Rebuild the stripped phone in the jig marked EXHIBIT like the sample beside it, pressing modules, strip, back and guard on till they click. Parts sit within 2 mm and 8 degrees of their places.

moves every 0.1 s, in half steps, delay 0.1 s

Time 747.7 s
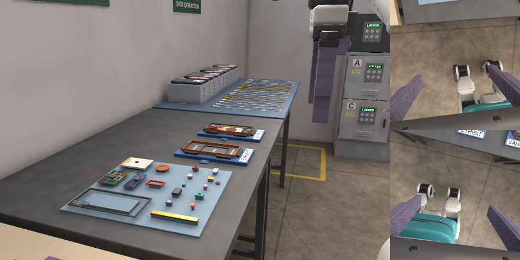C517 R589517452500600500528500596128e624464518 L557538390500600500528500596128e559482315

hold
B503500495
B510500482
B519499466
B528499451
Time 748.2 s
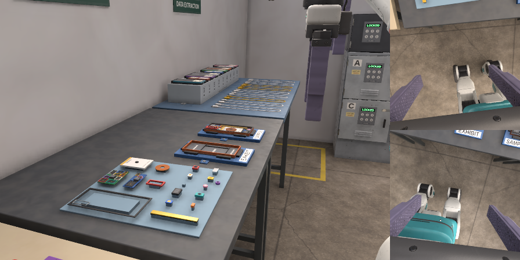C517 R589517455500600500531500595128e625464519 L555538393500600500531500595128e556482318

L497502505 B535498440
R499500503 B538498435
B537498435
R503500501 B534498439
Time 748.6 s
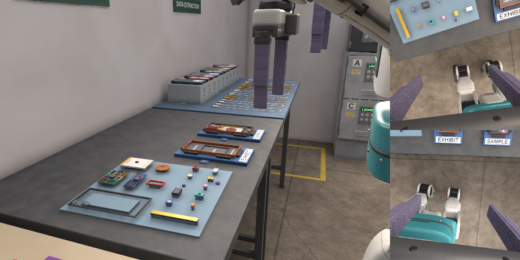C517 R584517471500600500548500588128e631464526 L540538417500600500548500588128e529482340

B529498448
B522499462
L501498497 B512500479
hold
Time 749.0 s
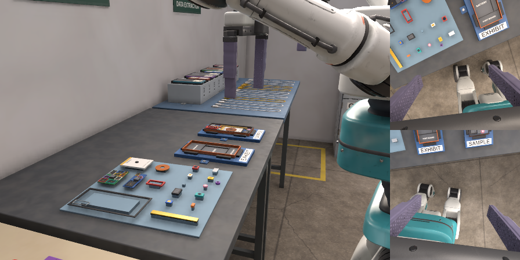C517 R583517484500600499560501580128e638464532 L531538437500600500560500580128e508482365

R501498494
hold
hold
hold
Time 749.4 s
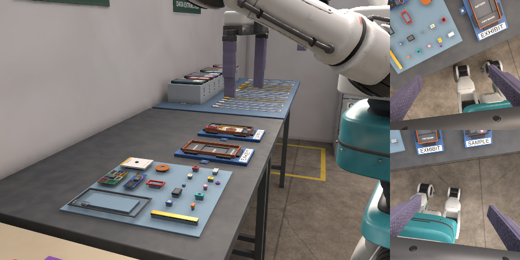C517 R584517483500600500560500580128e639464532 L532538436500600500560500580128e507482366

hold
R500500500
hold
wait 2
R507500510 L487500499500498500460
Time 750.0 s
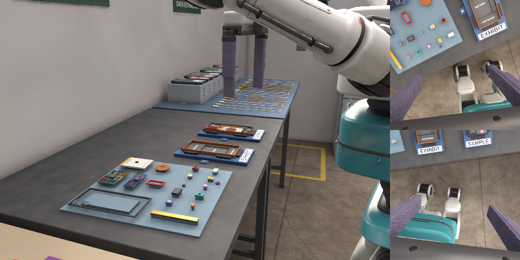C517 R583517484500600500560500580128e639464532 L531538436500600500560500580128e507482366

R515500521 L471500501500494500460
R531500540 L450500501500492500460
R542500556 L430500501500492500500
R550500567e567536529 L412500501500492500500
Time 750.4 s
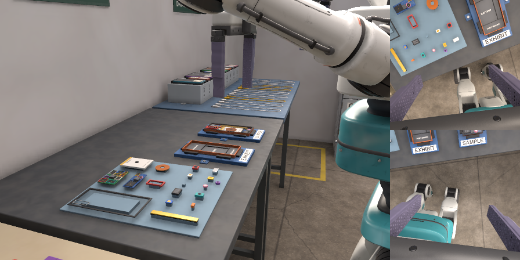C517 R588517490499600500560501580128e643467535 L523538437500600500557500582117e506484365

R555500574e573540524 L402502501500492503460
R559500576e571546521 L400512500500492503460
R559500576e566550517 L402522501501492502460
R557500577e563550512 L405534501500492500478
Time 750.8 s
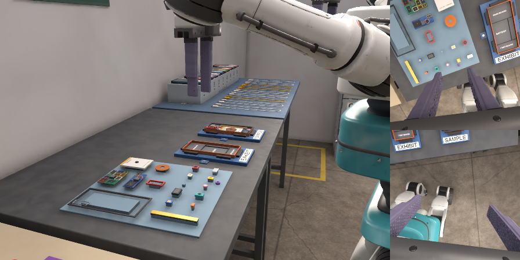C517 R600517506499600499560501580128e659477541 L502539437501600500551500586038e505488363

R555500574e566540503 L409546503500492503500
R548500564e565518488 L416560503500492503500
R540498553e558500478 L422570501500492503500
R525498536e541496481 L430580501501492502500
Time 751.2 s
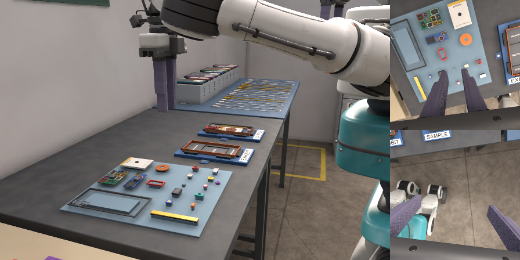C517 R612517521499600499560501580128e674485542 L483550437501600500546500589026e503493365

R514500520e522496489 L435588502501492502500
R507500510e509498496 L438590502501492502500
L438588502501492502500
L433582503501492502500
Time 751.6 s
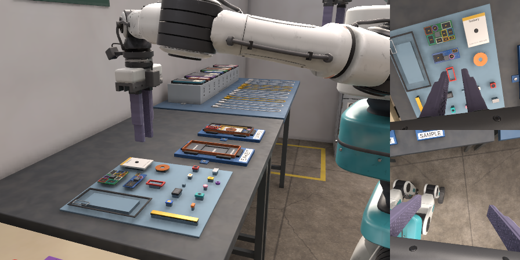C517 R615517525500600500560501580128e680485539 L469569437501600500540500591026e501501369

L426572503500492503500
L428560502500492503500
L435550502501492502500
L453540504501494502500
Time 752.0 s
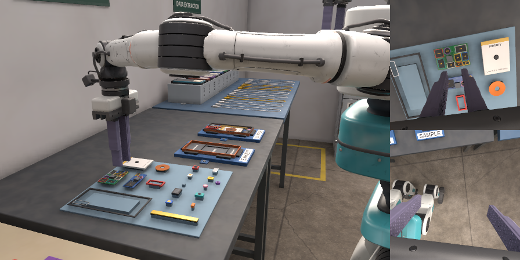C517 R615517525500600500560500580128e680485539 L454584437501600499535500594026e499509377

L473532504501496502500
L488520504
L496510501501498502500
hold
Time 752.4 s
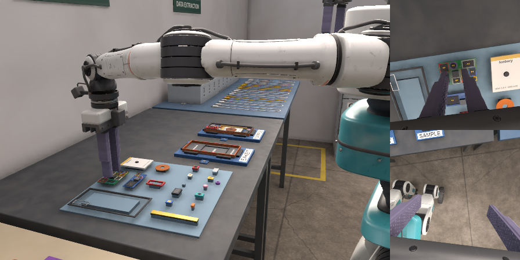C517 R615517525500600500560500580128e680485539 L448590437501600500532500595026e499513383

hold
hold
L501508502e501496504
L501514502498500501500
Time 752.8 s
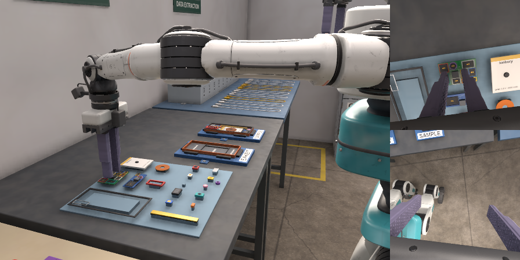C517 R615517525500600500560500580128e680485539 L448591438500600500532500595026e499514383

L501512502
hold
hold
L500500500500500500483
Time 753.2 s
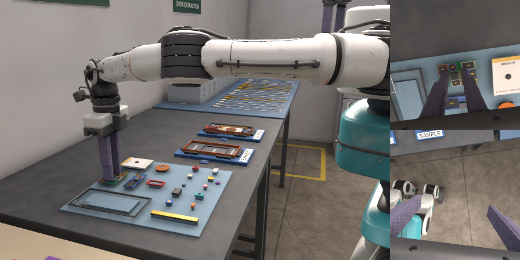C517 R615517525500600500560500580128e680485539 L449593438500600500532500595026e499514384

hold
hold
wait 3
L500498500500500500496
L500490500
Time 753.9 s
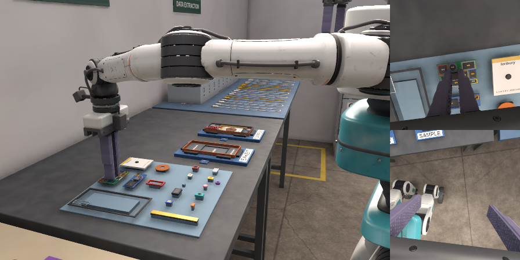C517 R615517525500600500560500580128e680485539 L449593438500600500532500595012e499514384

L501478502
L510468510
L521462522
L541466540500502500500
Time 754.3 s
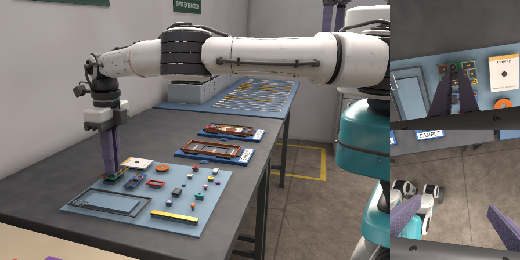C517 R614517525500600500560500580128e680485539 L449589439500600500532500595012e499512383

L559476559
L571488570e502486528
L578496575e506486533
L580500578502502499500e506492540
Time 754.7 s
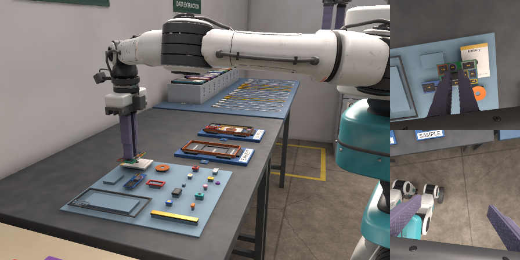C517 R615517525500600500560500580128e680485539 L461583450499600499532501595012e500508386

L581500580e508498549
L581500580e511498554
L580502578e514498558
L580500578502502499500e518498563
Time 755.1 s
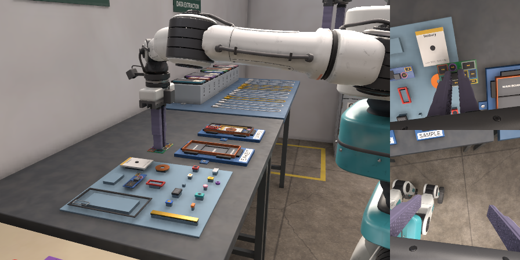C517 R615517525500600500560500580128e680485539 L479583467500600500533500594012e502507396

L579502577
L567508567500502500500
L553516553
L535522536
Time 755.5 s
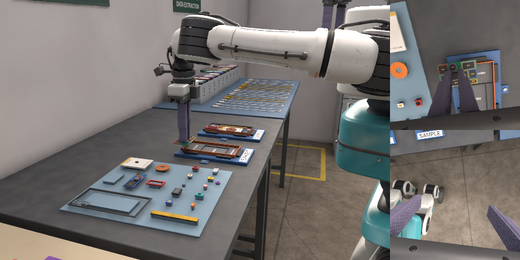C517 R615517525500600500560500580128e680485539 L495584484500600500534501594012e506507410

L522524521
L510516507
L501510502
hold
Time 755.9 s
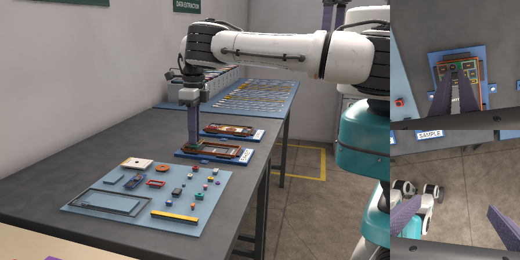C517 R614517525500600500560500580128e680485539 L501588489500600500534500594012e509510415

L500502500
hold
hold
L501502502500502500500
L504504502
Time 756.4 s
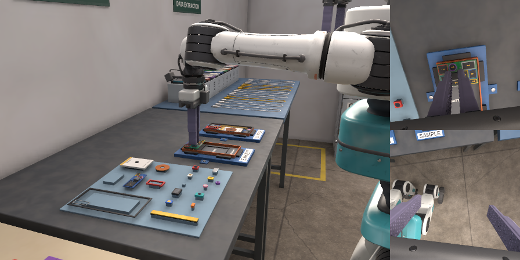C517 R615517525500600500560500580128e680485539 L501589489500600500535500594012e509510415

L504506502
L500508500
L498510501
L498508501
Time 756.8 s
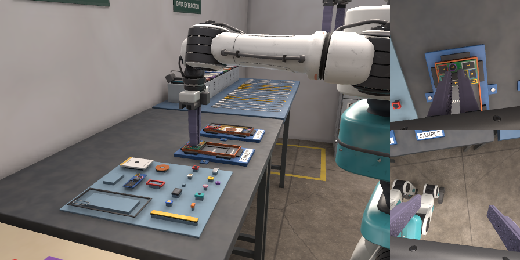C517 R615517525500600500560500580128e680485539 L501590489500600500535500594012e509511416

L500508500
L499508498
hold
L500502500
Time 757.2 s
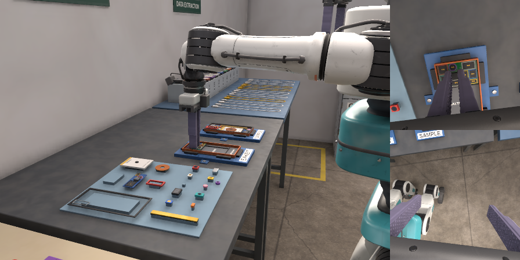C517 R615517525500600500560500580128e680485539 L501592489500600500535500594012e509512416

hold
hold
L500502500500500500510
L500502500500500500506
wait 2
L500496500
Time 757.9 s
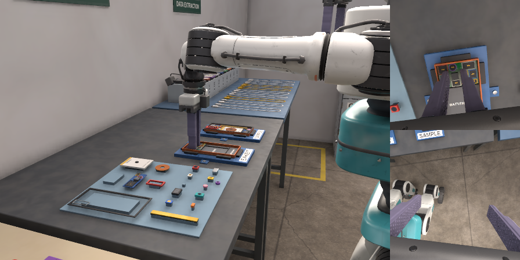C517 R615517525500600500560500580128e680485539 L501592489500600500535500594022e509512416

L500486500
L497472495e498480497
L490464485e493474483
L477464467500500500508e485476464
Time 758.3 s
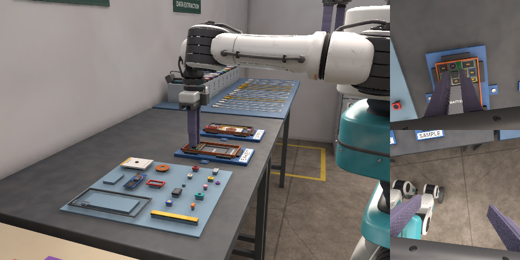C517 R614517525500600500560500580128e680485539 L501589489500600500535500594018e509510415

L463472448502498499500e476480446
L453484430
L446494421499498498500
L443498416
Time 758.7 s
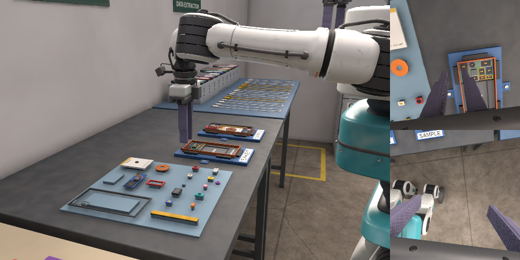C517 R615517525500600500560500580128e680485539 L494583478500600501535499594026e504506404

L444500414
L444500414500498500500e487498426
L443500416e492494430
L443504416498498501500
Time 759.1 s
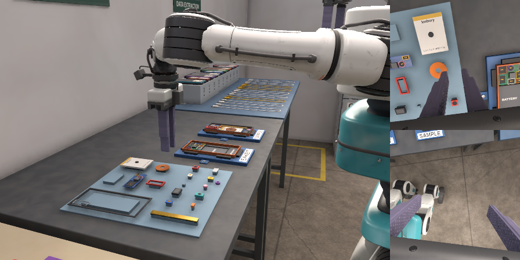C517 R614517525500600500560500580128e680485539 L481583460500600501534499594026e500506387

L443510416
L449518421
L455524434500498500500
L468526452
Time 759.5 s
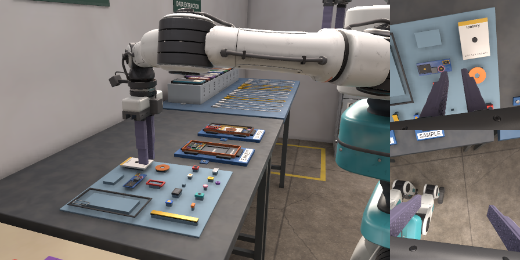C517 R614517525500600500560500580128e680485539 L469585442500600500533500594026e499508373

L479520471
L490514485498498501500
L495510493
L499506498
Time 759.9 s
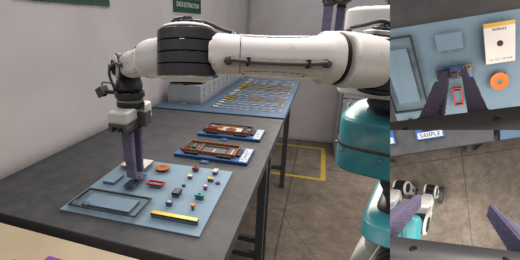C517 R615517525500600500560500580128e680485539 L464590434500600500532500595026e500510369

hold
hold
hold
L501508502e499496506
L501514502
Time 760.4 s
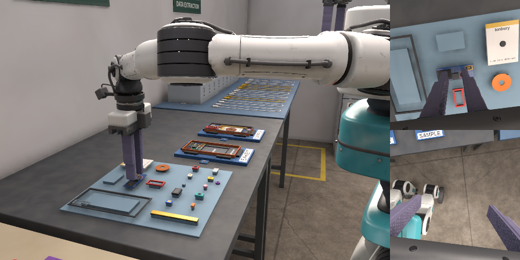C517 R615517525500600500560500580128e680485539 L464591434500600500531500595026e500511369

L501512502
L500506500
hold
hold
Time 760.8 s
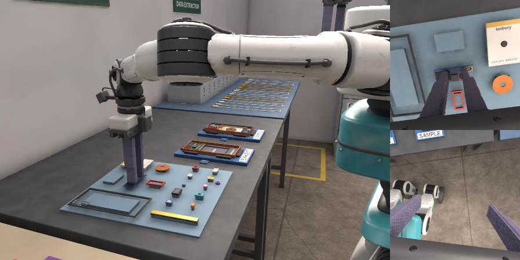C517 R615517525500600500560500580128e680485539 L464593434500600500531500595026e500511370

L500500500500498500483
hold
hold
hold
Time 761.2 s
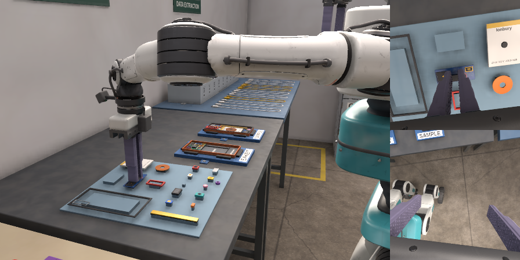C517 R615517525500600500560500580128e680485539 L464593434500600500530500595012e500511370

L500498500
L500490500500500500496
L501478502
L512468506
L523464515499502498500
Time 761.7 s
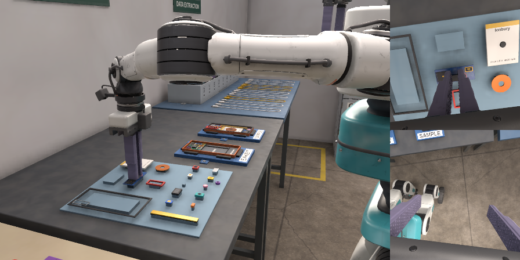C517 R614517525500600500560500580128e680485539 L464590434500600500530500595012e500510369

L544468530
L564476545
L578486555500502500500e501484522
L586496559e500484532
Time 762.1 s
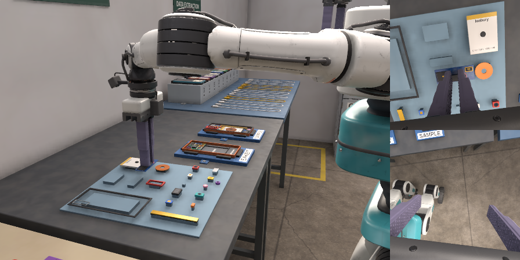C517 R614517525500600500560500580128e680485539 L473584441500600499531501595012e500507371

L589500560
L587500561502502499500
L587500561
L587500561
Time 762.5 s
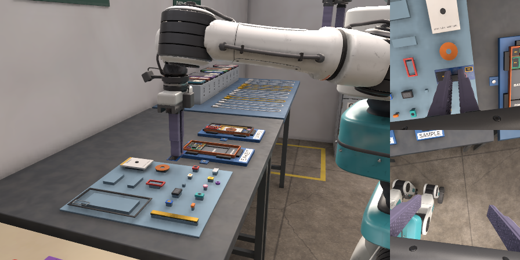C517 R615517525500600500560500580128e680485539 L492583454499600500533501595012e500505380

L587500561e508494563
L587502561499502498500e513492570
L587500561e516494572
L583502559502502499500e519498568
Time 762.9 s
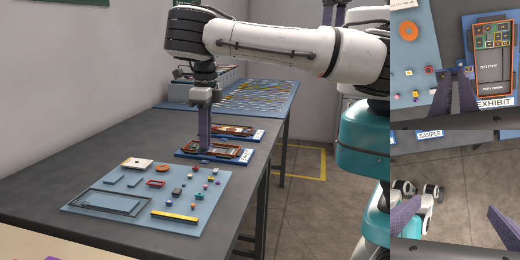C517 R614517525500600500560500580128e680485539 L511583467500600499533501594012e501504394

L573508551e519500558
L561516540502502499500
L540522528
L522524517
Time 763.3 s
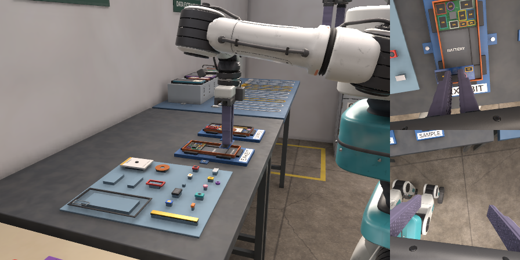C517 R615517525500600500560500580128e680485539 L528585478500600500534500594012e506504407

L509518506
L503510500
L500504500
hold
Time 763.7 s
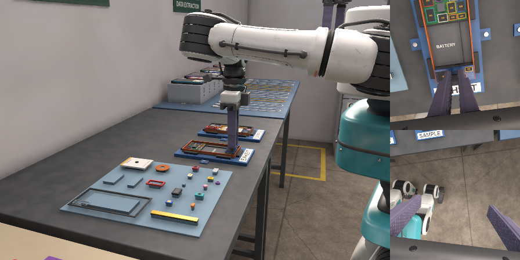C517 R614517525500600500560500580128e680485539 L531589480500600500535500594012e507506410

hold
L500502500500502500500
L497504500
L497506500
L500508500
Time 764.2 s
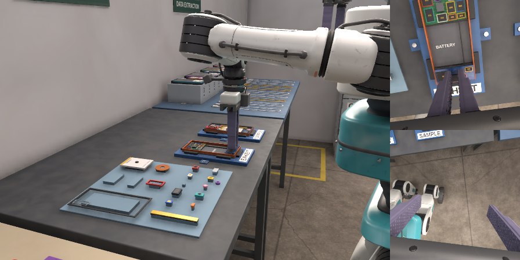C517 R615517525500600500560500580128e680485539 L530590480500600500536500593012e507506410

L502510499
L502508499
L502508499
L500508500
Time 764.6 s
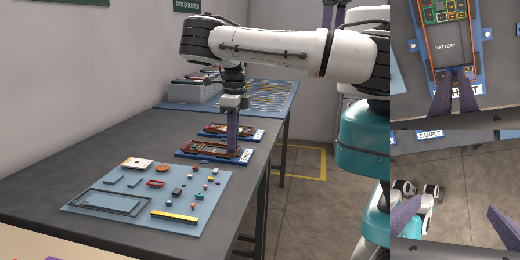C517 R615517525500600500560500580128e680485539 L530591480500600500535500593012e507507410

hold
L500502500
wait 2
L500502500500500500510
L500502500500500500506
hold
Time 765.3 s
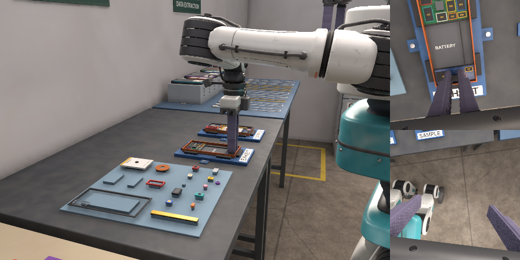C517 R615517525500600500560500580128e680485539 L530592480500600500535500594012e507508411

hold
hold
hold
L500494500
L500486500
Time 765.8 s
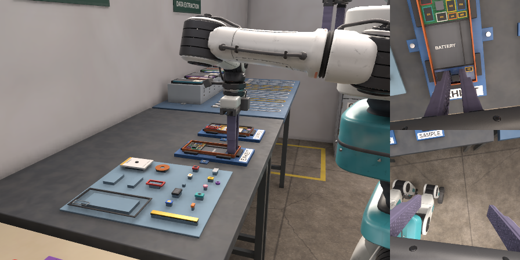C517 R615517525500600500560500580128e680485539 L530592480500600500535500594018e507508411

L497474495
L491466487
L478464472500500500510
L465472454
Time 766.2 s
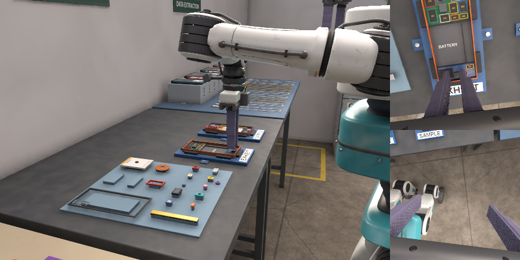C517 R615517525500600500560500580128e680485539 L530587479500600500535500594018e506506408

L453484440e480484433
L446494431500498500500
L444498427
L444500427
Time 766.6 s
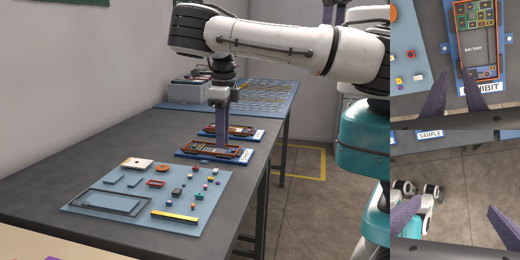C517 R615517525500600500560500580128e680485539 L520583466500600501535500594028e502503394

L444504427
L442512426e497504423
L447520432498498501500
L456526445
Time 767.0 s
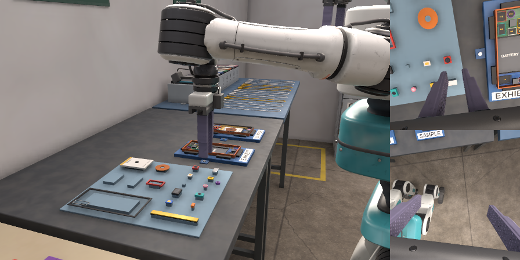C517 R615517525500600500560500580128e680485539 L507584450500600501535499594028e500504376

L468528459
L479524473
L490518485500498500500
L495512493
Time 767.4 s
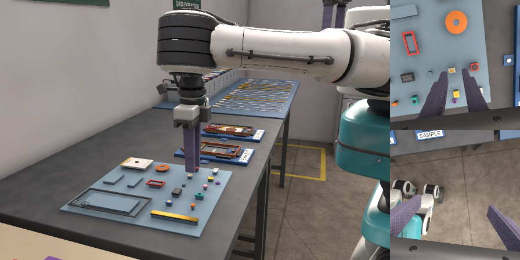C517 R614517525500600500560500580128e680485539 L500590441500600500534500594028e500507367

hold
hold
L501500502
hold
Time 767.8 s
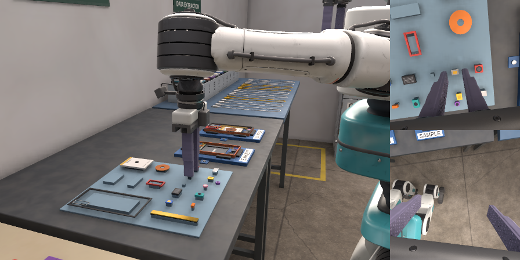C517 R615517525500600500560500580128e680485539 L499591440500600501533500594028e500508366

hold
L500508500499498498500
L500516500499496498500
L500514500
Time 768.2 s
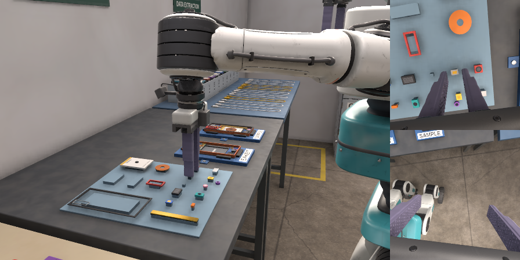C517 R615517525500600500560500580128e680485539 L500592440500600500533500595028e500508367

L500506500
hold
L500500500500500500483
hold
hold
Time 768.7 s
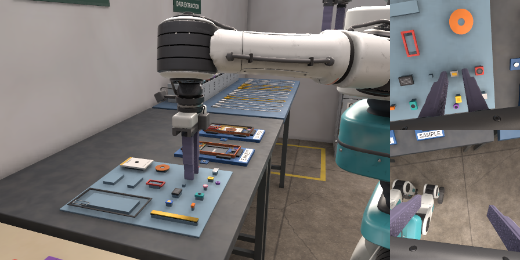C517 R615517525500600500560500580128e680485539 L500594440501600500531500595028e500509367

hold
hold
hold
L500498500500498500496
L500490500
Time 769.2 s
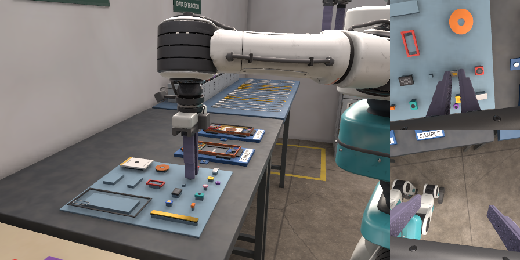C517 R615517525500600500560500580128e680485539 L500594440501600500531500595014e500509367

L501478502
L502464513500502500500
L505458531
L506464557498502501500e498476556
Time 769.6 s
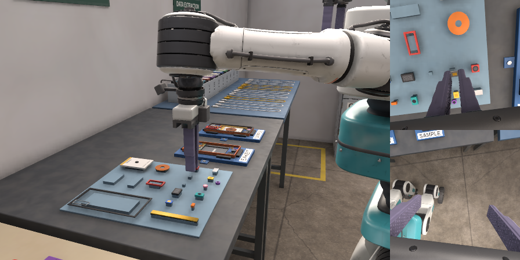C517 R615517525500600500560500580128e680485539 L500588442500600500531500595014e500507367

L511476581e499480582
L513486598500502500500e503492594
L516496606e509502599
L516500609503502500500e517504603
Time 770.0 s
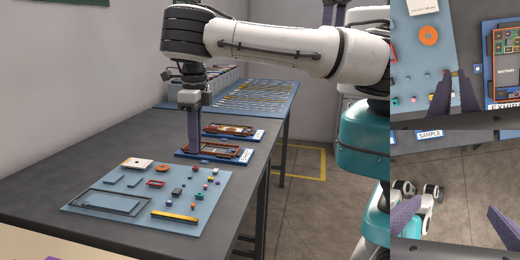C517 R615517525500600500560500580128e680485539 L502583460501600499533501595014e500504384

L515502607
L513510594501504502500
L509520575
L504526551
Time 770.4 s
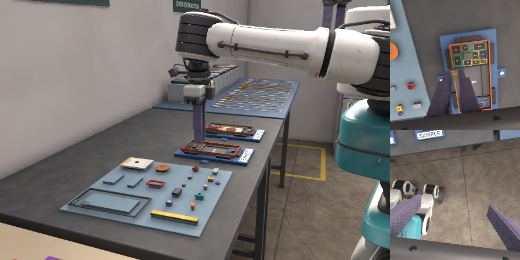C517 R615517525500600500560500580128e680485539 L506585482501600499535501594014e505506406

L501528529
L499522513
L500512503
L500504500
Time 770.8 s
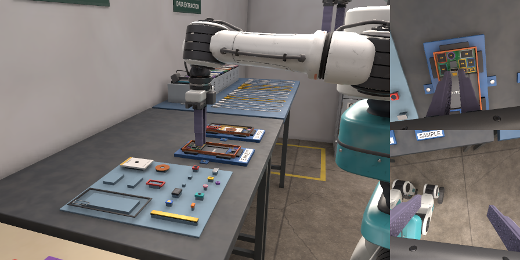C517 R614517525500600500560500580128e680485539 L506590488500600499535500594014e508510414

hold
hold
L500508500
L499514498500502500500
L499512498
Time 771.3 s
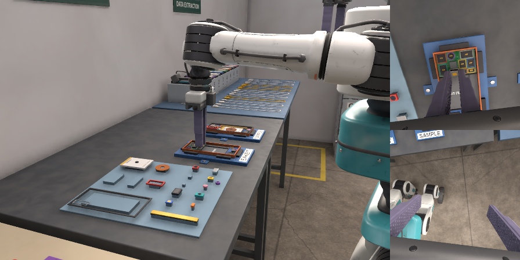C517 R615517525500600500560500580128e680485539 L506591488500600500535500594014e508510414

L500506500500500500510
L500502500500500500506
hold
hold
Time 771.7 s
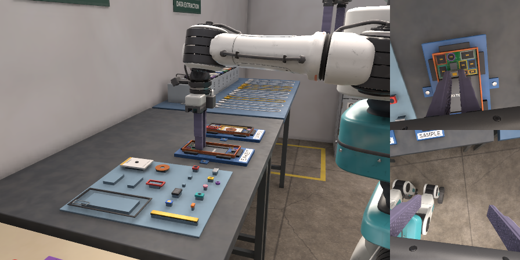C517 R615517525500600500560500580128e680485539 L506592487500600499535500594014e508511414

hold
hold
hold
L500496500
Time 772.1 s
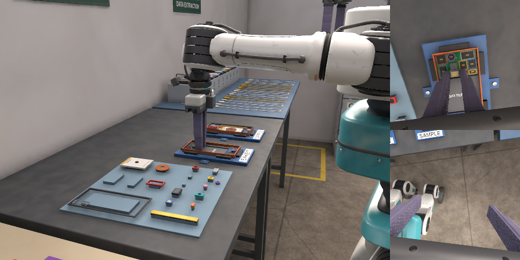C517 R615517525500600500560500580128e680485539 L506592487500600500535500594020e508511414

L500492500
L501492502
hold
hold
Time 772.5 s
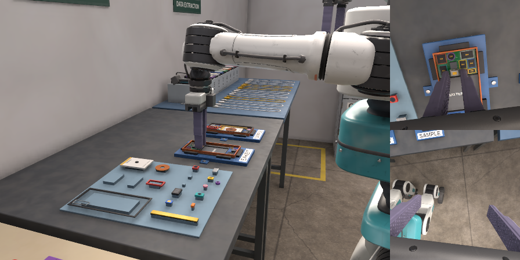C517 R615517525500600500560500580128e680485539 L506591488500600500535500594020e508511414

L500500500500500500480
hold
hold
hold
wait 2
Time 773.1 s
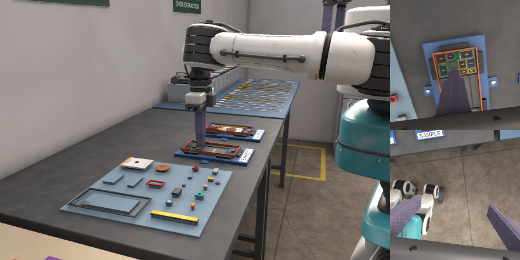C517 R615517525500600500560500580128e680485539 L506591488500600500535500594000e508511414

L499502498
L499510498
L500522500
L500536500e502510503
L500554500
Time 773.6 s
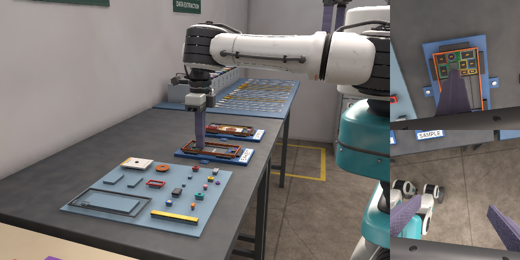C517 R615517525500600500560500580128e680485539 L506592487500600500535500594000e508511414

L500556500499500498500
hold
hold
L502518499
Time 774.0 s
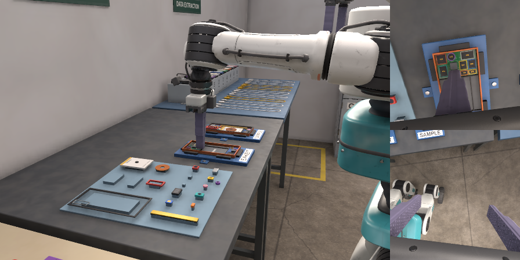C517 R615517524499600500560500580128e680485539 L506592487499600501535500594000e508511414

L500486497498502497500
L501464494499510498500
L504454488503522500528
L505464477502530499500
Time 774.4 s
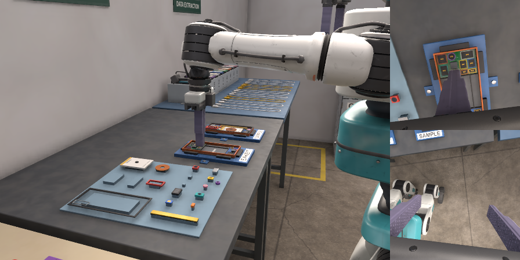C517 R614517525500600500560500580128e679485539 L506589487500600499538501593000e508509413

L503478466499534498500
L503490459500534500500e485482462
L505496455500534500500e484488457
L506500454500536500500e485496454
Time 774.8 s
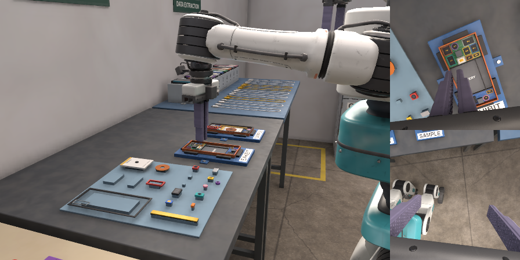C517 R614517525500600500560500580128e680485539 L507583480500600500559500581019e505506405

L506502454499536498500
L505500452497536500500
L506500454498536501500
L506500454500534500500
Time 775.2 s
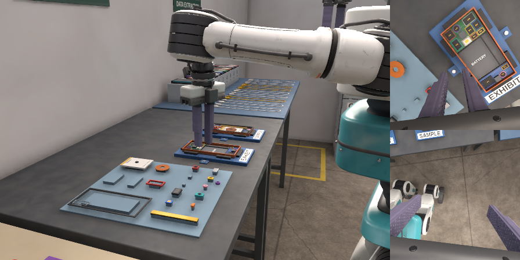C517 R614517525500600500560500580128e680485539 L508583470500600500579500561028e502505396

L506500454500534500500
L504500453500536500500
L505500455499536498500
L506500454499534498500e498494460
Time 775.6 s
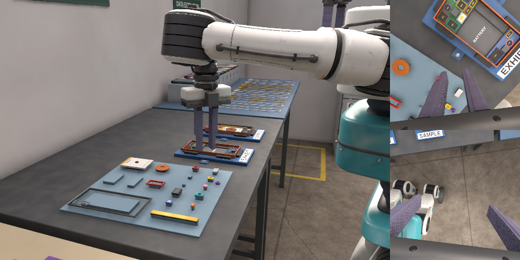C517 R615517525500600500560500580128e680485539 L509583460499600501592500538028e500505385

L506502454499534498500
L505502452500536500500
L505502452498536501500
L506506454498534501500
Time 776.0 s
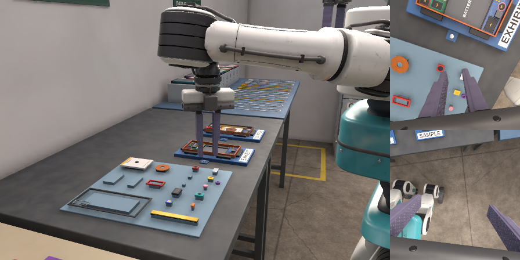C517 R615517525500600500560500580128e680485539 L511584450500600501599500512028e500505375

L506514457499534498500
L504524460499536498500
L502530469500534500500
L502526479500528500500
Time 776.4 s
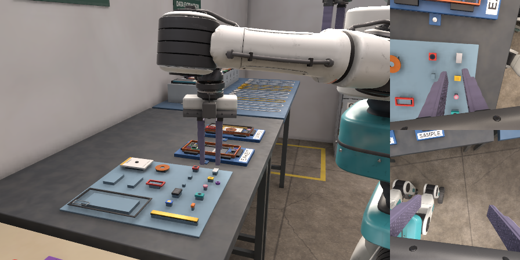C517 R615517525500600500560500580128e680485539 L512586440500600500599500485028e500507367

L502520486498522501500
L501514494498512501500
L500508500
L500504500
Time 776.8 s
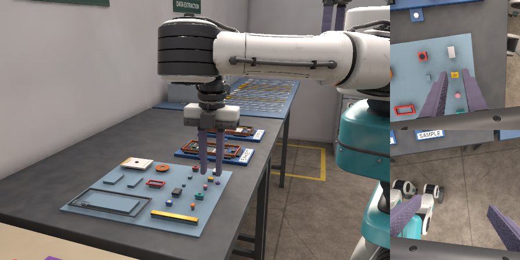C517 R615517525500600500560500580128e680485539 L512591437500600500595500469028e500509364

L500502500
hold
hold
L500508500
L500514500
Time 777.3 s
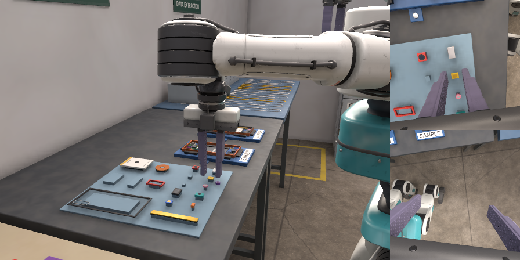C517 R615517525500600500560500580128e680485539 L512592437500600500595500469028e500510364

L500512500
L500506500
hold
hold
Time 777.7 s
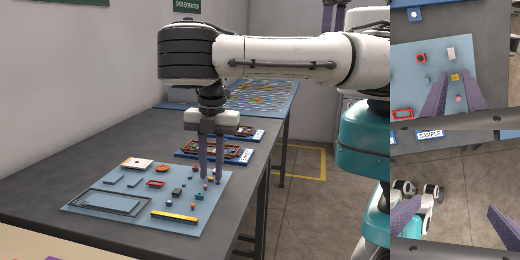C517 R615517525500600500560500580128e680485539 L512594437500600500595500469028e500511364

L500500500502500499483
hold
hold
L500500500
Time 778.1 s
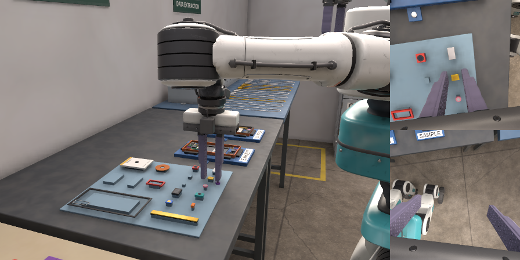C517 R615517525500600500560500580128e680485539 L512594437500600500595500469016e500511364

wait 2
L500494500500500500496
L500482500e501486502
L497470507e501480504
L497460520
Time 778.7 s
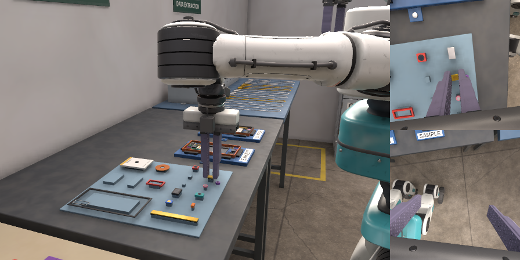C517 R614517525500600500560500580128e680485539 L512592437500600501595500469014e500510364

L495462541
L489468567498502501500
L488482587
L486492601500502500500
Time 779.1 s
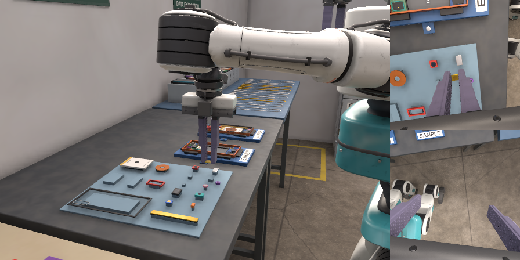C517 R615517525500600500560500580128e680485539 L511584445500600500595500468014e500506372

L484500605
L484500605503502500500e514500596
L484500605e521500595
L483500608
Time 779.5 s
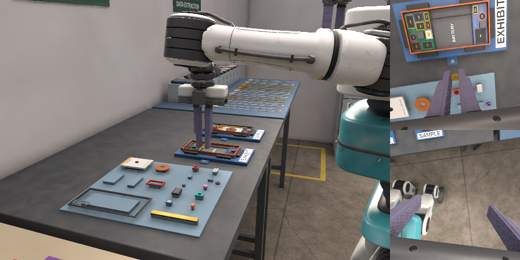C517 R614517525500600500560500580128e680485539 L507583468501600499594499467014e501506394

L485508599501502502500
L486516584
L488524560504502502500
L492528537
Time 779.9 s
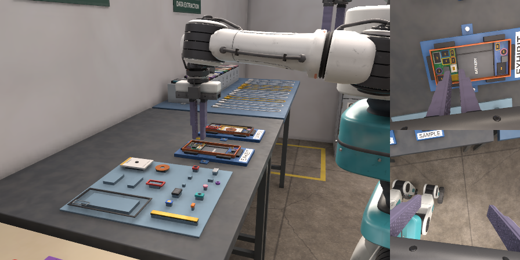C517 R615517525500600500560500580128e680485539 L505585489501600499594499466014e509509415

L494526519
L496516508
L498508501
hold
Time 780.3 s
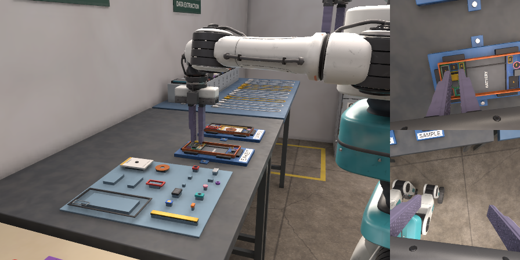C517 R614517525500600500560500580128e680485539 L503590494500600500594500465014e511513420

hold
hold
L500508500
L500512500
L500512500498502501500
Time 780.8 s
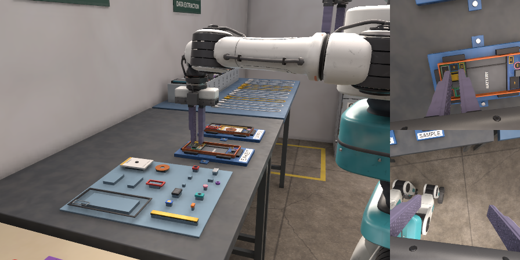C517 R615517525500600500560500580128e680485539 L503591494500600501594500465014e511513420

L500506500498502501510
L500502500500500500506
hold
hold
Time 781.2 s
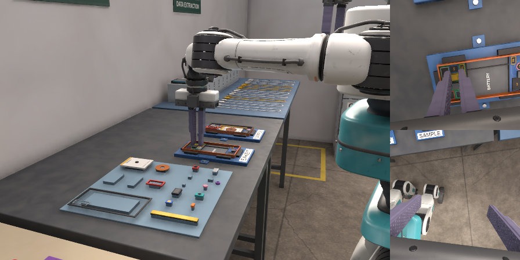C517 R615517525500600500560500580128e680485539 L503592494500600500594500465014e512514420

hold
hold
hold
L500496500
L500492500
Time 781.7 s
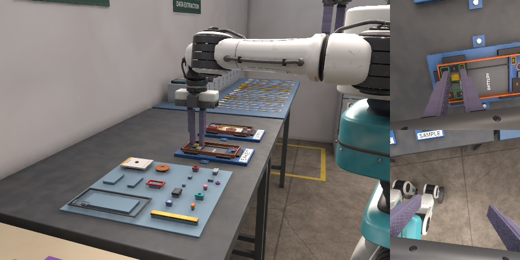C517 R615517525500600500560500580128e680485539 L503592494500600500594500465020e512514420

hold
hold
L500498500500500500480
hold
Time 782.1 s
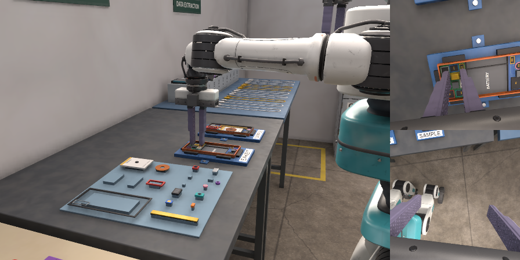C517 R615517525500600500560500580128e680485539 L503591494500600500594500465020e512514420

hold
hold
hold
hold
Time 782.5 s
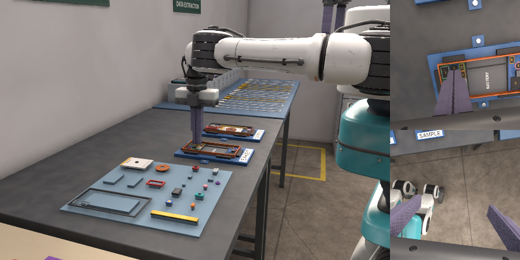C517 R615517525500600500560500580128e680485539 L503591494500600500594500465000e512514420

L500502500
L500512500
L500524500
L500538500e503512508
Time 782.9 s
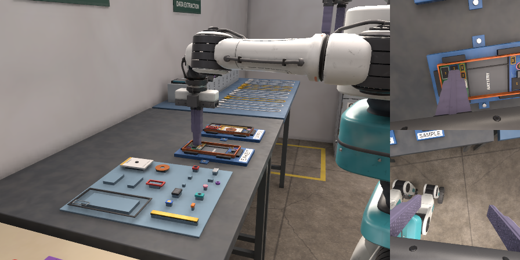C517 R615517525500600500560500580128e680485539 L503592494500600500594500465000e512514420

L500554500
L499558498
hold
hold
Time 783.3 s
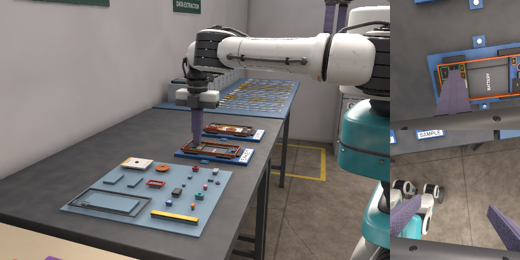C517 R616517524499600500560500580128e680485539 L503592494499600501594501465000e512514420

L500520497
L499486496
L498466487
L496452473502500499528
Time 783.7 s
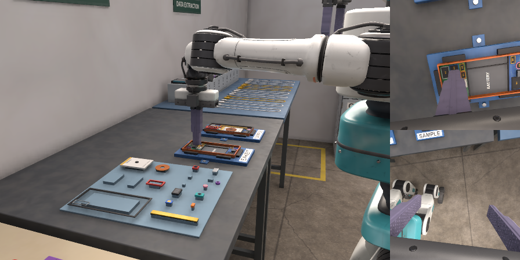C517 R614517525500600500560500580128e680485539 L503590494500600500594500465000e512514420

L492464447500498500500
L485478427e465474427
L482490410e464480411
L482496402e468490403
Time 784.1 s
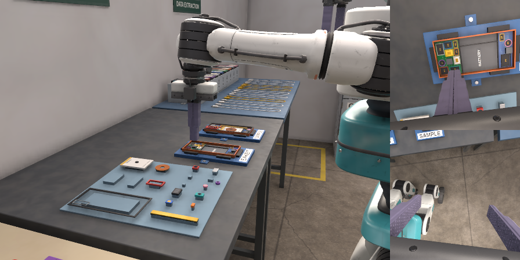C517 R614517525500600500560500580128e680485539 L501583481499600500594501466010e506508409

L482502398499498498500e475494402
L482500398
L482500398
L482500398
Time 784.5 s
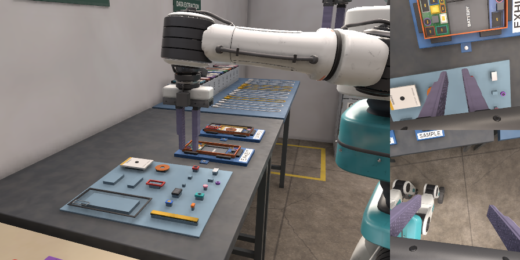C517 R614517525500600500560500580128e680485539 L497583459500600500594500466028e500506387

L480500399499498498500
L480500399e511498404
L481502401
L483502400498498501500
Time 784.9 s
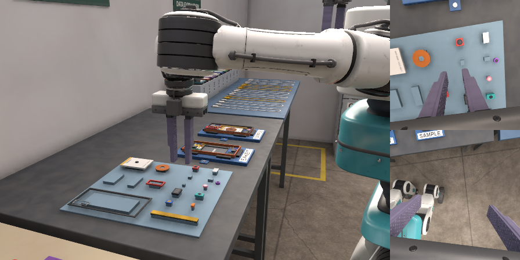C517 R614517525500600500560500580128e680485539 L493583436500600501595500467028e501507364

L482508398
L482514402
L484524416499498498500
L487528430
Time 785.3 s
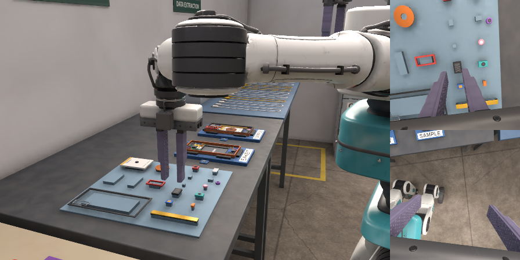C517 R615517525500600500560500580128e680485539 L489585415500600501595501468028e507509344

L491528453
L496522473
L497514490
L498508497
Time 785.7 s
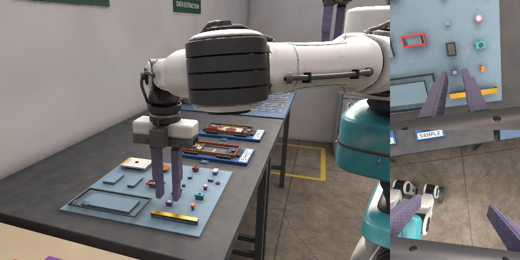C517 R615517525500600500560500580128e680485539 L487591406500600500595500469028e511512336

hold
hold
hold
L501508502
L501516502
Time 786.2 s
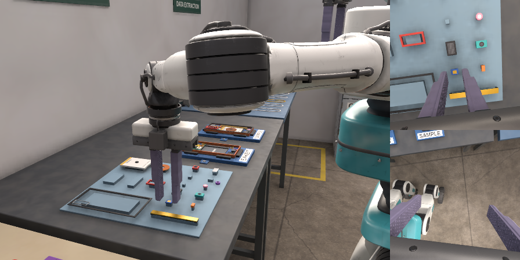C517 R615517525500600500560500580128e680485539 L487592406500600500595500469028e511512336

L500514500
hold
hold
L500500500498500501483
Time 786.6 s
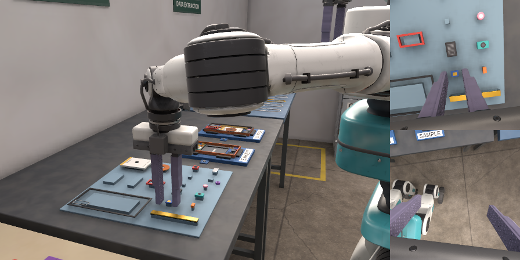C517 R615517525500600500560500580128e680485539 L487594406500600500595500469028e511513336

hold
hold
hold
hold
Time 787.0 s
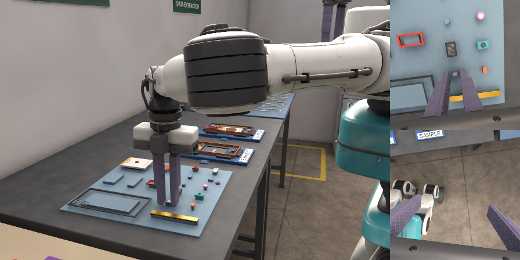C517 R615517525500600500560500580128e680485539 L487594406500600499595500469014e511513336

hold
L500498500
L500490500500500500496
L501478502
L504464512e497482507
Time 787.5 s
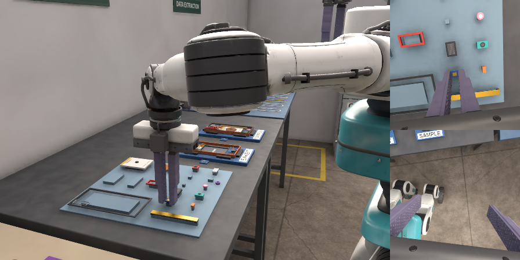C517 R614517525500600500560500580128e680485539 L487592406500600499595500469014e511513336

L505458528e490480517
L509464555
L514476576
L518488591500502500500
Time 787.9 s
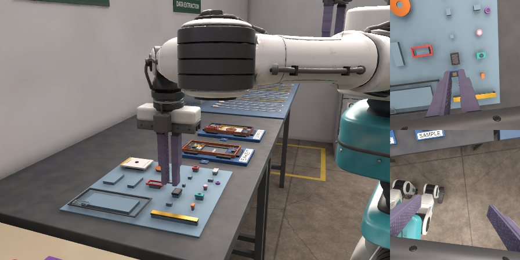C517 R615517525500600500560500580128e680485539 L489584415500600499595500469014e509509341

L520496601502502499500
L520500604e472488596
L520500604
L520498604501502502500
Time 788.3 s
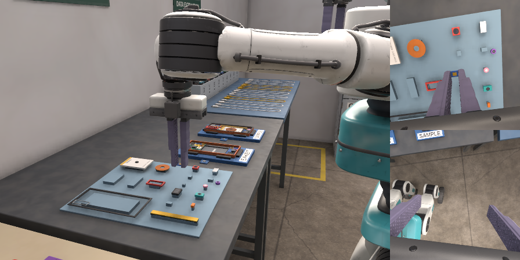C517 R614517525500600500560500580128e680485539 L493583436500600499595499468014e501507360

L520500604
L520500604
L520500604e507496600
L520500604503502500500
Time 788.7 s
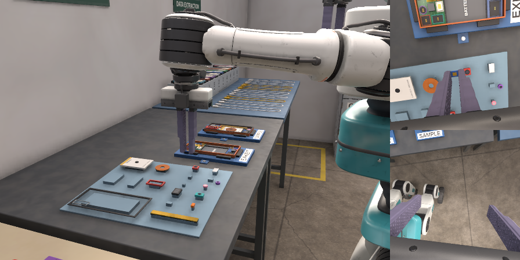C517 R614517525500600500560500580128e680485539 L497583459500600499595499467014e500507382

L520500604
L520500604
L517502600501502502500
L515510587
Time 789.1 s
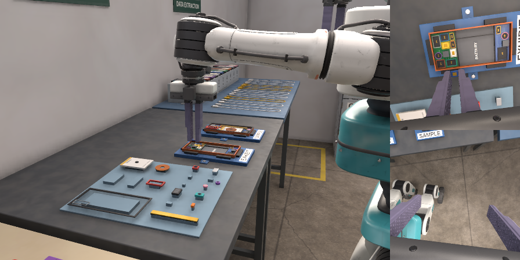C517 R614517525500600500560500580128e680485539 L502583482500600499594499466014e504508405

L513520570e536514568
L508526546e526514548
L504528527e517512527
L499520513
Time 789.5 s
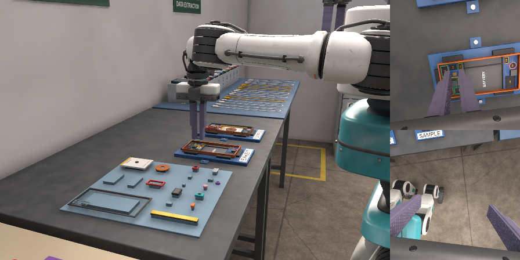C517 R615517525500600500560500580128e680485539 L504588495500600499594500466014e512511421

L498512504500502500500
hold
hold
hold
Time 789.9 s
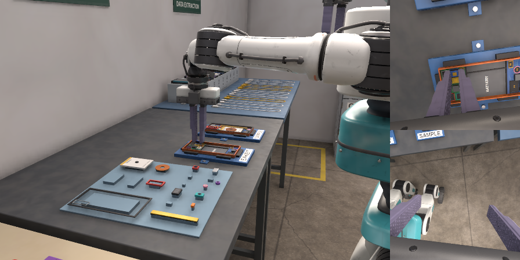C517 R615517525500600500560500580128e680485539 L504590496500600499594500465014e513513423

L499506498
L499510498502498499500
L499510498
L500504500500500500510
L501502502500500500506
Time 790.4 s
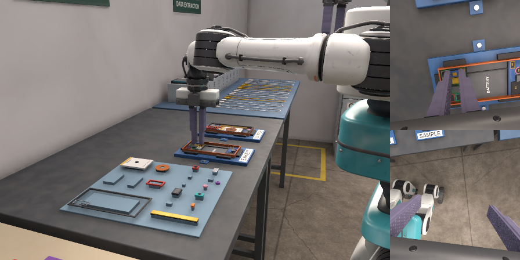C517 R614517525500600500560500580128e680485539 L504592496500600500594500466014e513514422

R500500500
hold
hold
L500496500
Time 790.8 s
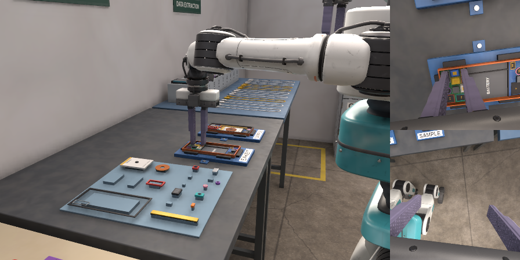C517 R614517525500600500560500580128e680485539 L504592496500600500594500466024e513514422

L500494500
L500494500
hold
hold
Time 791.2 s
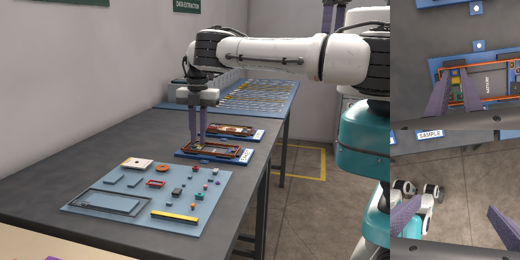C517 R614517525500600500560500580128e680485539 L504591496500600500594500466020e513513422

L500500500500500500480
hold
hold
hold
hold
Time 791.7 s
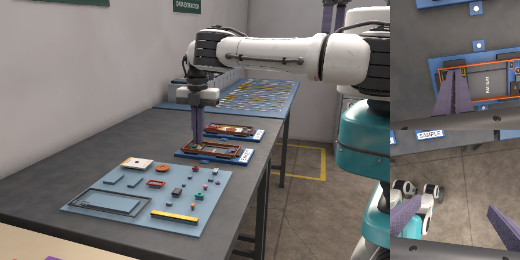C517 R614517525500600500560500580128e680485539 L504591496500600500594500466000e513513422

hold
L500502500
L500510500
L500522500
L500538500
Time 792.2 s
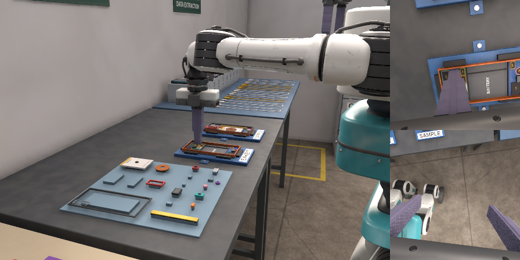C517 R615517525500600500560500580128e680485539 L504592496500600500594500466000e513514422

L500556500
L500558500
hold
hold
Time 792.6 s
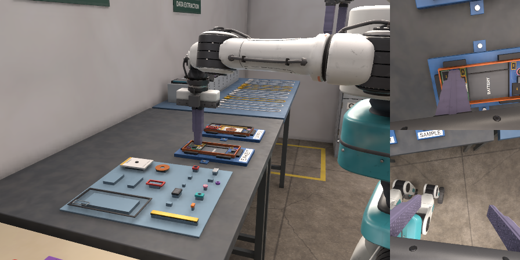C517 R615517524499600500560500580128e680485539 L504592496499600501594501466000e513515422

hold
L500520500
L499486498
L491464491
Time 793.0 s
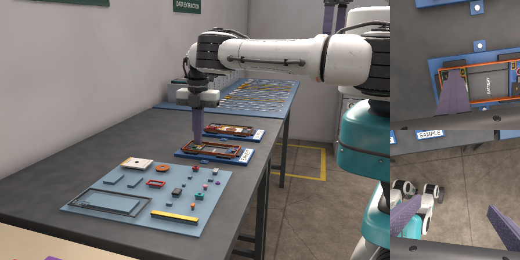C517 R615517525500600500560500580128e680485539 L504592496500600500594500466000e513515423

L479452481501500502524e487468478
L460464465e481472469
L439480452500498500500
L427492442
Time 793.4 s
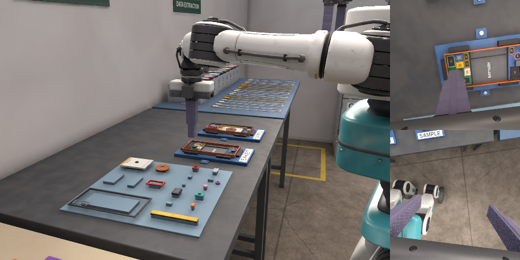C517 R615517525500600500560500580128e680485539 L498584491499600500594501466000e511510418

L420496436
L419500435500498500500
L419502435e482498454
L420508432e484502460
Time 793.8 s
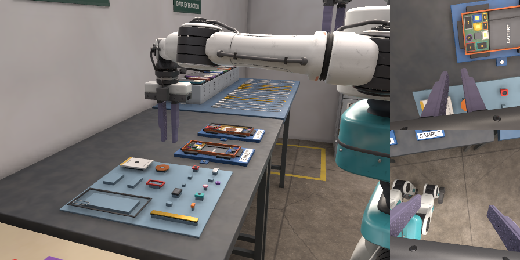C517 R614517525500600500560500580128e680485539 L480583477500600500595500467024e505510407

L422512435500498500500e487510465
L431522444e493510476
L444526456e495510486
L462522471e497514492
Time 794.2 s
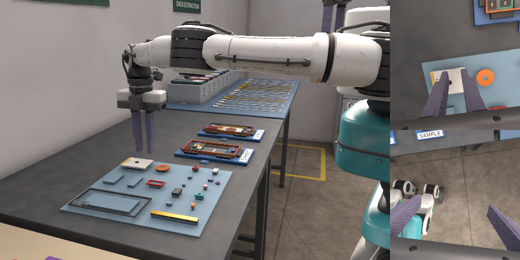C517 R614517525500600500560500580128e680485539 L464587464500600500595500468024e502511399

L477518482
L490512493
L497508500
hold
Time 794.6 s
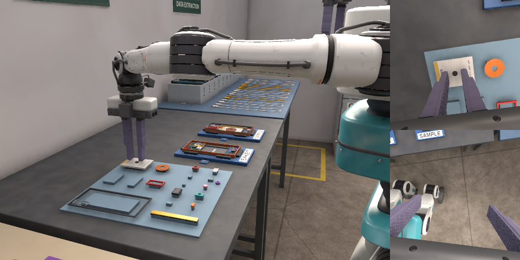C517 R614517525500600500560500580128e680485539 L460590460500600500595500468024e502514398

L500502500500498500500
L500500500
hold
hold
L500508500
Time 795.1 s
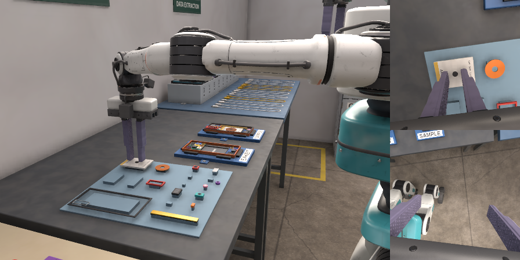C517 R614517525500600500560500580128e680485539 L460591460500600500595500469024e502514398

L502514499
L502512499
L500506500
hold
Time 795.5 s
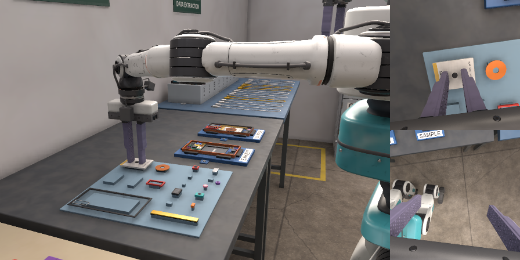C517 R614517525500600500560500580128e680485539 L460593460500600500595500469024e502515398

hold
L500502500500502500483
hold
L500502500500500500500
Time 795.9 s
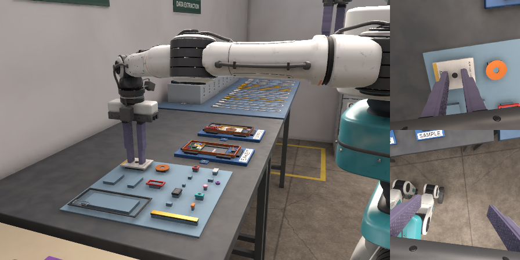C517 R615517525500600500560500580128e680485539 L460593460500600500595500468024e502515398

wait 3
L500500500500500500496
L500492500
L503480500
L513466505
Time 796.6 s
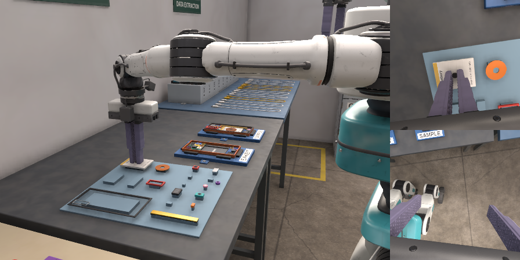C517 R614517525500600500560500580128e680485539 L460592460500600500595500469010e502515398

L528460512
L552466522
L575476530499502498500
L591486538e502482503
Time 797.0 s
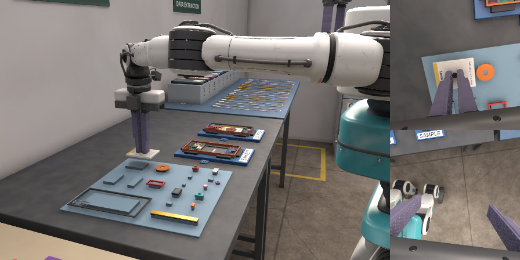C517 R614517525500600500560500580128e680485539 L467585463500600500595500469010e501511396

L601496541500502500500e504482512
L603500542
L605500541500502497500
L604498544500502497500
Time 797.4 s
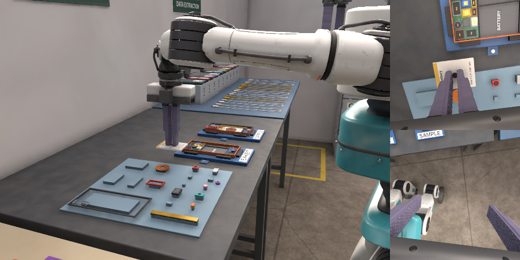C517 R615517525500600500560500580128e680485539 L488583471499600500594501467010e502508398

L601502541
L587510536500502500500e514496537
L570516529e512502531
L548520520e509506523
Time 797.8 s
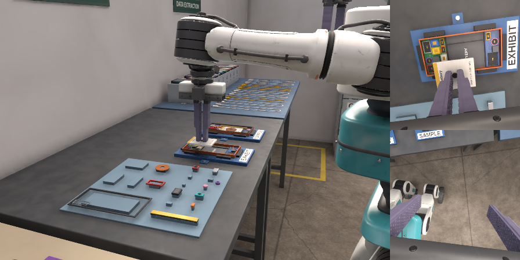C517 R615517525500600500560500580128e680485539 L509584480499600500594501466010e505507406

L530522511
L511518505
L501510502
hold
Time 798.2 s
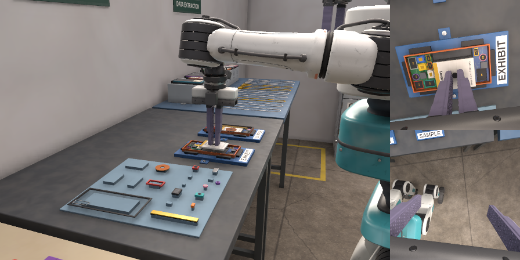C517 R614517525500600500560500580128e680485539 L516588483499600500594500466010e506509410

L500500500
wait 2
L500502500
L499504498499498498500
L499506498
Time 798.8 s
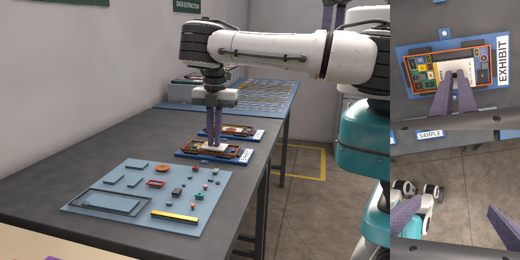C517 R614517525500600500560500580128e680485539 L516589483500600500594500466010e506509410

L500508500
L500510500
L499508498
L499508498
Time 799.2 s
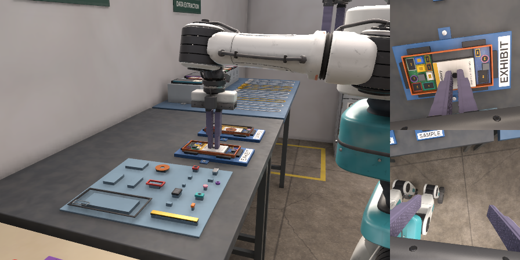C517 R614517525500600500560500580128e680485539 L516591483500600499594500467010e506510410

L500508500
hold
hold
L500502500500500500510
L500502500500500500506
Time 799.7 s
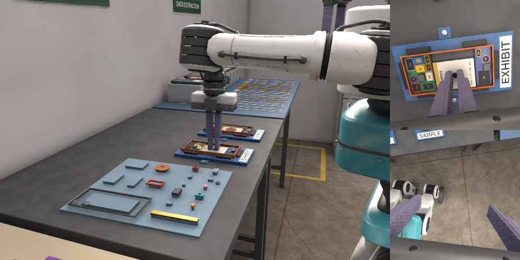C517 R614517525500600500560500580128e680485539 L516592483500600500594500467010e506511410

hold
hold
hold
hold
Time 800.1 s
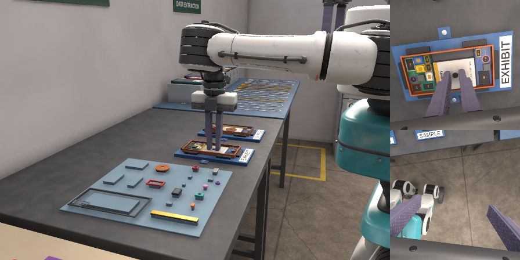C517 R615517525500600500560500580128e680485539 L516592483500600500594500467016e506511410

L500500500
L500492500
L499482498
L489470491
L477464482500502500537
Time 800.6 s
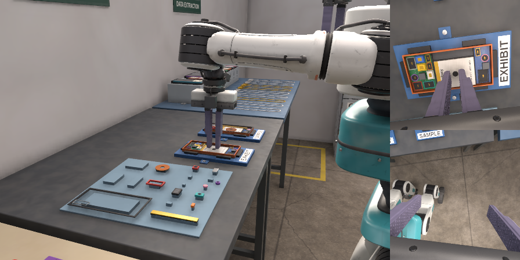C517 R614517525500600500560500580128e680485539 L516589482500600500594500467016e506510409

L456470465
L437478449e483482448
L424488438
L417498434
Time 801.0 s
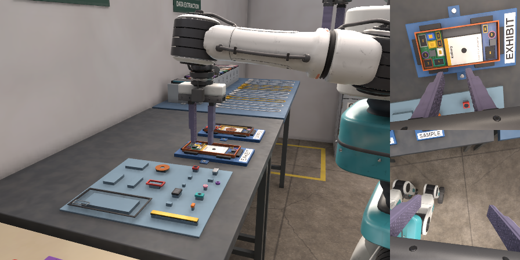C517 R614517525500600500560500580128e680485539 L505583474500600500594500466051e503507401

L415508433
L417516434
L428524443e493512456
L442528453500502500500e496512466
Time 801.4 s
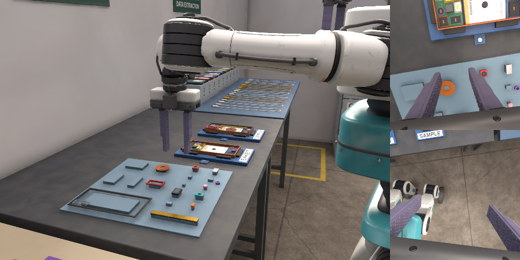C517 R614517525500600500560500580128e680485539 L487586459500600500594500466053e500509387

L461526469e498510480
L476522483
L490514493
L498508497
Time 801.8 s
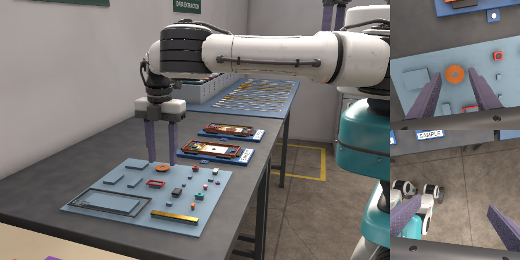C517 R614517525500600500560500580128e680485539 L479591454501600500594500465053e499511382

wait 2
L500500500
hold
L500502500
L500510500
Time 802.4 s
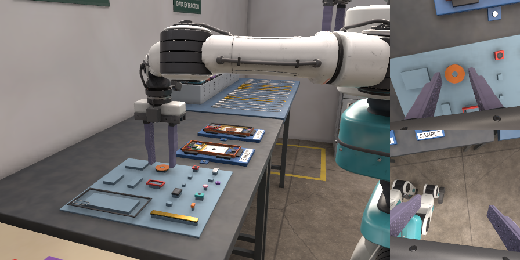C517 R614517525500600500560500580128e680485539 L479591453500600500594500465053e499511382

L500518500
L500514500
hold
hold
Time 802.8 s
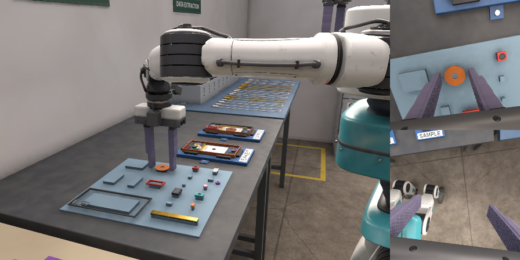C517 R614517525500600500560500580128e680485539 L479594453500600500594500465053e499513382

L500500500500500500483
hold
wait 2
L500498500
L500488500
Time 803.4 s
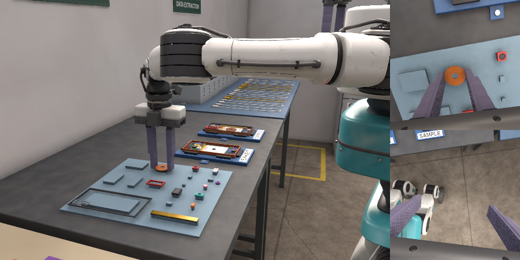C517 R614517525500600500560500580128e680485539 L479594453500600500594500465039e499513382

L501476502500500500496
L511464509
L524458520
L543462536
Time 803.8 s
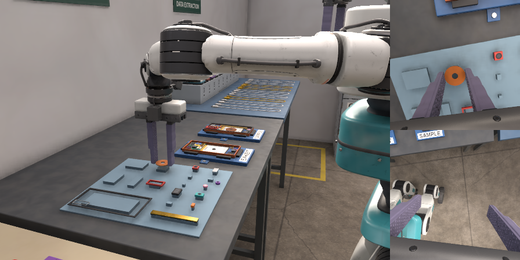C517 R614517525500600500560500580128e680485539 L480589454500600500594500465039e499511382

L562474549e505482538
L577486560e508484553
L585496567e511492561
L586500569e515496566
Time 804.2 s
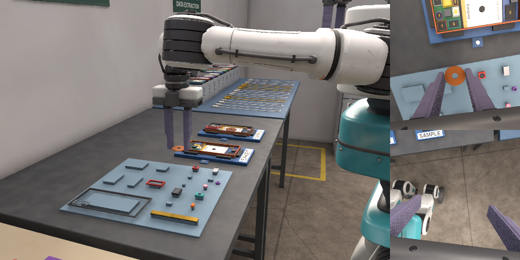C517 R614517525500600500560500580128e680485539 L493583464500600500594500465039e500507390

L585502567
L573510558
L558520547
L539526531
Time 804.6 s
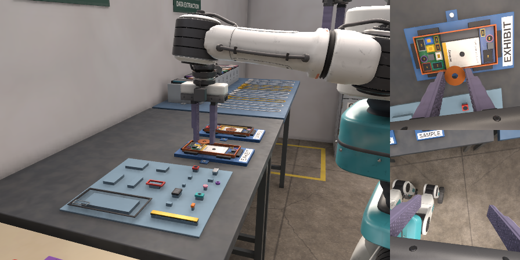C517 R615517525500600500560500580128e680485539 L510584478500600500594500465039e504507404

L523528518
L509520509
L502512503
L500506500
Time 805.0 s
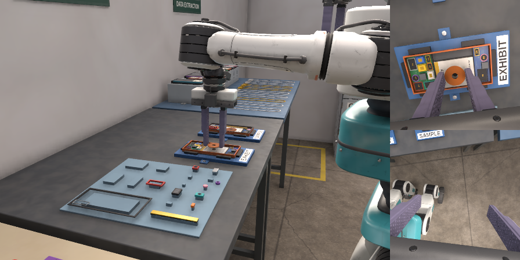C517 R614517525500600500560500580128e680485539 L516589483500600500594500465039e506510410

hold
hold
L500504497
L500508497
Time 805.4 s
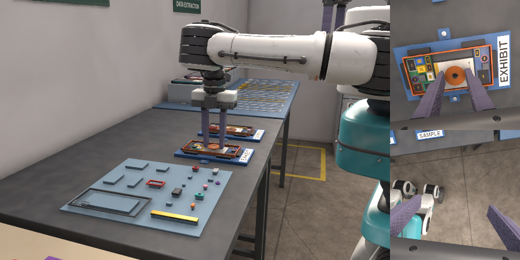C517 R614517525500600500560500580128e680485539 L516590483500600500594500465039e506511410

L499510498
L500508500
hold
hold
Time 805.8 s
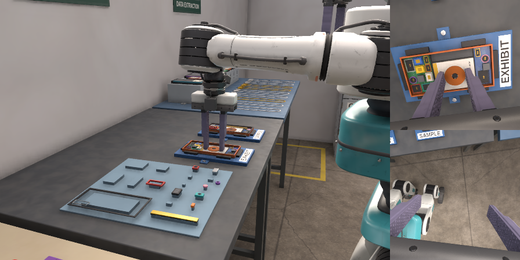C517 R614517525500600500560500580128e680485539 L516592483500600500594500465039e506512409

L500502500500500500510
L500502500500500500506
hold
hold
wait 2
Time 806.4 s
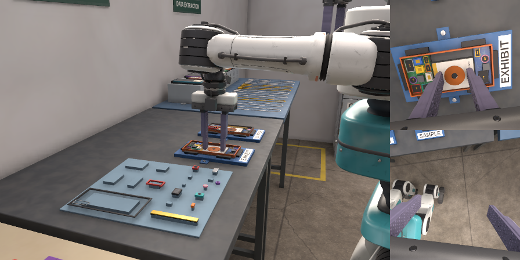C517 R615517525500600500560500580128e680485539 L516592483500600500594500465045e506512409

L500496500
L500488500
L499476498500492500500e499482496
L498466494500482500500e499474496
L501466487500474500490
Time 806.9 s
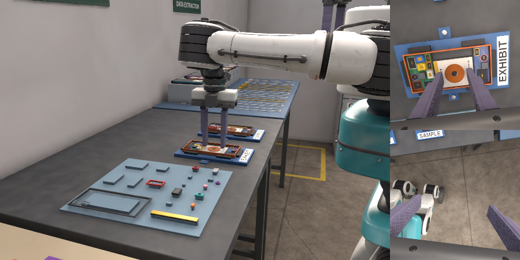C517 R614517525500600500560500580128e680485539 L516588482500600500595500469045e506510409

L501474480500468500500
L499484474500462500500
L498492470500462500500
L498498467499462498500
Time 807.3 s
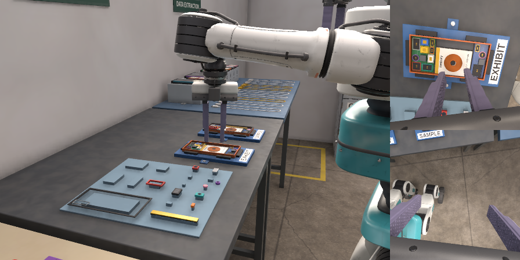C517 R614517525500600500560500580128e680485539 L516583478500600500600500494035e504506405

L500502466499464498500
L500502466500464500500
L498500467500462500500e494490475
L498500470499462498500
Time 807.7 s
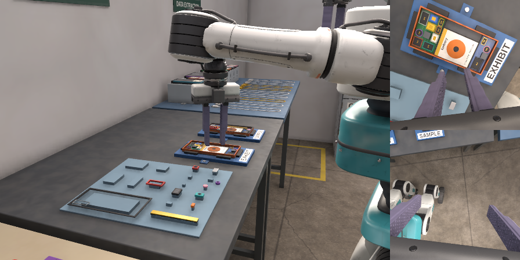C517 R614517525500600500560500580128e680485539 L516584470500600500598500522035e502505398

L500500468499464498500
L500500466500464500500
L498500467498462501500
L498500467498462501500
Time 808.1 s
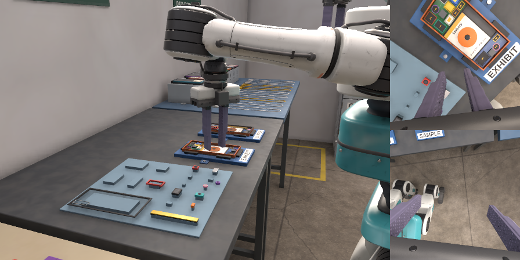C517 R614517525500600500560500580128e680485539 L516583463500600500587500548035e501504391

L498500467500464500500
L498500467500464500500
L500500468499462498500e498492470
L500504468499462498500e499492471
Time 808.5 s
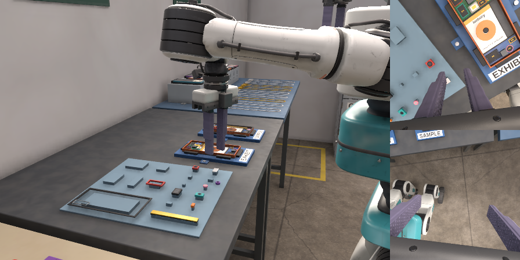C517 R614517525500600500560500580128e680485539 L516583456500600500570500571035e500504384

L500510468500464500500
L498518470500464500500
L499526474500462500500
L499528481499466498500
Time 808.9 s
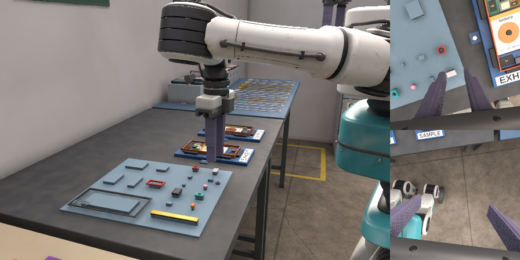C517 R614517525500600500560500580128e680485539 L515586449500600500547500588035e500503378

L499524488499472498500
L501518494500482500500
L502510499
L500506500
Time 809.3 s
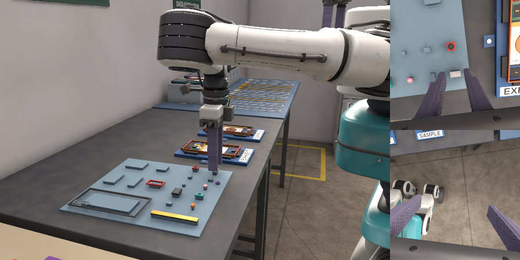C517 R614517525500600500560500580128e680485539 L515591447500600500531500595035e500506376

L500502500
hold
hold
L500508500500498500500
L503514500
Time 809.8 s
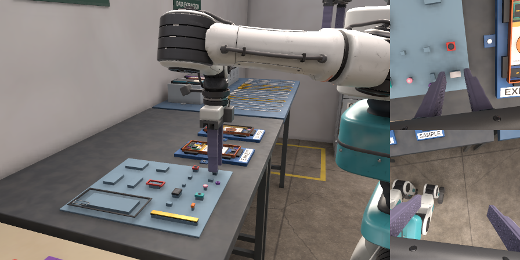C517 R614517525500600500560500580128e680485539 L515591447500600500531500595035e499506376

L503512500
hold
hold
L498500501500500500483
hold
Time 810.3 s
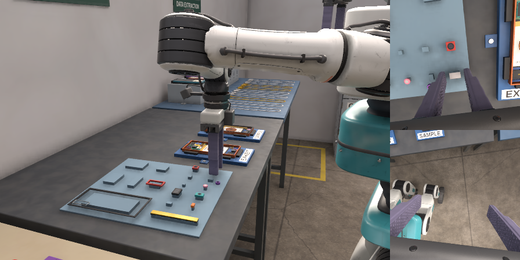C517 R614517525500600500560500580128e680485539 L516594447500600500530500595035e499507376

L500500500
hold
L500498500
L500490500
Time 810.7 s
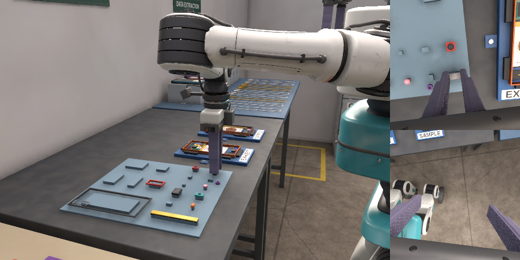C517 R614517525500600500560500580128e680485539 L516594447500600500530500595021e499507376

L498478501500500500495
L497466510
L493460525500502500500e503474518
L486464549
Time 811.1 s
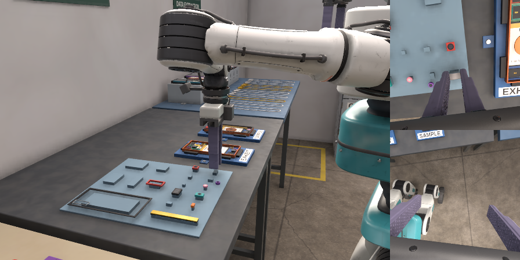C517 R614517525500600500560500580128e680485539 L515589448500600500530500595021e500506376

L478474569
L475488582500502500500
L472498588
L472500591501502502500
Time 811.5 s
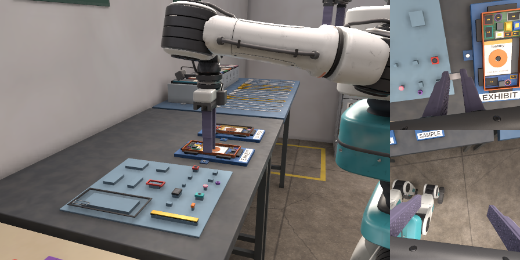C517 R614517525500600500560500580128e680485539 L511583462501600499532500595021e501503389

L470500592
L470500592501502502500
L470502590e537508587
L475512579502502503500
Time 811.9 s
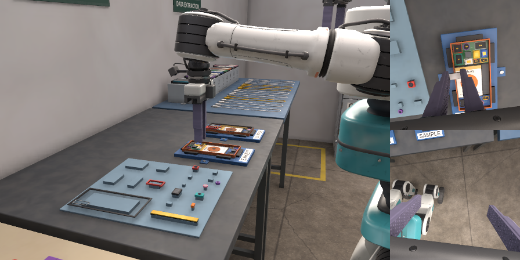C517 R614517525500600500560500580128e680485539 L505583482501600499533501594021e506506408

L479520564502502503500
L484526543501502502500
L489526525
L494520512
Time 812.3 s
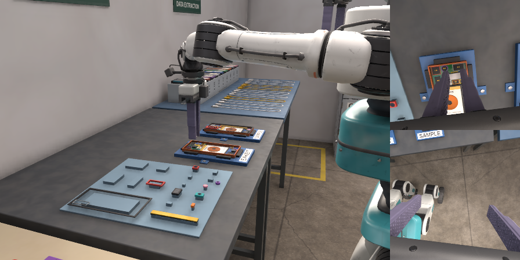C517 R614517525500600500560500580128e680485539 L501587496501600499534501594021e514510423

L498512504
hold
hold
hold
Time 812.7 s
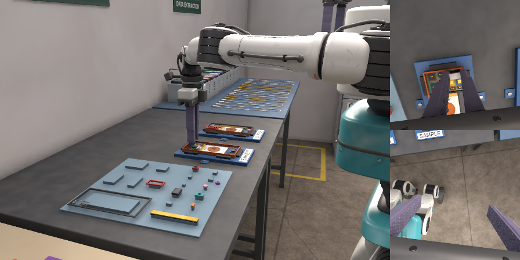C517 R614517525500600500560500580128e680485539 L500590497500600500534500594021e515512424

L498504501
L498506501
L500508500
L500506500500502500510
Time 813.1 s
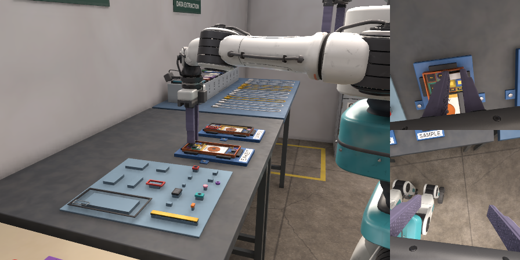C517 R614517525500600500560500580128e680485539 L500591497500600500534500594021e515513425

L500502500500502500506
L500500500
hold
hold
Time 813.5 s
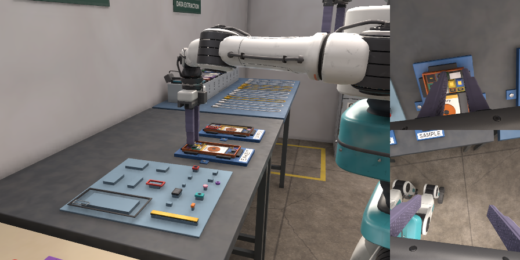C517 R614517525500600500560500580128e680485539 L500591497500600500535500594027e515513425

hold
hold
L503498498
L508496497500498500473
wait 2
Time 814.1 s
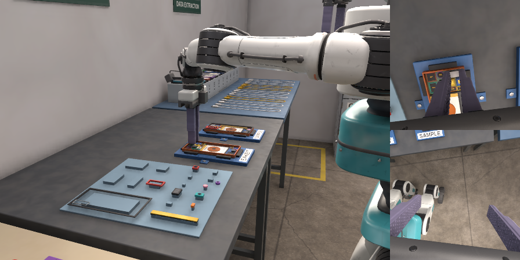C517 R614517525500600500560500580128e680485539 L501591497500600500535500594006e514513424

hold
L500502500
L500512500
L500524500
L500538500
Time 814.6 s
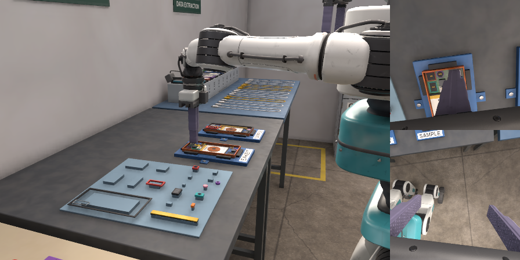C517 R614517525500600500560500580128e680485539 L501591497500600500534500594000e514513424

L502554499
L502558499
L502558499499502498500
hold
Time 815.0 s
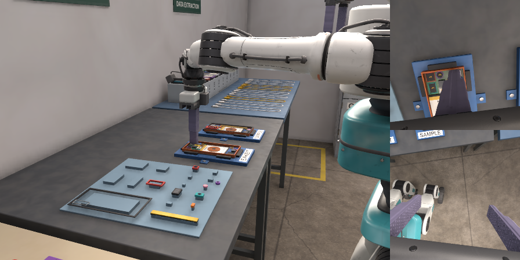C517 R615517524499600500560500580128e680485539 L501592497499600501534500594000e515514424

hold
L502520499
L502486496e497482495
L502466486
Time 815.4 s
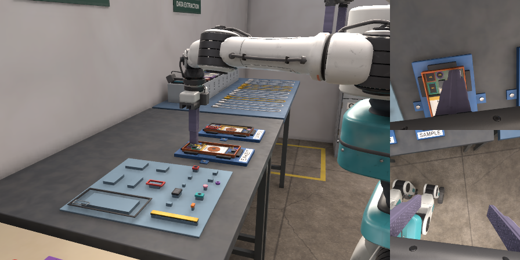C517 R615517524499600500560500580128e680485539 L501592497499600501535500594000e514514424

L504454470502500499525
L506466442
L507480419
L508490401
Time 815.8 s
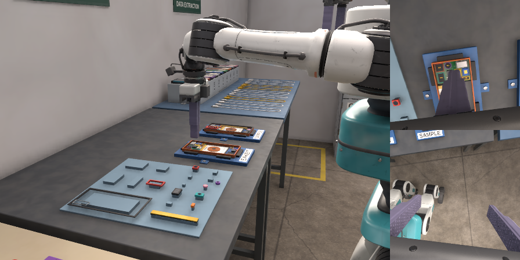C517 R615517525500600500560500580128e680485539 L502585490500600501535500594004e509508416

L511496391e465480395
L511500387e473484396
L512500386e481490393
L511500387e489494395
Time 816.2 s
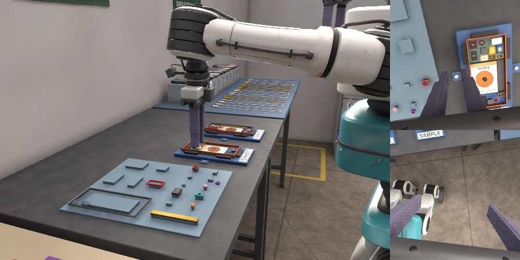C517 R615517525500600500560500580128e680485539 L504583468499600501535499594025e501504393

L512502389e498496396
L512508389
L510514390
L509524403
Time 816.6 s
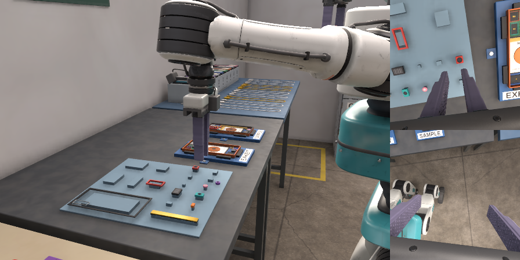C517 R614517525500600500560500580128e680485539 L506584444500600501535499594025e500503369

L507530424
L506528449
L504520470
L500514486
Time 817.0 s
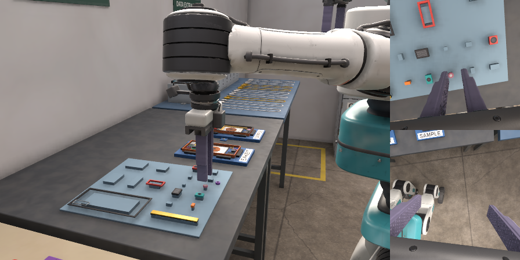C517 R614517525500600500560500580128e680485539 L508589427500600501535499594025e504507352

L499510496
L500504500
hold
hold
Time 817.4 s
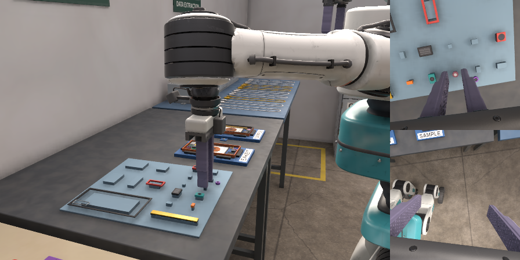C517 R614517525500600500560500580128e680485539 L508591425500600500535500594025e504508351

L500508500
L500516500
L500512500
L500504500
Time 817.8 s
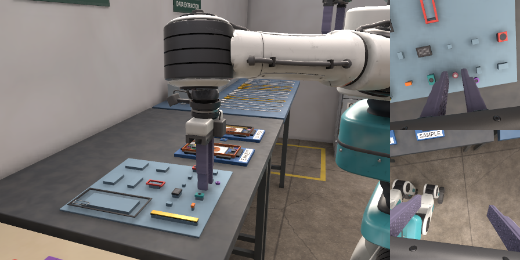C517 R614517525500600500560500580128e680485539 L508593425500600500535500594025e504509351

hold
L500500500500500500484
hold
hold
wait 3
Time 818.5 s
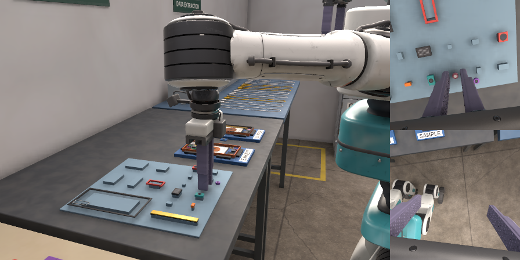C517 R614517525500600500560500580128e680485539 L508594425500600500535500594011e504509351

L500494500
L500484500500500500497
L503472508
L507462517
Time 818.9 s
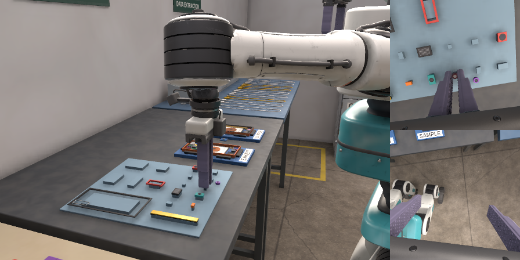C517 R614517525500600500560500580128e680485539 L508592425500600500535500594010e504508351

L514462534e492474533
L523470557
L530482574
L536492585
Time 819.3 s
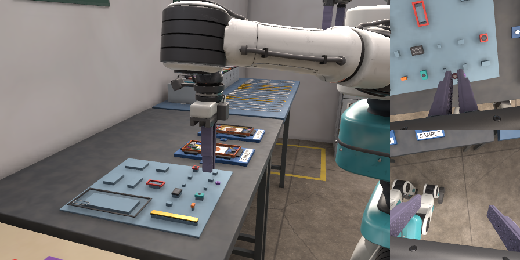C517 R614517525500600500560500580128e680485539 L511584432500600500535500594010e502504359

L538498588
L538502588e498492597
L538500588
L538498591
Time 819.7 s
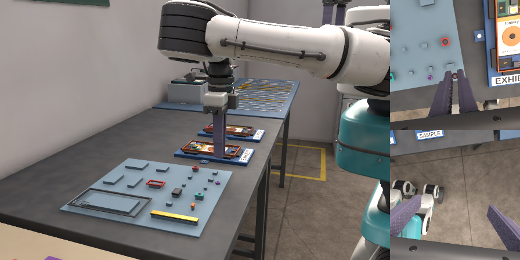C517 R614517525500600500560500580128e680485539 L519584451500600500535500594010e500502380

L538500591
L538502588500500500500
L535506581e526502582
L530514570
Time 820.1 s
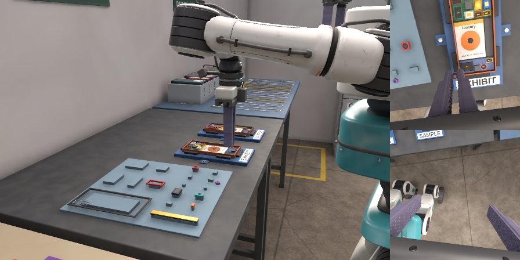C517 R614517525500600500560500580128e680485539 L528583471500600499535501594010e504503401

L520522552
L513526532
L506522515
L502516506
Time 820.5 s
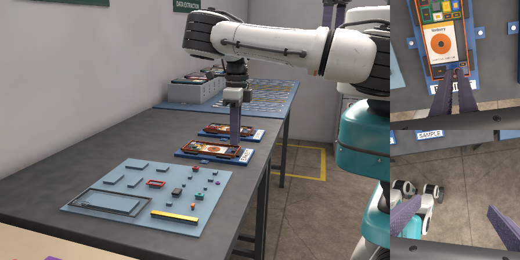C517 R614517525500600500560500580128e680485539 L533588483500600499535501594010e508505413

hold
hold
L499500498
hold
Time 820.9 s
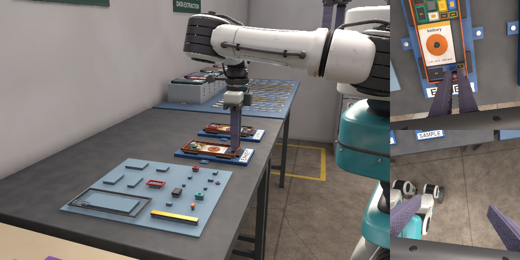C517 R614517525500600500560500580128e680485539 L533590483500600500535500594010e509507414

hold
L500504500
L498506501
L498508501
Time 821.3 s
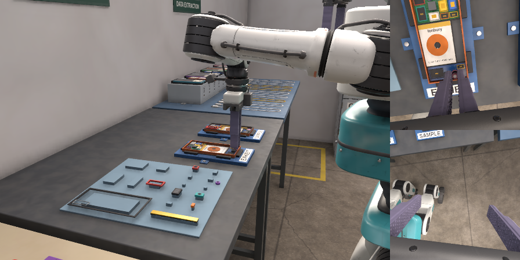C517 R614517525500600500560500580128e680485539 L533590483500600500535500594010e508507414

L500506500500500500507
hold
hold
hold
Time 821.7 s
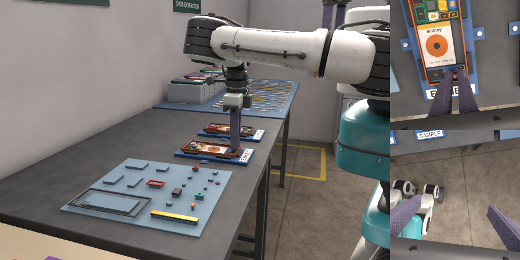C517 R614517525500600500560500580128e680485539 L533591483500600500535500594017e508507414

hold
L497498507
L495496511500500500483
hold
L500500503
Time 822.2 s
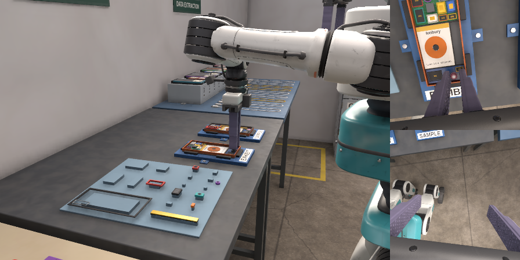C517 R614517525500600500560500580128e680485539 L532591484500600500535500594017e509508415

hold
hold
hold
hold
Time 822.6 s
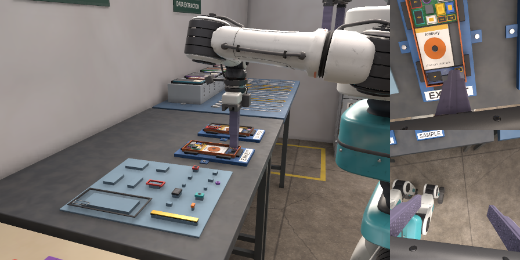C517 R614517525500600500560500580128e680485539 L532591485500600500535500594000e509508415

L500510500
L500522500
L500534500
L500546500
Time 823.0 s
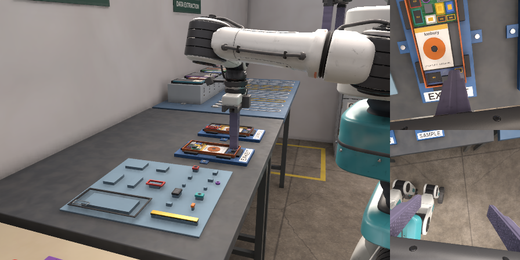C517 R615517525500600500560500580128e680485539 L532592485500600500535500594000e509508415

L499550498
hold
L497504502500500500510
L497504502500500500505
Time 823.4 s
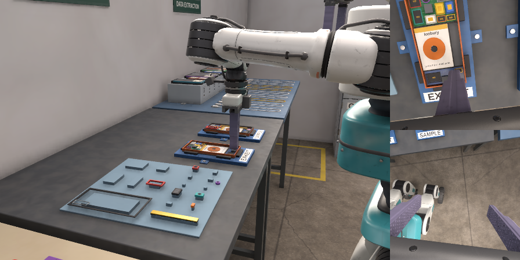C517 R615517524499600500560500580128e680485539 L532592485500600500535500594000e509509415

hold
L500504500
hold
L500502503
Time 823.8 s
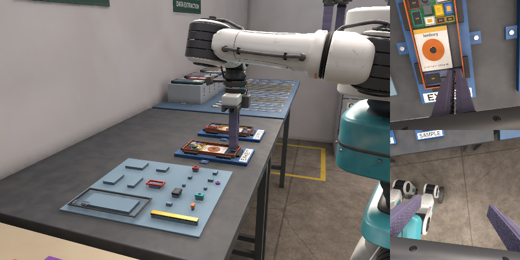C517 R615517525500600500560500580128e680485539 L532592485500600500535500594000e509509415

hold
L500500500
L500492500
L499482498
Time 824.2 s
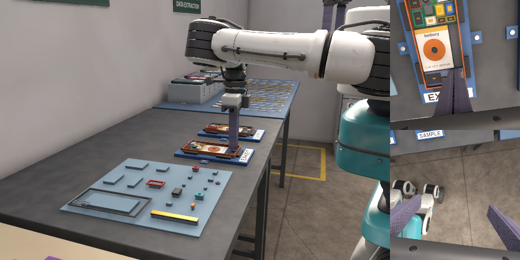C517 R615517525500600500560500580128e680485539 L532592485500600500535500594000e509509415

L493470490
L485466476500500500539
L473472455
L460480437500498500500e473480431
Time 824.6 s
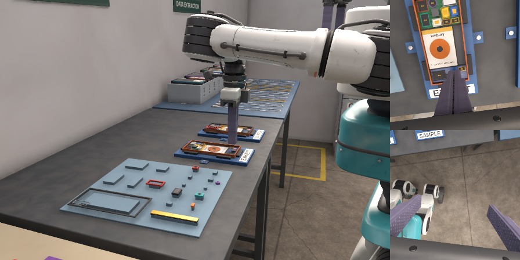C517 R615517525500600500560500580128e680485539 L530586483500600500535500594000e508506412

L452490421e472488419
L449496414e474496408
L446502411e480498406
L446500411
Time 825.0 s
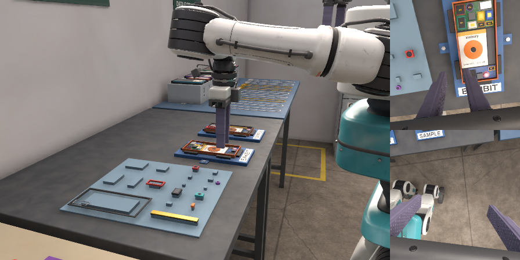C517 R614517525500600500560500580128e680485539 L520583467500600501534499594039e502504394

L448500412499498498500
L448500412
L448500412
L446502411e512502413
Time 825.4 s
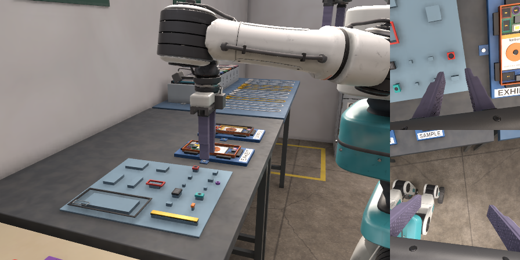C517 R614517525500600500560500580128e680485539 L509583447500600501533499594039e500505373

L446508413498498501500e517502417
L448514417
L454522425
L463528438
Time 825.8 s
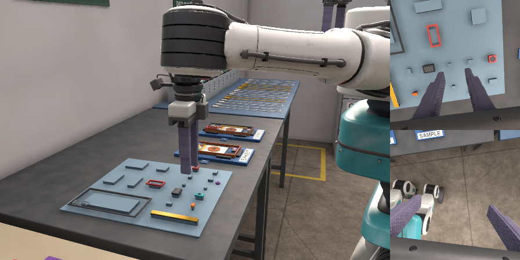C517 R615517525500600500560500580128e680485539 L497585428500600501533499595039e503506354

L475526459
L485520476
L494514492
L499508498
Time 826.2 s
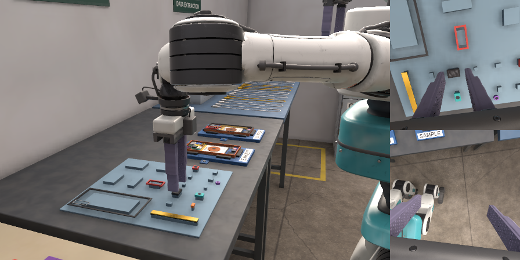C517 R614517525500600500560500580128e680485539 L491590418500600500533499595039e506509346

hold
hold
hold
L500508500500496500500
L501514502
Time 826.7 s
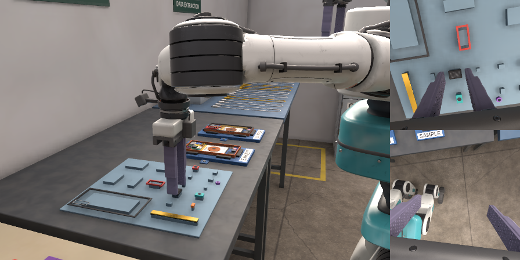C517 R614517525500600500560500580128e680485539 L491591418500600500533500595039e506510346

L500512500500498500500
L500506500
hold
hold
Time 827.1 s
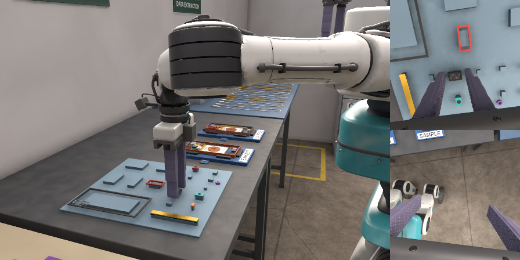C517 R614517525500600500560500580128e680485539 L491593418500600500531500595039e506511346

L500500500500500500483
hold
hold
hold
L500498500
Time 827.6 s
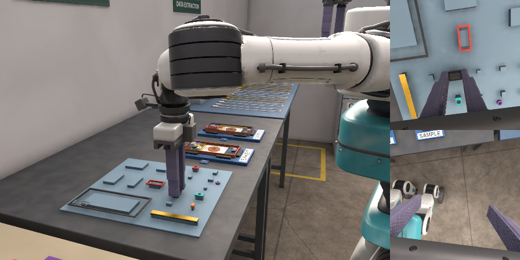C517 R614517525500600500560500580128e680485539 L491594418500600500531500595025e506511346

L500488500500500500496
L501476502
L507466510
L515462524
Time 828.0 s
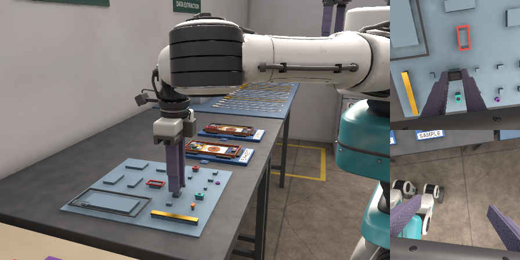C517 R614517525500600500560500580128e680485539 L491590419500600500531500595025e506510346

L530466545e486478539
L542476566500502500500e480478558
L550488577e479482574
L555496584
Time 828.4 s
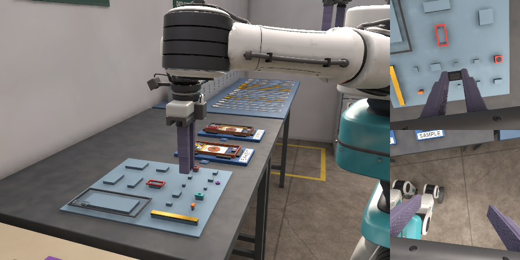C517 R614517525500600500560500580128e680484539 L498583430500600500531500595025e503506353

L557500587502502499500
L557500587
L557500587500502500500
L557500587500502500500e502492596
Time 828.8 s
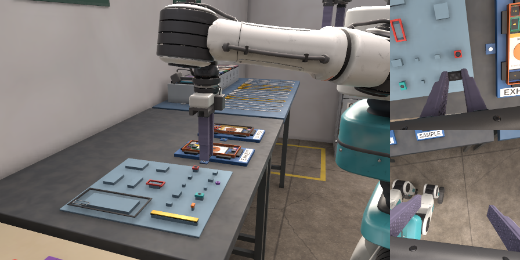C517 R614517525500600500560500580128e680485539 L511583449500600500532500595025e500504373

L557500587502502499500e509492596
L556500586e514498588
L548510574e516506577
L537520559502502499500
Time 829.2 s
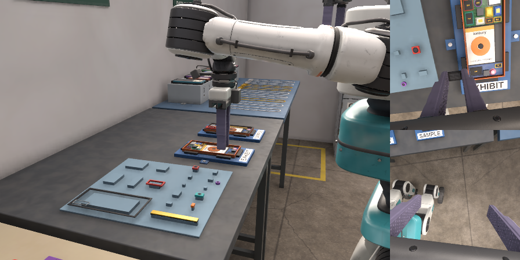C517 R614517525500600500560500580128e680485539 L523584467500600499533500594025e502503394

L526524540
L515524524501502502500
L507520510
L501512502
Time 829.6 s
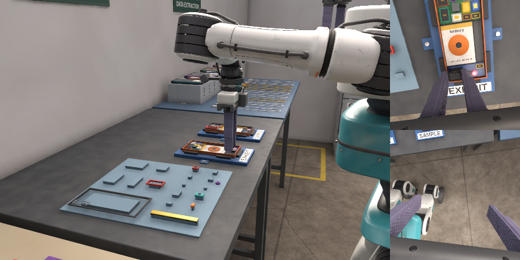C517 R614517525500600500560500580128e680485539 L528589475500600500535500594025e504506405

hold
hold
L500500500
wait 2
L501504502
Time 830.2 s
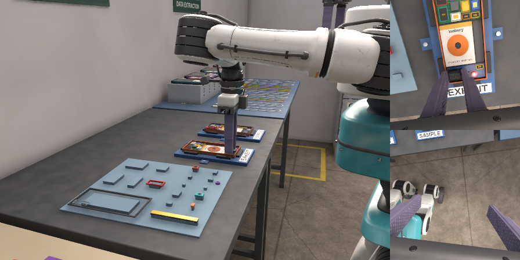C517 R614517525500600500560500580128e680485539 L528590475500600500535500594025e505507405

L503506500
L503506500
L500506500500500500510
L500504500500500500506
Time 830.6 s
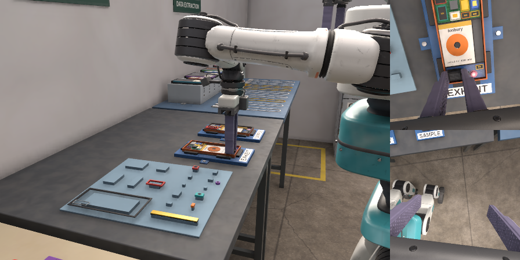C517 R614517525500600500560500580128e680485539 L529591475500600500535500594025e505507406

hold
L500500500
hold
hold
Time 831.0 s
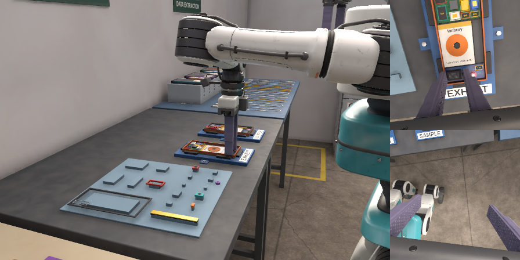C517 R614517525500600500560500580128e680485539 L528591475500600500535500594031e505508406

hold
L500498500
L500496500
hold
L500498500
L500498500500500500469
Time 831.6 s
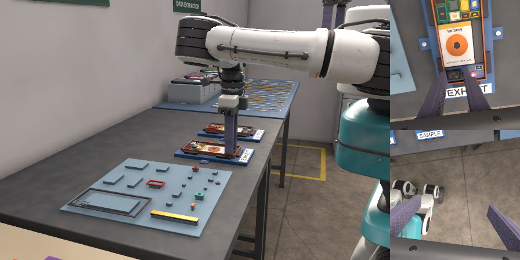C517 R614517525500600500560500580128e680485539 L528591475500600500535500594031e505507406

hold
hold
hold
hold
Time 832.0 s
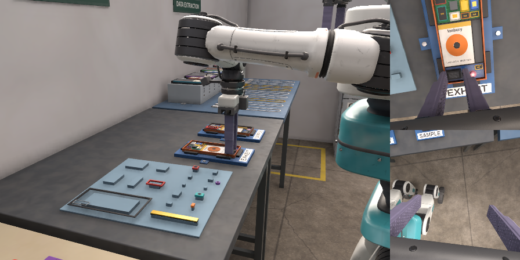C517 R614517525500600500560500580128e680485539 L529590475500600500535500594018e505507406

hold
L500502500
L500512500
L500522500
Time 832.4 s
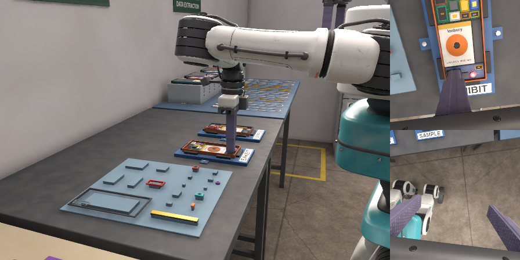C517 R614517525500600500560500580128e680485539 L528591475500600500535500594000e505507406

L500530500
L499544498
L499544498
hold
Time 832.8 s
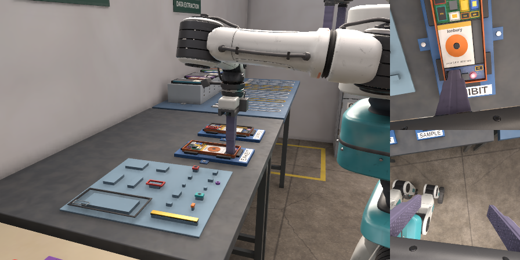C517 R615517524499600500560500580128e680484539 L528592475499600501535500594000e505508406

hold
L500544497499500498500
hold
L500540497
L500514497e501496502
L499484496
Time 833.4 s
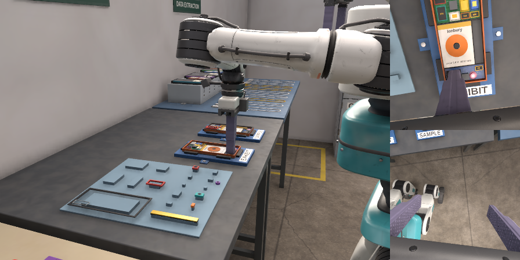C517 R615517524499600500560500580128e680485539 L528592475499600501535500594000e505509406

L495466486
L491458474502498499525
L482470451
L473480431
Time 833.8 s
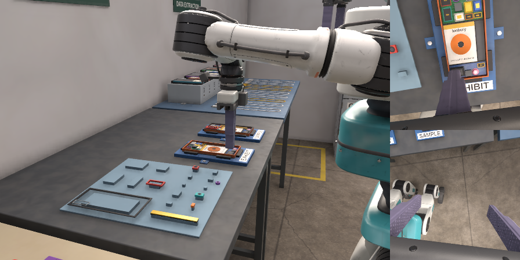C517 R615517525500600500560500580128e680485539 L528586472500600500534500594000e504505402

L467490415
L466496407498498501500e487494406
L465500405e494494401
L465500405e500500397
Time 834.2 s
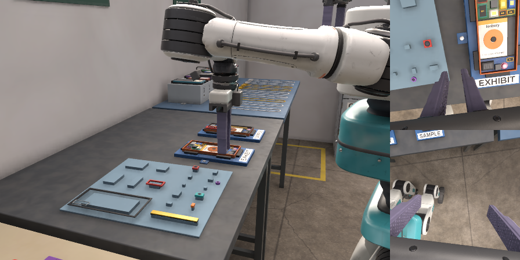C517 R614517525500600500560500580128e680485539 L521583455500600501533499594025e500503383

L466502404e508506397
L465500405499498498500e516506398
L465500405
L465502405498498501500
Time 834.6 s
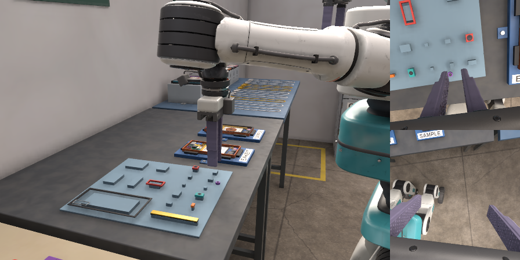C517 R614517525500600500560500580128e680485539 L513583434500600501533499595025e502504360

L465508405
L466514407
L471524418497498500500
L475528434
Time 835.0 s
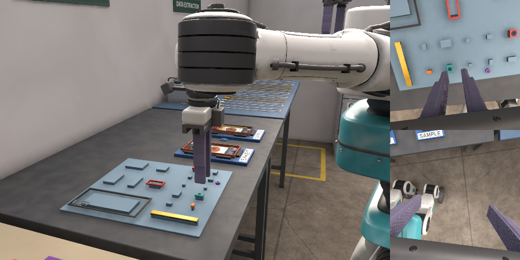C517 R614517525500600500560500580128e680485539 L505585413500600501532499595025e510509338

L483526456
L490520475
L496512491
L498508497
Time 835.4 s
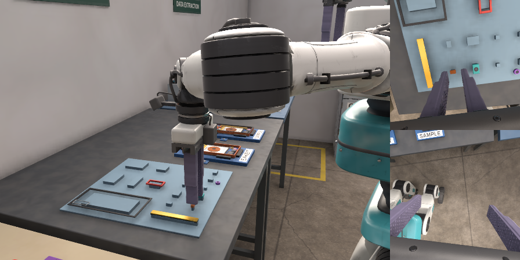C517 R614517525500600500560500580128e680485539 L502590403500600500531500595025e516512330

hold
hold
hold
L503508500
L502516499500502500500
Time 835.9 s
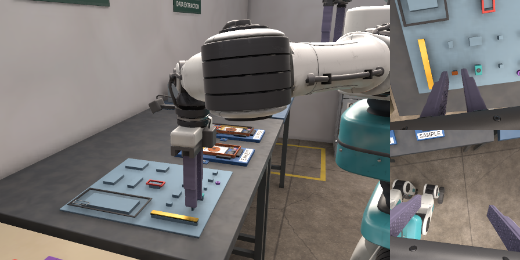C517 R614517525500600500560500580128e680485539 L501591402500600500531500595025e516512330

L502512499
L500504500
hold
L498500501500500500484
hold
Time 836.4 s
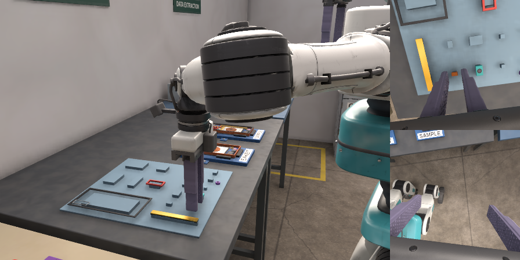C517 R614517525500600500560500580128e680485539 L502593402500600500532500595025e516513330

L500500500
hold
hold
hold
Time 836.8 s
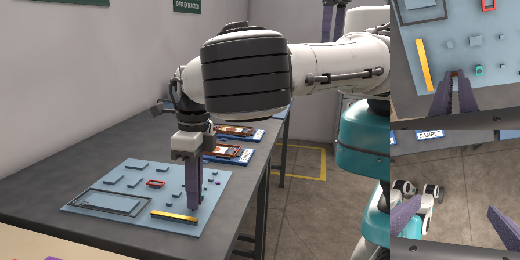C517 R614517525500600500560500580128e680485539 L502593402500600500532500595011e515513330

hold
L500490500500500500497
L501478502
L501466512
L502462528
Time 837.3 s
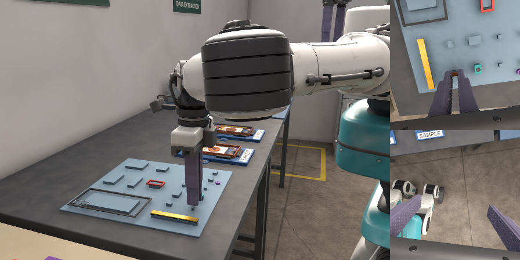C517 R614517525500600500560500580128e680485539 L502590403500600500532500595011e516512330

L504466554e470476544
L504476575e458468569
L504488593500502500500e454472587
L507496600
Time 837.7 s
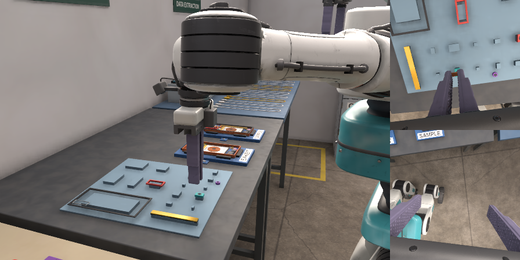C517 R614517525500600500560500580128e680485539 L502584416500600500532500595011e510508339

L507500603
L507500603
L508500605
L507500603
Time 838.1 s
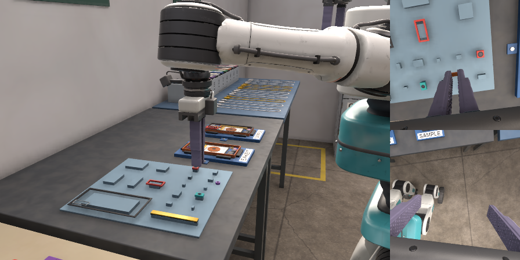C517 R614517525500600500560500580128e680485539 L504583438500600499533501595011e501504362

L507500603
L508500602503502500500e503494601
L507500603
L506500601
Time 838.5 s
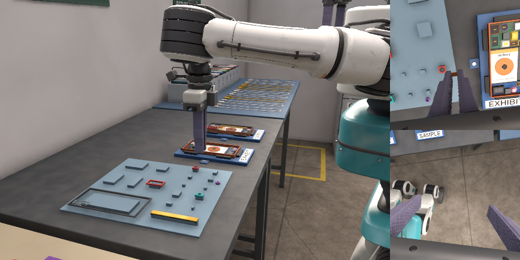C517 R614517525500600500560500580128e680485539 L506583461500600500533500594011e500504384

L506502601
L507502600501502502500
L505508587
L503518569
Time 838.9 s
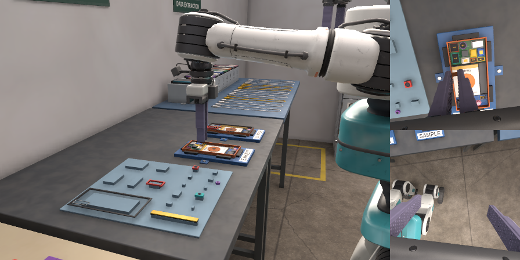C517 R614517525500600500560500580128e680485539 L508584483500600500534500594011e505506406

L501524546
L500524527
L499518513
L500512503
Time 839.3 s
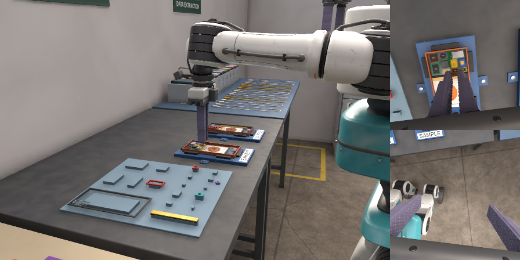C517 R614517525500600500560500580128e680485539 L508589492500600500534500594011e510510417

hold
hold
hold
L497506500500502500500e501496502
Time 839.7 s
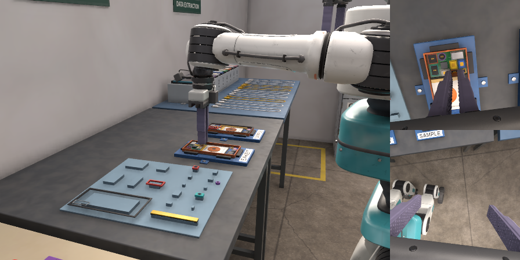C517 R614517525500600500560500580128e680485539 L508590492500600500534500594011e510511418

L499512498500504500500
L500510500
L500506500500500500506
L500504500
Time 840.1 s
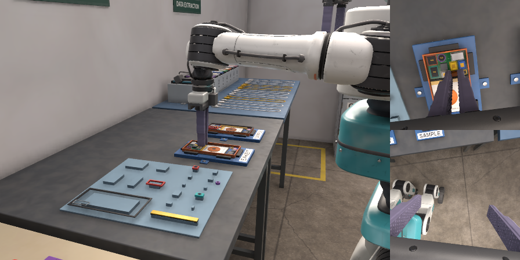C517 R614517525500600500560500580128e680485539 L508591492500600500536500593011e510511418

hold
hold
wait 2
L500498500
L500494500
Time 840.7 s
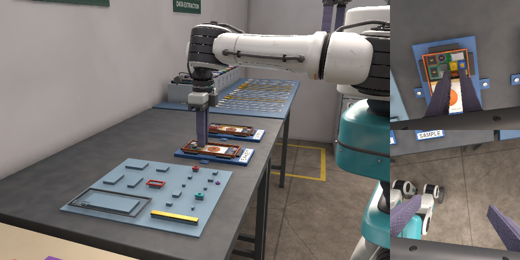C517 R614517525500600500560500580128e680485539 L508592492500600500536500593017e510511418

L500490500
L500492500
hold
hold
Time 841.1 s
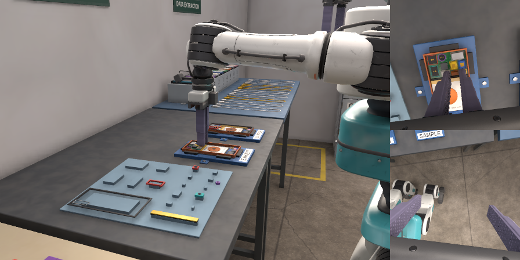C517 R614517525500600500560500580128e680485539 L508590492500600500536500593017e510511418

L500500500499500498483
hold
hold
hold
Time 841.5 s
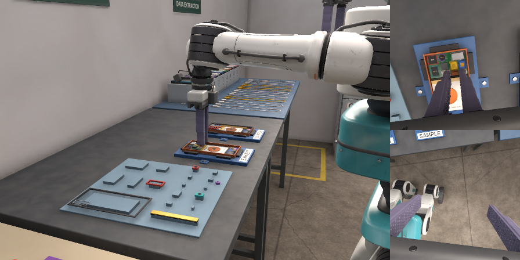C517 R614517525500600500560500580128e680485539 L508590492500600500535500594017e510511418

hold
hold
L500506500
L500516500
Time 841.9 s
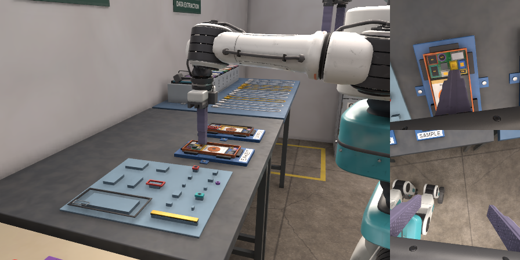C517 R614517525500600500560500580128e680485539 L508590492500600500536500593000e510511418

L500528500
L500544500
L499550498500500500500
L499552498
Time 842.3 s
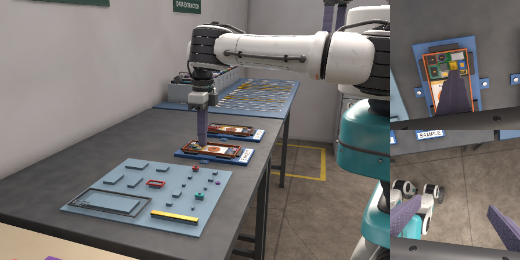C517 R615517524499600500560500580128e680485539 L508592492500600500535500594000e510512418

hold
hold
hold
L499518498
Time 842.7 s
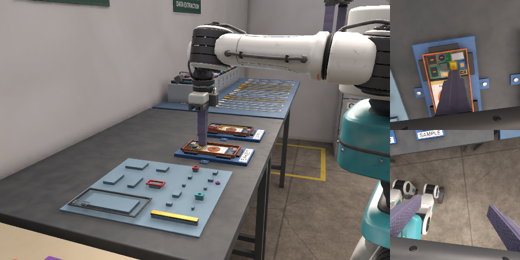C517 R615517524499600500560500580128e680485539 L508592492499600501535499594000e510512418

L499486498e499482496
L498466487e492474486
L499456471500500500526e484474467
L499468447500498500500e475476447
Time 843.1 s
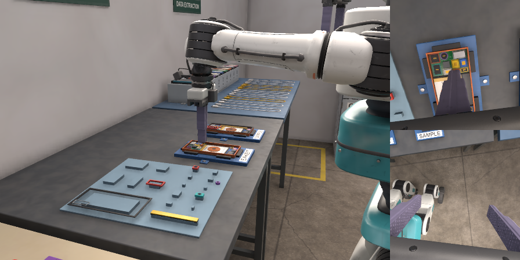C517 R614517525500600500560500580128e679485539 L508587490500600500536500593000e510509417

L497480426e468478424
L494490409e467484408
L495496400500498500500e472486405
L496500397
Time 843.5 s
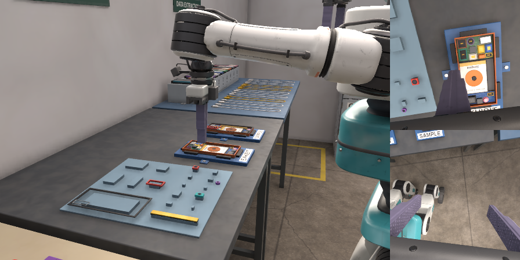C517 R614517525500600500560500580128e680485539 L507583473500600500535500594000e503505401

L496502397499498498500
L495502396
L495500396499498498500
L495500396
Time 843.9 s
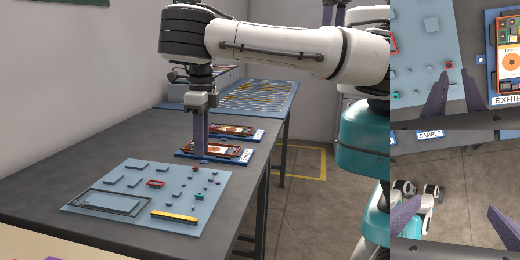C517 R614517525500600500560500580128e680485539 L506583451500600501533499594026e500504379

L496502397497498500500e514502402
L496508397497498500500e521504402
L495514400
L498522414499498498500
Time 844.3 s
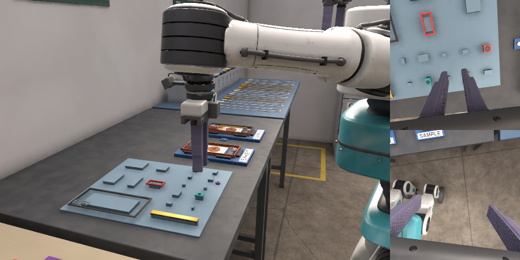C517 R614517525500600500560500580128e680485539 L505584428500600501532499595026e503505356

L497528431
L498526452497498500500
L499520471
L499514488
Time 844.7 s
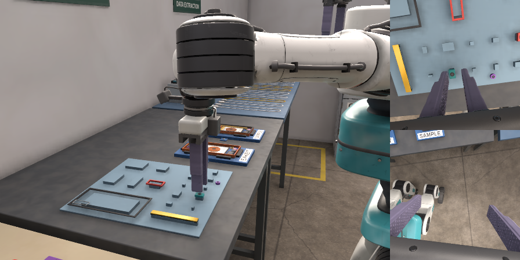C517 R614517525500600500560500580128e680485539 L504590415500600500531500595026e508509341

L500508497
L500504500
hold
hold
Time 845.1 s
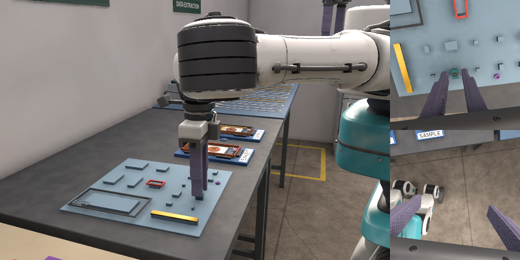C517 R614517525500600500560500580128e680485539 L504591414500600500531500595026e509510340

hold
L498508501
L498514501
L500512500
L500504500501500502500
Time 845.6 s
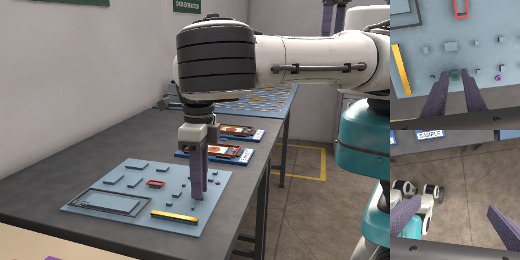C517 R614517525500600500560500580128e680485539 L504593414501600500531500595026e509510340

hold
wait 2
L500500500500500500483
hold
hold
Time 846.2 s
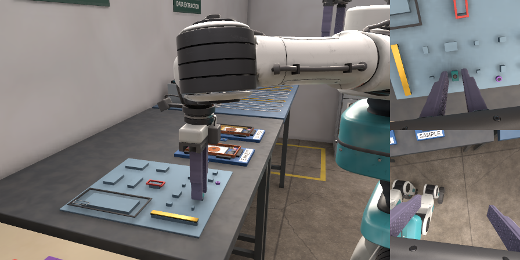C517 R614517525500600500560500580128e680485539 L504593414500600500531500595026e509511340

hold
hold
hold
L500494500
L500484500
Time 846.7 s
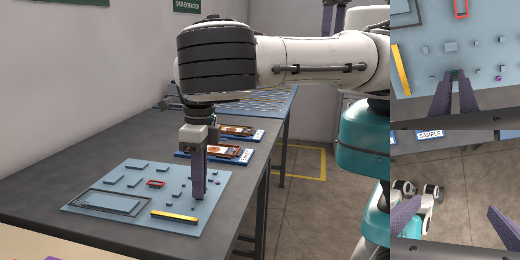C517 R614517525500600500560500580128e680485539 L504593414500600500531500595012e509511340

L500472507
L499464520
L498464543
L497470568499502498500e471474567
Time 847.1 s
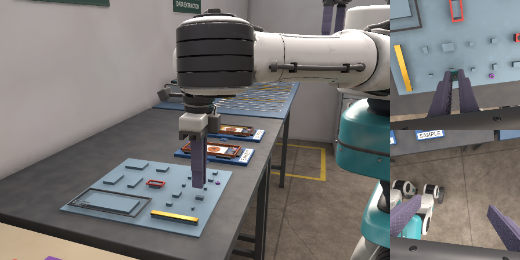C517 R614517525500600500560500580128e680485539 L504587417500600500531500595012e508509341

L496482588e468474589
L496492601500502500500e471482597
L495498607501502502500e477490602
L496500608e485496606
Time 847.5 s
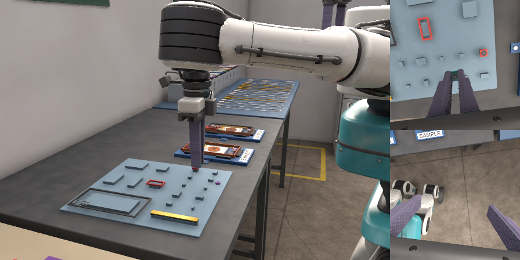C517 R614517525500600500560500580128e680485539 L503583436500600499532501595012e502504360

L496502608503502500500e492502603
L496502608e500504600
L495500607503502500500e508500602
L495498607
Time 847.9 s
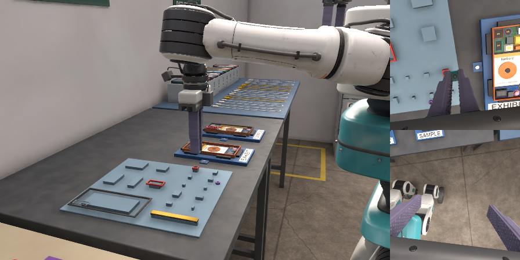C517 R614517525500600500560500580128e680485539 L503584460501600500533500594012e500504383

L495504599501502502500
L497516583
L496522560501502502500
L495526538
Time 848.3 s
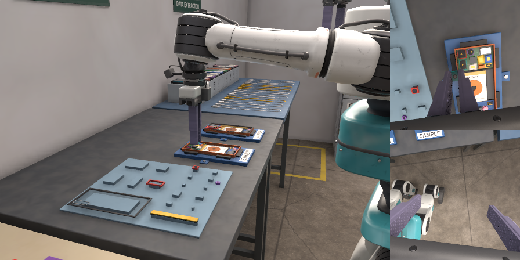C517 R614517525500600500560500580128e680485539 L502585480501600499534501594012e504506405

L497522520
L497514507
L498506501
hold
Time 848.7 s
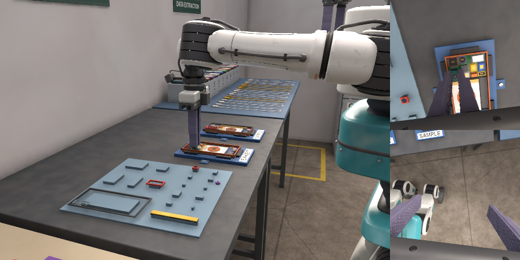C517 R614517525500600500560500580128e680485539 L502589484500600500535500594012e506509410

hold
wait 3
L499500498
hold
hold
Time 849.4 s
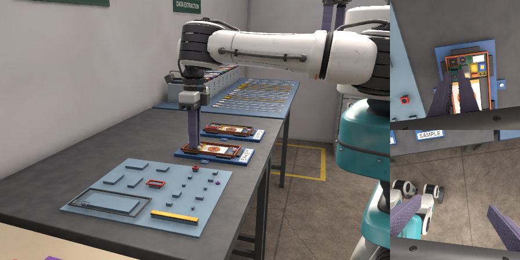C517 R614517525500600500560500580128e680485539 L501589484500600500535500594012e506510410

hold
L500504500
L500508500
L500510500
L500506500500500500510
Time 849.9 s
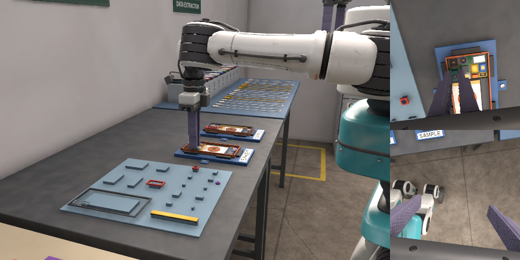C517 R614517525500600500560500580128e680485539 L501590484500600500535500594012e506510410

L500502500500500500506
hold
hold
hold
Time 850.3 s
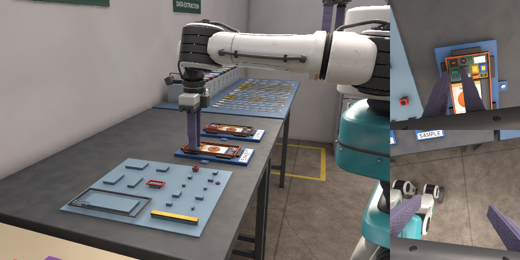C517 R614517525500600500560500580128e680485539 L501591484500600500535500594022e506511410

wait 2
L500498500
L501496502
L502496503
L502498503
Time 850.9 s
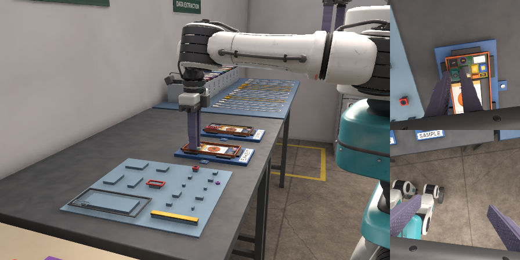C517 R614517525500600500560500580128e680485539 L501591484500600500535500594018e506510410

hold
hold
L500500500500500500482
hold
hold
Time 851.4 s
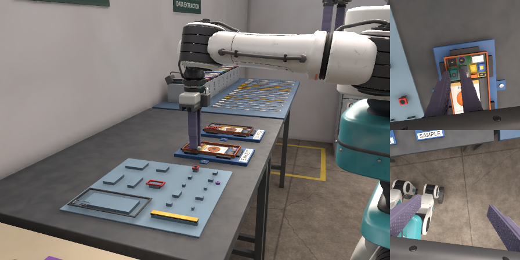C517 R614517525500600500560500580128e680485539 L502590484500600500535500594018e506510410

hold
hold
hold
L500506500
L500516500
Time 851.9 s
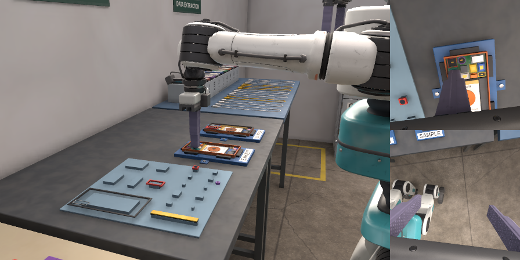C517 R614517525500600500560500580128e680485539 L502590484500600500535500594000e506510410

L500528500
L500544500
L500552500500500500500
hold
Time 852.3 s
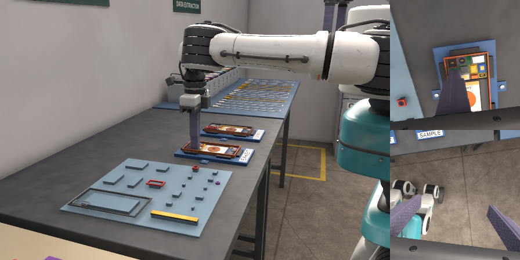C517 R615517524499600500560500580128e680485539 L502592484499600501535500594000e506512411

L500552500
hold
hold
L500518500e500498500
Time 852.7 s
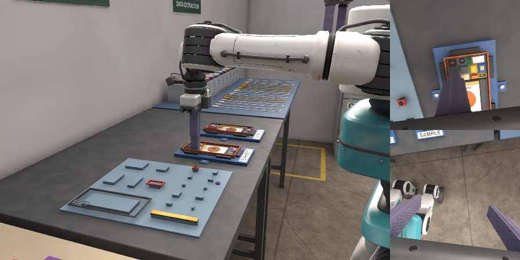C517 R615517524499600500560500580128e680485539 L502592484499600501535500594000e506512411

L500486497e498480494
L501468487
L500458473503498500529
L503466449
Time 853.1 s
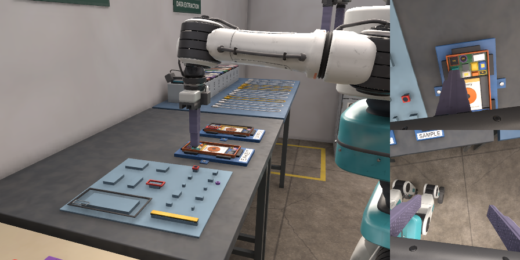C517 R614517525500600500560500580128e680485539 L502587482500600500535500594000e506509409

L500480427499498498500
L498496411499496498500
L501510404
L503522414500498500500e489498422
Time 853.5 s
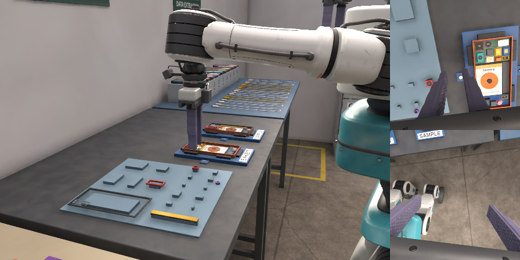C517 R614517525500600500560500580128e680485539 L502584466500600501532499595029e501505394

L503528432499496498500
L501526453
L501522470
L501514487498500501500
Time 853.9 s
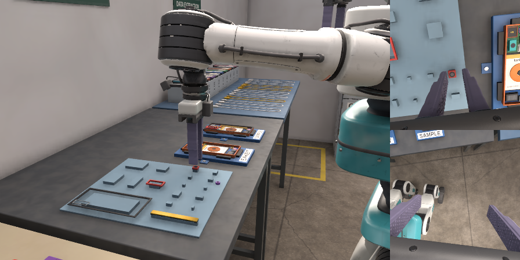C517 R614517525500600500560500580128e680485539 L502590452500600501531499595029e499506379

L500508497
hold
hold
hold
L498508501
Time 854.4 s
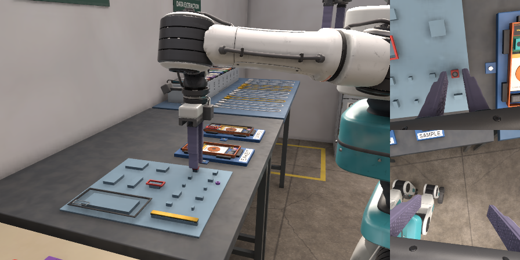C517 R614517525500600500560500580128e680485539 L502591451500600500531500595029e499507378

L498516501
hold
L500506500
hold
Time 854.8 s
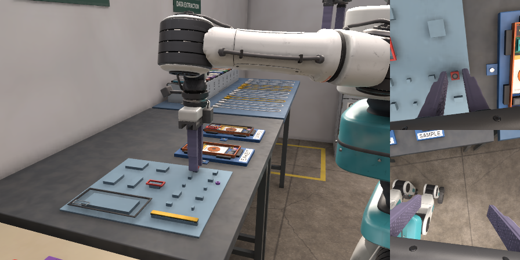C517 R614517525500600500560500580128e680485539 L502593452500600500531500595029e499508379

L500500500500500500483
hold
hold
hold
hold
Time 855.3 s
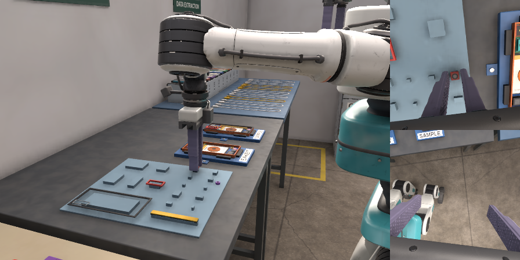C517 R614517525500600500560500580128e680485539 L502593452500600500531500595016e499508379

hold
L500494500
L500484500500500500496
L499472508
L497464520
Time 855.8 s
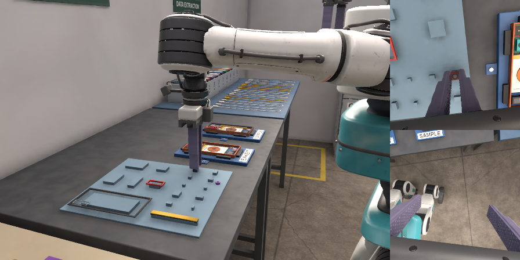C517 R614517525500600500560500580128e680485539 L502592452500600500531500595015e499507378

L493464542499502498500
L487470565500504500500
L485482586
L482494599500502500500e519498597
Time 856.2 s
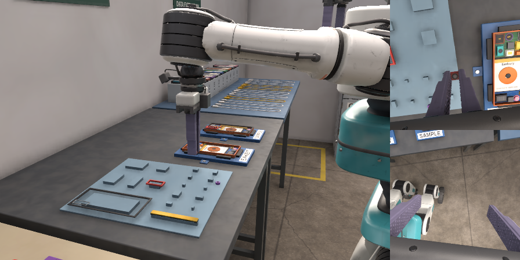C517 R614517525500600500560500580128e680485539 L500584460500600500532500595015e500505386

L482504599501504502500
L486514584
L488522560501502502500
L491526539
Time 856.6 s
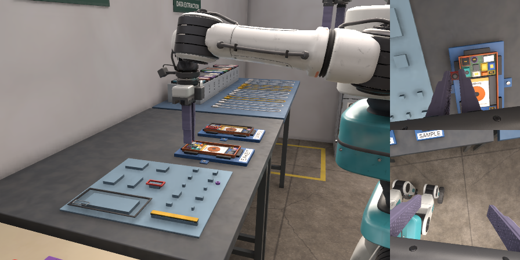C517 R615517525500600500560500580128e680485539 L497585481500600499534501594015e505507407

L495524521
L497516507
hold
hold
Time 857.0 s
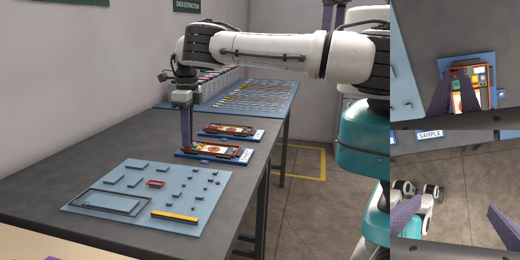C517 R614517525500600500560500580128e680485539 L496589486500600500534500594015e508510413

hold
L500506500500502500500
L500510500
L500508500
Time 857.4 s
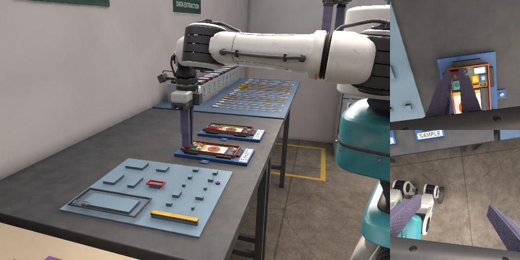C517 R614517525500600500560500580128e680485539 L496590486500600500535500594015e507511413

L498504501500500500510
L500502500500500500506
hold
hold
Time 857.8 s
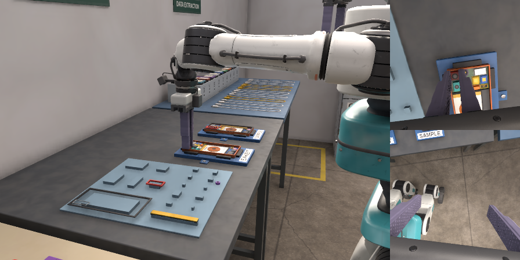C517 R614517525500600500560500580128e680485539 L496591486500600500535500594015e508511413

hold
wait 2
L500498500
L500496500
L504496502
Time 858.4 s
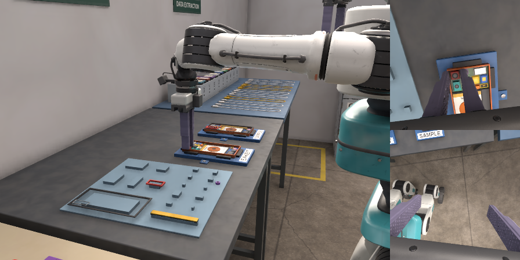C517 R614517525500600500560500580128e680485539 L496591486500600500535500594021e508511413

L507498503
hold
hold
L500498500500500500479
hold
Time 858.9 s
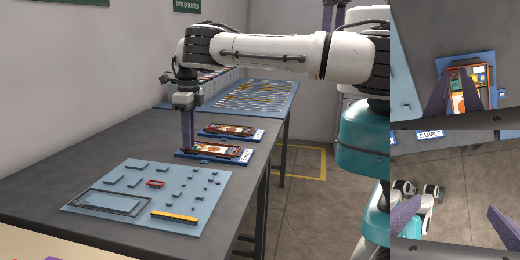C517 R614517525500600500560500580128e680485539 L497591486500600500535500594021e508511413

L500500500
hold
hold
hold
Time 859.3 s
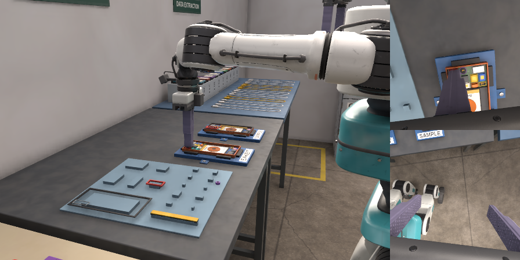C517 R614517525500600500560500580128e680485539 L497590486500600500535500594000e508511413

L500502500
L500510500
L500522500
L500536500
L500550500
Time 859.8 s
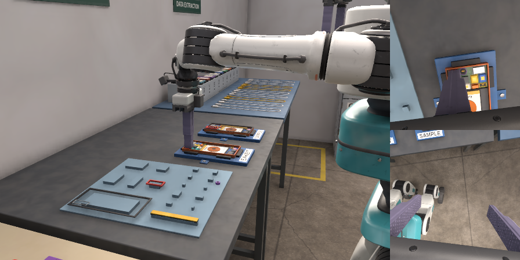C517 R615517525500600500560500580128e680485539 L497591486500600500535500594000e508512413

L502554499
hold
hold
hold
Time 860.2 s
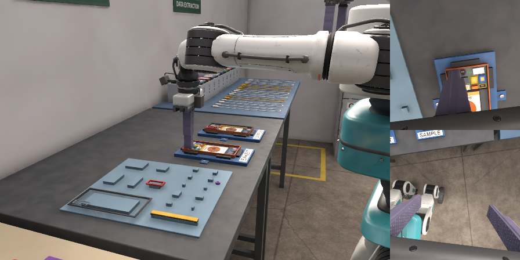C517 R615517524499600500560500580128e680485539 L497592487499600501535500594000e508512413

L500518497e500502497
L502486496e498484494
L507468485e492478481
L512456472502500499525e486470466
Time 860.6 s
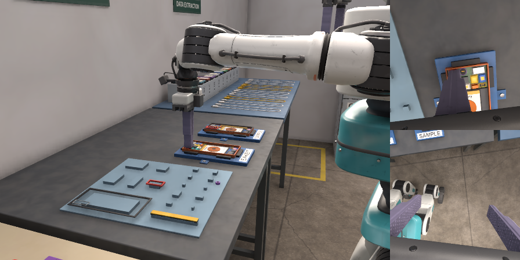C517 R614517525500600500560500580128e680485539 L497590486500600499535501594000e508511413

L520468449
L525480428
L529490413
L535496404
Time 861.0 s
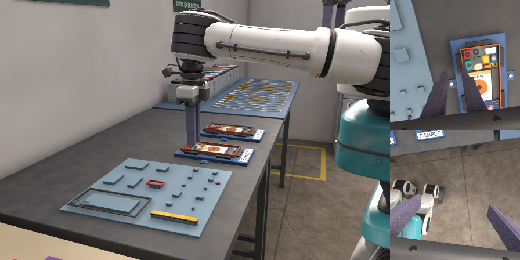C517 R614517525500600500560500580128e680485539 L501584473500600500535500594025e503506401

L537500400e486488407
L536502399e493486407
L536508399e498496411
L535516404
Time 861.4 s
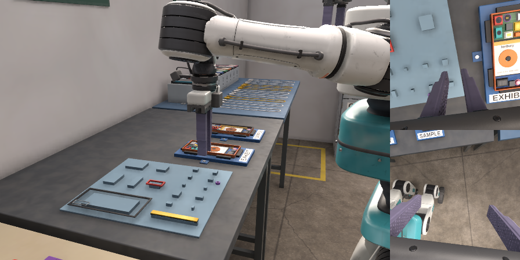C517 R614517525500600500560500580128e680485539 L509584452500600501535499594025e500503380

L530524415
L525530431
L516528454
L509522471
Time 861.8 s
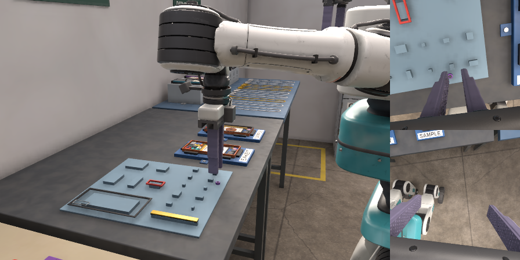C517 R614517525500600500560500580128e680485539 L515589435500600501535499594025e501505363

L505514487
L502508496
hold
hold
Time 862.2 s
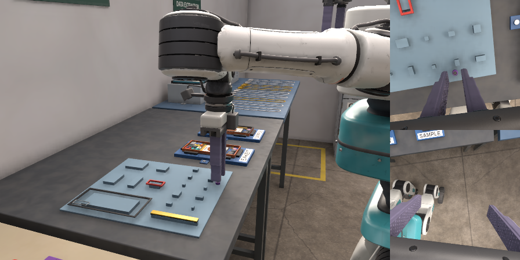C517 R614517525500600500560500580128e680485539 L516591432501600500535500594025e501507360

hold
L498504501
L498508501
L500516500
L500522500
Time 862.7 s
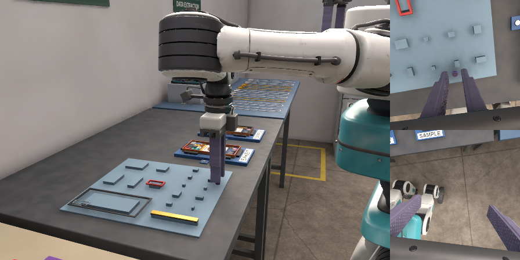C517 R614517525500600500560500580128e680485539 L516593433500600500535500594025e501508361

L500516500
hold
hold
L500500500501500502484
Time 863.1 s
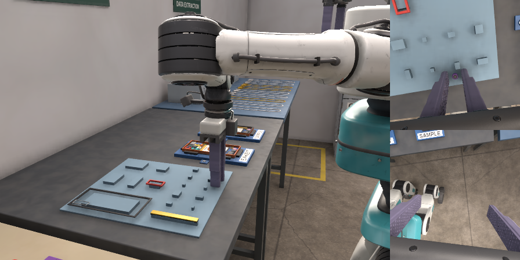C517 R614517525500600500560500580128e680485539 L516595433501600500535500594025e501509361

hold
hold
hold
hold
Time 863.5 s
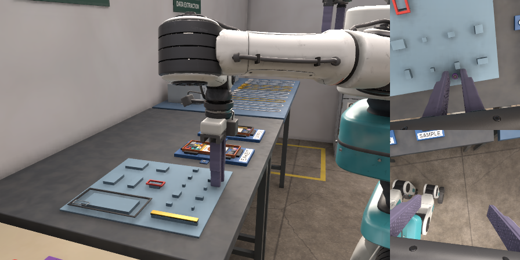C517 R614517525500600500560500580128e680485539 L516595433500600500535500594012e501509361

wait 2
L500492500500500500497
L501482502
L498472511
L493468525
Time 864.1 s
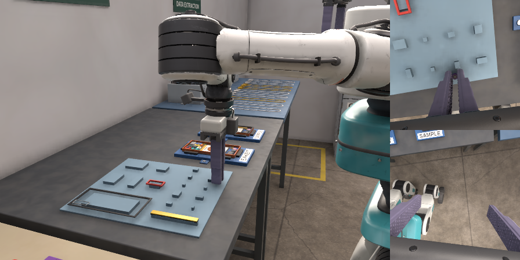C517 R614517525500600500560500580128e680485539 L516593433500600501535500594010e501508361

L484466546e495478545
L477466565
L475472579
L473480586
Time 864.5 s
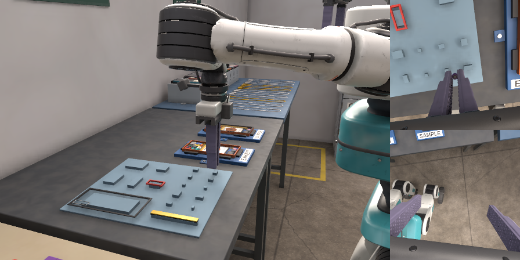C517 R614517525500600500560500580128e680485539 L513586442500600500535500594010e500504369

L469490588
L470498590500500500500
L470502590e511502585
L470500590
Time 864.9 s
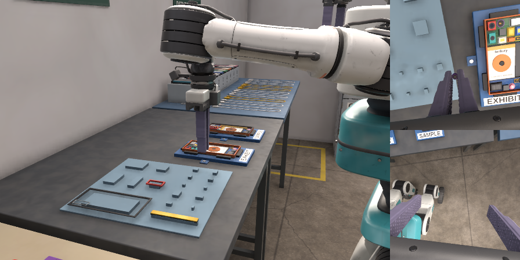C517 R614517525500600500560500580128e680485539 L507583461500600500535500594010e500504387

L469500588
L471502587
L476510576
L480520561
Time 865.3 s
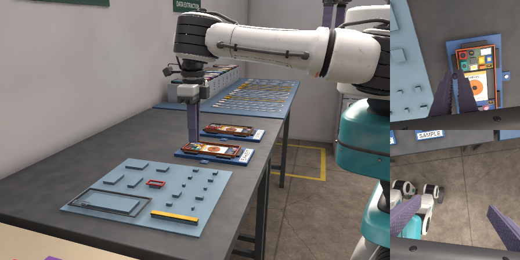C517 R614517525500600500560500580128e680485539 L500583481501600499535500594010e505506407

L483524542
L487524524
L495520511
L498512504
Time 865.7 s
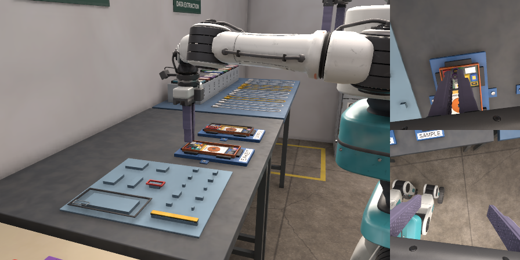C517 R614517525500600500560500580128e680485539 L497588490501600500535500594010e510511417

hold
hold
hold
L500504497
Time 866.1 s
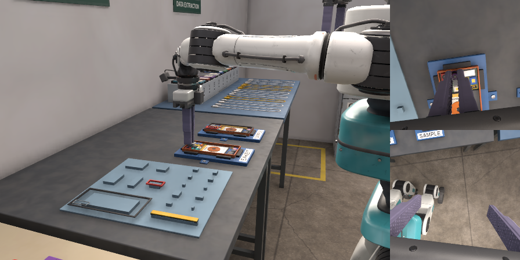C517 R614517525500600500560500580128e680485539 L497590491500600500535500594010e510512418

L500508497
L500508497
L499506498500498500507
hold
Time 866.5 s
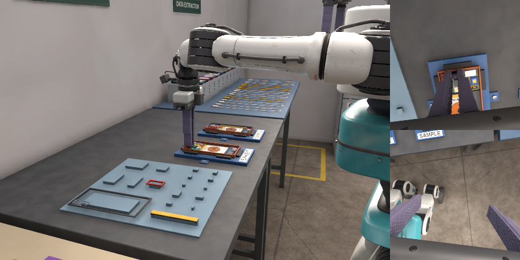C517 R614517525500600500560500580128e680485539 L497591490500600500535500594010e510512417

L500502500500500500500
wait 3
L500500500
L500498500
L500496500
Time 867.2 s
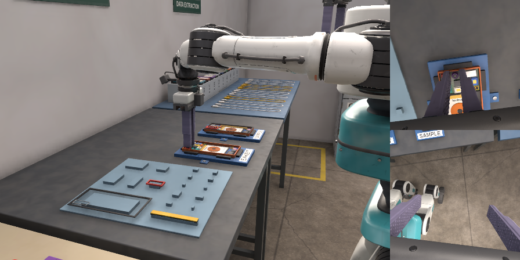C517 R614517525500600500560500580128e680485539 L497591490500600500535500594017e510513417

L504494499
L509496496e498488497
hold
L502500499
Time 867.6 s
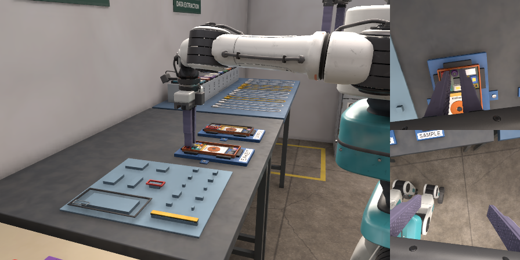C517 R614517525500600500560500580128e680485539 L498590490500600500535500594017e510511417

hold
L500500500500500500483
hold
hold
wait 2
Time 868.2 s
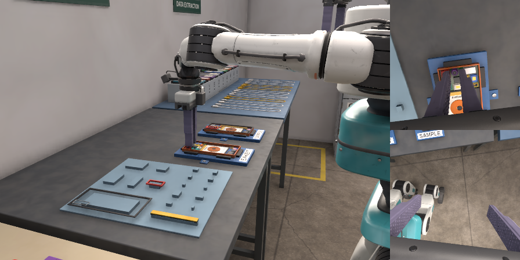C517 R614517525500600500560500580128e680485539 L498590490500600500535500594016e510511417

hold
L500506500
L500516500
L500530500
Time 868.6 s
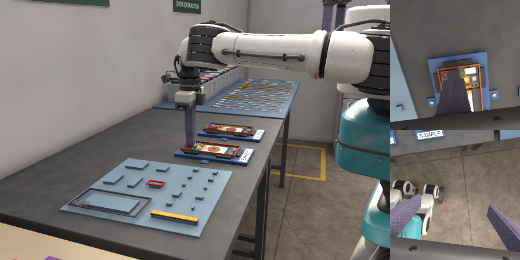C517 R614517525500600500560500580128e680485539 L498591490500600500535500594000e510511417

L500544500
L502554499
L502556499
hold
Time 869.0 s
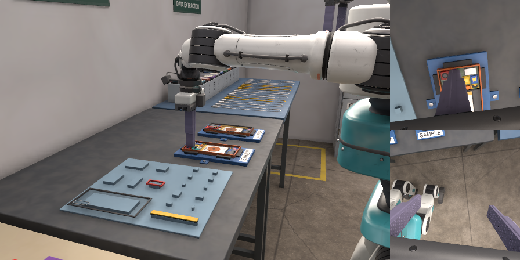C517 R615517524499600500560500580128e680484539 L498591490499600501535499594000e510512417

hold
hold
L502520499
L500488497
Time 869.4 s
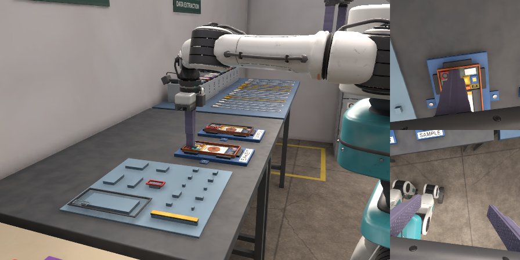C517 R615517524499600500560500580128e680485539 L498591490500600501535500594000e510513417

L501468487
L499456474501500502525
L497466448e476466446
L492482427500498500500
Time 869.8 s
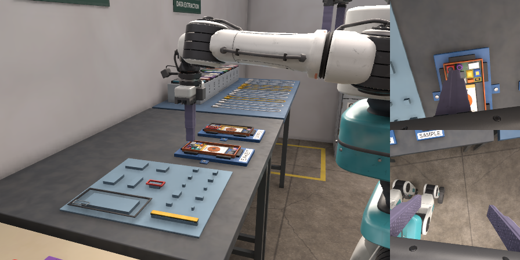C517 R615517525500600500560500580128e680485539 L498585486499600500535500594000e508509413

L492492410
L493496404
L494500401499498498500
L493500400
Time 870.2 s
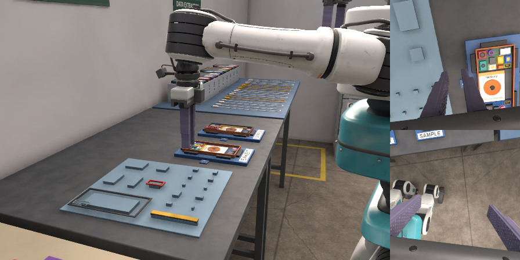C517 R614517525500600500560500580128e680485539 L497583466499600501534500594025e501505394

L492500398e495492406
L493500400
L493500400499498498500
L493502400
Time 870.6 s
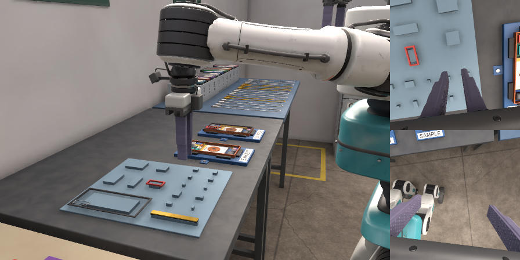C517 R614517525500600500560500580128e680485539 L495583444500600501533499594025e500504372

L493502400
L493500400
L493500400e534504410
L493502400497498500500
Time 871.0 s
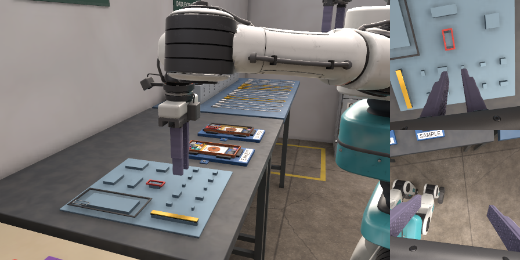C517 R614517525500600500560500580128e680485539 L493583422500600501532499595025e504507351

L494508401
L493514404
L494522416500498500500
L495528430
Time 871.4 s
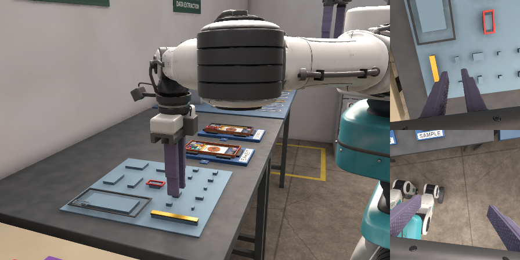C517 R614517525500600500560500580128e680485539 L492585401500600500531500595025e514510332

L496528453
L498522472
L497512490
L499506498
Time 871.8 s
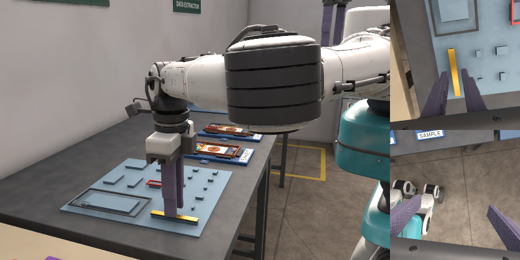C517 R614517525500600500560500580128e680485539 L491591392500600501531499595025e521513323

L500504500
hold
hold
hold
L501508502
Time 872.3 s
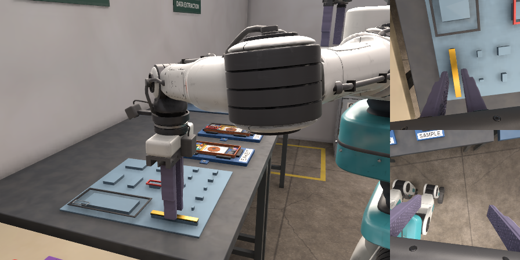C517 R614517525500600500560500580128e680485539 L491591392500600500531500595025e521514323

L501514502
L500512500
hold
hold
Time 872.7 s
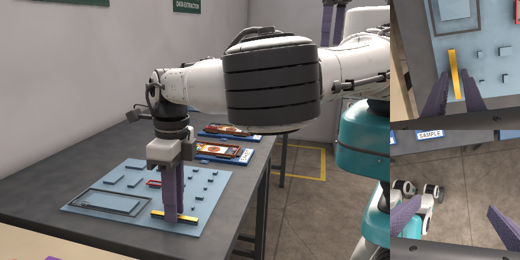C517 R614517525500600500560500580128e680485539 L491593392500600500531500595025e521514324

L500500500500500500484
hold
hold
hold
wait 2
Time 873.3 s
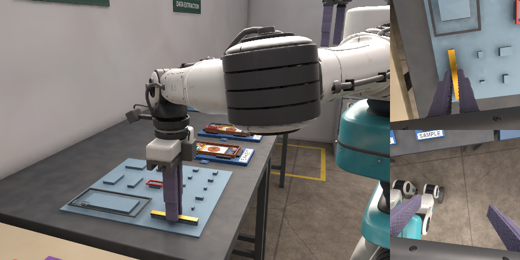C517 R614517525500600500560500580128e680485539 L491593392500600500531500595011e521514324

L500498500
L500490500500500500497
L500478503
L503466515
L508460529
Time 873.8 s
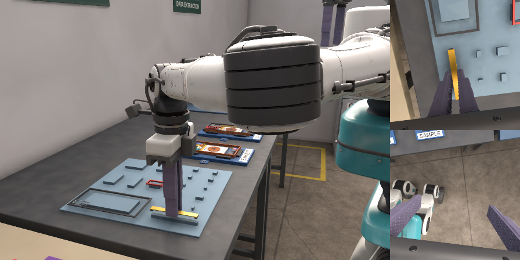C517 R614517525500600500560500580128e680485539 L491590393500600500531500595011e521514324

L514466551
L520476574
L526488589499502498500e449472573
L528496598e449470583
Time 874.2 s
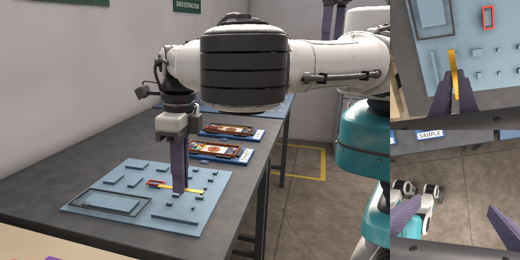C517 R614517525500600500560500580128e680485539 L495584405500600500531500595011e515511331

L528500602
L530500601
L530500601501502502500
L530500601
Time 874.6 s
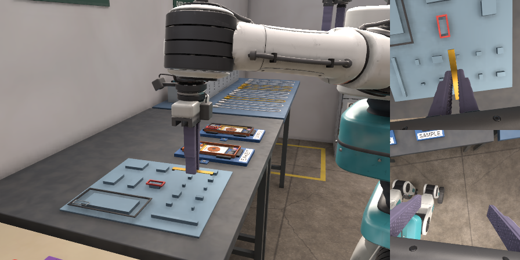C517 R614517525500600500560500580128e680485539 L501583427500600499532501595011e504506351

L528500602502502499500e481488602
L527500601e490488603
L527500601
L530500601
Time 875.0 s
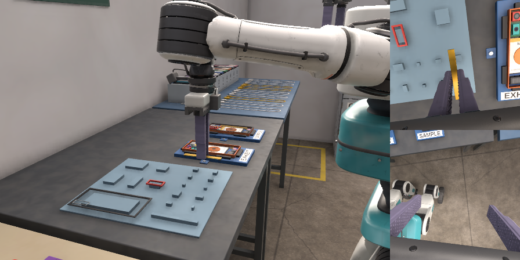C517 R614517525500600500560500580128e680485539 L508583450500600499533501594011e500503374

L530500601503502500500
L527500601
L527500601e525500598
L529502600
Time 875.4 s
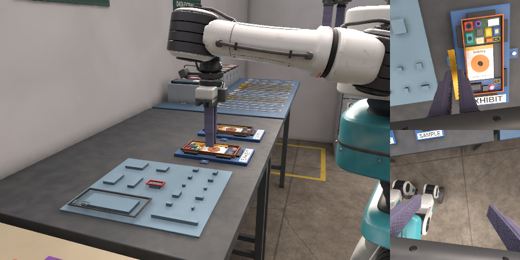C517 R614517525500600500560500580128e680485539 L514584472500600499533500594011e502504396

L524508586501502502500
L519518568
L511524546
L507524527
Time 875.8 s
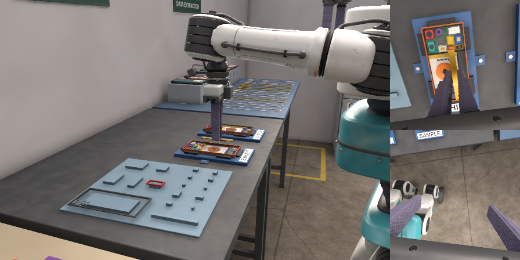C517 R614517525500600500560500580128e680485539 L519586489500600499534501594011e509507415

L504518512
L500512503
hold
hold
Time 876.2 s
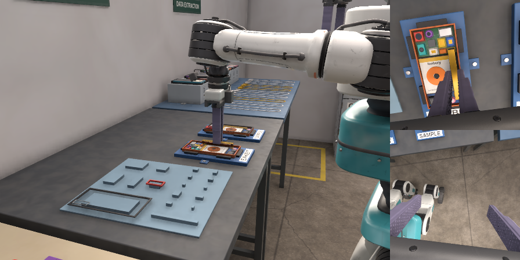C517 R614517525500600500560500580128e680485539 L520590492500600500534500594011e511509418

L500500500
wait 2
L500504500500502500500
L500506500
L500508500
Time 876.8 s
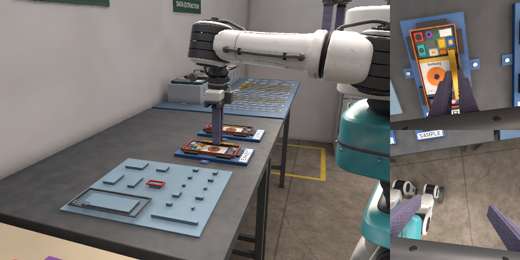C517 R614517525500600500560500580128e680485539 L520590492500600500535500594011e511510418

L500506500500500500506
hold
hold
hold
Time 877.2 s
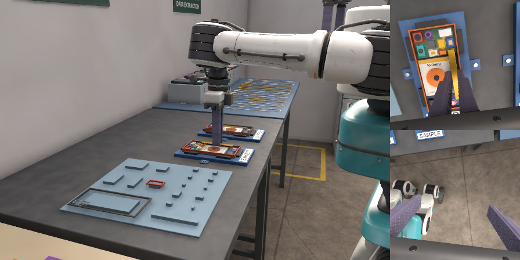C517 R614517525500600500560500580128e680485539 L520591492500600500535500594011e511510418

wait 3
L500498500
L500496500
L500496497
L498498494
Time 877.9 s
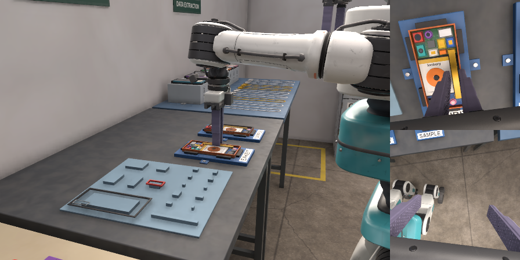C517 R614517525500600500560500580128e680485539 L520591492500600500535500594017e511510418

hold
hold
L500500500500500500483
hold
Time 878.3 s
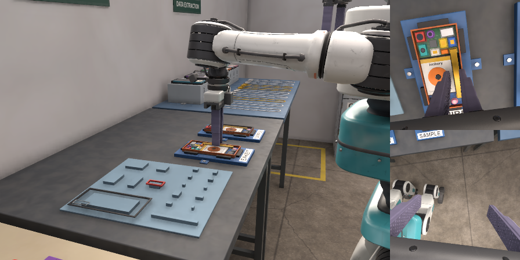C517 R614517525500600500560500580128e680485539 L519590491500600500535500594017e510510417

hold
hold
L500502500
L500510500
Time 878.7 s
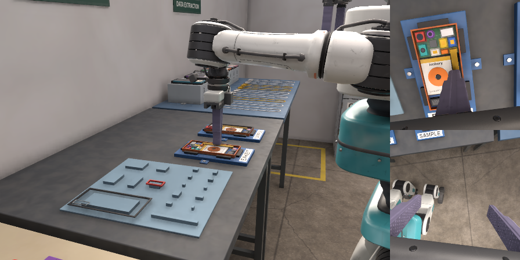C517 R614517525500600500560500580128e680485539 L519590491500600500535500594000e510510417

L500522500
L500534500e501512502
L500550500e502518503
L500550500
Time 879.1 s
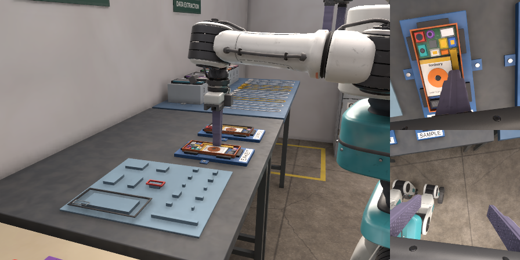C517 R615517524499600500560500580128e680484539 L519592491499600501535499594000e510510417

hold
hold
hold
L500516500
L499486498
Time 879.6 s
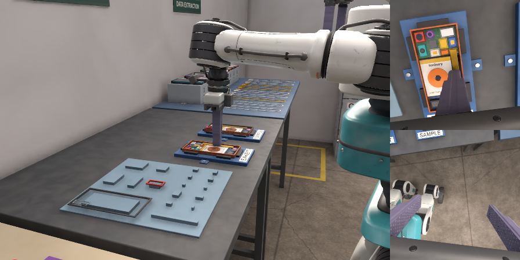C517 R615517524499600500560500580128e680485539 L519592491499600501535500594000e510510418

L493466490
L484456477502500499540
L466468455500500500540
L452482439500498500540e472480436
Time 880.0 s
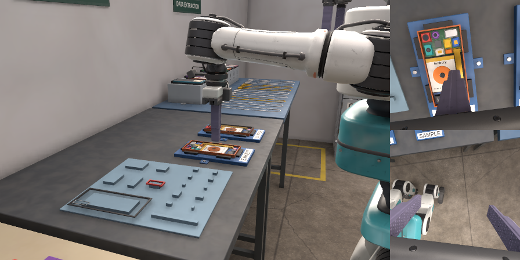C517 R615517525500600500560500580128e680485539 L517586488500600500535500594000e509507415

L441490427500498500540e471482425
L437496417500500500540
L434500414500500500540
L433500415499498498534
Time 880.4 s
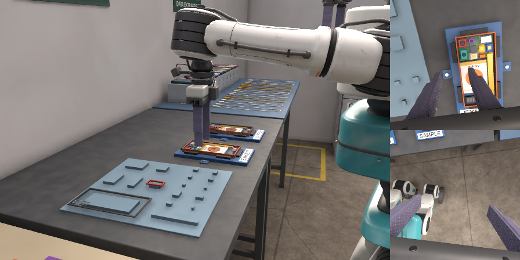C517 R615517525500600500560500580128e680485539 L505583473500600500534500594061e502505398

L434500417
L434500417e494498426
L435500416e498496428
L435500416498498501500e502498430
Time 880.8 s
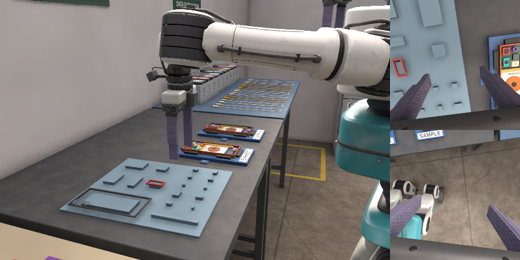C517 R614517525500600500560500580128e680485539 L491583455501600500534499594095e500505380

L433502415
L433500415
L433500415
L435502416500498500500
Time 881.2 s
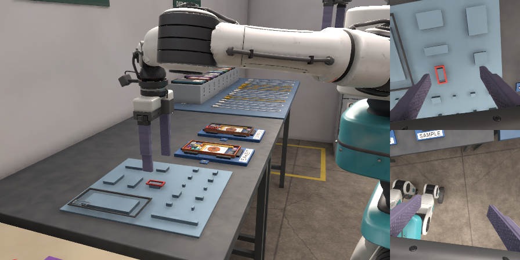C517 R614517525500600500560500580128e680485539 L476583436500600500533500594095e500506365

L434508417e510504456
L435516419
L445522429498498501500
L457528442
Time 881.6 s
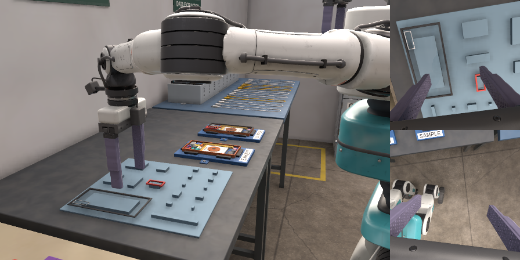C517 R614517525500600500560500580128e680485539 L462585418501600501532499595095e503508355

L469526463
L481522479
L491514491
L498508497
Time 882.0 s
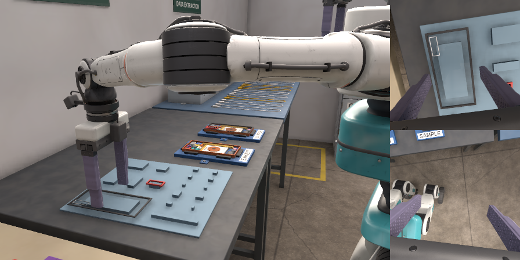C517 R614517525500600500560500580128e680485539 L455590409501600500531500595095e503511353

hold
hold
hold
L500510500
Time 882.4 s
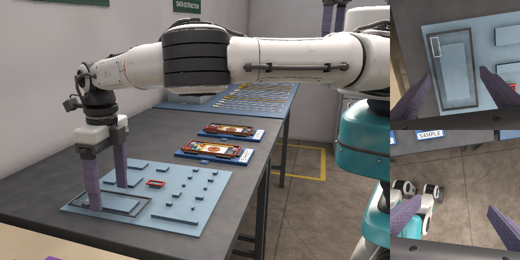C517 R614517525500600500560500580128e680485539 L454591408500600500531500595095e503511353

L502518499
L502516499
hold
hold
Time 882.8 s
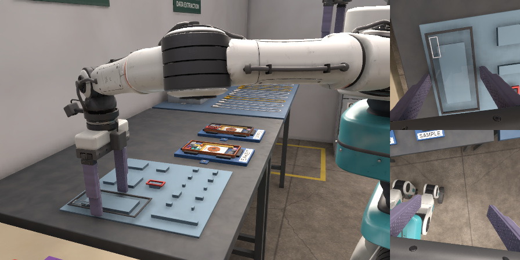C517 R614517525500600500560500580128e680485539 L455594408500600500531500595095e503512353

L498500501500500500482
hold
L500500500
hold
hold
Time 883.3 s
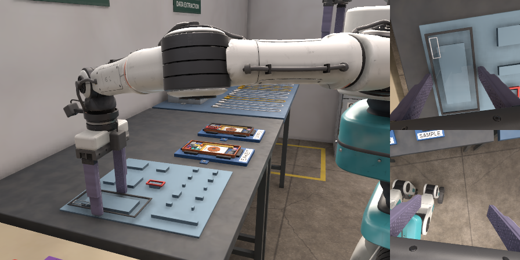C517 R614517525500600500560500580128e680485539 L454594408500600500531500595081e503512353

hold
L500498500500500500494
L500488500
L501476502
L507464510
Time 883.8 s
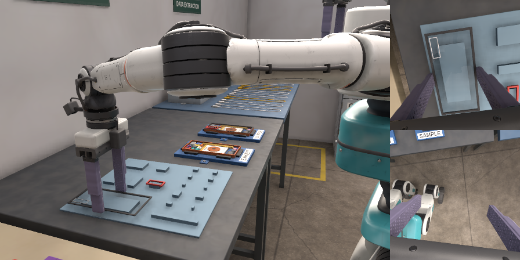C517 R614517525500600500560500580128e680485539 L454593408500600500531500595081e503512353

L518458522e501480502
L532462541e498478511
L546474558e495482521
L555488571500502500500
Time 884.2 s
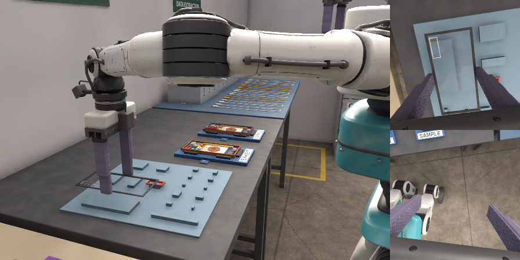C517 R614517525500600500560500580128e680485539 L459584415500600500531500595081e503508354

L560496578
L561500579
L561500579
L561500579e491494553
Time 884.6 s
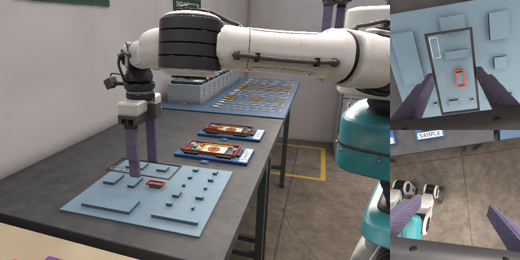C517 R614517525500600500560500580128e680485539 L472583431500600500532500595081e501507361

L561500579502502499500e493492556
L561500579e495494562
L561500579e499492567
L561498579
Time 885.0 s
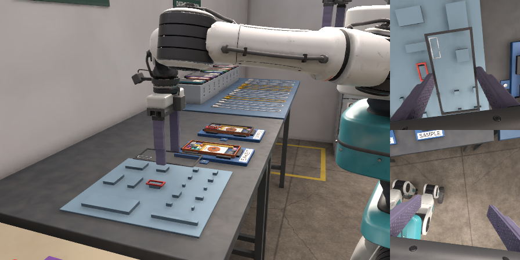C517 R614517525500600500560500580128e680485539 L486583449500600500533500594081e500506374

L561498579500502500500
L561500579
L561502579
L561500579
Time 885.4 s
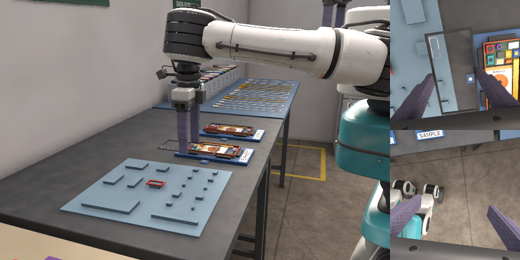C517 R614517525500600500560500580128e680485539 L500583466500600499533501594081e501505390

L560500578e522500575
L552510566502502499500e523498567
L543520553e520508552
L528526536
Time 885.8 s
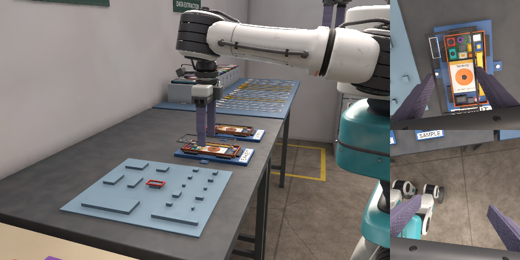C517 R615517525500600500560500580128e680484539 L512585482500600499534501594081e505505407

L515526521
L506520508
L502512503501502502500
L500504500
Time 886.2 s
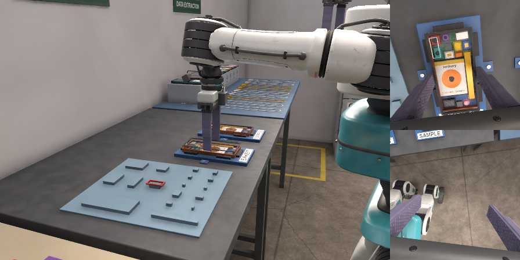C517 R614517525500600500560500580128e680484539 L515590486500600500534500594081e507508412

L500500500500500500500
hold
hold
L500502497
L499504496500502500500
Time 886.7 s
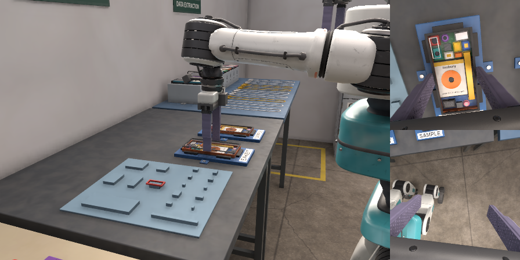C517 R614517525500600500560500580128e680485539 L515590486500600500535500594081e507509412

L500506497
L500504500500500500510
L500502500500500500506
hold
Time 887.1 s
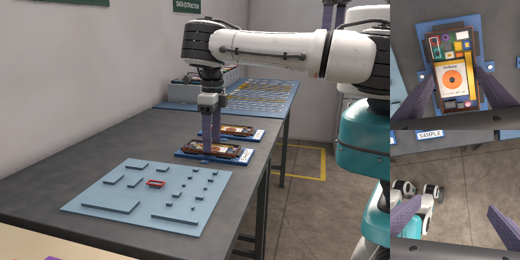C517 R614517525500600500560500580128e680485539 L515591485500600500535500594081e507509412

hold
hold
hold
hold
L500494500
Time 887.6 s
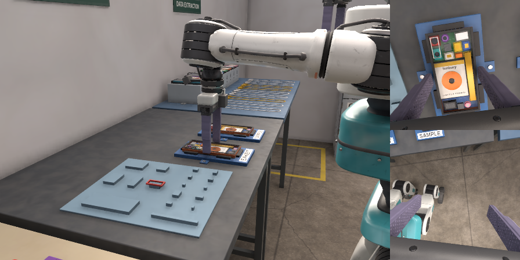C517 R614517525500600500560500580128e680485539 L515591485500600500535500593087e507509412

L500490500
L498492501
hold
hold
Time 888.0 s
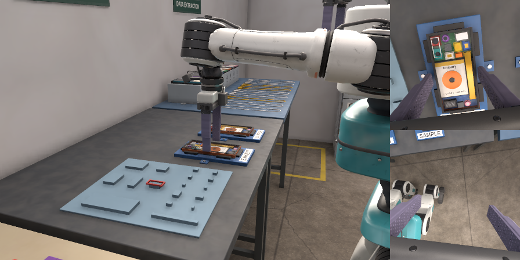C517 R614517525500600500560500580128e680485539 L515590485500600500535500594087e507509412

L500500500500500500463
hold
hold
hold
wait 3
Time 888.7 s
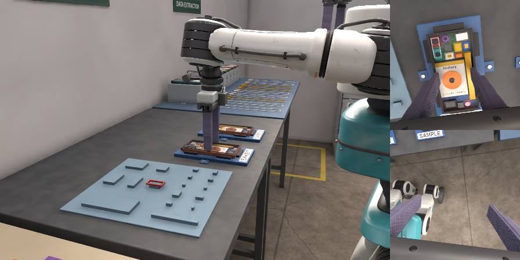C517 R614517525500600500560500580128e680484539 L515590485500600500535500594050e507509412

hold
hold
L500510500
L500522500
L500534500
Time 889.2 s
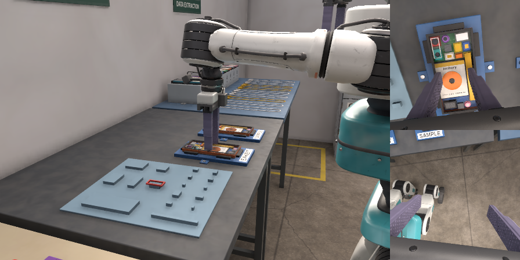C517 R615517525500600500560500580128e680484539 L514590486500600500535500594050e507509412

L502548499
L502550499
hold
L502550499
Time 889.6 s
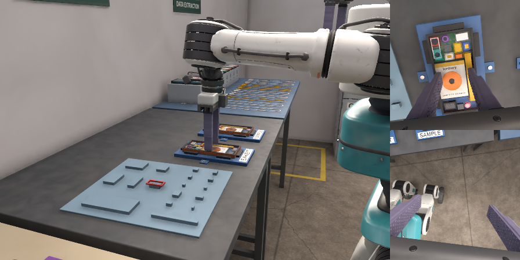C517 R615517524499600500560500580128e680484539 L515591486499600500535500594050e507510412

hold
L502544499
L500518500
L500488497e498484494
L495470489
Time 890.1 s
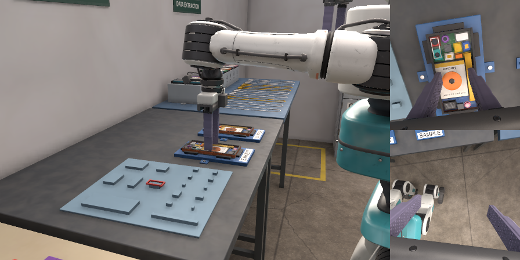C517 R615517525500600500560500580128e680485539 L515591486500600500535500594050e507510412

L485460476500498500485
L472470456500498500500
L456482438
L448492424500498500500
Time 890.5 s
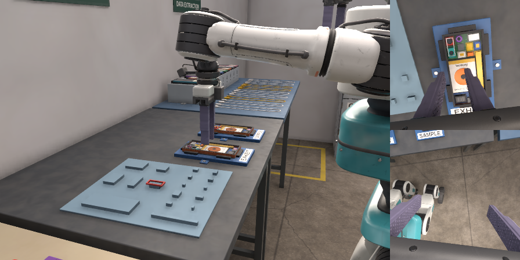C517 R615517525500600500560500580128e680485539 L510584479500600500535500594035e505505406

L445498416e479494419
L443500413e484494416
L441500414500498500500e489500415
L441502414e494502419
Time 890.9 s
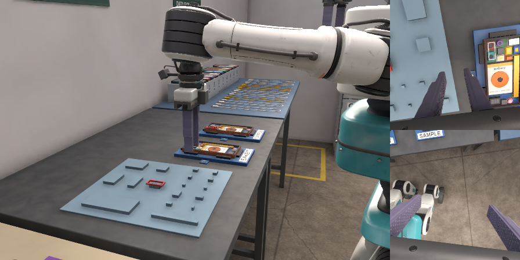C517 R614517525500600500560500580128e680485539 L498583460500600500534500594035e500504388

L443502413e499504422
L444508414497498500500e502508427
L444514417e506510432
L452524429500498500500e507512444
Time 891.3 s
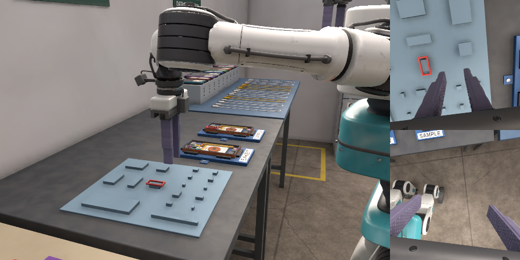C517 R614517525500600500560500580128e680485539 L485584441500600500532500595035e500506370

L461530442500498500500e508512455
L474528460
L484520477498498501500
L493512490
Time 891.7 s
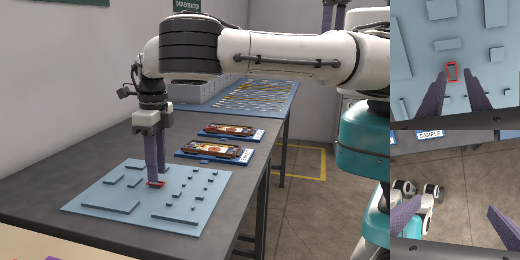C517 R614517525500600500560500580128e680485539 L478590430500600500531500595035e501508360

L498508497
L500504500
hold
hold
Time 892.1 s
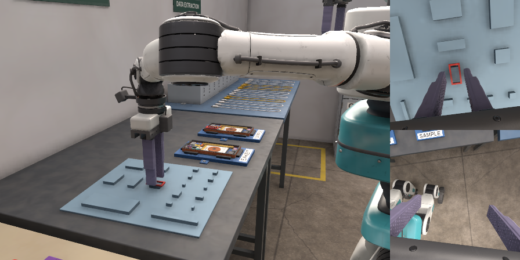C517 R614517525500600500560500580128e679485539 L477591429500600500531500595035e501509360

hold
L498508501
L498514501
L500512500
L501506502
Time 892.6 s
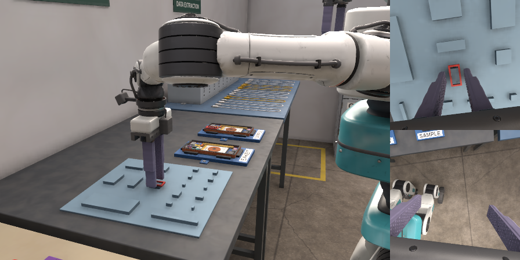C517 R614517525500600500560500580128e680485539 L477593430500600500531500595035e501509360

hold
hold
L500500500500500500483
hold
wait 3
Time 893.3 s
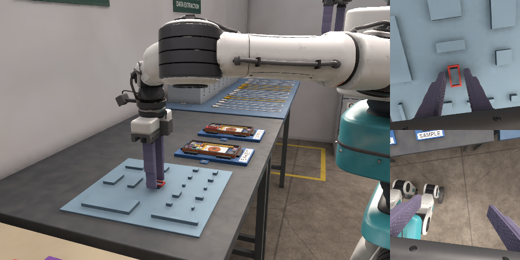C517 R614517525500600500560500580128e680485539 L477594430500600500531500595035e501510361

hold
L500498500
L500488500500500500496
L501478502
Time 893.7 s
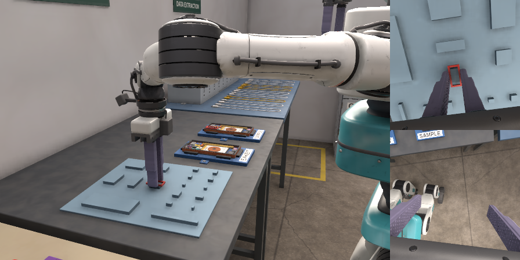C517 R614517525500600500560500580128e680485539 L477593430500600500531500595021e501510360

L505466511
L510460527500502500500
L520464552
L529474575
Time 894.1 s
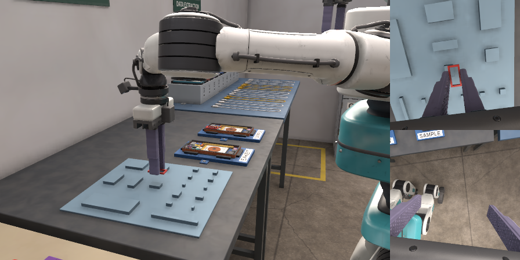C517 R614517525500600500560500580128e680485539 L479586434500600500531500595021e501507362

L535486591500502500500e492488579
L538496598e496490588
L539502600e502496592
L540502602502502499500e508502590
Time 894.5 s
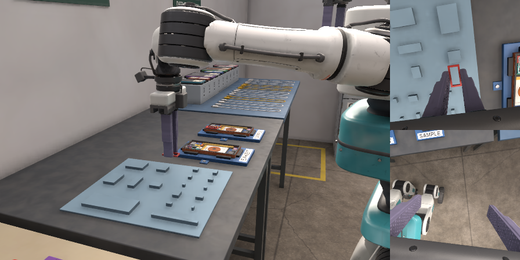C517 R614517525500600500560500580128e680485539 L487583454500600499532501595021e500505378

L540500602e514502593
L538502598501502502500
L531508586501502502500
L527516569
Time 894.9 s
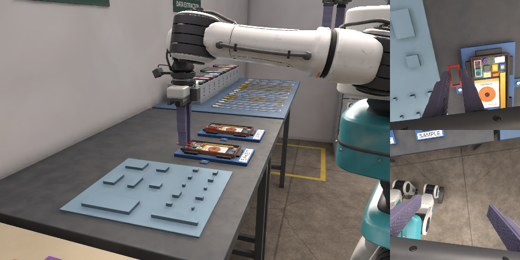C517 R614517525500600500560500580128e680485539 L495584475500600499534501594021e503506399

L518522546503502500500
L510522527
L504518512
L500510503500500500500
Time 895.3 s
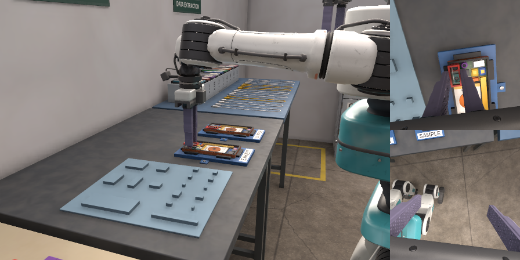C517 R614517525500600500560500580128e680485539 L499588485500600500535500594021e506509410

hold
hold
hold
L502504499
L503506500500502500500
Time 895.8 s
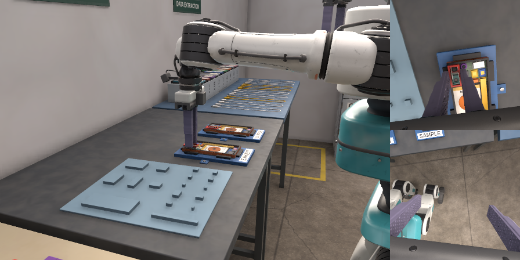C517 R614517525500600500560500580128e680485539 L499589485500600500535500594021e506510411

L503506500
L500504500500500500510
L500502500500500500506
hold
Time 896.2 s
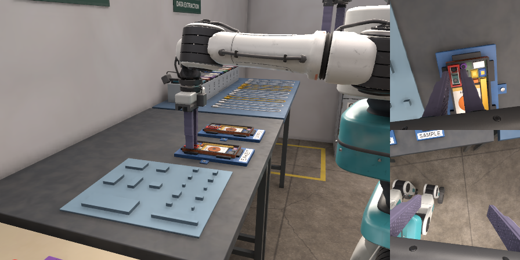C517 R614517525500600500560500580128e680485539 L499590485500600500535500594021e506511411

hold
hold
hold
hold
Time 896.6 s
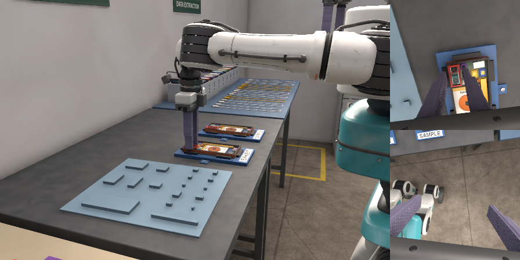C517 R614517525500600500560500580128e680485539 L499590485500600500535500594031e506511411

hold
hold
L500496500
L500490500
hold
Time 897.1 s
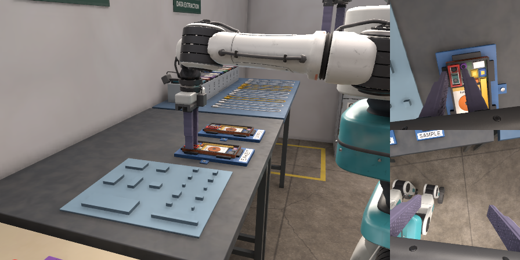C517 R614517525500600500560500580128e680485539 L499590485500600500535500593027e507510411

L500496500
L500498500500500500486
hold
hold
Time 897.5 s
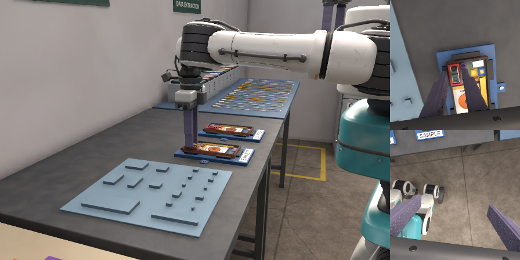C517 R614517525500600500560500580128e680485539 L499589485500600500536500593027e506510411

hold
hold
hold
L500502500
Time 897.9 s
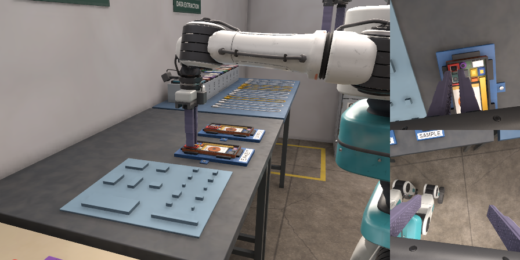C517 R614517525500600500560500580128e680485539 L499589485500600500536500593013e506510411

L500512500
L500524500
L500534500
L499552498e502520506
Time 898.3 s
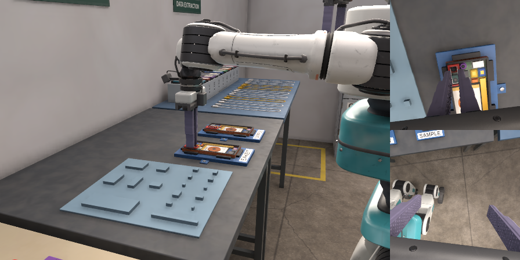C517 R615517525499600500560500580128e680485539 L499590485500600501535500594013e506511411

L499554498
hold
hold
hold
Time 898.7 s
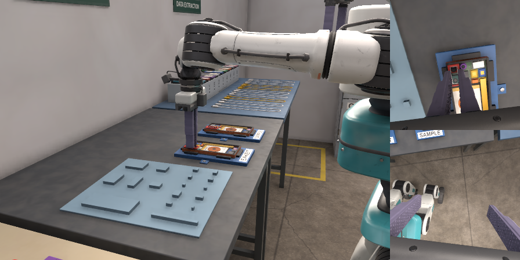C517 R615517524499600500560500580128e680485539 L499590485500600501535499594013e507510411

L502514499
L502478499
L513454498
L529438496501500502540
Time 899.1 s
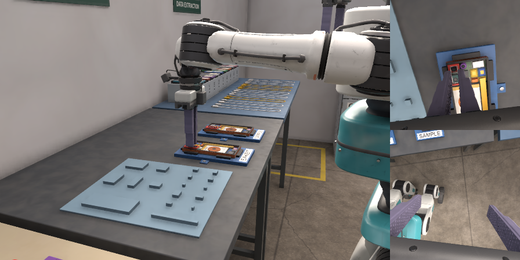C517 R614517525500600500560500580128e680485539 L499587485500600500535500594013e507510411

L551438493500500500540e500460490
L570438492500500500540e502454489
L580438488500500500540e503458490
L581438487499500498540e507460495
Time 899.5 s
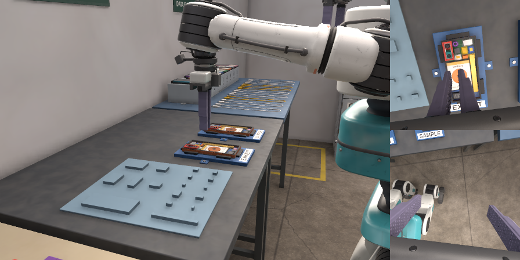C517 R614517525500600500560500580128e680485539 L512574483499600500536500593022e507501408

L574442490499498498540
L564450494499498498540
L545462495499500498540
L527472496499500498540
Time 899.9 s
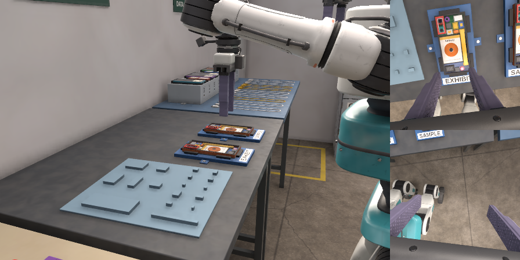C517 R614517525500600500560500580128e680485539 L527562481499600500535500594053e508493408

L513486498499500498540
L504496499500500500540
L500500500500500500535
hold
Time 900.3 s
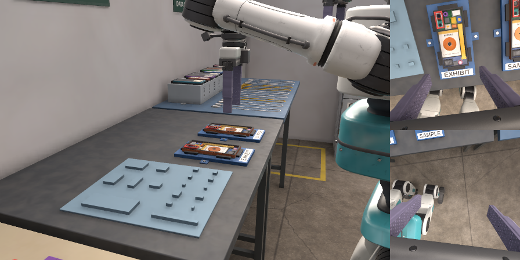C517 R614517525500600500560500580128e680485539 L529559480500600500535500594093e509491408

hold
hold
hold
hold
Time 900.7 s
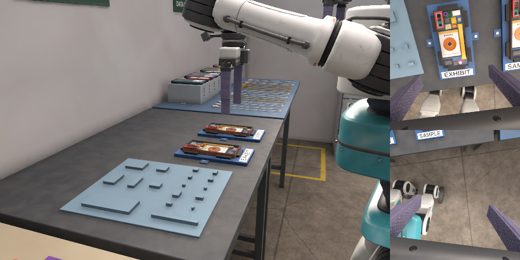C517 R614517525500600500560500580128e680485539 L529559480500600500535500594128e509491408

hold
hold
hold
hold
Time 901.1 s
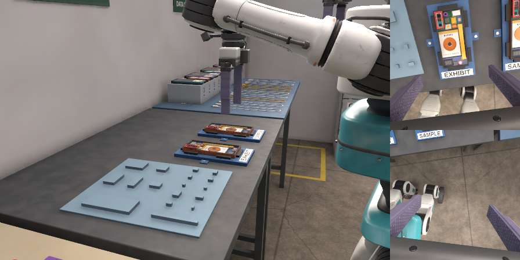C517 R614517525500600500560500580128e680485539 L529559480500600500535500594128e509491408

hold
hold
hold
hold
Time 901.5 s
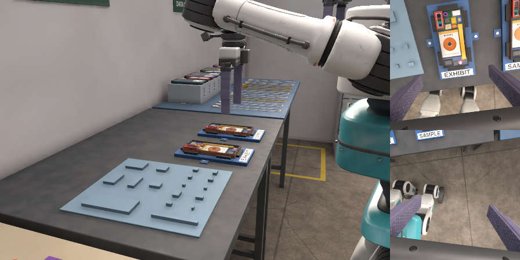C517 R614517525500600500560500580128e680485539 L529559480500600500535500594128e509491408

done
